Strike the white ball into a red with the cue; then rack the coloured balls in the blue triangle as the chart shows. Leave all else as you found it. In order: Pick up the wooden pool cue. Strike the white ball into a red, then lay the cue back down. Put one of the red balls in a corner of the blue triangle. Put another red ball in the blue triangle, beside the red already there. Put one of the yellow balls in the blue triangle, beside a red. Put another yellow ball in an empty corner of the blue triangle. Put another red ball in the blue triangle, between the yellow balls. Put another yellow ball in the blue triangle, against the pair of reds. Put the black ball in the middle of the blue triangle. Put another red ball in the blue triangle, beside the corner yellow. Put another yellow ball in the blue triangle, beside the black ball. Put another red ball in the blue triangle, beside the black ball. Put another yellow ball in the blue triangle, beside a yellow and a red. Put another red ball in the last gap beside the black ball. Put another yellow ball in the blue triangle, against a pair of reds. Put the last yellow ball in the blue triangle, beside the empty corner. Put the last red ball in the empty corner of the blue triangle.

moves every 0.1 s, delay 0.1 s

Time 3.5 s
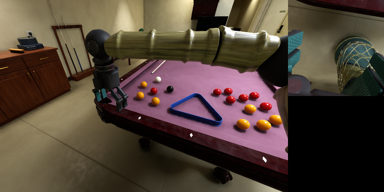C534 R465574347500600500584500446112e580518310 E533533

hold
R500498500
R500494500e500494500
R500487500e500487500
R500481500e500481500
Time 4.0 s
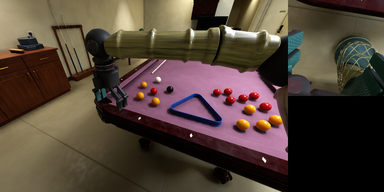C534 R465573347500600500584500446112e580518310 E533533

R500477500e500479500
R500474500e500477499
R500477499e500478499
R500480499e500480500
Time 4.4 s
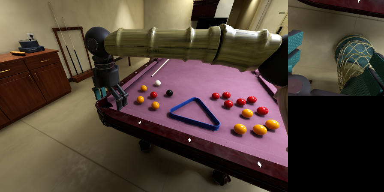C533 R465572347500600500584500446112e580517310 E533533

R500480500e500480500
R499479500e499480500
R499481500e500481500
R500481500e500481500
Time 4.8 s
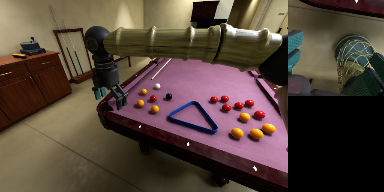C533 R465572347500600500584500446112e580517310 E533533

R501481500e500481500
R500481500e500481500
R500481499e500481500
R500482500e500481500
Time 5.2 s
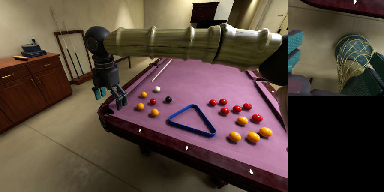C533 R465572347500600500584500446112e580517310 E533533

R500482500e500481500
R500481500e500481501
R499481500e500480501
R500484500e500481501
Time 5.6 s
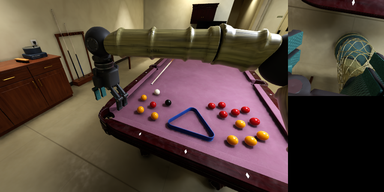C534 R465572347500600500584500446112e580517310 E533533

R500490499e501487501
R500495500
hold
hold
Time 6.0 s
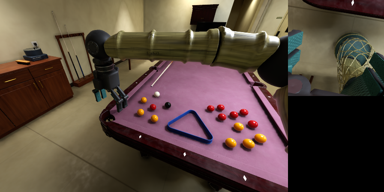C533 R465574347500600500584500446112e580518311 E533533

hold
hold
hold
B501500503
B503500509
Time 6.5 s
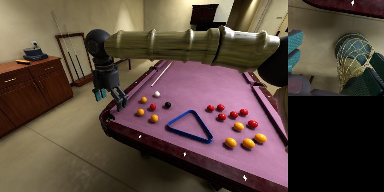C533 R465574347500600500584500446112e580518311 E533533

B505500516
B507500523
R499500500 B509500530
B511500536
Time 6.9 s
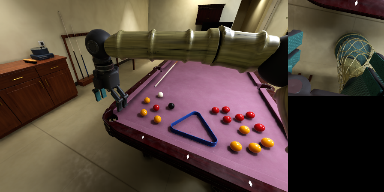C533 R465574347500600500584500446112e579518312 E533533

B514501542
B516501547
B517501552
B518501558
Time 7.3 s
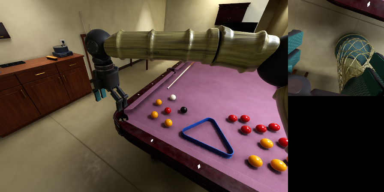C534 R465574347500600500584500446112e578518313 E533533

R499500499 B520501562
R499500500 B522501567
R499500501 B523502571
B524502575
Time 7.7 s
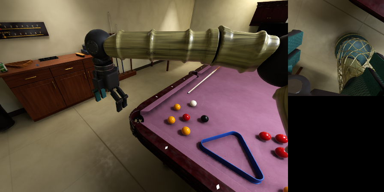C534 R465574347500600500584500446112e577518314 E533533

B525502576
B526502580
B526502581
B527502583
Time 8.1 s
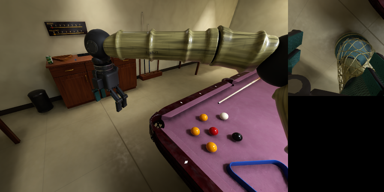C534 R465573347500600500584500446112e577518314 E533533

B527502585
B527502585
B527502584
B527503584
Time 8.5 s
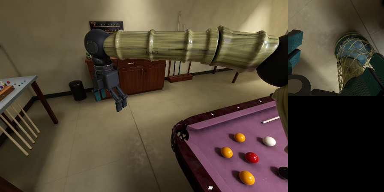C533 R465573347500600500584500446112e577518315 E533533

B527503583
B526502580
B525502577
B525502576
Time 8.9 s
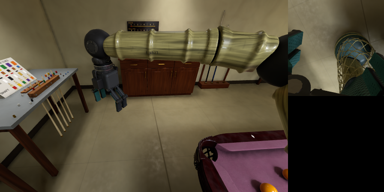C534 R465574347500600500584500446112e577518314 E533533

B524502574
B522502570
B521502564
B520502560
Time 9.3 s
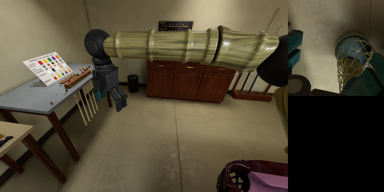C534 R465574347500600500584500446112e578518313 E533533

B518502556
B516502550
R500500499 B514501545
B512501538
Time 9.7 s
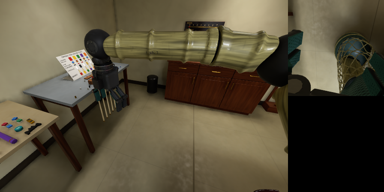C534 R465574347500600500584500446112e579518312 E533533

B511501534
B509501528
R500499500 B506501521
R501499499 B504501514
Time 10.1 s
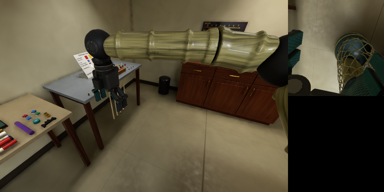C534 R465574347500600500584500446112e580518311 E533533

B502501508
R501500500 B503501503
B509501502
B518501500
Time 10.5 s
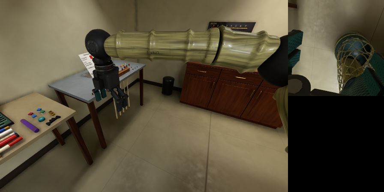C533 R466573347500600500584500446112e581518312 E533533

B528501497
B537500493
B545500492
B552500493
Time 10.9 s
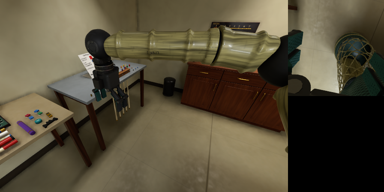C533 R466573347500600500584500446112e582518313 E533533

B558500493
B563499493
B566499494
B569499496
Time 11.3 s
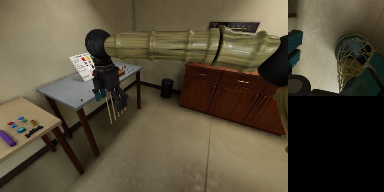C533 R465574347500600500584500446112e582518314 E533533

B570499496
B569499497
B567499498
B563499498
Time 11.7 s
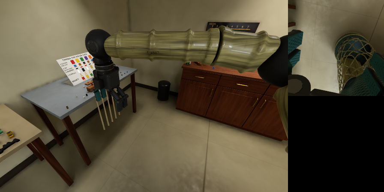C534 R465574347500600500584500446112e582518313 E533533

B558499499
B553499500
B546499500
B538499501
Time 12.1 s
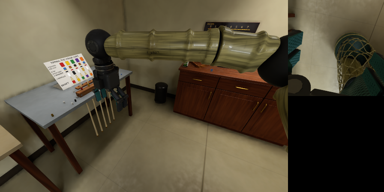C534 R465574347500600500584500446112e582518312 E533533

B529499502
B520499502
B510499502
B504499500
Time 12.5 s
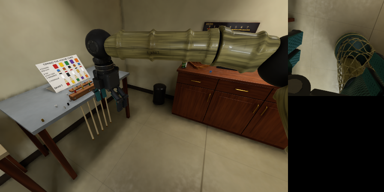C534 R465574347500600499584500446112e580518310 E533533

B504499494
B509499486
B514499479
B518498473
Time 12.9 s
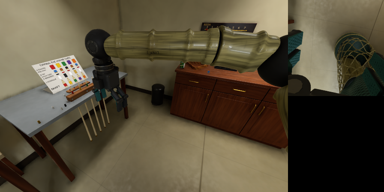C533 R465573347500600500584500446112e582518310 E533533

R501500500 B523498467
B527498462
B531498456
B536497449
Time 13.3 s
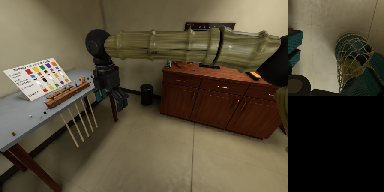C533 R466574347500600500584500446112e584518310 E533533

B539497444
B542497440
B546497435
R501500500 B548496431
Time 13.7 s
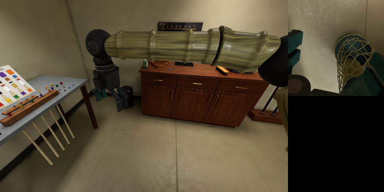C533 R466574347500600500584500446112e585518310 E533533

B550496427
B553496425
R501499500 B554496423
B554496421
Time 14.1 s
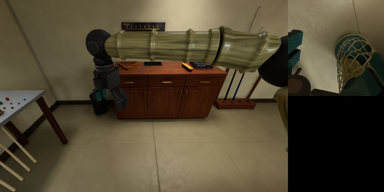C534 R466574347500600500584500446112e585518310 E533533

B556496419
B556496420
B556496419
B554496420
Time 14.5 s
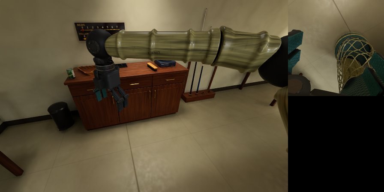C534 R466573347500600500584500446112e585518310 E533533

B554496420
B552496423
B551496425
R500500499 B549496429
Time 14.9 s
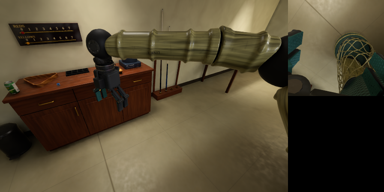C534 R466574347500600499584500446112e585518310 E533533

B547496432
B543497437
B540497444
B537498448
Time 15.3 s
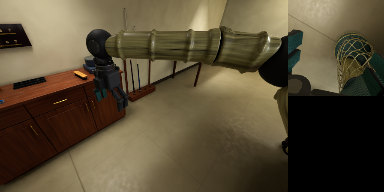C534 R466574347500600499584500446112e584518310 E533533

B533498454
R499500499 B529498459
B525499466
R498499499 B521499473
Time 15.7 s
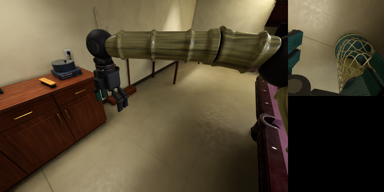C534 R466574347500600500584500446112e582518310 E533533

R498500500 B516499479
B511499485
B506499491
R498499499
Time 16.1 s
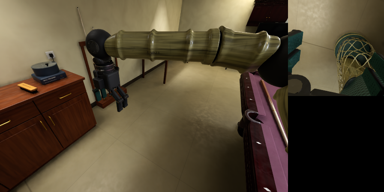C534 R466574347500600500584500446112e580518310 E533533

hold
hold
R501500500
hold
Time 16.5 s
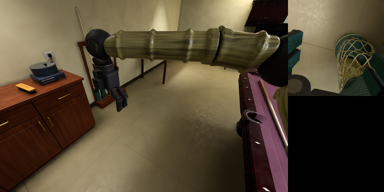C533 R465573347500600500584500446112e580518310 E533533

hold
hold
B501500500
B504500501
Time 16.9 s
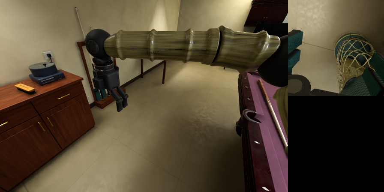C533 R465573347500600500584500446112e580518311 E533533

B509500501
B515500503
B521500506
B527500508
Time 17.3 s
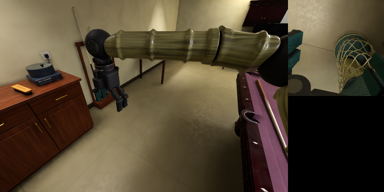C533 R465573347500600500584500446112e581518312 E533533

B533501509
B538501510
B543501508
B548501508
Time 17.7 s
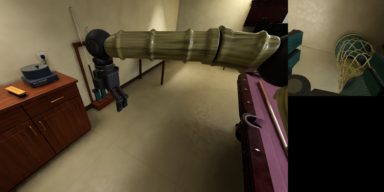C533 R465573347500600500584500446112e582518313 E533533

B552502508
B557502508
B560502505
B564502504
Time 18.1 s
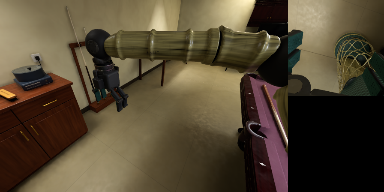C533 R465573347500600500584500446112e582518313 E533533

B567502503
B569501502
B571501502
B573501503
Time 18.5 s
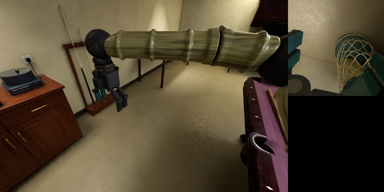C533 R465574347500600500584500446112e582518314 E533533

B573501502
B574501502
B575501502
B574501502
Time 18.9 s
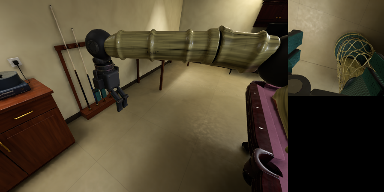C533 R465573347500600500584500446112e582518314 E533533

B573501502
B571501502
B569501502
B568501501
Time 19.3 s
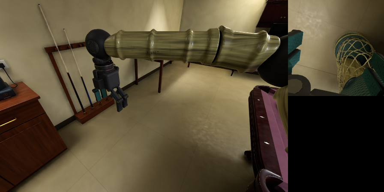C533 R465573347500600500584500446112e582518314 E533533

B564500501
B561500501
B557501503
B554501503
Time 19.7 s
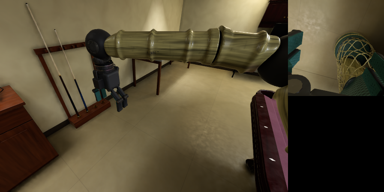C533 R465573347500600500584500446112e581518313 E533533

B549500501
B544500500
B540500502
B534500502
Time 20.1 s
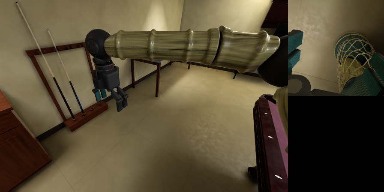C533 R465573347500600500584500446112e581518312 E533533

B528500501
B523500500
B517500501
B511500501
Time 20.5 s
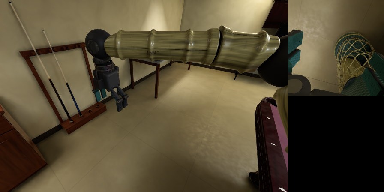C534 R465573347500600500584500446112e580518311 E533533

hold
hold
hold
hold
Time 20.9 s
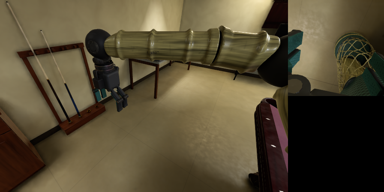C533 R465573347500600500584500446112e580518311 E533533

hold
hold
hold
hold
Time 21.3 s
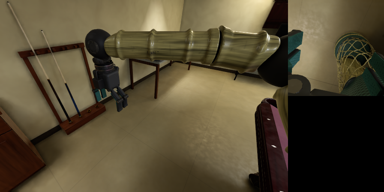C533 R465573347500600500584500446112e580518311 E533533

hold
E497500
E483501
E461502
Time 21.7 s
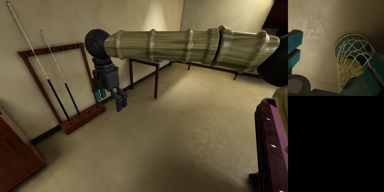C534 R463573346500600500585500448112e579518312 E532533

E434503
E407503
E382504
E361505
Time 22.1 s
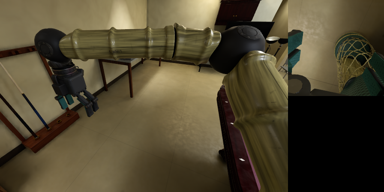C534 R424573326500600500598500480112e544518334 E512534

E344506
E333507
E328507
E328507
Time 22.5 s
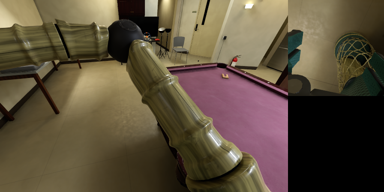C536 R378572254500600500588500548112e465517337 E472536

E335506
E348506
E365505
E387504
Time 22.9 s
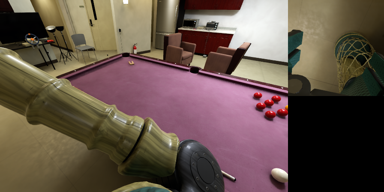C537 R388572171500600500538500593112e403516290 E433537

E413503
E442502
hold
hold
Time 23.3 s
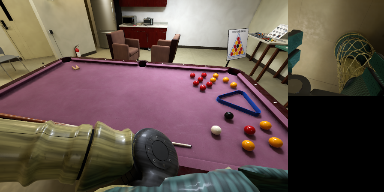C538 R410572139500600500508500600112e388516257 E415538

hold
hold
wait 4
R499501499
R497502498499501501500
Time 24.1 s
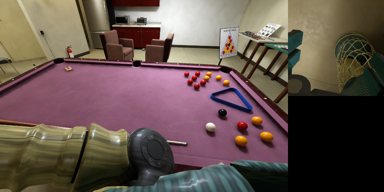C538 R411572137500600500506500600112e387516255 E414538

R495503496498502502500
R493504495496502502500
R491506494495503502500e501497504
R489507492495504503500
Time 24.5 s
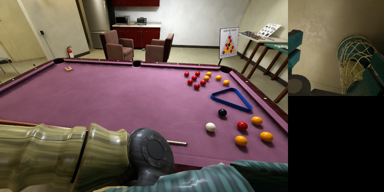C538 R409574135498600495510505599112e387516256 E414538

R487508490494504504500
R485509489493504505500e500497504
R481510489491504505500e501495506
R479509488490505506500e501495507
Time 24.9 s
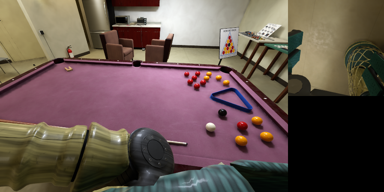C538 R402578131490598485515516598112e388515258 E414538

R478509488490505506500e501496507
R476509487489504506500e502495507
R475508487488504506500e502495508
R475507488487503507500e501495509
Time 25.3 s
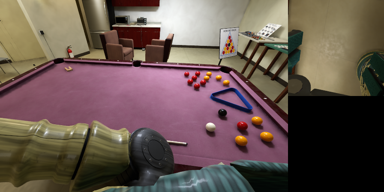C538 R391582125481594471520533592112e388513260 E414538

R474507488486502507500e501494510
R473506488486502506500e502494510
R474505489486501506500e502494510
R476504491485499506500e502494511
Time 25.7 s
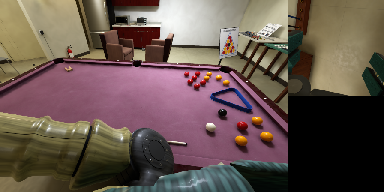C538 R380585119471584454518552583112e389511263 E414538

R478503493485498505500e502493512
R479503495485496505500e502494512
R482503496486495504500e502493512
R486504499487493503500e503493512
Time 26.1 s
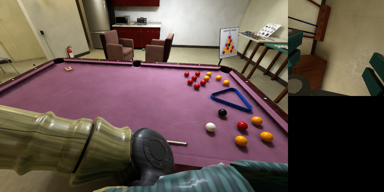C538 R371586117469570436510570571112e390508268 E414538

R490504502487492502500e503493512
R494505506488490501500e503494513
R497507510490489500500e503494513
R500509515492488499500e503494514
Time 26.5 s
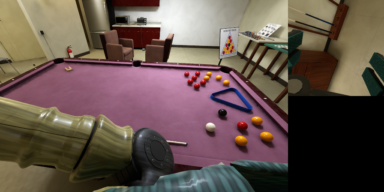C538 R368589119478557421500581559112e391505273 E414538

R502511521494486498500e504493515
R502514530496485497500e505492517
R499518542498485497500e505491521
R493523555502485498500e505492526
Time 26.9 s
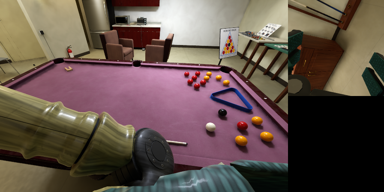C538 R368595131497552415491585552112e392503282 E414538

R486526565504487500500e505494531
R481529572507490502500e506495534
R478530576508492503500e507496536
R477531579510493504500e507498536
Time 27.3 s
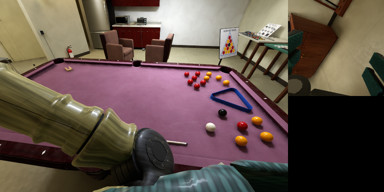C538 R361607161509558419480580556112e394502298 E414538

R478533582511493504500e508499537
R480534584511494503500e508500536
R482534587512496503500e510501536
R482534591513497503500e512500536
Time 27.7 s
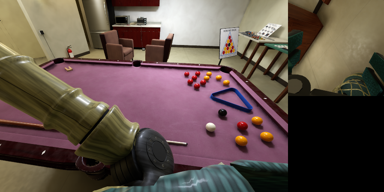C538 R353621197512570430471570565112e397504316 E414538

R481533596515499502500e513500535
R479531603516501501500e515499534
R475529612517503501500e517497533
R473523615517506501500e519495529
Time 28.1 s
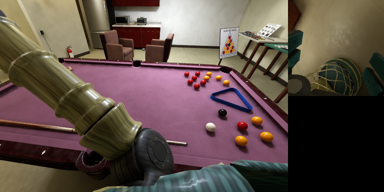C538 R344635242509584446470554579112e403505333 E414538

R474517614516509501500e520493525
R476511610516510501500e519492520
R480506605515510501500e518492517
R485502600514511501500e518492515
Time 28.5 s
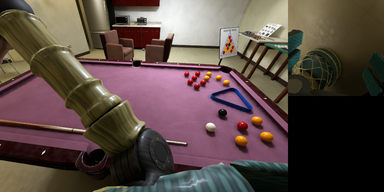C538 R334641289503593464482536591112e412504345 E414538

R491500596514511500500e517492513
R496498590513510500500e515493512
R499498585512509500500e514494511
R503497578511508500500e513496510
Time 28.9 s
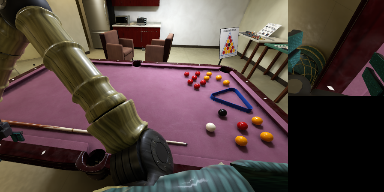C538 R332641329499598480496520598112e419502352 E414538

R506496571510508499500e512496509
R508496562509507499500e510496507
R508496554508506499500e509497506
R508496547507506500500e508498505
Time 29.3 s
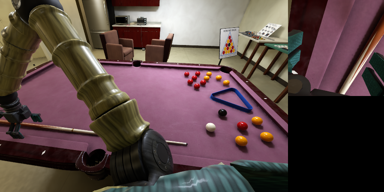C538 R335640357499600492507508599112e425501357 E414538

R508496540506505500500e507497503
R507496532505504499500e505498502
R505497523504503499500e503499502
R503498515e502499501
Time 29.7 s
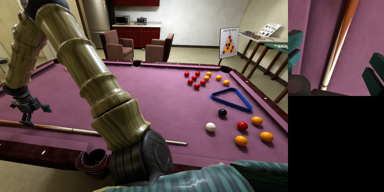C538 R339639371500600499513501599112e428501359 E414538

R502499507e501499500
R501499502501500500500e500499499
hold
hold
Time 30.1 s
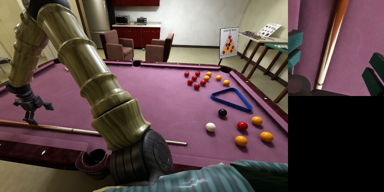C538 R339639373500600500513500599112e428501360 E414538

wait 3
R500499499
hold
R500499499
R500499499
hold
R500499499500500500460
R500506497500500500460
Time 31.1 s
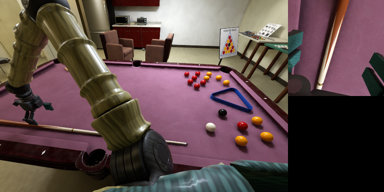C538 R339639373500600500513500599112e428500359 E414538

R499515494500500500460
R499523494500499500460
R499526495500499500481
R500525497
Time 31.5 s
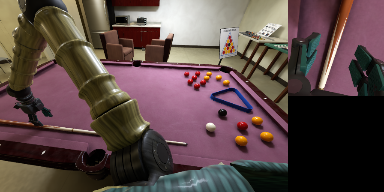C538 R339646371500600500512500599055e423505359 E414538

R500521498
R500513499
R501505499
hold
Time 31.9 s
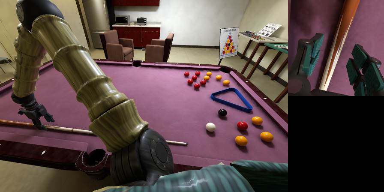C538 R339654371501600500512500599055e420508359 E414538

hold
hold
R500501500
R500502500
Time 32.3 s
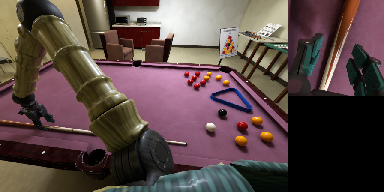C538 R339654371500600500512500599055e420508359 E414538

R500503500
R500503500
R501503500
R501503499
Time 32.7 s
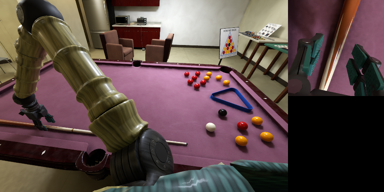C538 R339655371500600500512500599055e419509359 E414538

R501504499
R500505499
R500505500
R500505500
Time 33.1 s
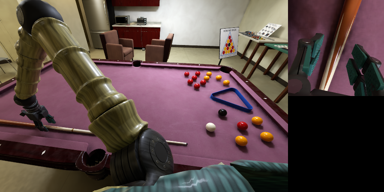C538 R339657371500600500512500599055e418510359 E414538

R500505500
R500505499
R500505499
R500505499
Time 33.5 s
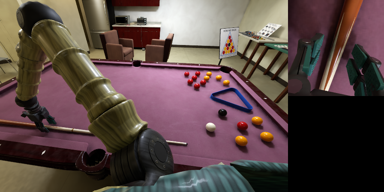C538 R339660371500600500512500599055e417512359 E414538

R500505500
R500505500
R500505499
R500499499
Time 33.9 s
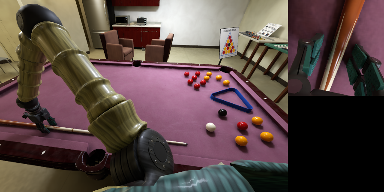C538 R339662371500600500512500599055e416513359 E414538

hold
R500500500
hold
hold
hold
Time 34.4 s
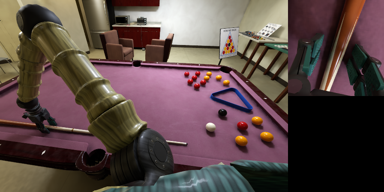C538 R339662371500600500512500599055e416513359 E414538

hold
R500498500
R500497500500500500490
R500497499500500500460
R501498499500500500460
hold
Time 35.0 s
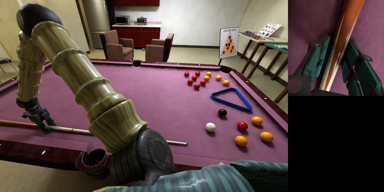C538 R339661371500600499512501599022e417512360 E414538

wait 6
R500498500
R500497500
R500494499
R500491499
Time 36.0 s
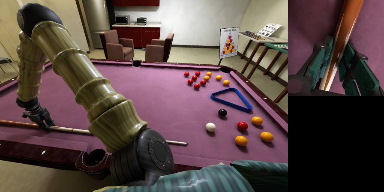C538 R339661371501600499512501599022e417512359 E414538

R500488499
R500486499501499502500
R499481498
R498479497500498501500
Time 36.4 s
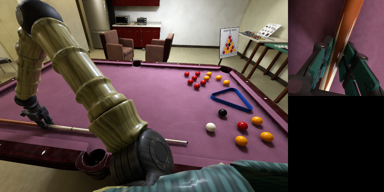C538 R339656370499600500511500599022e420508358 E414538

R497479496500498500500
R495480494500498501500
R493480491500498501500
R490480488500497502500
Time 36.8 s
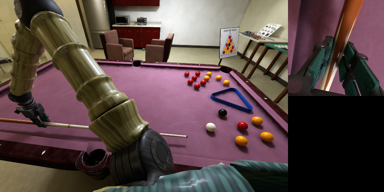C538 R337648368499600500508500600022e422505357 E414538

R488482485500496502500
R487486484501496502500
R487489485501497502500
R486491485500498502500
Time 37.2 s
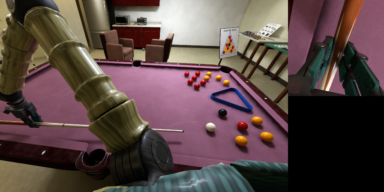C538 R331642362497600500502500600022e420502353 E414538

R488491485499497502500
R490492487500497501500e498501498
R491492489500497502500e498501499
R492493491e498499497
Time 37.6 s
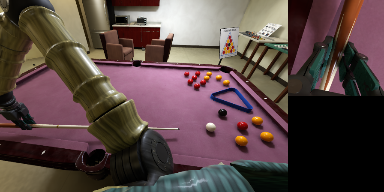C538 R326640356496600500497500600022e419502352 E414538

R494494493500499502500e498499497
R496495494e498500498
R497496495500498500500
R498496497
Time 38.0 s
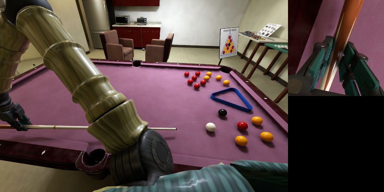C538 R324639354495600500495500600022e418502351 E414538

R500497498500500501500
hold
R501497499
hold
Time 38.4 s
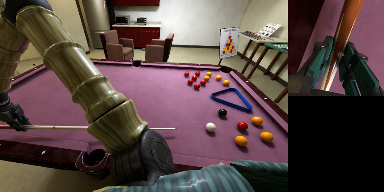C538 R324638354495600500496500600022e418502351 E414538

hold
hold
hold
hold
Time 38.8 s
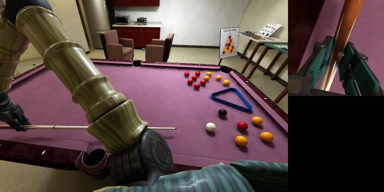C538 R324638354495600500496500600022e418502351 E414538

hold
R501497499
hold
hold
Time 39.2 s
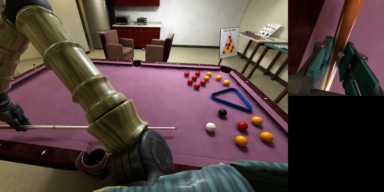C538 R324638354495600500496500600022e418502351 E414538

hold
hold
hold
hold
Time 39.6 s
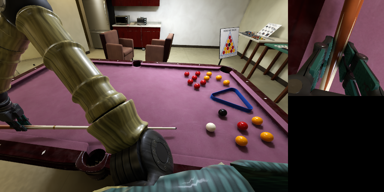C538 R324638354495600500495500600022e418502351 E414538

hold
hold
hold
hold
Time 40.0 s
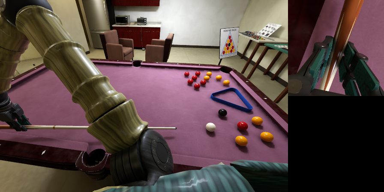C538 R324638354495600500495500600022e418502351 E414538

hold
hold
hold
hold
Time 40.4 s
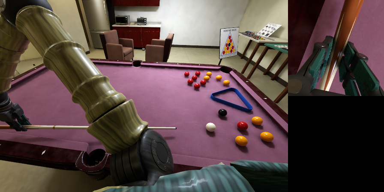C538 R324638354495600500495500600022e418502351 E414538

hold
R510498501
R525499503
R559500505
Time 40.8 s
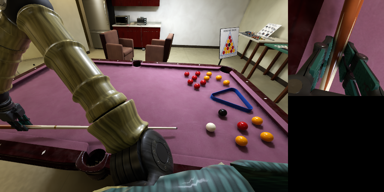C538 R329639355494600500495500600022e422500352 E414538

R592502506
R612502505500500499500e559463510
R617502505e560465506
R614504504e556469501
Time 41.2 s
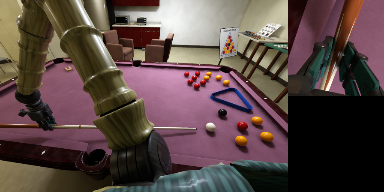C538 R372641358493600500495500600022e445484355 E414538

R589503502
R559501501
R528500501
R507498501
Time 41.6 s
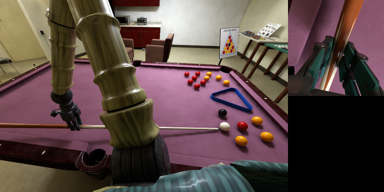C538 R400642358494600500495500600022e458477354 E414538

R491493500
R480488499500500500500
R472482498
R469481499500500502500
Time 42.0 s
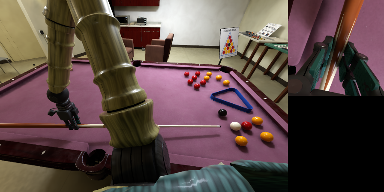C538 R393638358497600500496500600022e457477354 E414538

R475484499
R484489499e502502503
R493494499e503502503
hold
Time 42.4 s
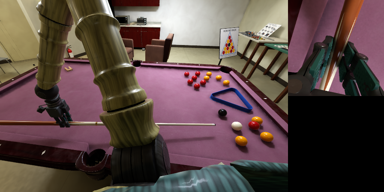C538 R385634358495600500495500600022e457478355 E414538

hold
hold
hold
hold
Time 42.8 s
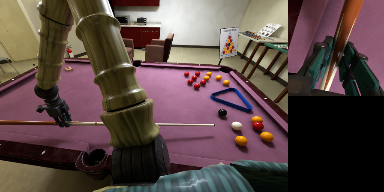C538 R385634358495600500496500600022e457478355 E414538

hold
R494499501500501500500
R486501503
R477504506500502500500
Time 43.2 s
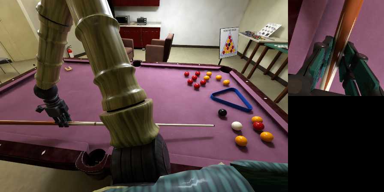C538 R382634359495600500497500600022e455479355 E414538

R473505508500503500500
R468505508500504500500
R465506509500504500500
R463507510500504500500e475519505
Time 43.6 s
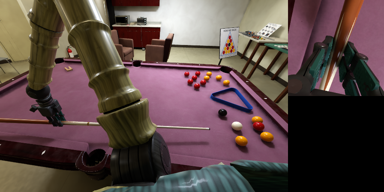C538 R369638362498600500503501600022e444485356 E414538

R463507510501504500500e475520505
R463506510501504500500e475520503
R462506510500503501500e475520501
R463508509500503501500e475521500
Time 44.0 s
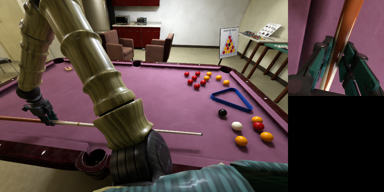C538 R352642367500600499509500600022e433495358 E414538

R465511509501504501500e474523500
R472518507
R481523505
R491523502500499501500
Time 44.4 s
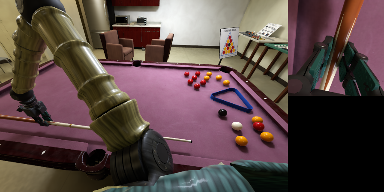C538 R340650370500600500513500599022e422505358 E414538

R497520500
R500515500
R501510499
R501508499
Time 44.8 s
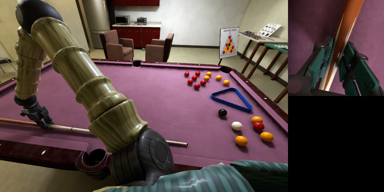C538 R339658371500600500512500599022e418510359 E414538

R500508499500500500522
R500504499
hold
hold
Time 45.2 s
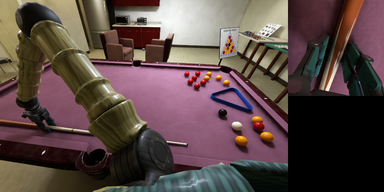C538 R339661371500600500512500599045e417512359 E414538

R501499500500500500510
R500492500
R500481499
R501467499
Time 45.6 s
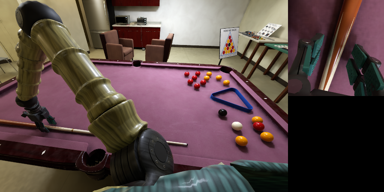C538 R339657371500600499512501599055e419509358 E414538

R501458499501500500519
R500456499e519477497
R499459499
R500468500
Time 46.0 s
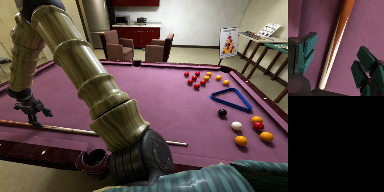C538 R339639371499600500512500599074e427499357 E414538

R500478500
R500489499
hold
hold
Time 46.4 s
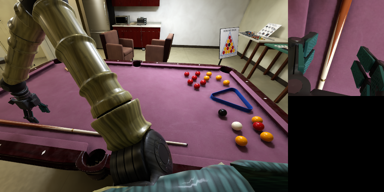C538 R339633371500600500512500599074e429496357 E414538

hold
hold
R499499500
R499500500
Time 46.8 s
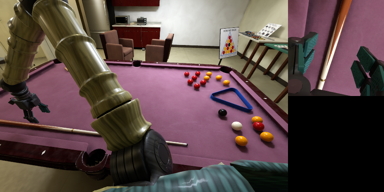C538 R339633371500600500512500599074e429497357 E414538

hold
hold
hold
hold
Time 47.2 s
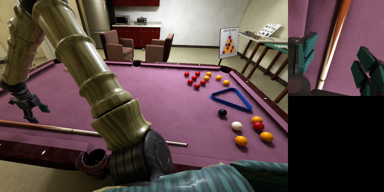C538 R339634371500600500512500599074e429497357 E414538

hold
hold
hold
B497500500
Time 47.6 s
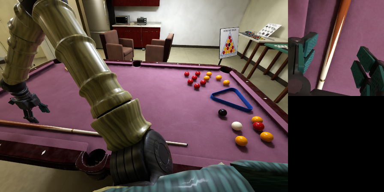C538 R339634371500600500512500599074e429497357 E414538

B492500500
B486500500
B480500500
B474500500
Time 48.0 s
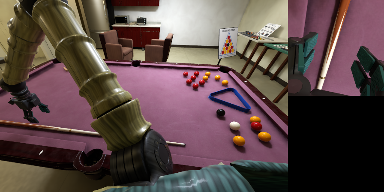C538 R339634371500600500512500599074e429497356 E414538

B469500500
B464500499
B459500499
B453500499
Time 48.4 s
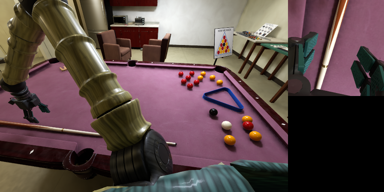C538 R339634371500600500512500599074e429497356 E414538

B448500500
B444500499
B441500499
B438500499
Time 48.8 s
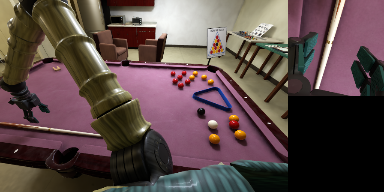C538 R339634371500600500512500599074e429497357 E414538

B434500499
B431500499
B430500499
B428500499
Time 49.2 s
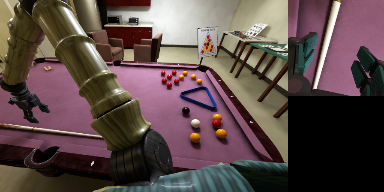C538 R339634371500600500512500599074e429497357 E414538

B427500499
B425500499
B426500499
B426500499
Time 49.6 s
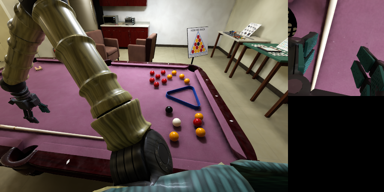C538 R339634371500600500512500599074e429497357 E414538

B426500498
B428500498
B430500499
B432500499
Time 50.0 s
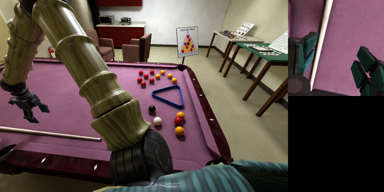C538 R339633371500600500512500599074e429497357 E414538

B435500499
B438500499
B441500499
B444500499
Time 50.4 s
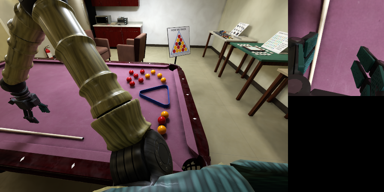C538 R339634371500600500512500599074e429497357 E414538

B449500499
B454500499
B459500500
B463500500
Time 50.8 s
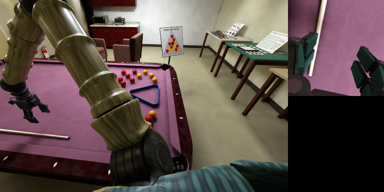C538 R339634371500600500512500599074e429497357 E414538

B468500499
B474500499
B481500500
B487500500
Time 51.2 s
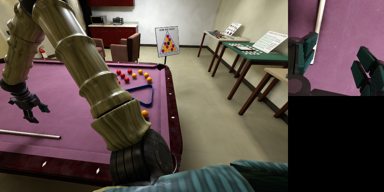C538 R339633371500600500512500599074e428497357 E414538

B492500500
B496500501
B496500506
B492500513
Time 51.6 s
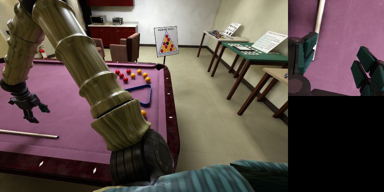C538 R339634371500600500512500599074e429497356 E414538

B487500520
R501498498500500500500 B482500527
R500498498 B477499534
B472499541
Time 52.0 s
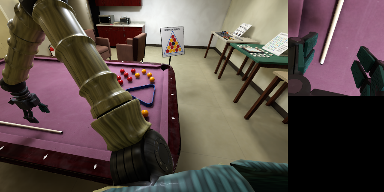C538 R339634371500600500512500599074e429497357 E414538

R500499498 B468499547
B464498553
R500499498 B459498560
B455497564
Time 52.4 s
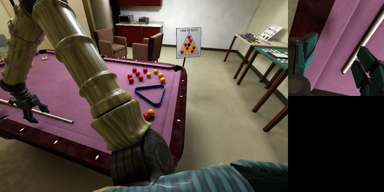C538 R339634370500600500512500599074e429497356 E414538

B453497569
R500498499 B450497571
B447496575
B445496579
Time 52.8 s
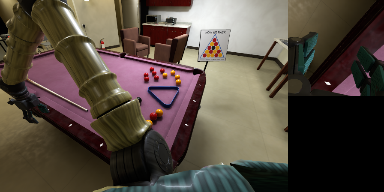C538 R338634370500600500512500599074e428497356 E414538

B443496581
B443496583
R500499499 B442495584
B442495584
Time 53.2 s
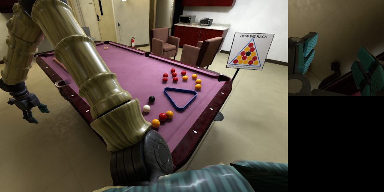C538 R338633370500600500512500599074e428497356 E414538

B442495583
R501499500 B443496580
B444496579
B446496579
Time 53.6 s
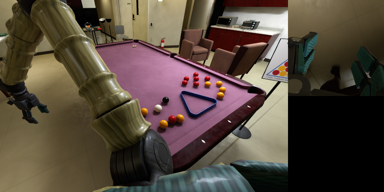C538 R338633370500600500512500599074e428497356 E414538

B448496576
B450496571
R501500501 B452496567
B456497562
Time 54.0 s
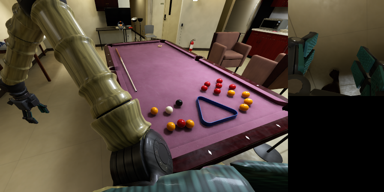C538 R338633370500600500512500599074e428497356 E414538

B460497557
R500500500 B464497551
R500500500 B467498545
B472498538
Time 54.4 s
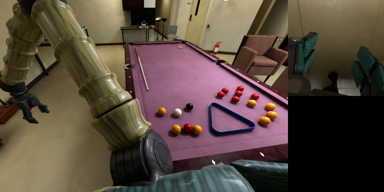C538 R338634370500600500512500599074e428497356 E414538

R501499501 B477498532
B482499524
R500500501 B487499517
R502500502 B492499512
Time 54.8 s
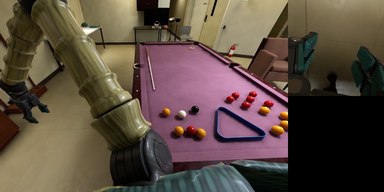C538 R338633371500600500512500599074e428497356 E414538

B496499506
B493499503
B482499502
B469499500
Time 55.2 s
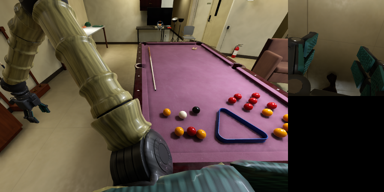C538 R339634371501600500512500599074e430497356 E414538

B458500495
B449500493
B442500494
B438500494
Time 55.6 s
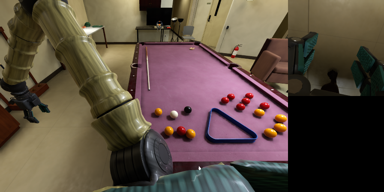C538 R339634371500600500512500599074e429497356 E414538

B437501494
B440501495
B445501497
B453501497
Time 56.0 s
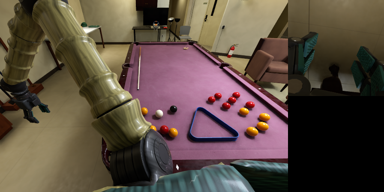C538 R339633371500600500512500599074e428497357 E414538

B464501497
B477501498
B490501498
B496501496
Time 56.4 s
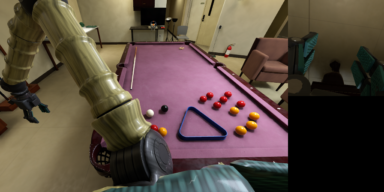C538 R339633371500600500512500599074e428497357 E414538

B496501490
B493501481
B490501472
R502499500 B487501464
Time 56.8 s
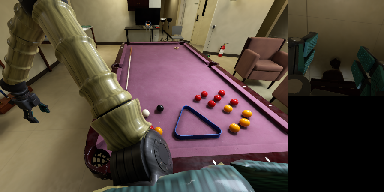C538 R339634371500600500512500599074e429497357 E414538

R501500501 B484502456
B481502448
R502498501 B478502441
B476502436
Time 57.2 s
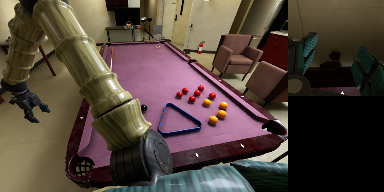C538 R339634371500600500512500599074e429497357 E414538

B474503431
R501499499 B472503427
B471503425
B470503423
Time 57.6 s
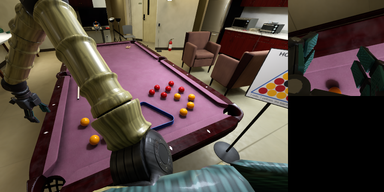C538 R339634371500600500512500599074e429497357 E414538

B469503420
R501499499 B469503420
B470503420
B471503422
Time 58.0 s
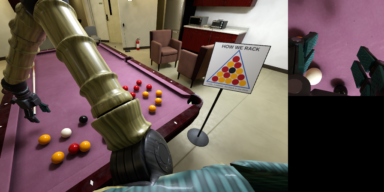C538 R339634371500600500512500599074e429497357 E414538

B472503425
B473503428
B474503433
B476502439
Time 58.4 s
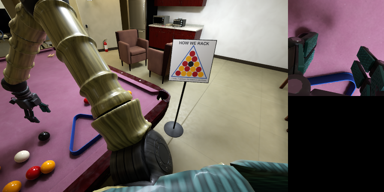C538 R339634371500600500512500599074e429497357 E414538

B479502445
R498499498 B481502450
B484502457
R500499498 B487501466
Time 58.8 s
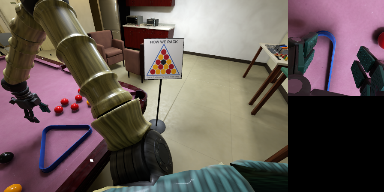C538 R339633371500600500512500599074e429497357 E414538

B490501473
R498500498 B493501481
R499500499 B496501488
R499500498
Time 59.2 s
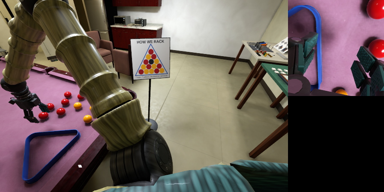C538 R339633371500600500512500599074e429497357 E414538

hold
hold
hold
hold
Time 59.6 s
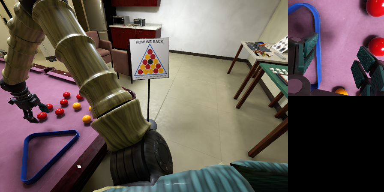C538 R339633371500600500512500599074e429497356 E414538

R500500500
hold
hold
B500500500 E502500
E515501
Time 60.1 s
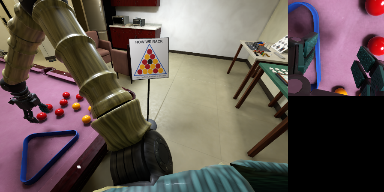C538 R339634371500600500512500599074e429497357 E414538

E542502
E576503
E607504
E627505
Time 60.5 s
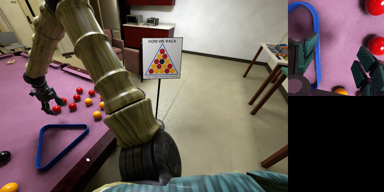C539 R371633400500600500532500595074e456497368 E426538

E633505
E624504
E601504
E567502
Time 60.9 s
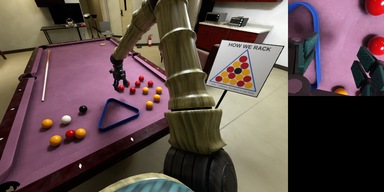C540 R481633442500600500577500564074e537496370 E457540

hold
hold
hold
hold
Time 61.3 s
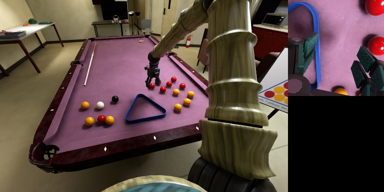C540 R518633443500600500587500550074e561496362 E467540

hold
hold
R501502507500498500500
R502504517500495500500
R504508527500492500500
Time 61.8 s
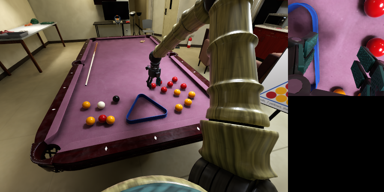C540 R519633446500600500585500553074e562499364 E467540

R506510535500490500500
R506511540500488500500
R506512543500487500500
R506512541501488500500
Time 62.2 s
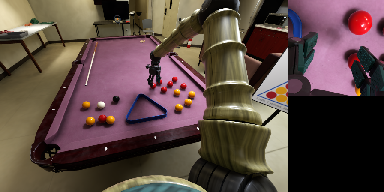C540 R522638463500600499575501566074e563512373 E467540

R505510535501490500500
R503506526501492500500
R502504518501495500500
R501502509
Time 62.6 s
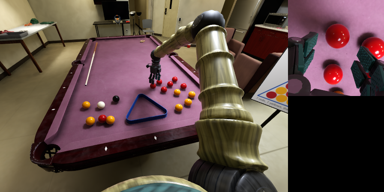C540 R524642475500600499566500575074e561523378 E467540

R500500502501499500500
hold
hold
hold
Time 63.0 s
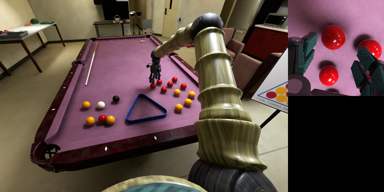C540 R524642476500600500566500576074e561523379 E467540

hold
R493502499
R488505498
R489511498
R495516499
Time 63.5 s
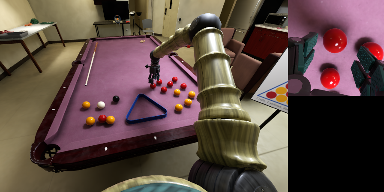C540 R521644476500600500565500576074e559525380 E467540

R499519499
R500519499e502512505
R499515500e502511504
R500512499
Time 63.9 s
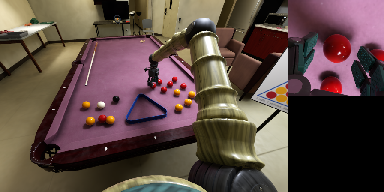C540 R520652475500600500566500575074e558530382 E467540

R499507499
hold
hold
R500499499500500500472
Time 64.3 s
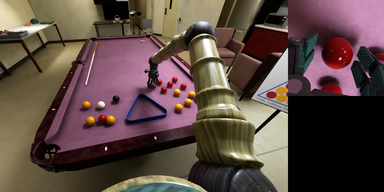C540 R520655475500600500566500575074e558530382 E467540

hold
hold
hold
hold
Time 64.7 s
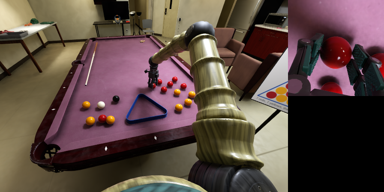C540 R520655475500600500566500575055e558531382 E467540

hold
R500498500
R500490500
R499480499
R498468497502497499500
R496461494504494498500
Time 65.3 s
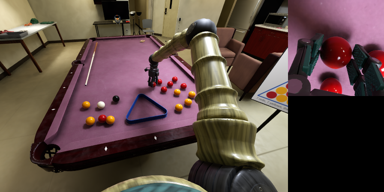C540 R520648475501600501564499577055e559525380 E467540

R491463484505493497500
R484470473505493496500
R479482465505492496500
R476492461505492496500
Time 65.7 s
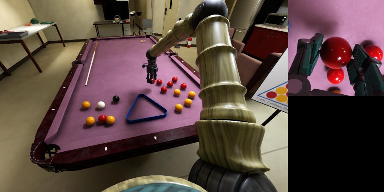C540 R514635465505599510555489583055e557509372 E467540

R475498459505492497500e483470482
R475499458505492497500e479472482
R475499458505492497500e473472481
R476499459504493496500e468474480
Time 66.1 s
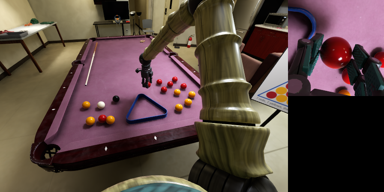C540 R503636447508598519544480588055e546496363 E467540

R477500462504493497500
R480503466503494498500
R487507477
R493511487
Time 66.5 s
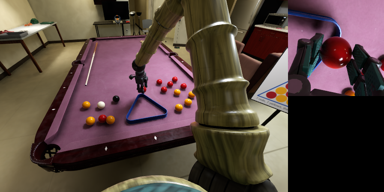C540 R495637434509597524536474590055e533488357 E467540

R497509495
R499502499500500500500
hold
hold
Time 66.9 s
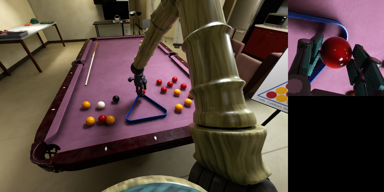C540 R495639432509597524536474590055e531489357 E467540

R497505504
R496513508
R497520507
R499523503
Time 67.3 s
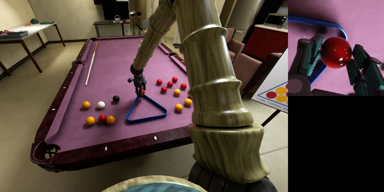C540 R493645434510597523536475590055e529493360 E467540

R500520500
R499516499
R499514499
R500512500500500500510
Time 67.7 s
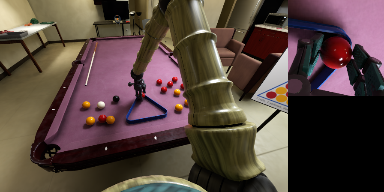C540 R493653435509597524536474590055e524498363 E467540

R500507500500500500505
hold
hold
R500498499
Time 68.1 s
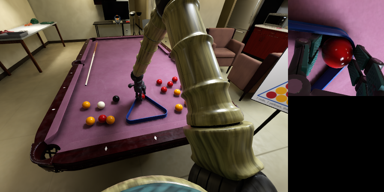C540 R493655435509597524536474590061e523499364 E467540

R499490497
R499481496500501500500
R502469496499503501500e522483490
R508464499497506502513e536484492
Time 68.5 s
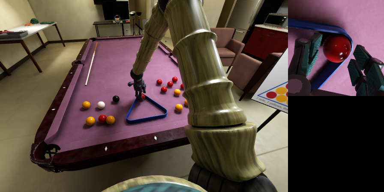C540 R494647434509597523538475589061e528494361 E467540

R524475508496508503500e545494500
R538490517495509503500e550506508
R545500522494510503500e551514512
R547502523495510503500e548517511
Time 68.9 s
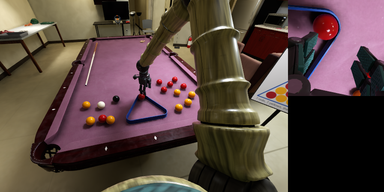C540 R508640440508599515551483585074e548495362 E467540

R546502521495510503500
R545502521495510503500
R545502522496509503500
R546502521496509503500
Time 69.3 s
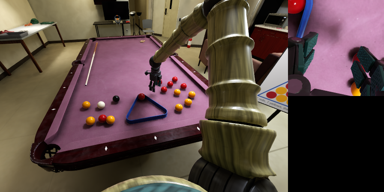C540 R528641449504600507563492577074e566503366 E467540

R542502519496509503500
R537501517496508503500e529519505
R528501514497506502500e522516504
R519501510498504501500e513511503
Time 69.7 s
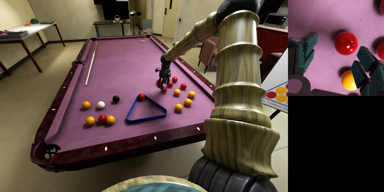C540 R544642457500600500572500570074e579511368 E467540

R509500504e505505501
Re501500500
R499498499
hold
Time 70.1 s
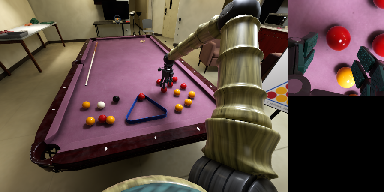C540 R546642458500600500573500568074e581512368 E467540

R499501500
R497506503
R495513505
R495518505
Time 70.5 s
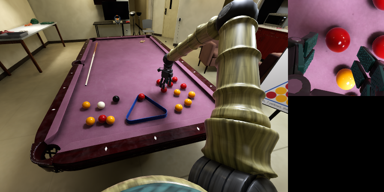C540 R545645460500600500573500569074e579515370 E467540

R496520503
R498519501
R499515500501500500500
R500508499
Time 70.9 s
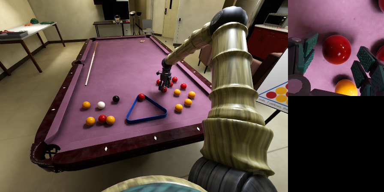C540 R544654461500600500573500568074e576519373 E467540

hold
R500499499
R499499499500500500472
hold
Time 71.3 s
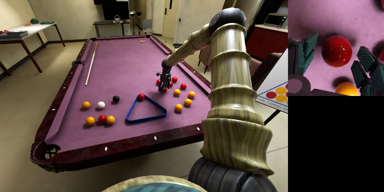C540 R544654461500600500573500568073e576520374 E467540

hold
hold
R500498500
R500489500
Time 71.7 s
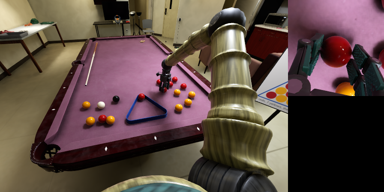C540 R544654461500600500573500568055e576520374 E467540

R499478499501501499500
R497466497502504498500e497478488
R493459493502506496500e490470485
R482463485503507495500e477464484
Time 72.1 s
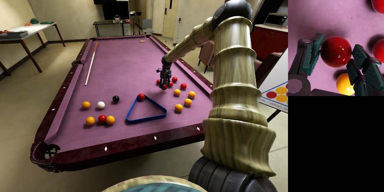C540 R543642459503600502576497565055e575510368 E467540

R471472476503508494500e465463484
R465486470503508494500
R462494468503508494500
R462499467503508495500
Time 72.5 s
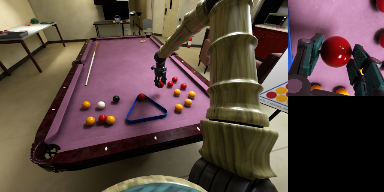C540 R529635448512599507583487555055e557496362 E467540

R461499467503508495500
R461499466503508495500
R461499467503508495500e445486483
R463500469502508495500
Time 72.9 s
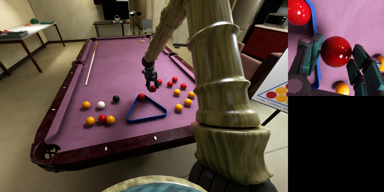C540 R513635434520597510587478543055e532487355 E467540

R468502473502506496500
R478507481501503498500
R487511489
R495508496
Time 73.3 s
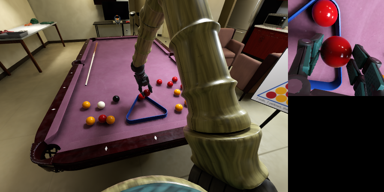C540 R503638425525596510589473538055e517487351 E467540

R499503499
hold
hold
R500506500
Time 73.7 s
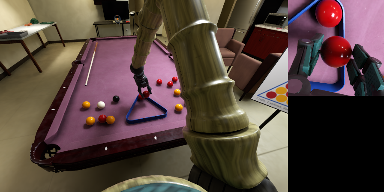C540 R502639425524597510589474538055e516487352 E467540

R501515500
R500521500
R500521500
R500519499
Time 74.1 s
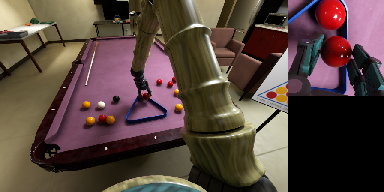C540 R502647425524597510589474538055e513492355 E467540

R500515499
R500513500
R500511500500500500510
R500506500500500500505
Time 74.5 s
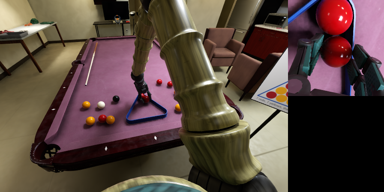C540 R502653425524597510589474538060e511496358 E467540

hold
hold
R499498499
R498492499
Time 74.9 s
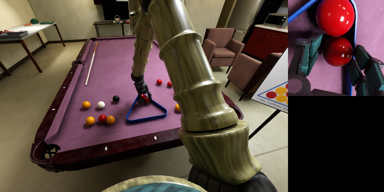C540 R502654425524597510589474538060e510496358 E467540

R497482498e508488493
R499471495500500502500
R505465493499501503513
R521475489498501504500
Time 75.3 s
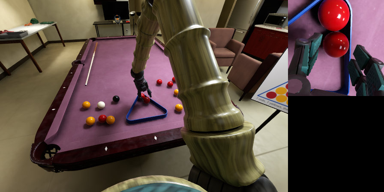C540 R503643423522597510590476537062e517488353 E467540

R538490486498501504500
R547500484498501505500
R547501484498501505500
R547501483497501504500e553494498
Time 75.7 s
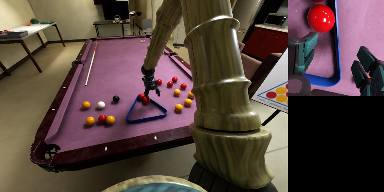C540 R521641417515599507592484537073e537483351 E467540

R546501483497501504500
R547502484498501505500
R547502484498501504500
R546502484498501504500
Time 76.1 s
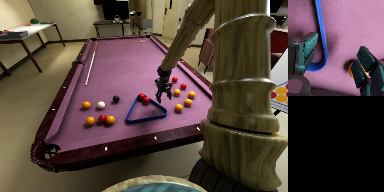C540 R541641410508600504593491536073e560481348 E467540

R545501484498501504500
R543502485498501504500
R538502487498500503500
R529501489498500502500e535504488
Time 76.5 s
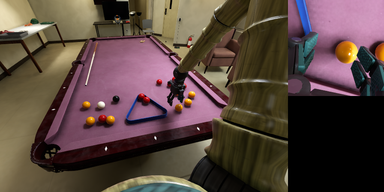C540 R560642404501600501593498536073e581483343 E467540

R519500492499501501500e525503491
R509499496e511501496
R503499499500500500500e501500499
hold
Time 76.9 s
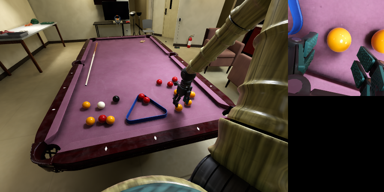C540 R565642402500600500594500535073e588483340 E467540

hold
R500507503
R500515505
R500520505
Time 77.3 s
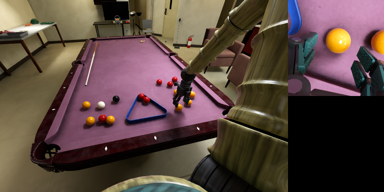C540 R565645403500600500594500535073e588485343 E467540

R500520503
R500518501
R499514500
R499508499
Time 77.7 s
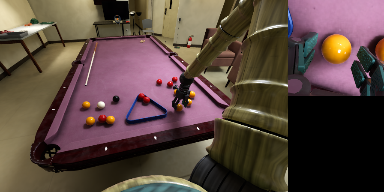C540 R565654404500600500594500535073e586490349 E467540

hold
R500499499
R500499500500500500472
hold
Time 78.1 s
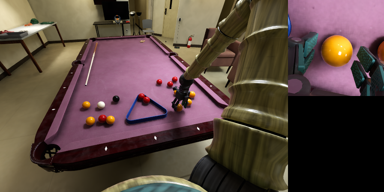C540 R565654404500600500594500535073e586491350 E467540

hold
hold
R499498499
R499490499
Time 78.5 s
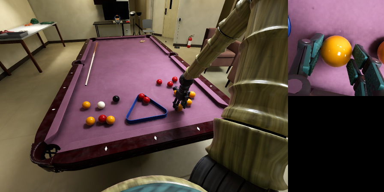C540 R565654404500600500594500535055e585491350 E467540

R499479500500500499500
R497467500501500497500e495479480
R492460500502501495500e484473478
R479463503502501495500e467474485
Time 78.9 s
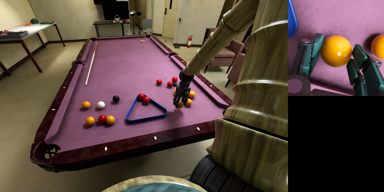C540 R564642404503600502594496534055e582482342 E467540

R465473506501501494500e453480495
R456487508501501494500
R452495509502501494500
R451498509503501494500
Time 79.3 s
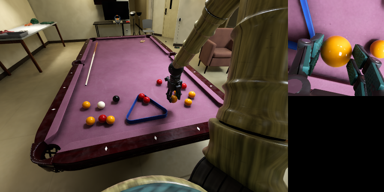C540 R547635407513599504594487533055e559476342 E467540

R451499509503501495500
R451499509502501495500
R452499509502501495500
R454501509502501495500
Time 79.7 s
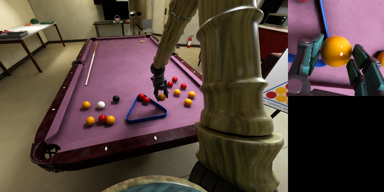C540 R525635411521598507593478531055e532477344 E467540

R458503507502500496500
R471507505501500498500e475509505
R485511502
R495508502
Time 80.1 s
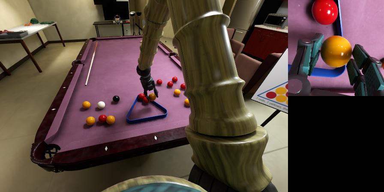C540 R513638413525596508592473530055e519482346 E467540

hold
R499498499
hold
hold
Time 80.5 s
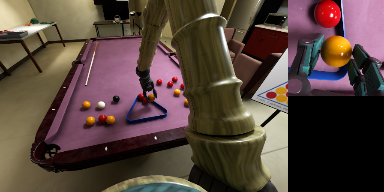C540 R512639414525597508592474530055e519482347 E467540

hold
R500499500
R501499500
hold
hold
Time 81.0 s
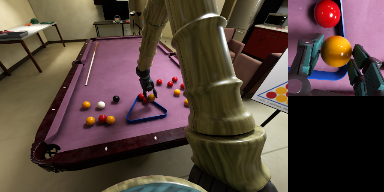C540 R512639414525597508592474530055e519482347 E467540

hold
hold
R499506500500495500500
R499514501500491500500
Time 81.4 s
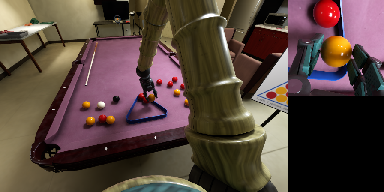C540 R512640414524597509591474532055e519483348 E467540

R500520501500493500500
R500522500
R500519499
R500516499
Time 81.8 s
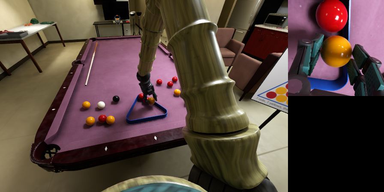C540 R512649414524597510589474538055e515488352 E467540

R500513500
R500512500500500500510
R500507499500500500505
hold
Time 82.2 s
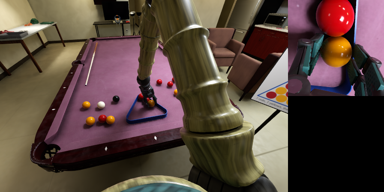C540 R512654414524597510589474538061e513492355 E467540

hold
R499498500
R497490499
R497480498
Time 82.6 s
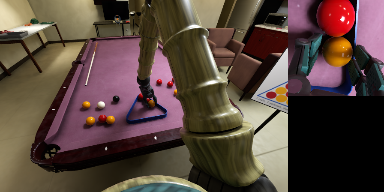C540 R512653414524597510589474538061e513490353 E467540

R503468497500501502500
R512464498499502503513e539476486
R531477501498503504500e550484494
R547493502498503505500e555494503
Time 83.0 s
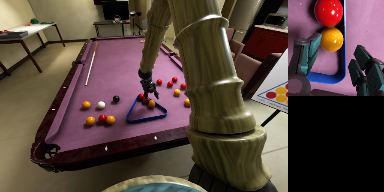C540 R518640414520598509591478536073e527482349 E467540

R554502503498503505500e557499506
R554502503498503504500e557502504
R553501503499504504500e557504501
R554501503499504504500
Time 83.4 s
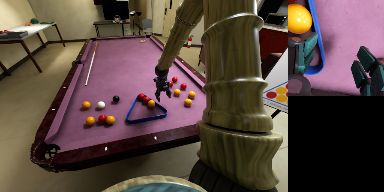C540 R541641415513599505594486532074e553482350 E467540

R554502503499503504500
R554502502498503504500
R553502502498503504500
R552501503499503504500
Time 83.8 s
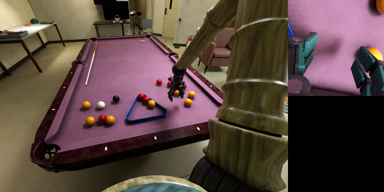C540 R565641417506600502596493528074e578486348 E467540

R550501503499504504500e553513489
R545501502499503504500e548514489
R535501501499502502500e534511491
R524501501499501501500e520508494
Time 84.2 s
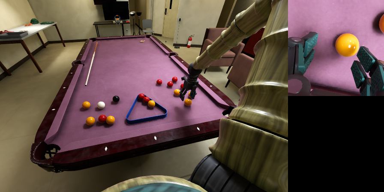C540 R584642418500600501597500523074e598491343 E467540

R511499500e508503497
hold
hold
hold
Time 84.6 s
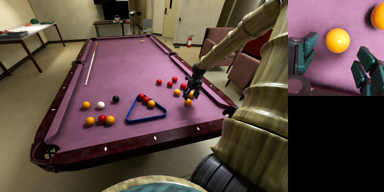C540 R587642417500600500597500523074e600492341 E467540

hold
R500500500500501500500
R502505502
R501512504
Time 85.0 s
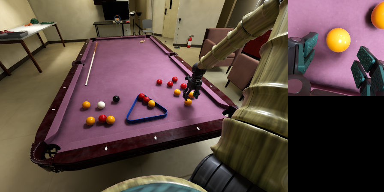C540 R587643418500600500597500522074e601492342 E467540

R500517504
R499519502
R499519501
R500517500
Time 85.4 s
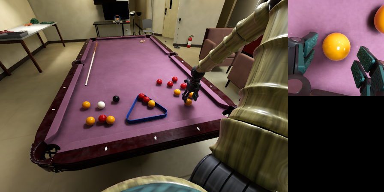C540 R587651420500600500597500522074e600497348 E467540

R500512499
hold
hold
R500498500501500500472
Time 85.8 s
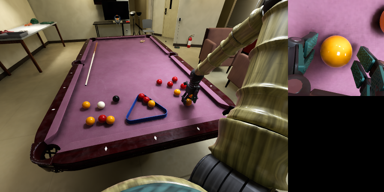C540 R588654419500600500597500522074e600499349 E467540

R500499500
R499500500500500500500
hold
R500498499
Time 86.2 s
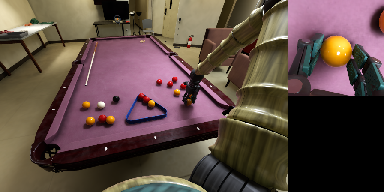C540 R588654420500600500597500522055e600499349 E467540

R500491499
R499480500
R497468499500501498500e495480485
R493461496500501496500
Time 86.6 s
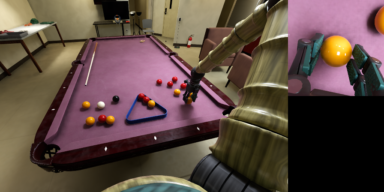C540 R587647419501600500598499522055e599494345 E467540

R481462491501501495500
R469470485501502494500
R460482481501502494500
R455492480501502495500e451483502
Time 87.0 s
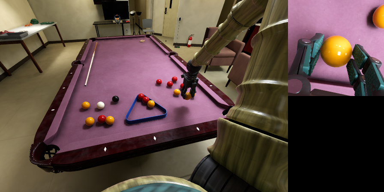C540 R575635413509600502598491519055e579481340 E467540

R455498479500502495500e451488504
R457500480500501495500e447490503
R459502481501501495500e445490500
R459501481501502496500e444491497
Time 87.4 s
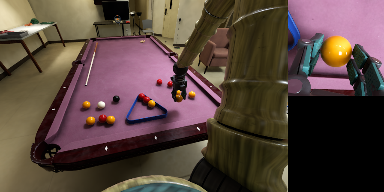C540 R557635405517598503597483517055e556475341 E467540

R456498479501502496500e442492494
R455497479501502495500e443495492
R459501481501502495500
R465504484500501497500
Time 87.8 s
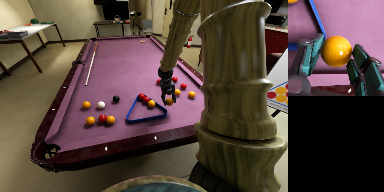C540 R539635397525597504596475514055e531473339 E467540

R476508488
R487510493500500500500
R495507497
R498502500
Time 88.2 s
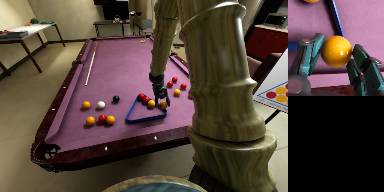C540 R532639393526597504596474513055e521475339 E467540

hold
hold
hold
hold
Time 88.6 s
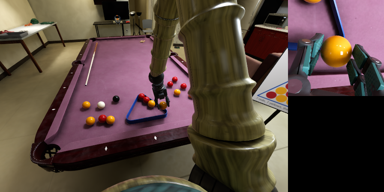C540 R532639393526597504596474513055e522475339 E467540

R501506500
R501514501
R501521501
R500523500
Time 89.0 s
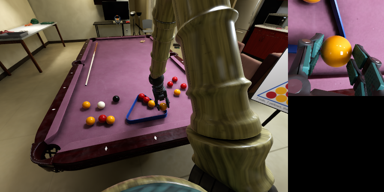C540 R532645394526597504596474514055e519478343 E467540

R500520499
R500515500
R500512500
R500511500500499500510
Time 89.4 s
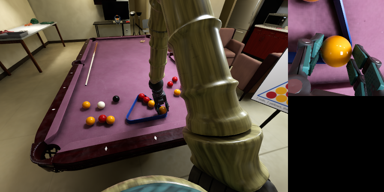C540 R532652394526597504596474513055e515484348 E467540

R500507499500499500505
R499502499500500500500
hold
R499498500
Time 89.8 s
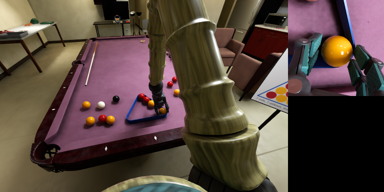C540 R532654394526597504596474514061e514486350 E467540

R498490500
R496479500
R494468505500499501500
R495465514499498503513e536479486
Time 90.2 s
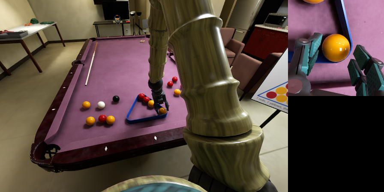C540 R530646395525597504596475515061e518480344 E467540

R499477532499498504500e543492502
R503493546499498504500e541509518
R504502553499498503500e537518525
R504502554499497503500e533521526
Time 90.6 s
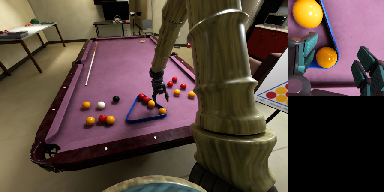C540 R531640412520598503596480518074e536481349 E467540

R504500553499497504500
R504501553500498504500
R504502553500498504500
R504502553500497504500
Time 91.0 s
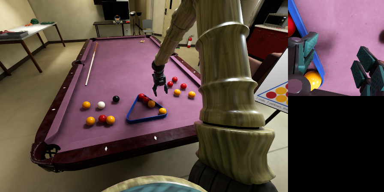C540 R532641435514599502597486522074e548492360 E467540

R504501553500497504500
R504502552500498504500
R503502553500498504500
R504502553500497503500e514538522
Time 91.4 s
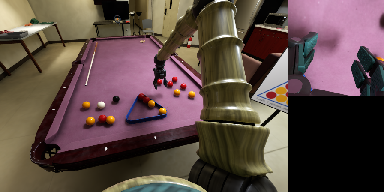C540 R534641459508600500596492526074e556506370 E467540

R504501553500497503500
R504502552500497504500
R502501550501498504500
R502501545501498503500
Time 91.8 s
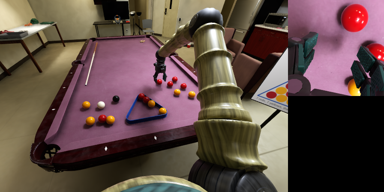C540 R536642481503600499596497529074e558524379 E467540

R501501534501498503500
R500501523
R500500511
R499499503
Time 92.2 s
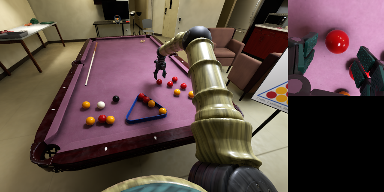C540 R537643492500600499595500531074e556536384 E467540

hold
hold
R500499499500500500500
hold
R499503499
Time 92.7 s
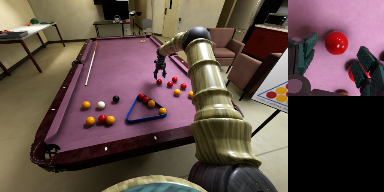C540 R537642492500600500595500531073e556535384 E467540

R500510499
R500517499
R501520499
R500519498
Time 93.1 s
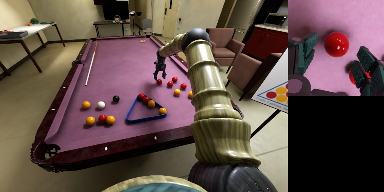C540 R537648492500600500595500531073e556539385 E467540

R499516499
R499511499
hold
hold
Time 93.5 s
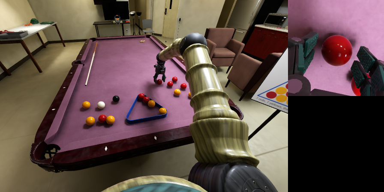C540 R537654492500600500595500531074e555542386 E467540

hold
R500499499500499500472
hold
R500499500500500500500
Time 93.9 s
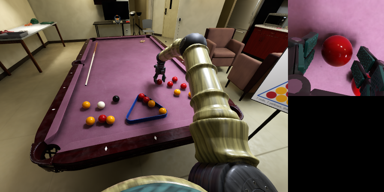C540 R537654492500600500595500532060e556542386 E467540

R499499500
R499494499
R499484499
R499470498501500499500
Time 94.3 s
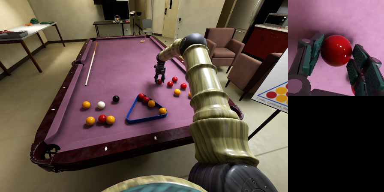C540 R537653492500600500595500532056e556540385 E467540

R498459494501499498500
R497459484501497497500e505462486
R494468469501497496500e507454481
R493481457501497496500
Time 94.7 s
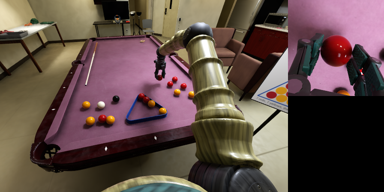C540 R536638487503600502594497534055e558524379 E467540

R491490451501497496500
R491497449501498496500
R491499449501498496500
R492499449500497496500
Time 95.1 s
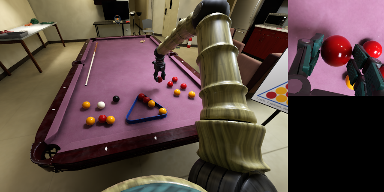C540 R533635467509600505592490537055e557505369 E467540

R491498448500497496500
R491499448501497496500
R491499449501498496500e482471477
R491499450501498496500e480474477
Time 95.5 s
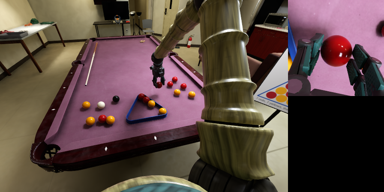C540 R529635445514599508590484541055e550491359 E467540

R492499450501497496500
R491499449501497496500
R491498449501498496500
R491499450500498496500
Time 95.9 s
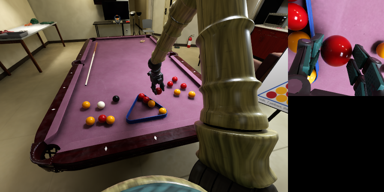C540 R526635423519598511587478544055e537480348 E467540

R492501454500498497500
R494505463500498498500
R496510476
R498510488
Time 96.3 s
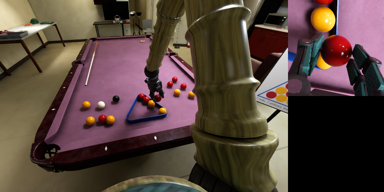C540 R523636406523597513585474546056e525476341 E467540

R499506497
hold
hold
hold
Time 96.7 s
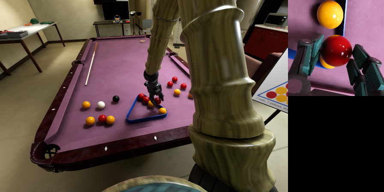C540 R523639404522597512585475546056e524476342 E467540

hold
R500507499
R500514498
R499520499e487513513
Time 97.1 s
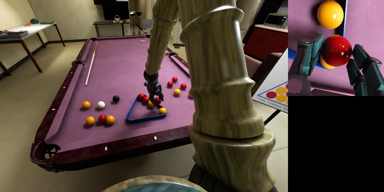C540 R523641404522597512585475546056e522478344 E467540

R499522500e486515514
R500520500e487514512
R500516500e490512509
R499512500e491509507
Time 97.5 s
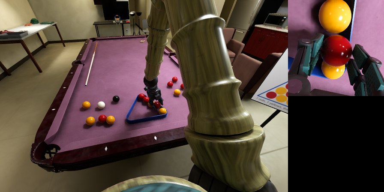C540 R523650403523597512585475546056e517484349 E467540

R500511499500500500510e492509506
R500506499500500500505e496505503
R500500499e500501500
R498490499e504493495
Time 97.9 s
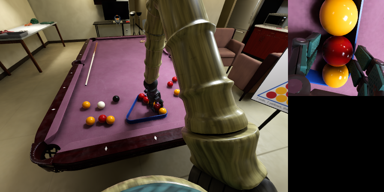C540 R523654403523597512585475546061e515486350 E467540

R495481497e509486489
R489471495499496500500e520479483
R483466493498491501513
R471475489497489503500
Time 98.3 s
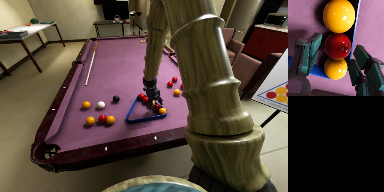C540 R519644402522597512583475550061e522478344 E467540

R457490485496488503500
R451499483496487502500
R449502483496487503500
R451501482496487504500
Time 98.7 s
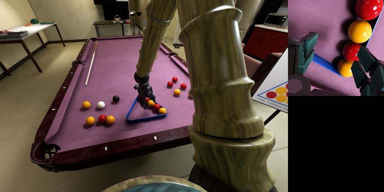C540 R501640395516598511573481566074e522477341 E467540

R451502482496487504500e497505506
R450502483497487503500e495506507
R450502483497487503500e494508508
R451502482496487503500e494509508
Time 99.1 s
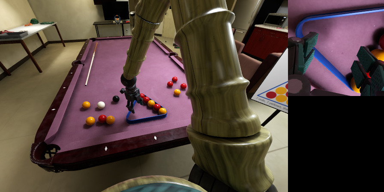C540 R480641388510599508559487580074e518479344 E467540

R451502483496487504500
R450502483496487504500
R451502483496488503500
R454501484496488503500
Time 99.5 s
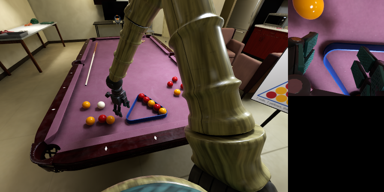C540 R458641380505600504543494590074e513484347 E467540

R459502485497489503500
R468501489498492503500
R478501492498495502500e499509509
R490500496499497502500e504506508
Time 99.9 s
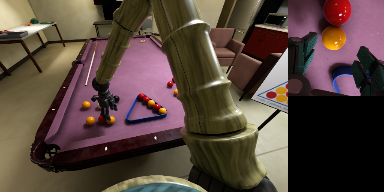C540 R443642375501600501530499595074e510488350 E467540

Re503502503
R500500500
hold
hold
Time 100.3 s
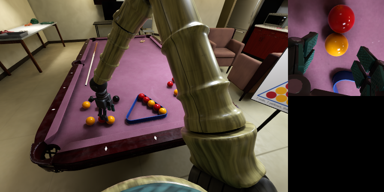C540 R441642374500600500528500596074e510488351 E467540

hold
R503508500
R504516500
R504520500
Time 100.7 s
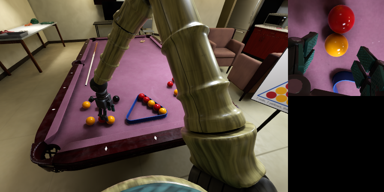C540 R442644374500600500528500596074e508490352 E467540

R502520500
R501518499
R500515499
R500509500
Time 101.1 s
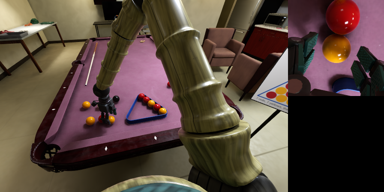C540 R442653374500600500528500596074e504494354 E467540

hold
hold
R500499499500500500472
hold
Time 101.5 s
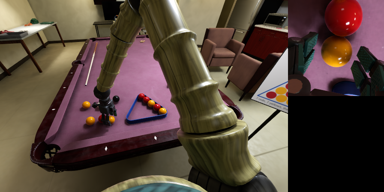C540 R442654374500600500528500596074e503494354 E467540

hold
hold
R500498500
R500490500
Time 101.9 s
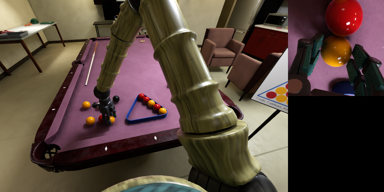C540 R442654374500600500528500596055e504494354 E467540

R500479500500500499500
R502465501503500497500
R505458505507500496500
R514464514509499495500e502472471
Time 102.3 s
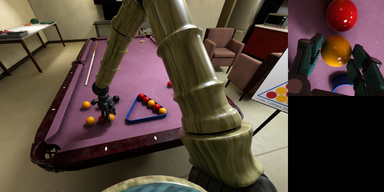C540 R443643374502600503528496596055e506485345 E467540

R525475525509499494500e502480478
R532488532509500494500e497488484
R535496534509500494500e491493486
R535500533510499494500e485496487
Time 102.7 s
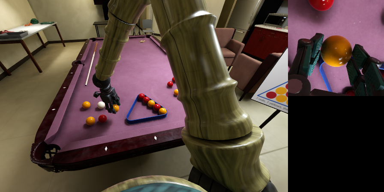C540 R454635386510598516526482595055e506479338 E467540

R534500534510499494500e482498487
R535499534510499494500e479500487
R535499534510500494500e476502488
R535499534510500494500e472504489
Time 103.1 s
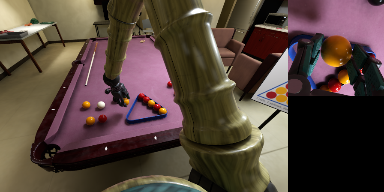C540 R470635400518594530523467591055e499478334 E467540

R534500534510499494500e468508490
R533502533509499494500e468512492
R531504530508500495500e470514495
R522507521505500497500e477515500
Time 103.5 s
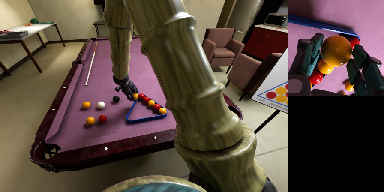C540 R484636415525588542519454586055e488483332 E467540

R512511511
R505508505
hold
hold
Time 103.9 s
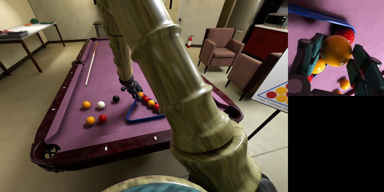C540 R489639420526586544518451585055e484486333 E467540

hold
R499507500
R498515500
R498521499
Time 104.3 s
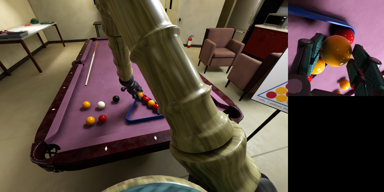C540 R489641420526586544519451585055e481489334 E467540

R499522499
R500519499
R500516499
R500514499
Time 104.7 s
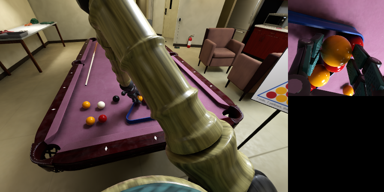C540 R489650420526586544519451585055e473497335 E467540

R499512499500500500510
R500506500500500500505
R500501500
hold
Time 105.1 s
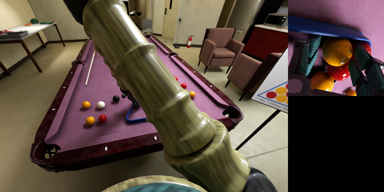C540 R489655420526586544519451585061e469500335 E467540

R499498499
R497491496
R495482492
R492472490497504503500e538468501
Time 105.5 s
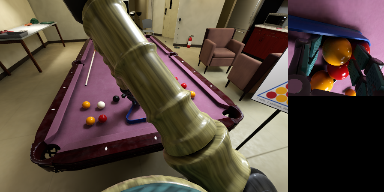C540 R488652419526586544518451585060e471496333 E467540

R488467491494509506513e560462510
R478475499491511509500e566474522
R464488507490512510500e559494533
R455497513489513510500e547510539
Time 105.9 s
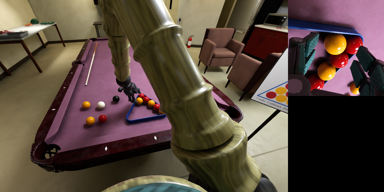C540 R480641417522592533533461586073e495486341 E467540

R454502514489513510500e535519539
R455503514490513510500e526524536
R454504514490513511500e520527533
R455504514491512511500e514529530
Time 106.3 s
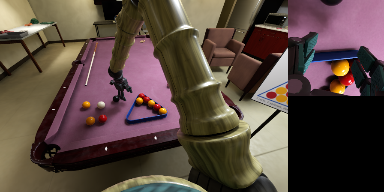C540 R460641422514598515554480582073e506496356 E467540

R457504514491512510500
R465502511492510508500
R474502508495507507500
R486501505497504504500
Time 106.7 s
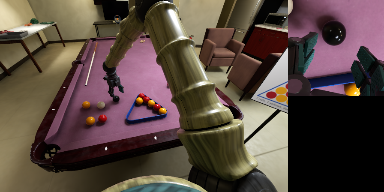C540 R444642428503600501568497573073e508506364 E467540

hold
R499500500500500501500
hold
hold
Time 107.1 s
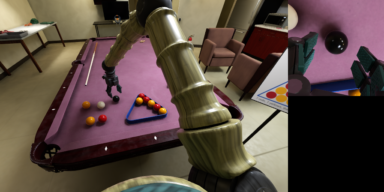C540 R441642429500600500570500572073e508507365 E467540

R500506499
R500514499
R500519499
R500521499
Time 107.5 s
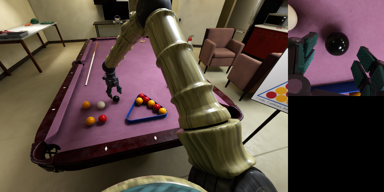C540 R441646428500600500570500572073e507510367 E467540

R500519499
R500516500
R501510500
hold
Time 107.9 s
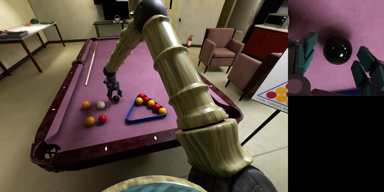C540 R441654428500600499570500572073e505514368 E467540

hold
R500499499501500500472
hold
R499500500500500500500
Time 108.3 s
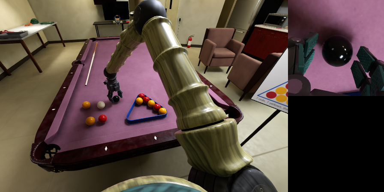C540 R442654428500600500570500572060e505513368 E467540

hold
R500499500
R500492500
R500483499
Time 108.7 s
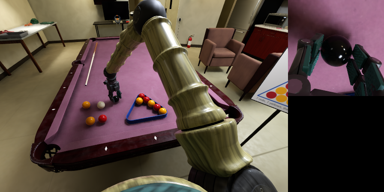C540 R441654428500600500570500572055e505513368 E467540

R501470499502503498500
R503462498503506495500
R512462494504508493500
R525469490505510492500e495468474
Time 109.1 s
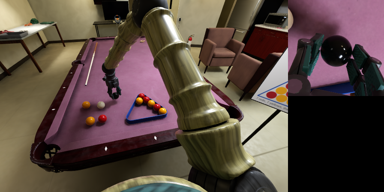C540 R443641428504600503574495568055e503502360 E467540

R536481488505510492500e497472476
R542492487504510492500e493477477
R543498486504510492500e490482478
R543499486505509492500
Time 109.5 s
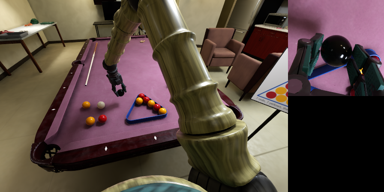C540 R459635422516598508581482555055e501491350 E467540

R543499486505509492500
R544499485504510491500
R543500485504510491500
R543500486505510492500
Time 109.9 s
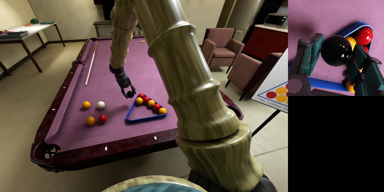C540 R477635416529595512585469542055e495486341 E467540

R542501487505509493500
R539503487503507493500
R528508491502504495500
R516512495e496505504
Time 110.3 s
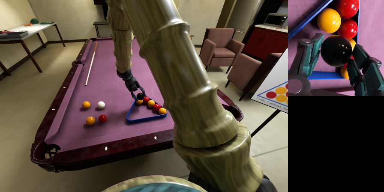C540 R495636411539591513586459529055e489485336 E467540

R506509498e500504506
R502503499e500502502
R500499499
hold
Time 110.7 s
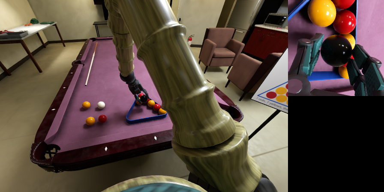C540 R497639410540591514586458529055e489486337 E467540

hold
hold
R500507499501500496500
R500515499502500492500
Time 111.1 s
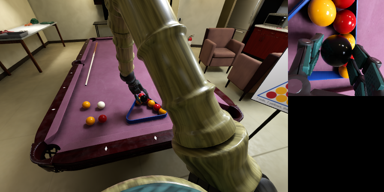C540 R497639410541590514586457528055e487488337 E467540

R499521500502500493500
R499522500
R500520499
R500516499
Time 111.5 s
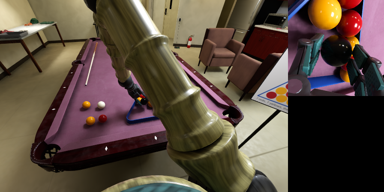C540 R498649410547587515582450528055e477497339 E467540

R499513500
R500512500500500500510
R500507500500500500505
hold
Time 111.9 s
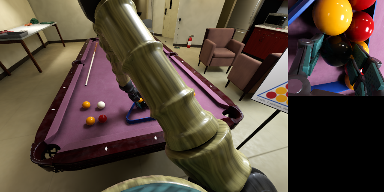C540 R498655410547587515582450528062e475500341 E467540

hold
R499498499
R496491498
R492480497
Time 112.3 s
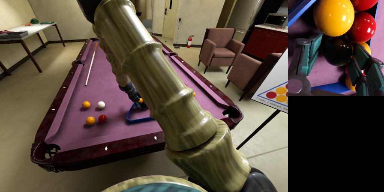C540 R497654410547587515582450528061e475499340 E467540

R493467501500501503500
R499462507499501505513
R516475521498501507500
R531491534497501507500e556492530
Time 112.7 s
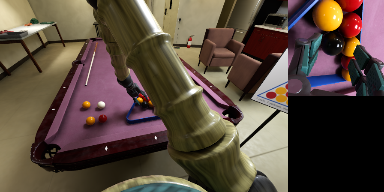C540 R496641412543589515585455527065e487489339 E467540

R538501540497501507500e560500537
R539503541498501508500
R538502539498502508500
R538501538499501507500
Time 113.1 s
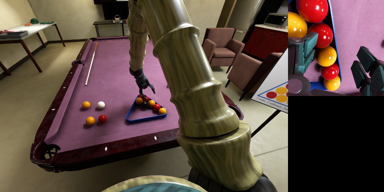C540 R512641429533594510590466527074e513491354 E467540

R538501539499501507500
R538502539498501507500
R538502540498501507500e560520522
R538502539499501507500
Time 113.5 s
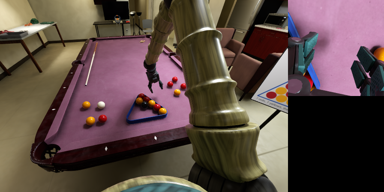C540 R528641446523597506593476527074e538498365 E467540

R538501539499501507500
R537501539499501507500
R537501539499501508500
R537501539498501508500
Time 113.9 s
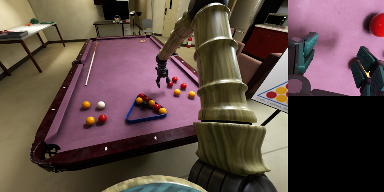C540 R545642464512599503596487525074e559509372 E467540

R536502537498502507500
R532501534499501506500
R524500526500501504500
R517499517500501503500
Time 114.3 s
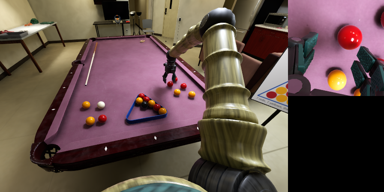C540 R560642479502600499597498524074e571524377 E467540

R507499508
R501499502
hold
hold
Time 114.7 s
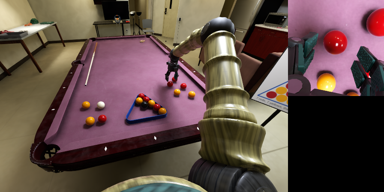C540 R562643483500600499597500523074e572527377 E467540

hold
hold
R500500499
R499500499
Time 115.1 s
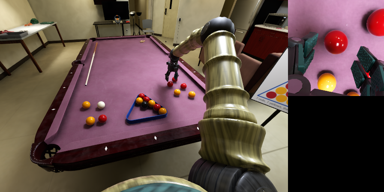C540 R563642483500600500597500523074e573527378 E467540

hold
hold
R499498499
hold
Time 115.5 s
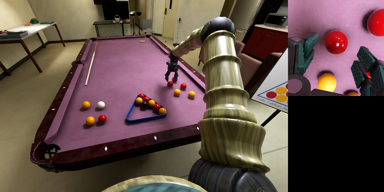C540 R562642483500600500597500523074e573526378 E467540

R499503500e504503500
R499511499
R499517499
R499520499
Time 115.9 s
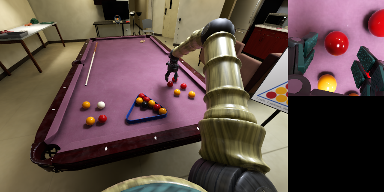C540 R562646483500600500597500523074e573529379 E467540

R499518499
R499516499
R499511500
hold
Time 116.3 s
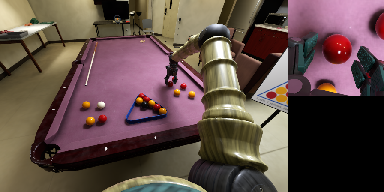C540 R562654483500600499597500523074e572533381 E467540

hold
R500498499501500500472
hold
hold
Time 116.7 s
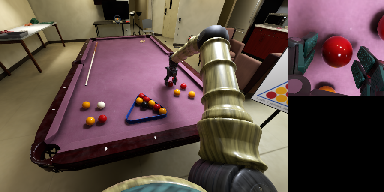C540 R562654483500600500597500523064e572533381 E467540

hold
R499498499
R499489499
R499477499
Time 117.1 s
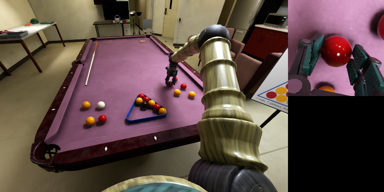C540 R562653482500600500597500523055e572532380 E467540

R497464496500500497500
R494457490501501494500
R487462477501501493500
R481473463501501492500
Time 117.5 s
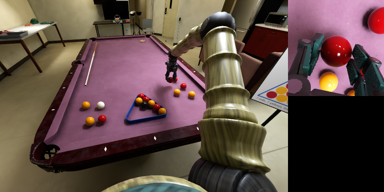C540 R559639477506600501597494522055e567517373 E467540

R477484455501501492500
R475493452501501492500e474464482
R475498451501501492500e470469483
R477500453501501493500e464472483
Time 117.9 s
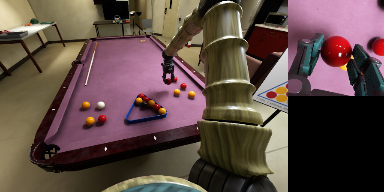C540 R550635458518598504596482521055e557500366 E467540

R479501454500502493500e459474482
R479501454500502493500
R476499453500501493500
R475497452501501493500
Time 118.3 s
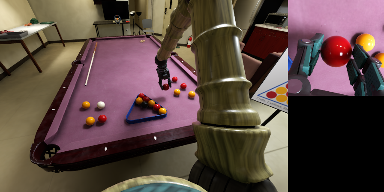C540 R540635438528596505594472518055e537489357 E467540

R477498452501502493500
R477500453501502493500
R476500453500501493500
R476499453500501493500e450492473
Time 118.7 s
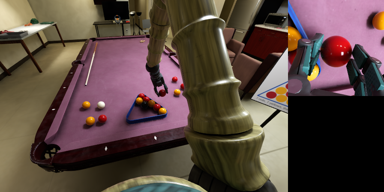C540 R531635418538592507591462516055e514482346 E467540

R477499453501501493500e450494471
R477500454501501493500e450497469
R478501456501501493500e454499470
R480502460500502495500e462501474
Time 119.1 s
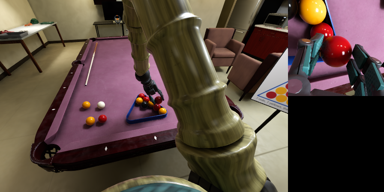C540 R521636398547588508587452514055e492481333 E467540

R486507471500501497500e474504485
R492512484e485507496
R496509494e495505502
R499503498e500501502
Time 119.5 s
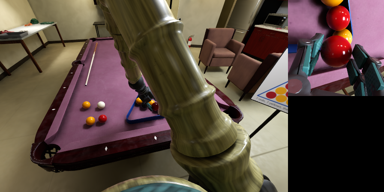C540 R517639389550586508585450513055e484483328 E467540

Re501500501
hold
R500501500
R500507501
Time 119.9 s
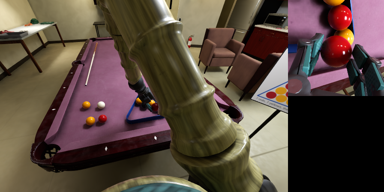C540 R517640389550587508586450513055e484483329 E467540

R499513501
R499519501
R499522500
R500520500
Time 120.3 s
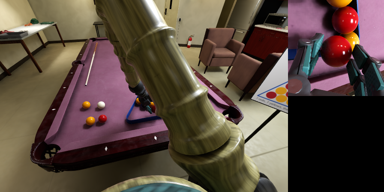C540 R517648390550586507586450513055e480489333 E467540

R500516499
R500513499
R500511500500501500510
R500507500500501500505
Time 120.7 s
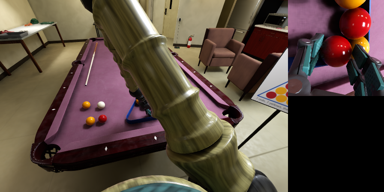C540 R517654390550586507586450512060e476495337 E467540

hold
hold
R499497499
R495491499
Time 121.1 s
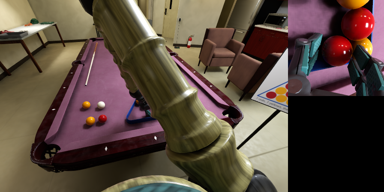C540 R517654390550587507586450512061e476495337 E467540

R491481499500499501500
R492469502499499503500
R497463507499499506513
R514474520498498508500
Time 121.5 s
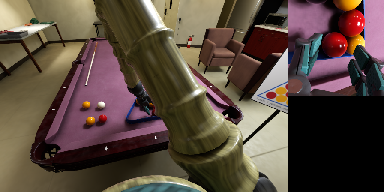C540 R514643391546589507588454514067e486484332 E467540

R530490532498498508500e564487526
R538500538498498508500e568496533
R539502538498498508500e568500531
R538501537498498508500e568503528
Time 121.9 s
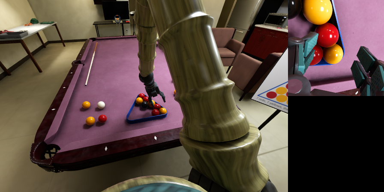C540 R528640406534594505592466518073e514481344 E467540

R537501537499498509500
R538503537499498509500
R538503537499498508500
R538501537499497508500
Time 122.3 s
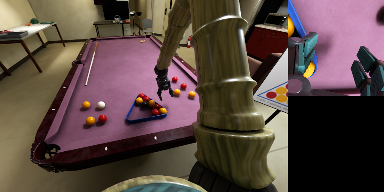C540 R545641422521598503595479522073e545485354 E467540

R537501537499497508500
R537502537499498508500e568525510
R537502537499498508500
R535502534499498508500
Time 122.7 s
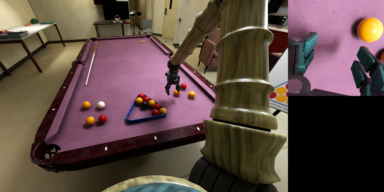C540 R561642439509600501596491526073e574496358 E467540

R532501531499498507500
R524500524499499505500
R516500516500499503500
R507500508
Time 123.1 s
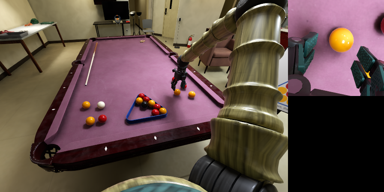C540 R572643450500600499596500528073e589506360 E467540

hold
R498498499500500500500
hold
hold
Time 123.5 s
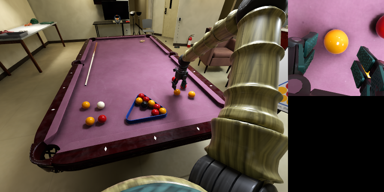C540 R572642450500600500596500528073e590506360 E467540

R499507500
R500516501
R500521501
R499520501e501511507
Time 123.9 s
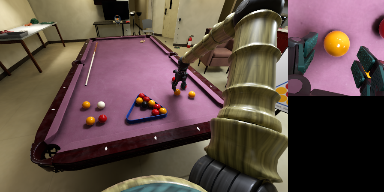C540 R572648451500600499596500528073e589510363 E467540

R498516499e501510506
R499513498e500508505
R499507499501500500500e500505503
Re501502501
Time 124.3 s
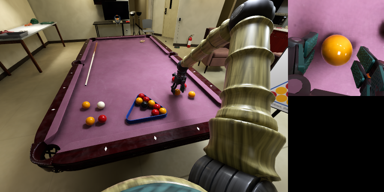C540 R572654451500600500596500528073e589513365 E467540

hold
R500500500500500500472
hold
hold
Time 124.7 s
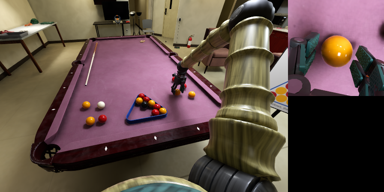C540 R572654451500600500596500528056e589514365 E467540

hold
R500497499
R500488499
R499477499501500499500
R495463497502500496500
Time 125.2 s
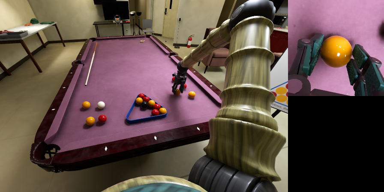C540 R572652451500600500596500528055e589510363 E467540

R490456492502499493500
R477462483502498492500e467463485
R465474473503497491500e458465487
R458486467503498490500e447470490
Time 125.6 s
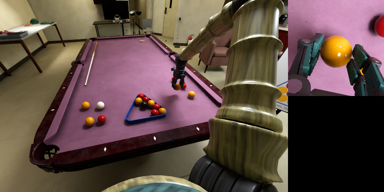C540 R564637445509600504595491530055e572494355 E467540

R456493466503498491500e441476492
R457498466502498491500e438482493
R458499467502498492500
R461502468502498492500
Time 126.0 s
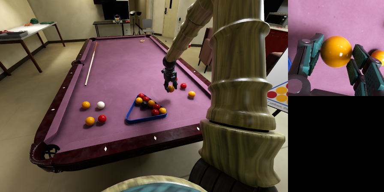C540 R548634432523597509592475532055e546483352 E467540

R463503469502498492500
R459500468503498492500
R456497466503498492500e429495475
R456498466503498491500e430499472
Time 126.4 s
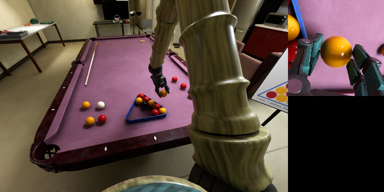C540 R531635418534593514587463533055e514480343 E467540

R459500467503498492500e432503470
R460502469502498493500e439505469
R463502471502498494500e449507472
R474507479501499496500
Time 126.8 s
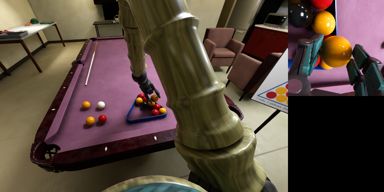C540 R513636404544588519581452534055e487482330 E467540

R487512488
R495509496
hold
hold
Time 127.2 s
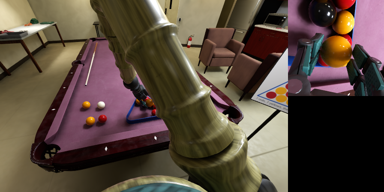C540 R507640399546587520579450534055e481484328 E467540

hold
R500500500
hold
R500500500
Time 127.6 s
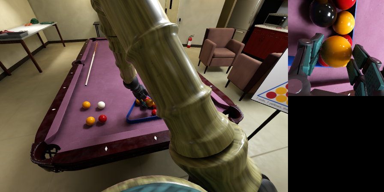C540 R507640399546587520580450534055e481484328 E467540

R501500500
hold
R500499500
hold
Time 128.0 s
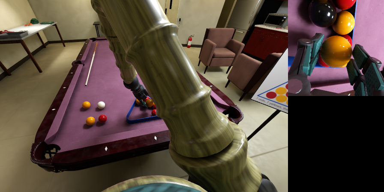C540 R508640399546587520580450534055e481485329 E467540

hold
R500507500
R500515501
R500521501
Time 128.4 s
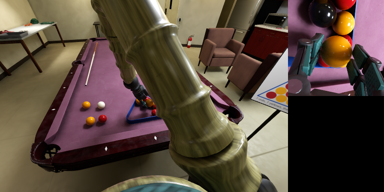C540 R507642400546587520580450534055e479487331 E467540

R500522500
R500519499
R499515499
R500513499
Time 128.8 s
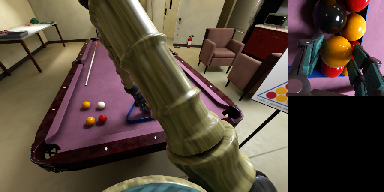C540 R508651400546587520580450534055e474494334 E467540

R500511500500500500510
R500507500500500500505
hold
hold
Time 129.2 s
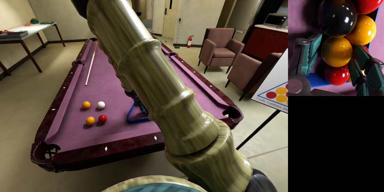C540 R508655400546587520580450534061e472497335 E467540

R499497499
R495490498
R490481496500499500500
R484469493498495502500
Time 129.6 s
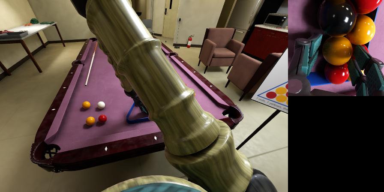C540 R506652399546587520580450534061e473493332 E467540

R478464491495491505513e542461489
R466474489493489507500
R454490487492488508500
R446500486492487507500
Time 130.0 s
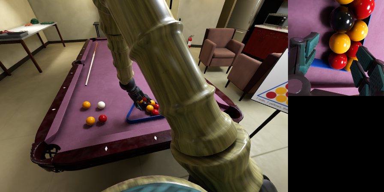C540 R493640395536591519577459548074e487481329 E467540

R444502485493487507500
R445502485493487508500
R445502485493487508500e518503517
R445503485492487508500e518506520
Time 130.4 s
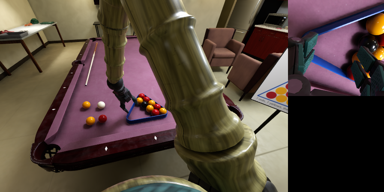C540 R470640389524596516570472566074e493481333 E467540

R445503485492487508500e515509521
R445503484493488508500e512512522
R445503484493488508500e510514523
R449503486493488508500e507516522
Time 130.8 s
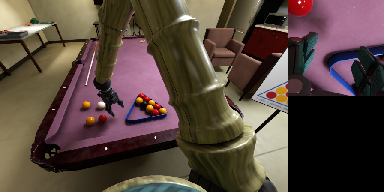C540 R447641382511599509558487580074e497485341 E467540

R454503487493489508500e506517521
R464502489495491506500e504515518
R474501492496494504500e503512514
R486500496498497503500
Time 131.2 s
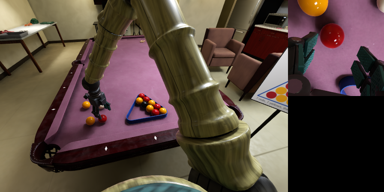C540 R429642377502600501546498589074e498491348 E467540

hold
hold
hold
R502509500
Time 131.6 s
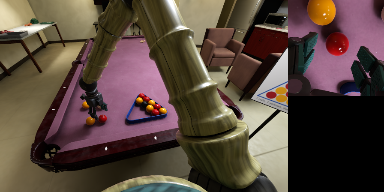C540 R427642376500600500545500589074e499491349 E467540

R503516500
R503520500
R501520500
R501519499
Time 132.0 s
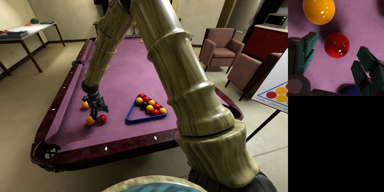C540 R428649376500600500545500589074e495495351 E467540

R500515499
R500509500
hold
hold
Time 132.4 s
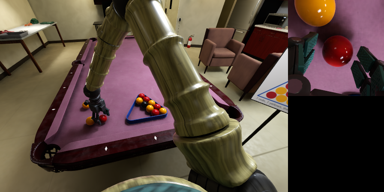C540 R428654376500600500545500589074e493498352 E467540

R500499499500500500472
hold
hold
hold
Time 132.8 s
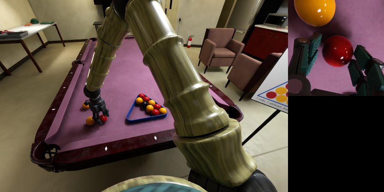C540 R428654376500600500545500589056e493498352 E467540

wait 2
R500498500
R500490500
R500479500501500499500
R502466500503498497500
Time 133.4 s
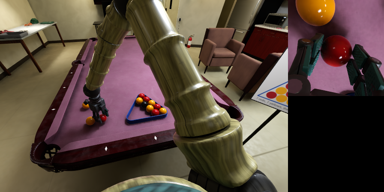C540 R428650376500600500545499589055e494495350 E467540

R506458502506497495500e505471474
R518463509508496494500e505472473
R531475516509496493500e504476476
R539488520509496493500e501483480
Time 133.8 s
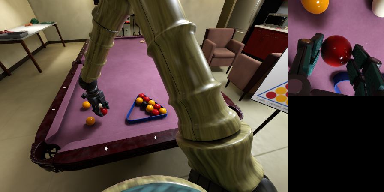C540 R436636380508599511539486591055e497484340 E467540

R542496522509496493500e496487481
R542499522509496493500
R543499523509496493500
R543499523509496493500
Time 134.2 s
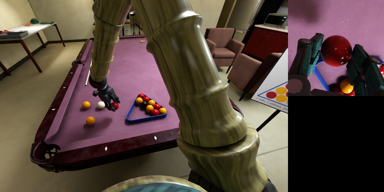C540 R454635390516596525532471590055e495479332 E467540

R544500522509496493500
R543500522510496493500
R542499522510496493500
R540500521508496494500e470508483
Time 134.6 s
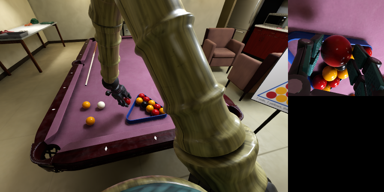C540 R473635400523590538523457587055e485479323 E467540

R537503519507497495500e470512488
R527509514e472515494
R515512507502499498500e478515499
R506508503e488510500
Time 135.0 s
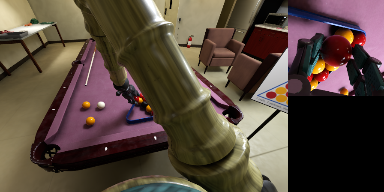C540 R484639406525586544518451585055e475484321 E467540

Re495504499
hold
hold
hold
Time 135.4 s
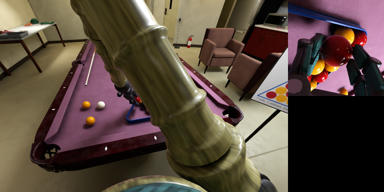C540 R485639406526586545518450585055e474485321 E467540

hold
hold
Re509497506
Re516495511
Re518495512
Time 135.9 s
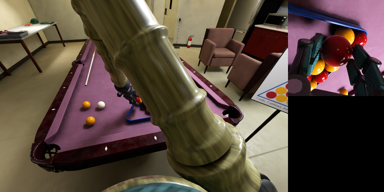C540 R485639406526586545518450585055e477484324 E467540

Re519496512
Re521496513
Re523496514
Re524496515
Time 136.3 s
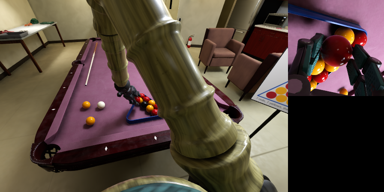C540 R485639406526586545518450585055e486482329 E467540

Re526497517
R500501500e523499516
R499508499e507505511
R499515498
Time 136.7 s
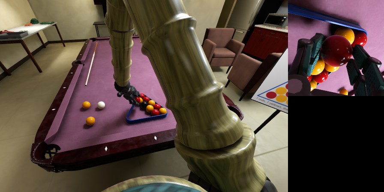C540 R485640406526586545518450585055e494482335 E467540

R499520498
R499522499
R499520500
R500515500
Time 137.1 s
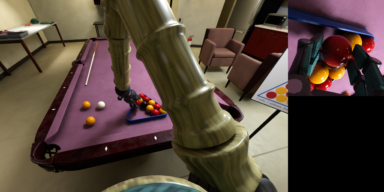C540 R485649406526586544518451585055e485489337 E467540

R500512499
R500511499500500500510
R500506499500500500505
hold
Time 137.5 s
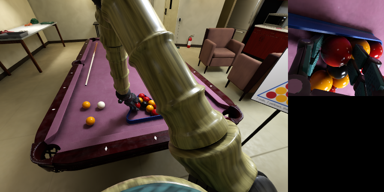C540 R485655406526586544518451585059e481493338 E467540

R500499499
R499498499
R497492496e507492497
R495482492e515484493
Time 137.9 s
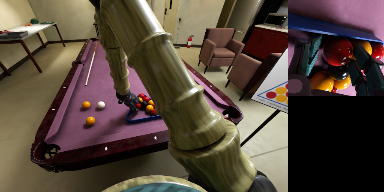C540 R484654405526586544518451585061e482491337 E467540

R493471488498503502500e532475495
R487466487496507505513
R474475485494509506500
R462487482493509507500e531494512
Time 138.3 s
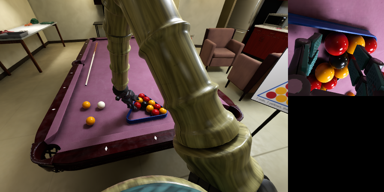C540 R479642400525588540526454585068e496481337 E467540

R454496481493510507500e519503515
R452501481493510507500e509509516
R452503482493510507500e503512515
R452503482493510507500e500513514
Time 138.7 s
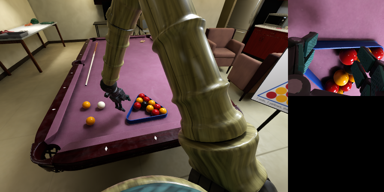C540 R460640392520594528542466584074e501484342 E467540

R451502481494510507500e498513514
R452502481494510507500e496514513
R452502482493510508500e494514512
R452503482493510508500e492515511
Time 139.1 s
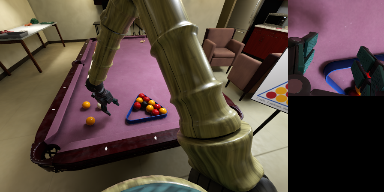C540 R440641384515598517557478579074e498489347 E467540

R452502482493510508500e490515510
R453503481494509507500e489516509
R456502483494509507500
R461502485495508506500
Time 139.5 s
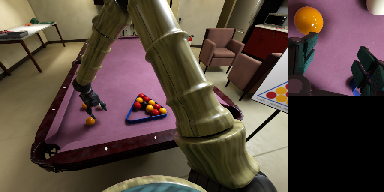C540 R419642376506600506569492572074e493496350 E467540

R470501489496506505500
R480501492497504504500
R490500496
hold
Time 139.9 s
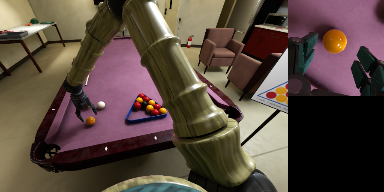C540 R408642372500600500575500566074e490499351 E467540

hold
R501502500
R502508500
R503515500
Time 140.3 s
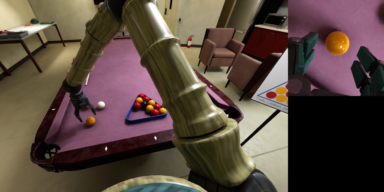C540 R408643372500600500575500566074e490499351 E467540

R502519499
R501520499
R500518500e493511505
R500515500e495510505
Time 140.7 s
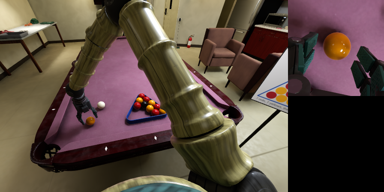C540 R409651372500600500575500566074e487504353 E467540

R500509500
hold
hold
R501500499500500500472
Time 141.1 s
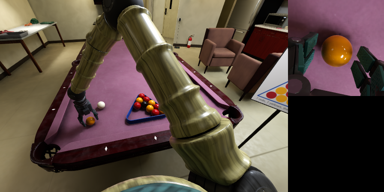C540 R409654372500600500575500566074e486505353 E467540

hold
R500500500
hold
R500498500
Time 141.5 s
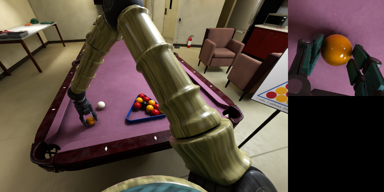C540 R409654372500600500575500566056e486505353 E467540

R500489500
R500478500501501500500
R502466500502503498500
R507460500502506495500
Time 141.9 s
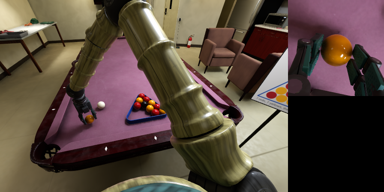C540 R409646372501600501576499565056e488500350 E467540

R519464502502507493500e511475483
R533474504503508493500e514477486
R543487506503508493500
R547495507503508493500
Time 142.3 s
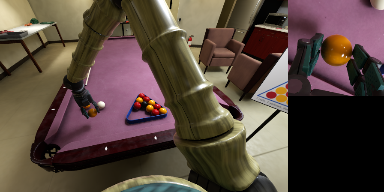C540 R422635373511599505583489555056e493489343 E467540

R548499507503508492500
R548499507503508492500
R548500507503507493500e507490492
R548500507503507493500e507491493
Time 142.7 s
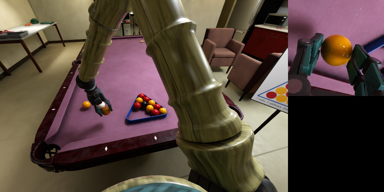C540 R443635377521597507587478545056e497483339 E467540

R549500507503508492500e504491492
R548500507503508492500e502492492
R548500506503508493500e501493492
R548500507503508493500e501494492
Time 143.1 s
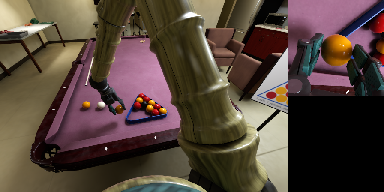C540 R464635380532595508589468533056e499480336 E467540

R548500507503508492500e500496494
R548500507503508492500e499497495
R548499507504507492500e498497495
R547500507504507493500
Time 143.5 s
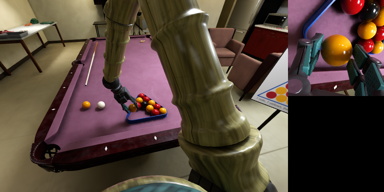C540 R484635383542590508588457521056e500478334 E467540

R545501507503507494500
R541503506502505494500
R529508504501503496500
R516511502
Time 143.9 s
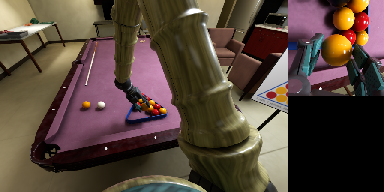C540 R501637386549587507586450513056e499479335 E467540

R507508501
R501503500
hold
hold
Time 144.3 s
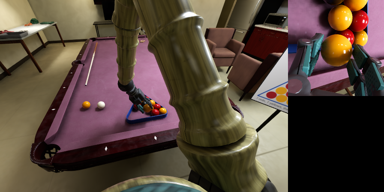C540 R503639386550587507586450513056e497481336 E467540

hold
hold
R500507500
R501514501e494510509
R501520501e491514511
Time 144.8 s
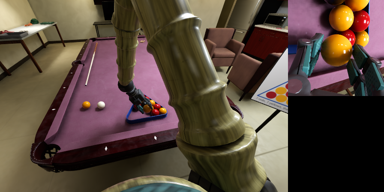C540 R503642386550587507586450513056e496483338 E467540

R500523500e488516511
R499520500e487515509
R499515500e490512507
R500512500e492509505
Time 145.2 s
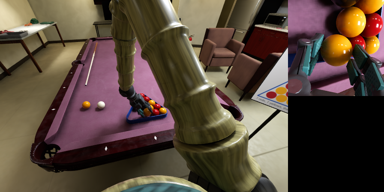C540 R503651386550587507586450513056e491489342 E467540

R501512499501500500510e493508504
R500507499501500500505e496505503
R499501499e499500500
R495491499e503493495
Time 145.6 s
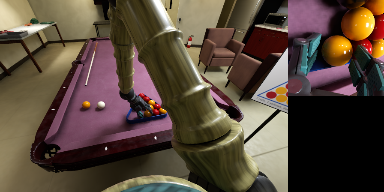C540 R503655386550586508586450512061e489491343 E467540

R491482499500500501500e509487491
R492469501499499502500
R497463506499499504513
R513473517499499505500
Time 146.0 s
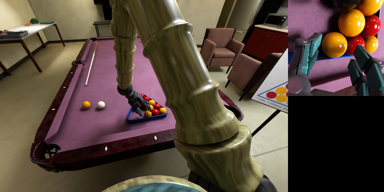C540 R500643387547588508587453514062e498482338 E467540

R529488529498499505500e548492516
R537499536498499506500e551500523
R539502536499499506500e550503522
R539501535499498505500e550505520
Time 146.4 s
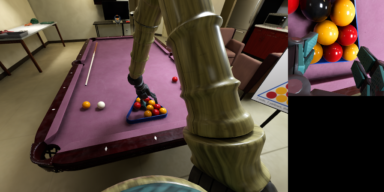C540 R514640401539592506591461516074e519481346 E467540

R539500534499498505500e551507518
R539501535499499505500e551509516
R539502536500499505500e552511515
R538501535500498505500
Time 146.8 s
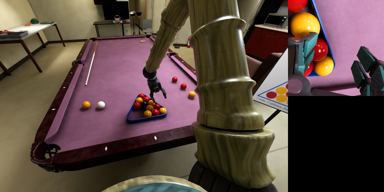C540 R531641417531595505593469519074e542485354 E467540

R538500534499498506500
R538501534499499506500
R539502535500499505500e550520509
R538501536500498505500e550522507
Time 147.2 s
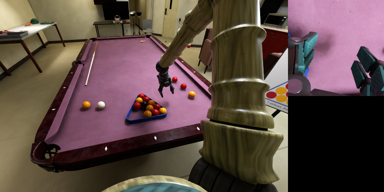C540 R548641432523597504595477521074e566493358 E467540

R537500535499498505500e548524506
R537500534499499505500e544526506
R537501535500499505500e542528505
R538501535500498505500e538530505
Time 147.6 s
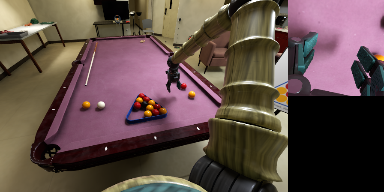C540 R564641448514599502596485524074e586505361 E467540

R538501535499498506500
R537501535499499506500
R537501534500499505500
R534501532500499505500e521532507
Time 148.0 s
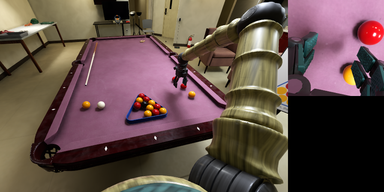C540 R581642463505600500596495526074e599519364 E467540

R531500529500499504500e517531507
R524500522500499503500
R516499515501499502500
R506498506
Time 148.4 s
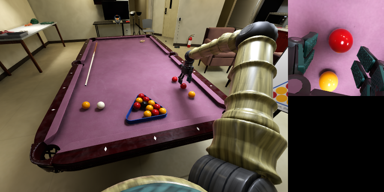C540 R591643473500600499596501528074e603530365 E467540

R499496500
hold
hold
R493503497500500499500
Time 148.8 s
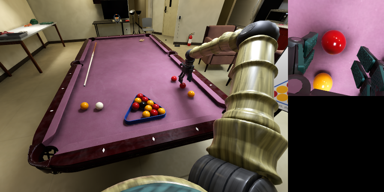C541 R588644471499600500596500528074e598527362 E467540

R493511498
R494517498
R496519498
R498518499
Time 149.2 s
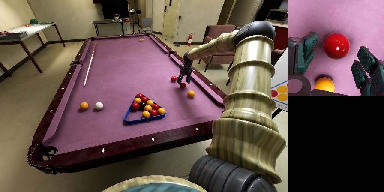C541 R587650471500600500596500528074e596530364 E467540

R499516499
R500510499
hold
R500501500
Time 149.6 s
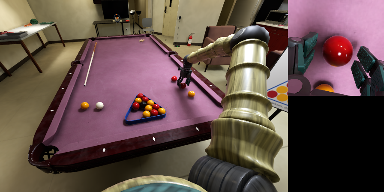C540 R588654472500600500596500528074e598533367 E467540

R499501500500500500472
hold
hold
hold
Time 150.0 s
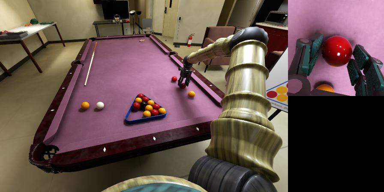C540 R589654473500600500596500528055e599534368 E467540

R501499499
R501491500
R500479500
R496466497501499498500e503487493
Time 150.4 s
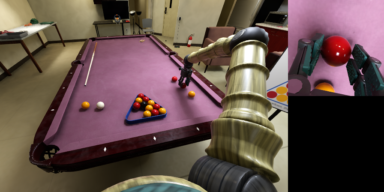C540 R590650473500600500596500528055e600532367 E467540

R491458493502499495500e500477489
R478462483502499494500
R465472473502498494500
R457484467502498494500
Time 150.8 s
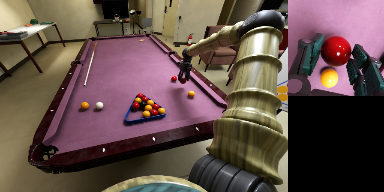C541 R580636465507600503595492529055e593515358 E467540

R454492465501498494500
R453496465501498494500e477483500
R455498466501499494500e477486501
R457499467502499494500e474487501
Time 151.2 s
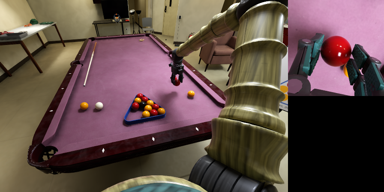C541 R561634451516598506593483531055e579500355 E467540

R459500468502498495500e472488501
R461502469501498495500e469488500
R463503470501499495500e464487499
R465504471501499496500e459486496
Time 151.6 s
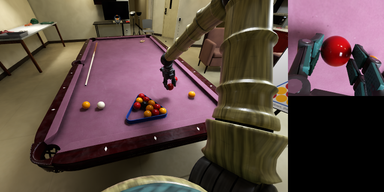C540 R548633440525596511591473533055e568492358 E467540

R466505471501499496500e455484493
R462501469501499495500e451484491
R457497467502498494500e447485489
R457497466502498494500e447487487
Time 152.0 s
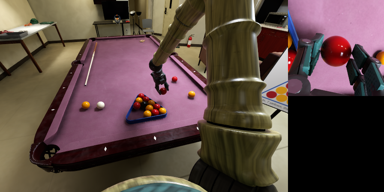C540 R531635426532594513588466534055e544484353 E467540

R458498466502499494500e447490486
R460500468501499495500
R461501468501499495500
R458499467502498495500
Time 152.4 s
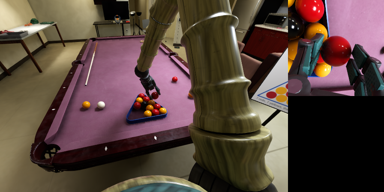C540 R513635412539591517584458534055e521481346 E467540

R458498467502498494500e451497480
R461500469501499495500e458500482
R466504473501499496500e463502484
R476509481
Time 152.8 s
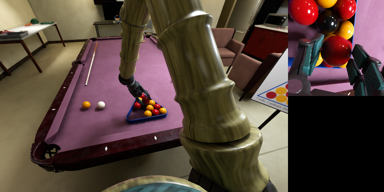C540 R497636399546587520579450535055e501480337 E467540

R486511489
R495508496
R499503499
hold
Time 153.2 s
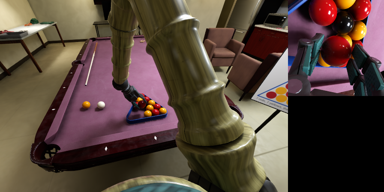C540 R493639396546587520579450535055e496482337 E467540

hold
hold
hold
R500506501500495500500
R500513502500491500500
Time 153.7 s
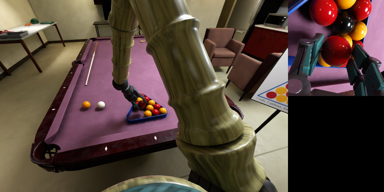C540 R493639396546587521579450536055e495483337 E467540

R500518501
R500520501500498500500
R500519500
R500515500
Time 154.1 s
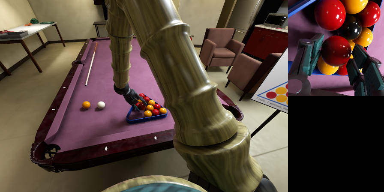C540 R493648397544587523576450542055e489488340 E467540

R500512499e491510504
R500511499501499500510e493508504
R500507500501500500506e496505503
R500502500500500500500e498502501
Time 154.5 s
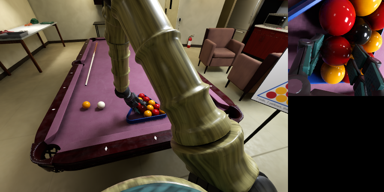C540 R493654397544587524576450542060e486492342 E467540

hold
R499498499
R495491497
R490481495
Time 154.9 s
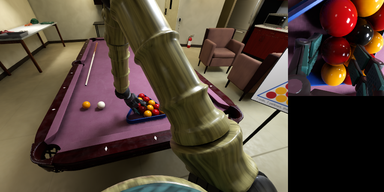C540 R493653396544587524576450542061e487491341 E467540

R484469494498498502500
R476465497496496504513e536475495
R463477502495495506500e531488505
R451492507495495506500e517503514
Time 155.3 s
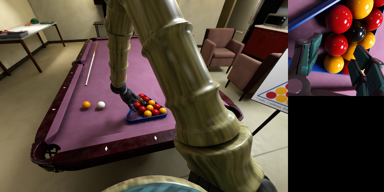C540 R484640395539589523576455547070e497483339 E467540

R444500509495495506500e507513519
R443502509495494506500e503516520
R445502509495494506500e501518520
R445502509495495506500e499520519
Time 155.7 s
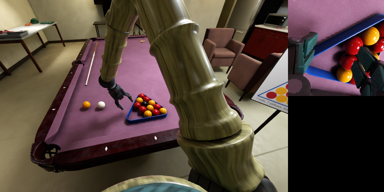C540 R461640398530593519575465556074e499489346 E467540

R444503509495495507500e498522519
R444502509495494507500e496523519
R445502509495494506500e493524519
R444502509495494507500e491526518
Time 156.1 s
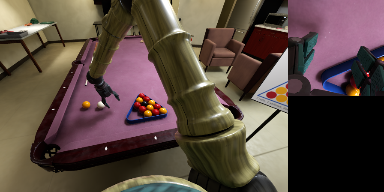C540 R437640402520597513573476564074e496499354 E467540

R444503509496494507500e490528517
R444502509496494507500
R444502509495494507500
R444503509495495507500
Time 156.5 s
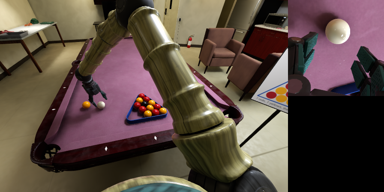C540 R413641406511599508569487572074e491511361 E467540

R447503508496495506500
R452502507496495506500
R463501505497496505500
R475502504498497504500
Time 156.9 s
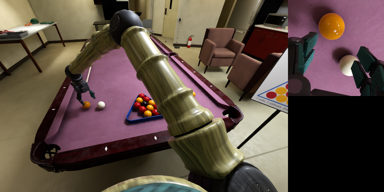C540 R391642409503600501564498577074e483524364 E467540

R487501502
R496501501
R499500500
hold
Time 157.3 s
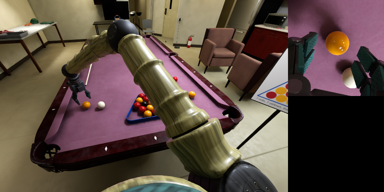C540 R386642410500600500562500578074e481527364 E467540

hold
hold
R501507499e501505503
R502515499e500509504
R502521500e498511504
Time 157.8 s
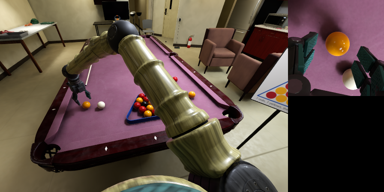C540 R386645410500600500562500578074e481529365 E467540

R501521500e497511503
R501518499e498510503
R501515499
R500508500
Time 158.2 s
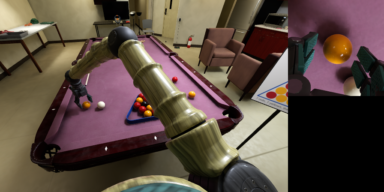C540 R387653410500600500562500578074e480533366 E467540

hold
R500499500
R500499500500500500472
R500500500
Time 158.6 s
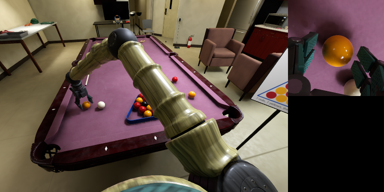C540 R387654410500600500562500578073e480534366 E467540

hold
hold
R500498500
R500490500
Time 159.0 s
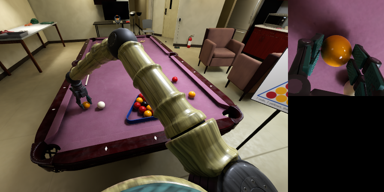C540 R387654410500600500562500578055e480534366 E467540

R501479500501500500500
R502466498503498498500
R507460497504495496500
R519463495505493495500
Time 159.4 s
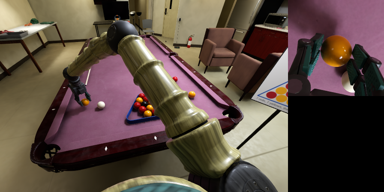C540 R388642410502600504559496580055e481524363 E467540

R533473493505493495500e520463491
R543485491506493495500e523466493
R547495491506493494500e522468491
R547499490505494494500
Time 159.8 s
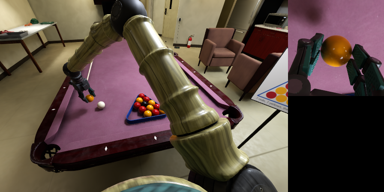C540 R405635406509599513550484585055e490509359 E467540

R547500490505494495500
R548499490505493495500
R549499490505493494500
R548499490506493494500e512475484
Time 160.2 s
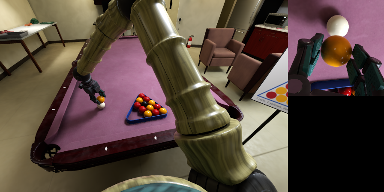C540 R426635402514596523539474588055e497496352 E467540

R548500490506494494500
R548499490505494495500
R548499490505493495500
R547499490506493494500
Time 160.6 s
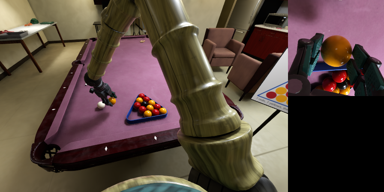C540 R447635398518593532528464589055e501486344 E467540

R547499490506493494500e497480475
R547499490506493494500e496482475
R548500490506494495500e491484474
R546501490505495496500e487488474
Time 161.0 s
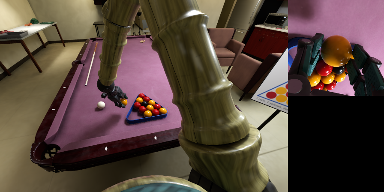C540 R468635394520588543515454587055e499478333 E467540

R540502491504496496500e485492478
R528507494502498497500e485500489
R516511497e487505499
R506509499e493505502
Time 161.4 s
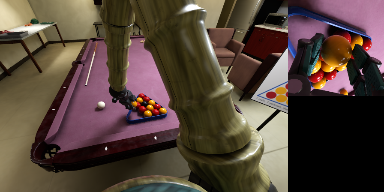C540 R481638392522586547510451586055e493477328 E467540

hold
R500499499
hold
R500501500
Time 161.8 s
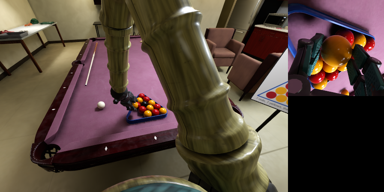C540 R481639391522586546510451586055e492477328 E467540

R500507501500499500500
R501514501500498500500
R500520501501498500500
R500522500
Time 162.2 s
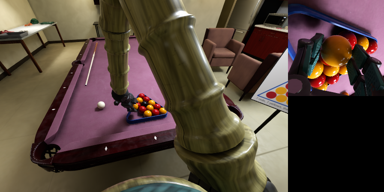C540 R481645392521586547509450586055e488481330 E467540

R500520499
R500516499
R500513500
R500512500500500500510
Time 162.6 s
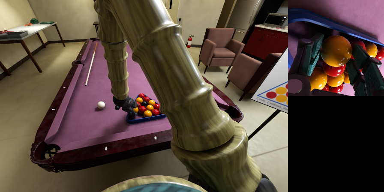C540 R481653392521586547508450586055e485487335 E467540

R500507499500500500506
hold
hold
R499498499
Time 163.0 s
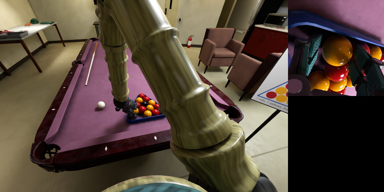C540 R482654392521586547508450586061e484489337 E467540

R497491496
R497481491e505484484
R501468490498502501500e517473479
R508462494496505503513e532468482
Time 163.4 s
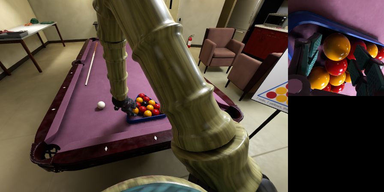C540 R481647389521586546510451587061e488482331 E467540

R525474506496506504500e543477499
R542490516495507504500
R551500522495507504500
R551501523495507504500e553499525
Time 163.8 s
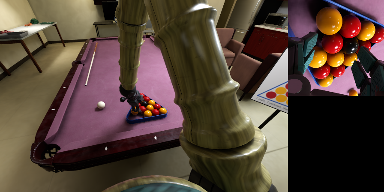C540 R496640394519590538521458588074e507475334 E467540

R550500521495507504500e559501525
R550501521496507503500e564503522
R550502522496506503500e567506519
R550501522496506504500e571508516
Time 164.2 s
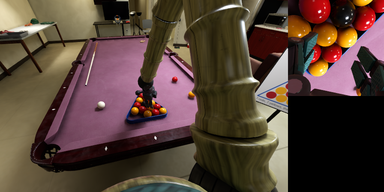C540 R518640404518594530532466588074e535477344 E467540

R550500522496507504500e573511513
R550501521496507503500e573515510
R549501522496507503500
R549501522496507504500
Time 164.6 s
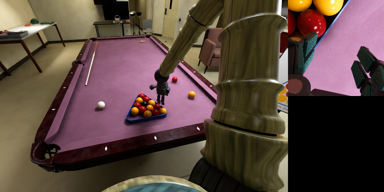C540 R539641414514596522543474587074e568483348 E467540

R549501521495506504500e567523499
R549501521496506503500e563525497
R549501522496507503500
R549501522496507503500
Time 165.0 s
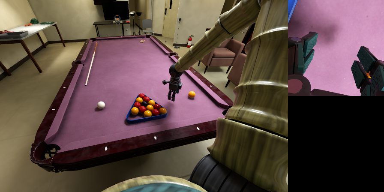C540 R561641423510598514552483583074e596494347 E467540

R549500522496507503500e546527494
R549500521496507503500e540527495
R549501521496506504500e520517499
R548501522496506503500e504509505
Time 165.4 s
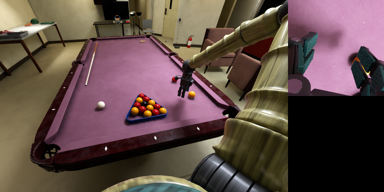C540 R582642433505600506561492579074e611504345 E467540

R544499521496506503500e505511506
R539498517497506502500e503511507
R531498512498505502500e503511506
R521498509498503501500e506512504
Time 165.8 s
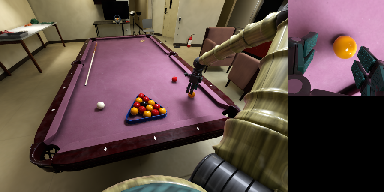C540 R599642440500600501568499574074e612508346 E467540

R510499504
hold
hold
hold
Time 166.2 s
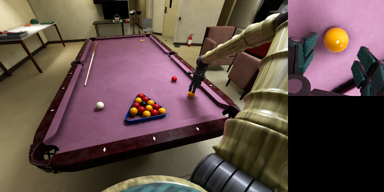C540 R601643441500600499568501573074e610509345 E467540

hold
hold
R496497498
R496497498
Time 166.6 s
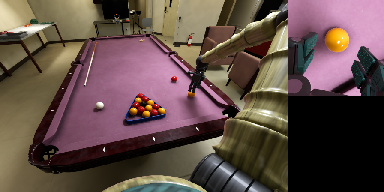C540 R600642440500600500568500573074e609507344 E467540

R497498499
hold
hold
hold
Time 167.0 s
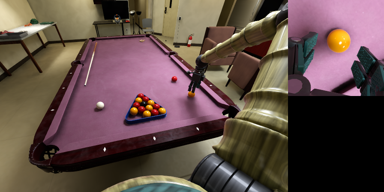C540 R600641441500600500568500573074e611508345 E467540

R501510502
R500519504
R501524504
R502524503
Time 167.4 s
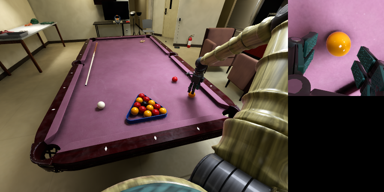C540 R602646443500600500568500573074e614513351 E467540

R502522501
R500517500
R498507499501500500500
hold
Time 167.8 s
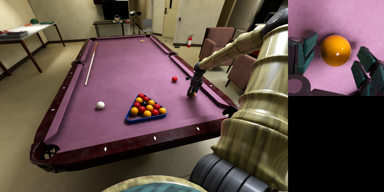C540 R601655443500600499569501573074e612517352 E467540

hold
R496496497501500500472
hold
R496497498500500499500
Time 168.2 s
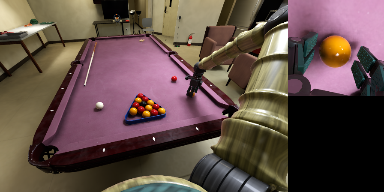C541 R598654441499600500569500573061e608514349 E467540

R497498498
R498497498
R499488498e512511498
R498478499
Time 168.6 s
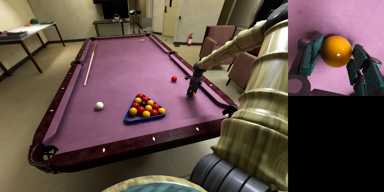C541 R598652440500600500569500573055e608512348 E467540

R495466498501503498500
R490458495502505496500
R476464487503506495500
R462475479503506494500e471475498
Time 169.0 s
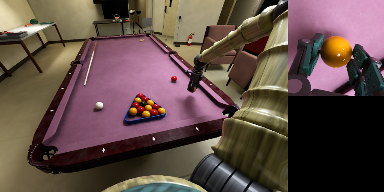C541 R592638437504600503573495568055e599499342 E467540

R454487476503506494500
R452494475503506495500
R453499474502506495500
R454500475502506495500
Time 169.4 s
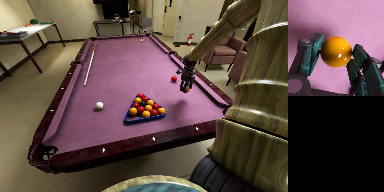C540 R574634427514599507578485561055e577485343 E467540

R455501476503506495500e451490507
R457502477503506496500e448490504
R459504478502506496500e441490501
R460505479502507496500
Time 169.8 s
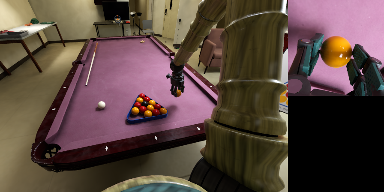C540 R558634419522597510582476552055e554479347 E467540

R456501476503507496500
R451497473503506495500
R451497473503506495500
R453498475503506495500
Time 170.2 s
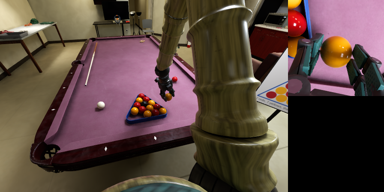C540 R538634409530594512584467543055e523476341 E467540

R456501476502506495500
R454500476502506495500e443504477
R453498474503506495500e447505475
R453498474503506495500e448506472
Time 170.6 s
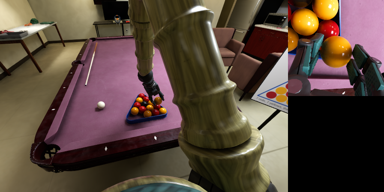C540 R518635397539591513585459533055e496477331 E467540

R453499475503506495500e451508471
R454500476503507495500
R456501477502506496500
R459503479502504497500e475508482
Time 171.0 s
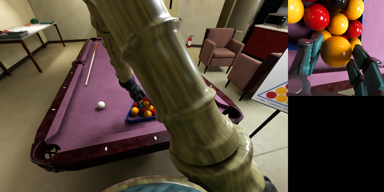C540 R498635387547587513584451523055e476481318 E467540

R472508485501502498500e491505497
R485512492e501505509
R494508498e505502510
R498502500e503500505
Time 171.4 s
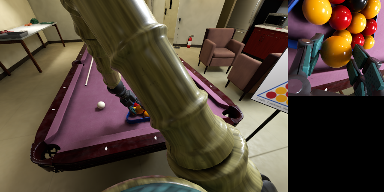C540 R489639382549586512584449521055e473484318 E467540

Re502499501
hold
hold
hold
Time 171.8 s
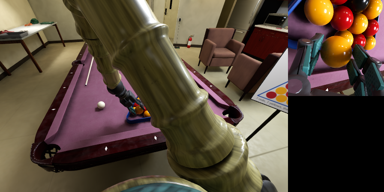C540 R489639382549587512584450521055e473483318 E467540

R501499500
R502500501
R502501502
hold
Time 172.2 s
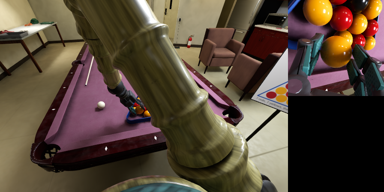C540 R490639383549587512584450521055e473484319 E467540

hold
R500499499
hold
R501500500501499503500
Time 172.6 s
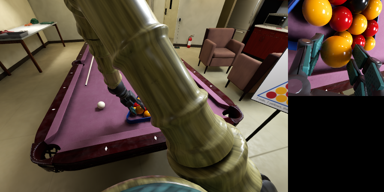C540 R490640383549586513584450521055e473484319 E467540

R502502500502497509500
R502503500503495514500
R502504499503494516500
R502506499502495515500
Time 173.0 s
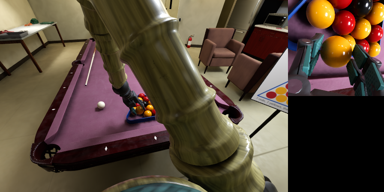C540 R491641383532593518590464525055e482479321 E467540

R501507500502496511500
R500510500501498507500
R500514499
R500516500
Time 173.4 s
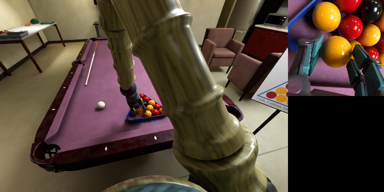C540 R491646383520596521593475528055e486479325 E467540

R500515500
R500511499501500500510
R500505499501500500505
hold
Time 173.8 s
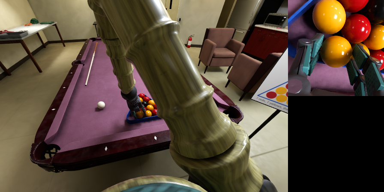C540 R491651383520596521593474528055e481484327 E467540

hold
hold
hold
hold
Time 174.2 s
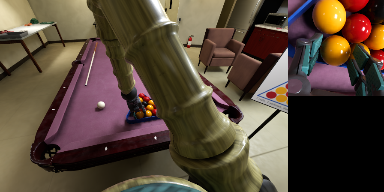C540 R491651383520596521593474528061e481483327 E467540

hold
R499495499
R497486497
R500478500500501501500
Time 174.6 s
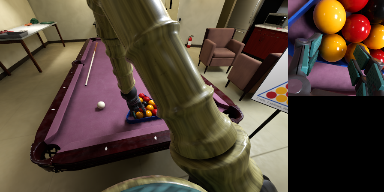C540 R491648382520596521592474528061e482481325 E467540

R507474511500503501500
R517479524499504502513
R526490536499505503500
R531498542500506503500
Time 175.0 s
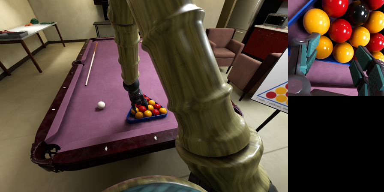C540 R497640392518596520595477523074e498476330 E467540

R531501544500506502500e539507532
R531501543500506502500e541509531
R532501543501506502500e539510529
R533501544501506502500e538511526
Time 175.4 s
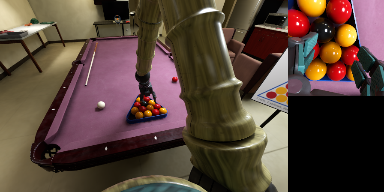C540 R511640411516597518597481514074e516479343 E467540

R531500544501505503500e538512524
R531501543501505503500e538514523
R532501543500506502500
R532501544500506502500
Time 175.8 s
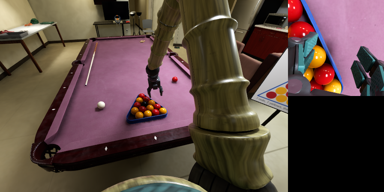C540 R525641430514598516599485506074e534486354 E467540

R531501544501505502500
R531500543501506503500
R531500542501506503500
R532500544501506502500
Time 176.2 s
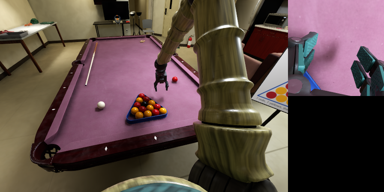C540 R539641449511598515599489497074e549494362 E467540

R531501544501505502500e531526517
R530501543501505502500
R532500543501506503500
R531500543501506503500
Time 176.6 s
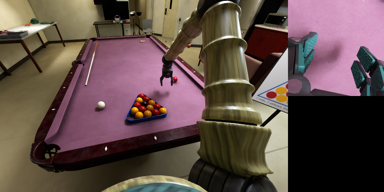C540 R552642468509599514599493488074e562507369 E467540

R530500543501505502500
R530500544501505502500
R531501544501506502500
R530501542501506503500
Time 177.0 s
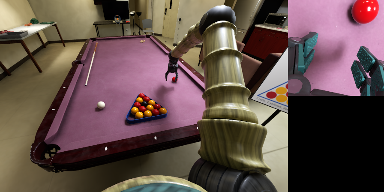C540 R566642487506599513598496480074e569522377 E467540

R528500539501505503500
R523500533501504502500
R516500525501503501500
R509499516
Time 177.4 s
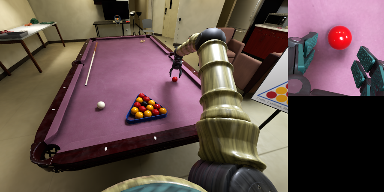C540 R576643502503599512596500474074e570539383 E467540

R503498506501501500500
hold
hold
hold
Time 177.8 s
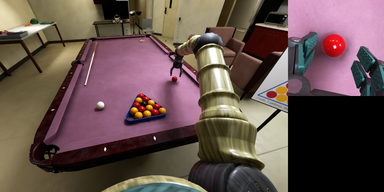C540 R576643503503599513596500473074e568541382 E467540

hold
hold
R497498498
R497499498
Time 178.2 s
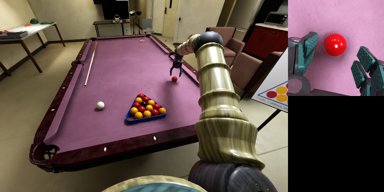C540 R576642503504599513596500473074e569540382 E467540

hold
hold
R501501500
hold
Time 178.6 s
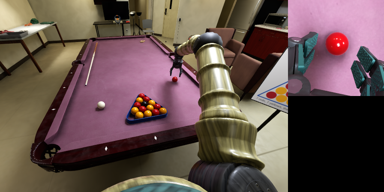C540 R577642504504599513596500473074e571541384 E467540

R501502500
R500507499
R499513499
R499518499
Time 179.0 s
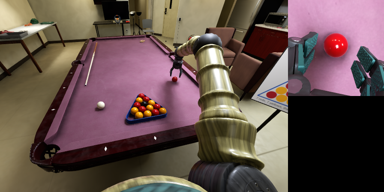C540 R577646503503599513596500473074e569543384 E467540

R499519499
R500518499e502514503
R500515499e504512502
R500508500
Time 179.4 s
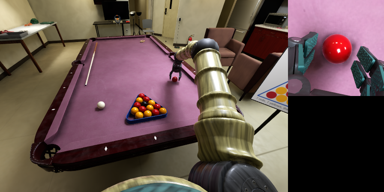C540 R577654503504599513596500473074e571548385 E467540

hold
hold
R499498499501500500472
hold
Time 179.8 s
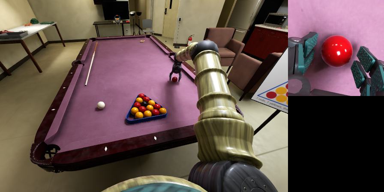C540 R577655503503599513596500473071e570549385 E467540

hold
hold
R500497499
R500488499
R499477498
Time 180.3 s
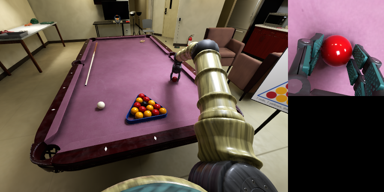C540 R577654503503599514596500473056e571547385 E467540

R497464496499502500500
R493456491499504500500
R482461480499504500500
R472473468498504500500
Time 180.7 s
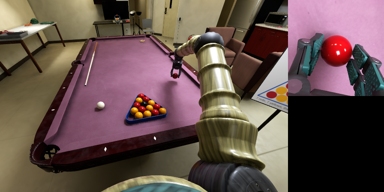C540 R574640500503599513595501469056e569532379 E467540

R467485460498505500500
R464493458498505500500
R464497457498505501500
R464498458498505501500e492476488
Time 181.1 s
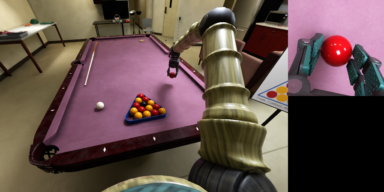C540 R560635484504599511593501463056e563513371 E467540

R466499459498505501500e491479488
R467501460498505501500e487479488
R469503461498505501500e485479488
R471503461498505501500e482478487
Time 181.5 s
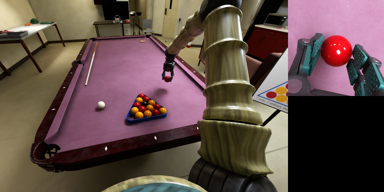C540 R548634468504599510590501456056e560502367 E467540

R469502460498505501500e480478486
R466498459498505501500e478478486
R465497458498504500500e477479486
R466498459499504501500
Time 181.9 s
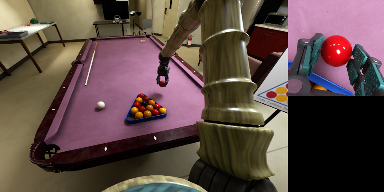C540 R534635450503600507586501449056e550493360 E467540

R467500460499505501500
R467499460498505501500
R466498459498505501500
R467498459498505501500
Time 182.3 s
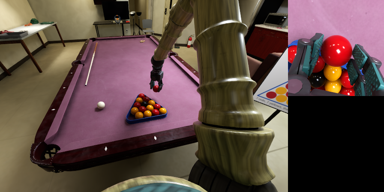C540 R520635433502600505582501443056e538485353 E467540

R468499460498505501500e477487484
R467499461499505501500e478488483
R467499460499504500500
R467498459498504500500
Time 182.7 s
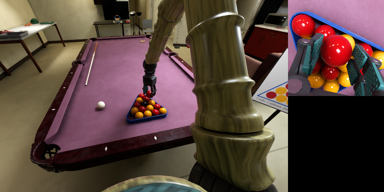C540 R506635415502600504578501437056e527479345 E467540

R467498460498505501500
R467499461499505502500
R467500461499505501500
R467499460498504501500e478493482
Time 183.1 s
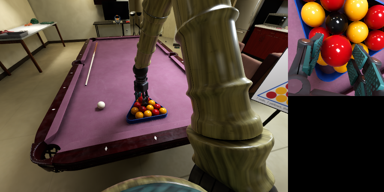C540 R492635398501600502573501432056e515475337 E467540

R468500462498504501500e482494484
R473502466499503501500e482496486
R481507476e484501493
R487511486e489505501
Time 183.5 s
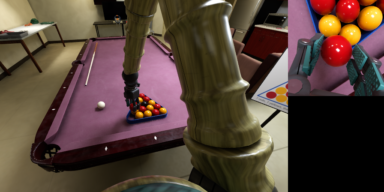C540 R479636383500600501570500428056e506473331 E467540

R495509494499501500500
hold
hold
hold
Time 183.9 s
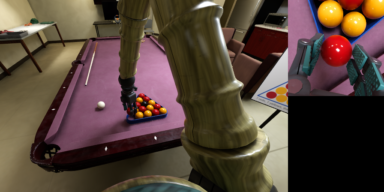C540 R477639380500600500569500428056e505474331 E467540

hold
hold
R500500500
R501500501
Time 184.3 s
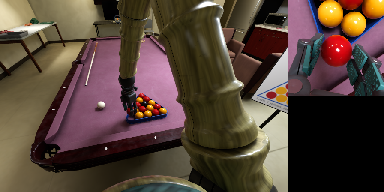C540 R477639380500600500569500428056e505474332 E467540

R502501501
hold
hold
hold
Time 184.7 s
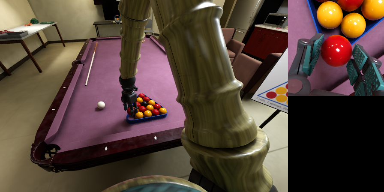C540 R478639381500600500569500428056e505475332 E467540

R499508500500499500500
R498518500500498500500
R498522500
R499520500
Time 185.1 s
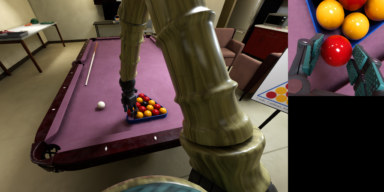C540 R477646380500600500570499429056e502479336 E467540

R500516499
R500514499501500501510
R500509500501500501505
R500503500500500500500
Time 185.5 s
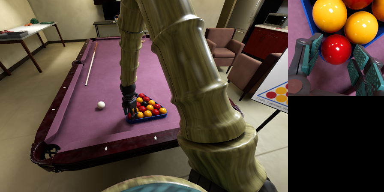C540 R477652380500600500570501429065e500483340 E467540

hold
R500498499
R500491500
R499481500
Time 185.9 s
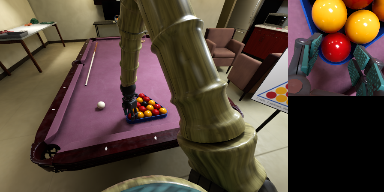C540 R477651380500600500570500429061e501482339 E467540

R495470498
R489463496500500500540
R478462495500500500540e502480472
R468465493500500500540e495484472
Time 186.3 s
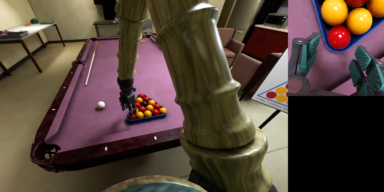C540 R472636379500600501570501429086e503473329 E467540

R463468492500500500526e490487472
R462469492e489490474
R465471492
R469474493499500500500
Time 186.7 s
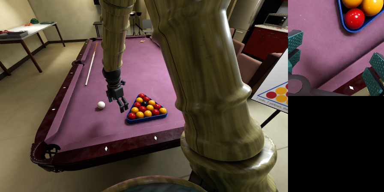C540 R456623376500600501570501429112e498468317 E467540

R476481495
R483487497
R491494498
hold
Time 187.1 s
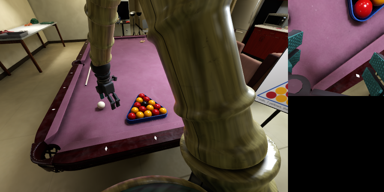C540 R449616374500600500570500429112e496467312 E467540

hold
hold
hold
R500499500
hold
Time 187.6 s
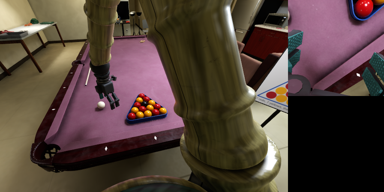C540 R449616374500600500570500429112e496467312 E467540

hold
hold
hold
hold
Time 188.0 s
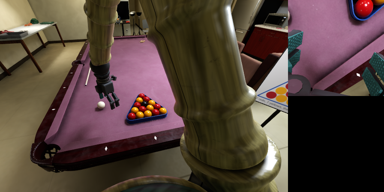C540 R449616374500600500570500429112e496467312 E467540

hold
hold
hold
hold
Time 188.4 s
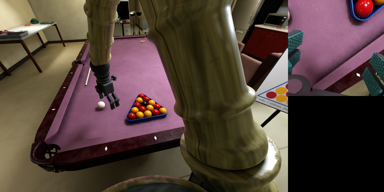C540 R449616374500600500570500429112e496467312 E467540

done
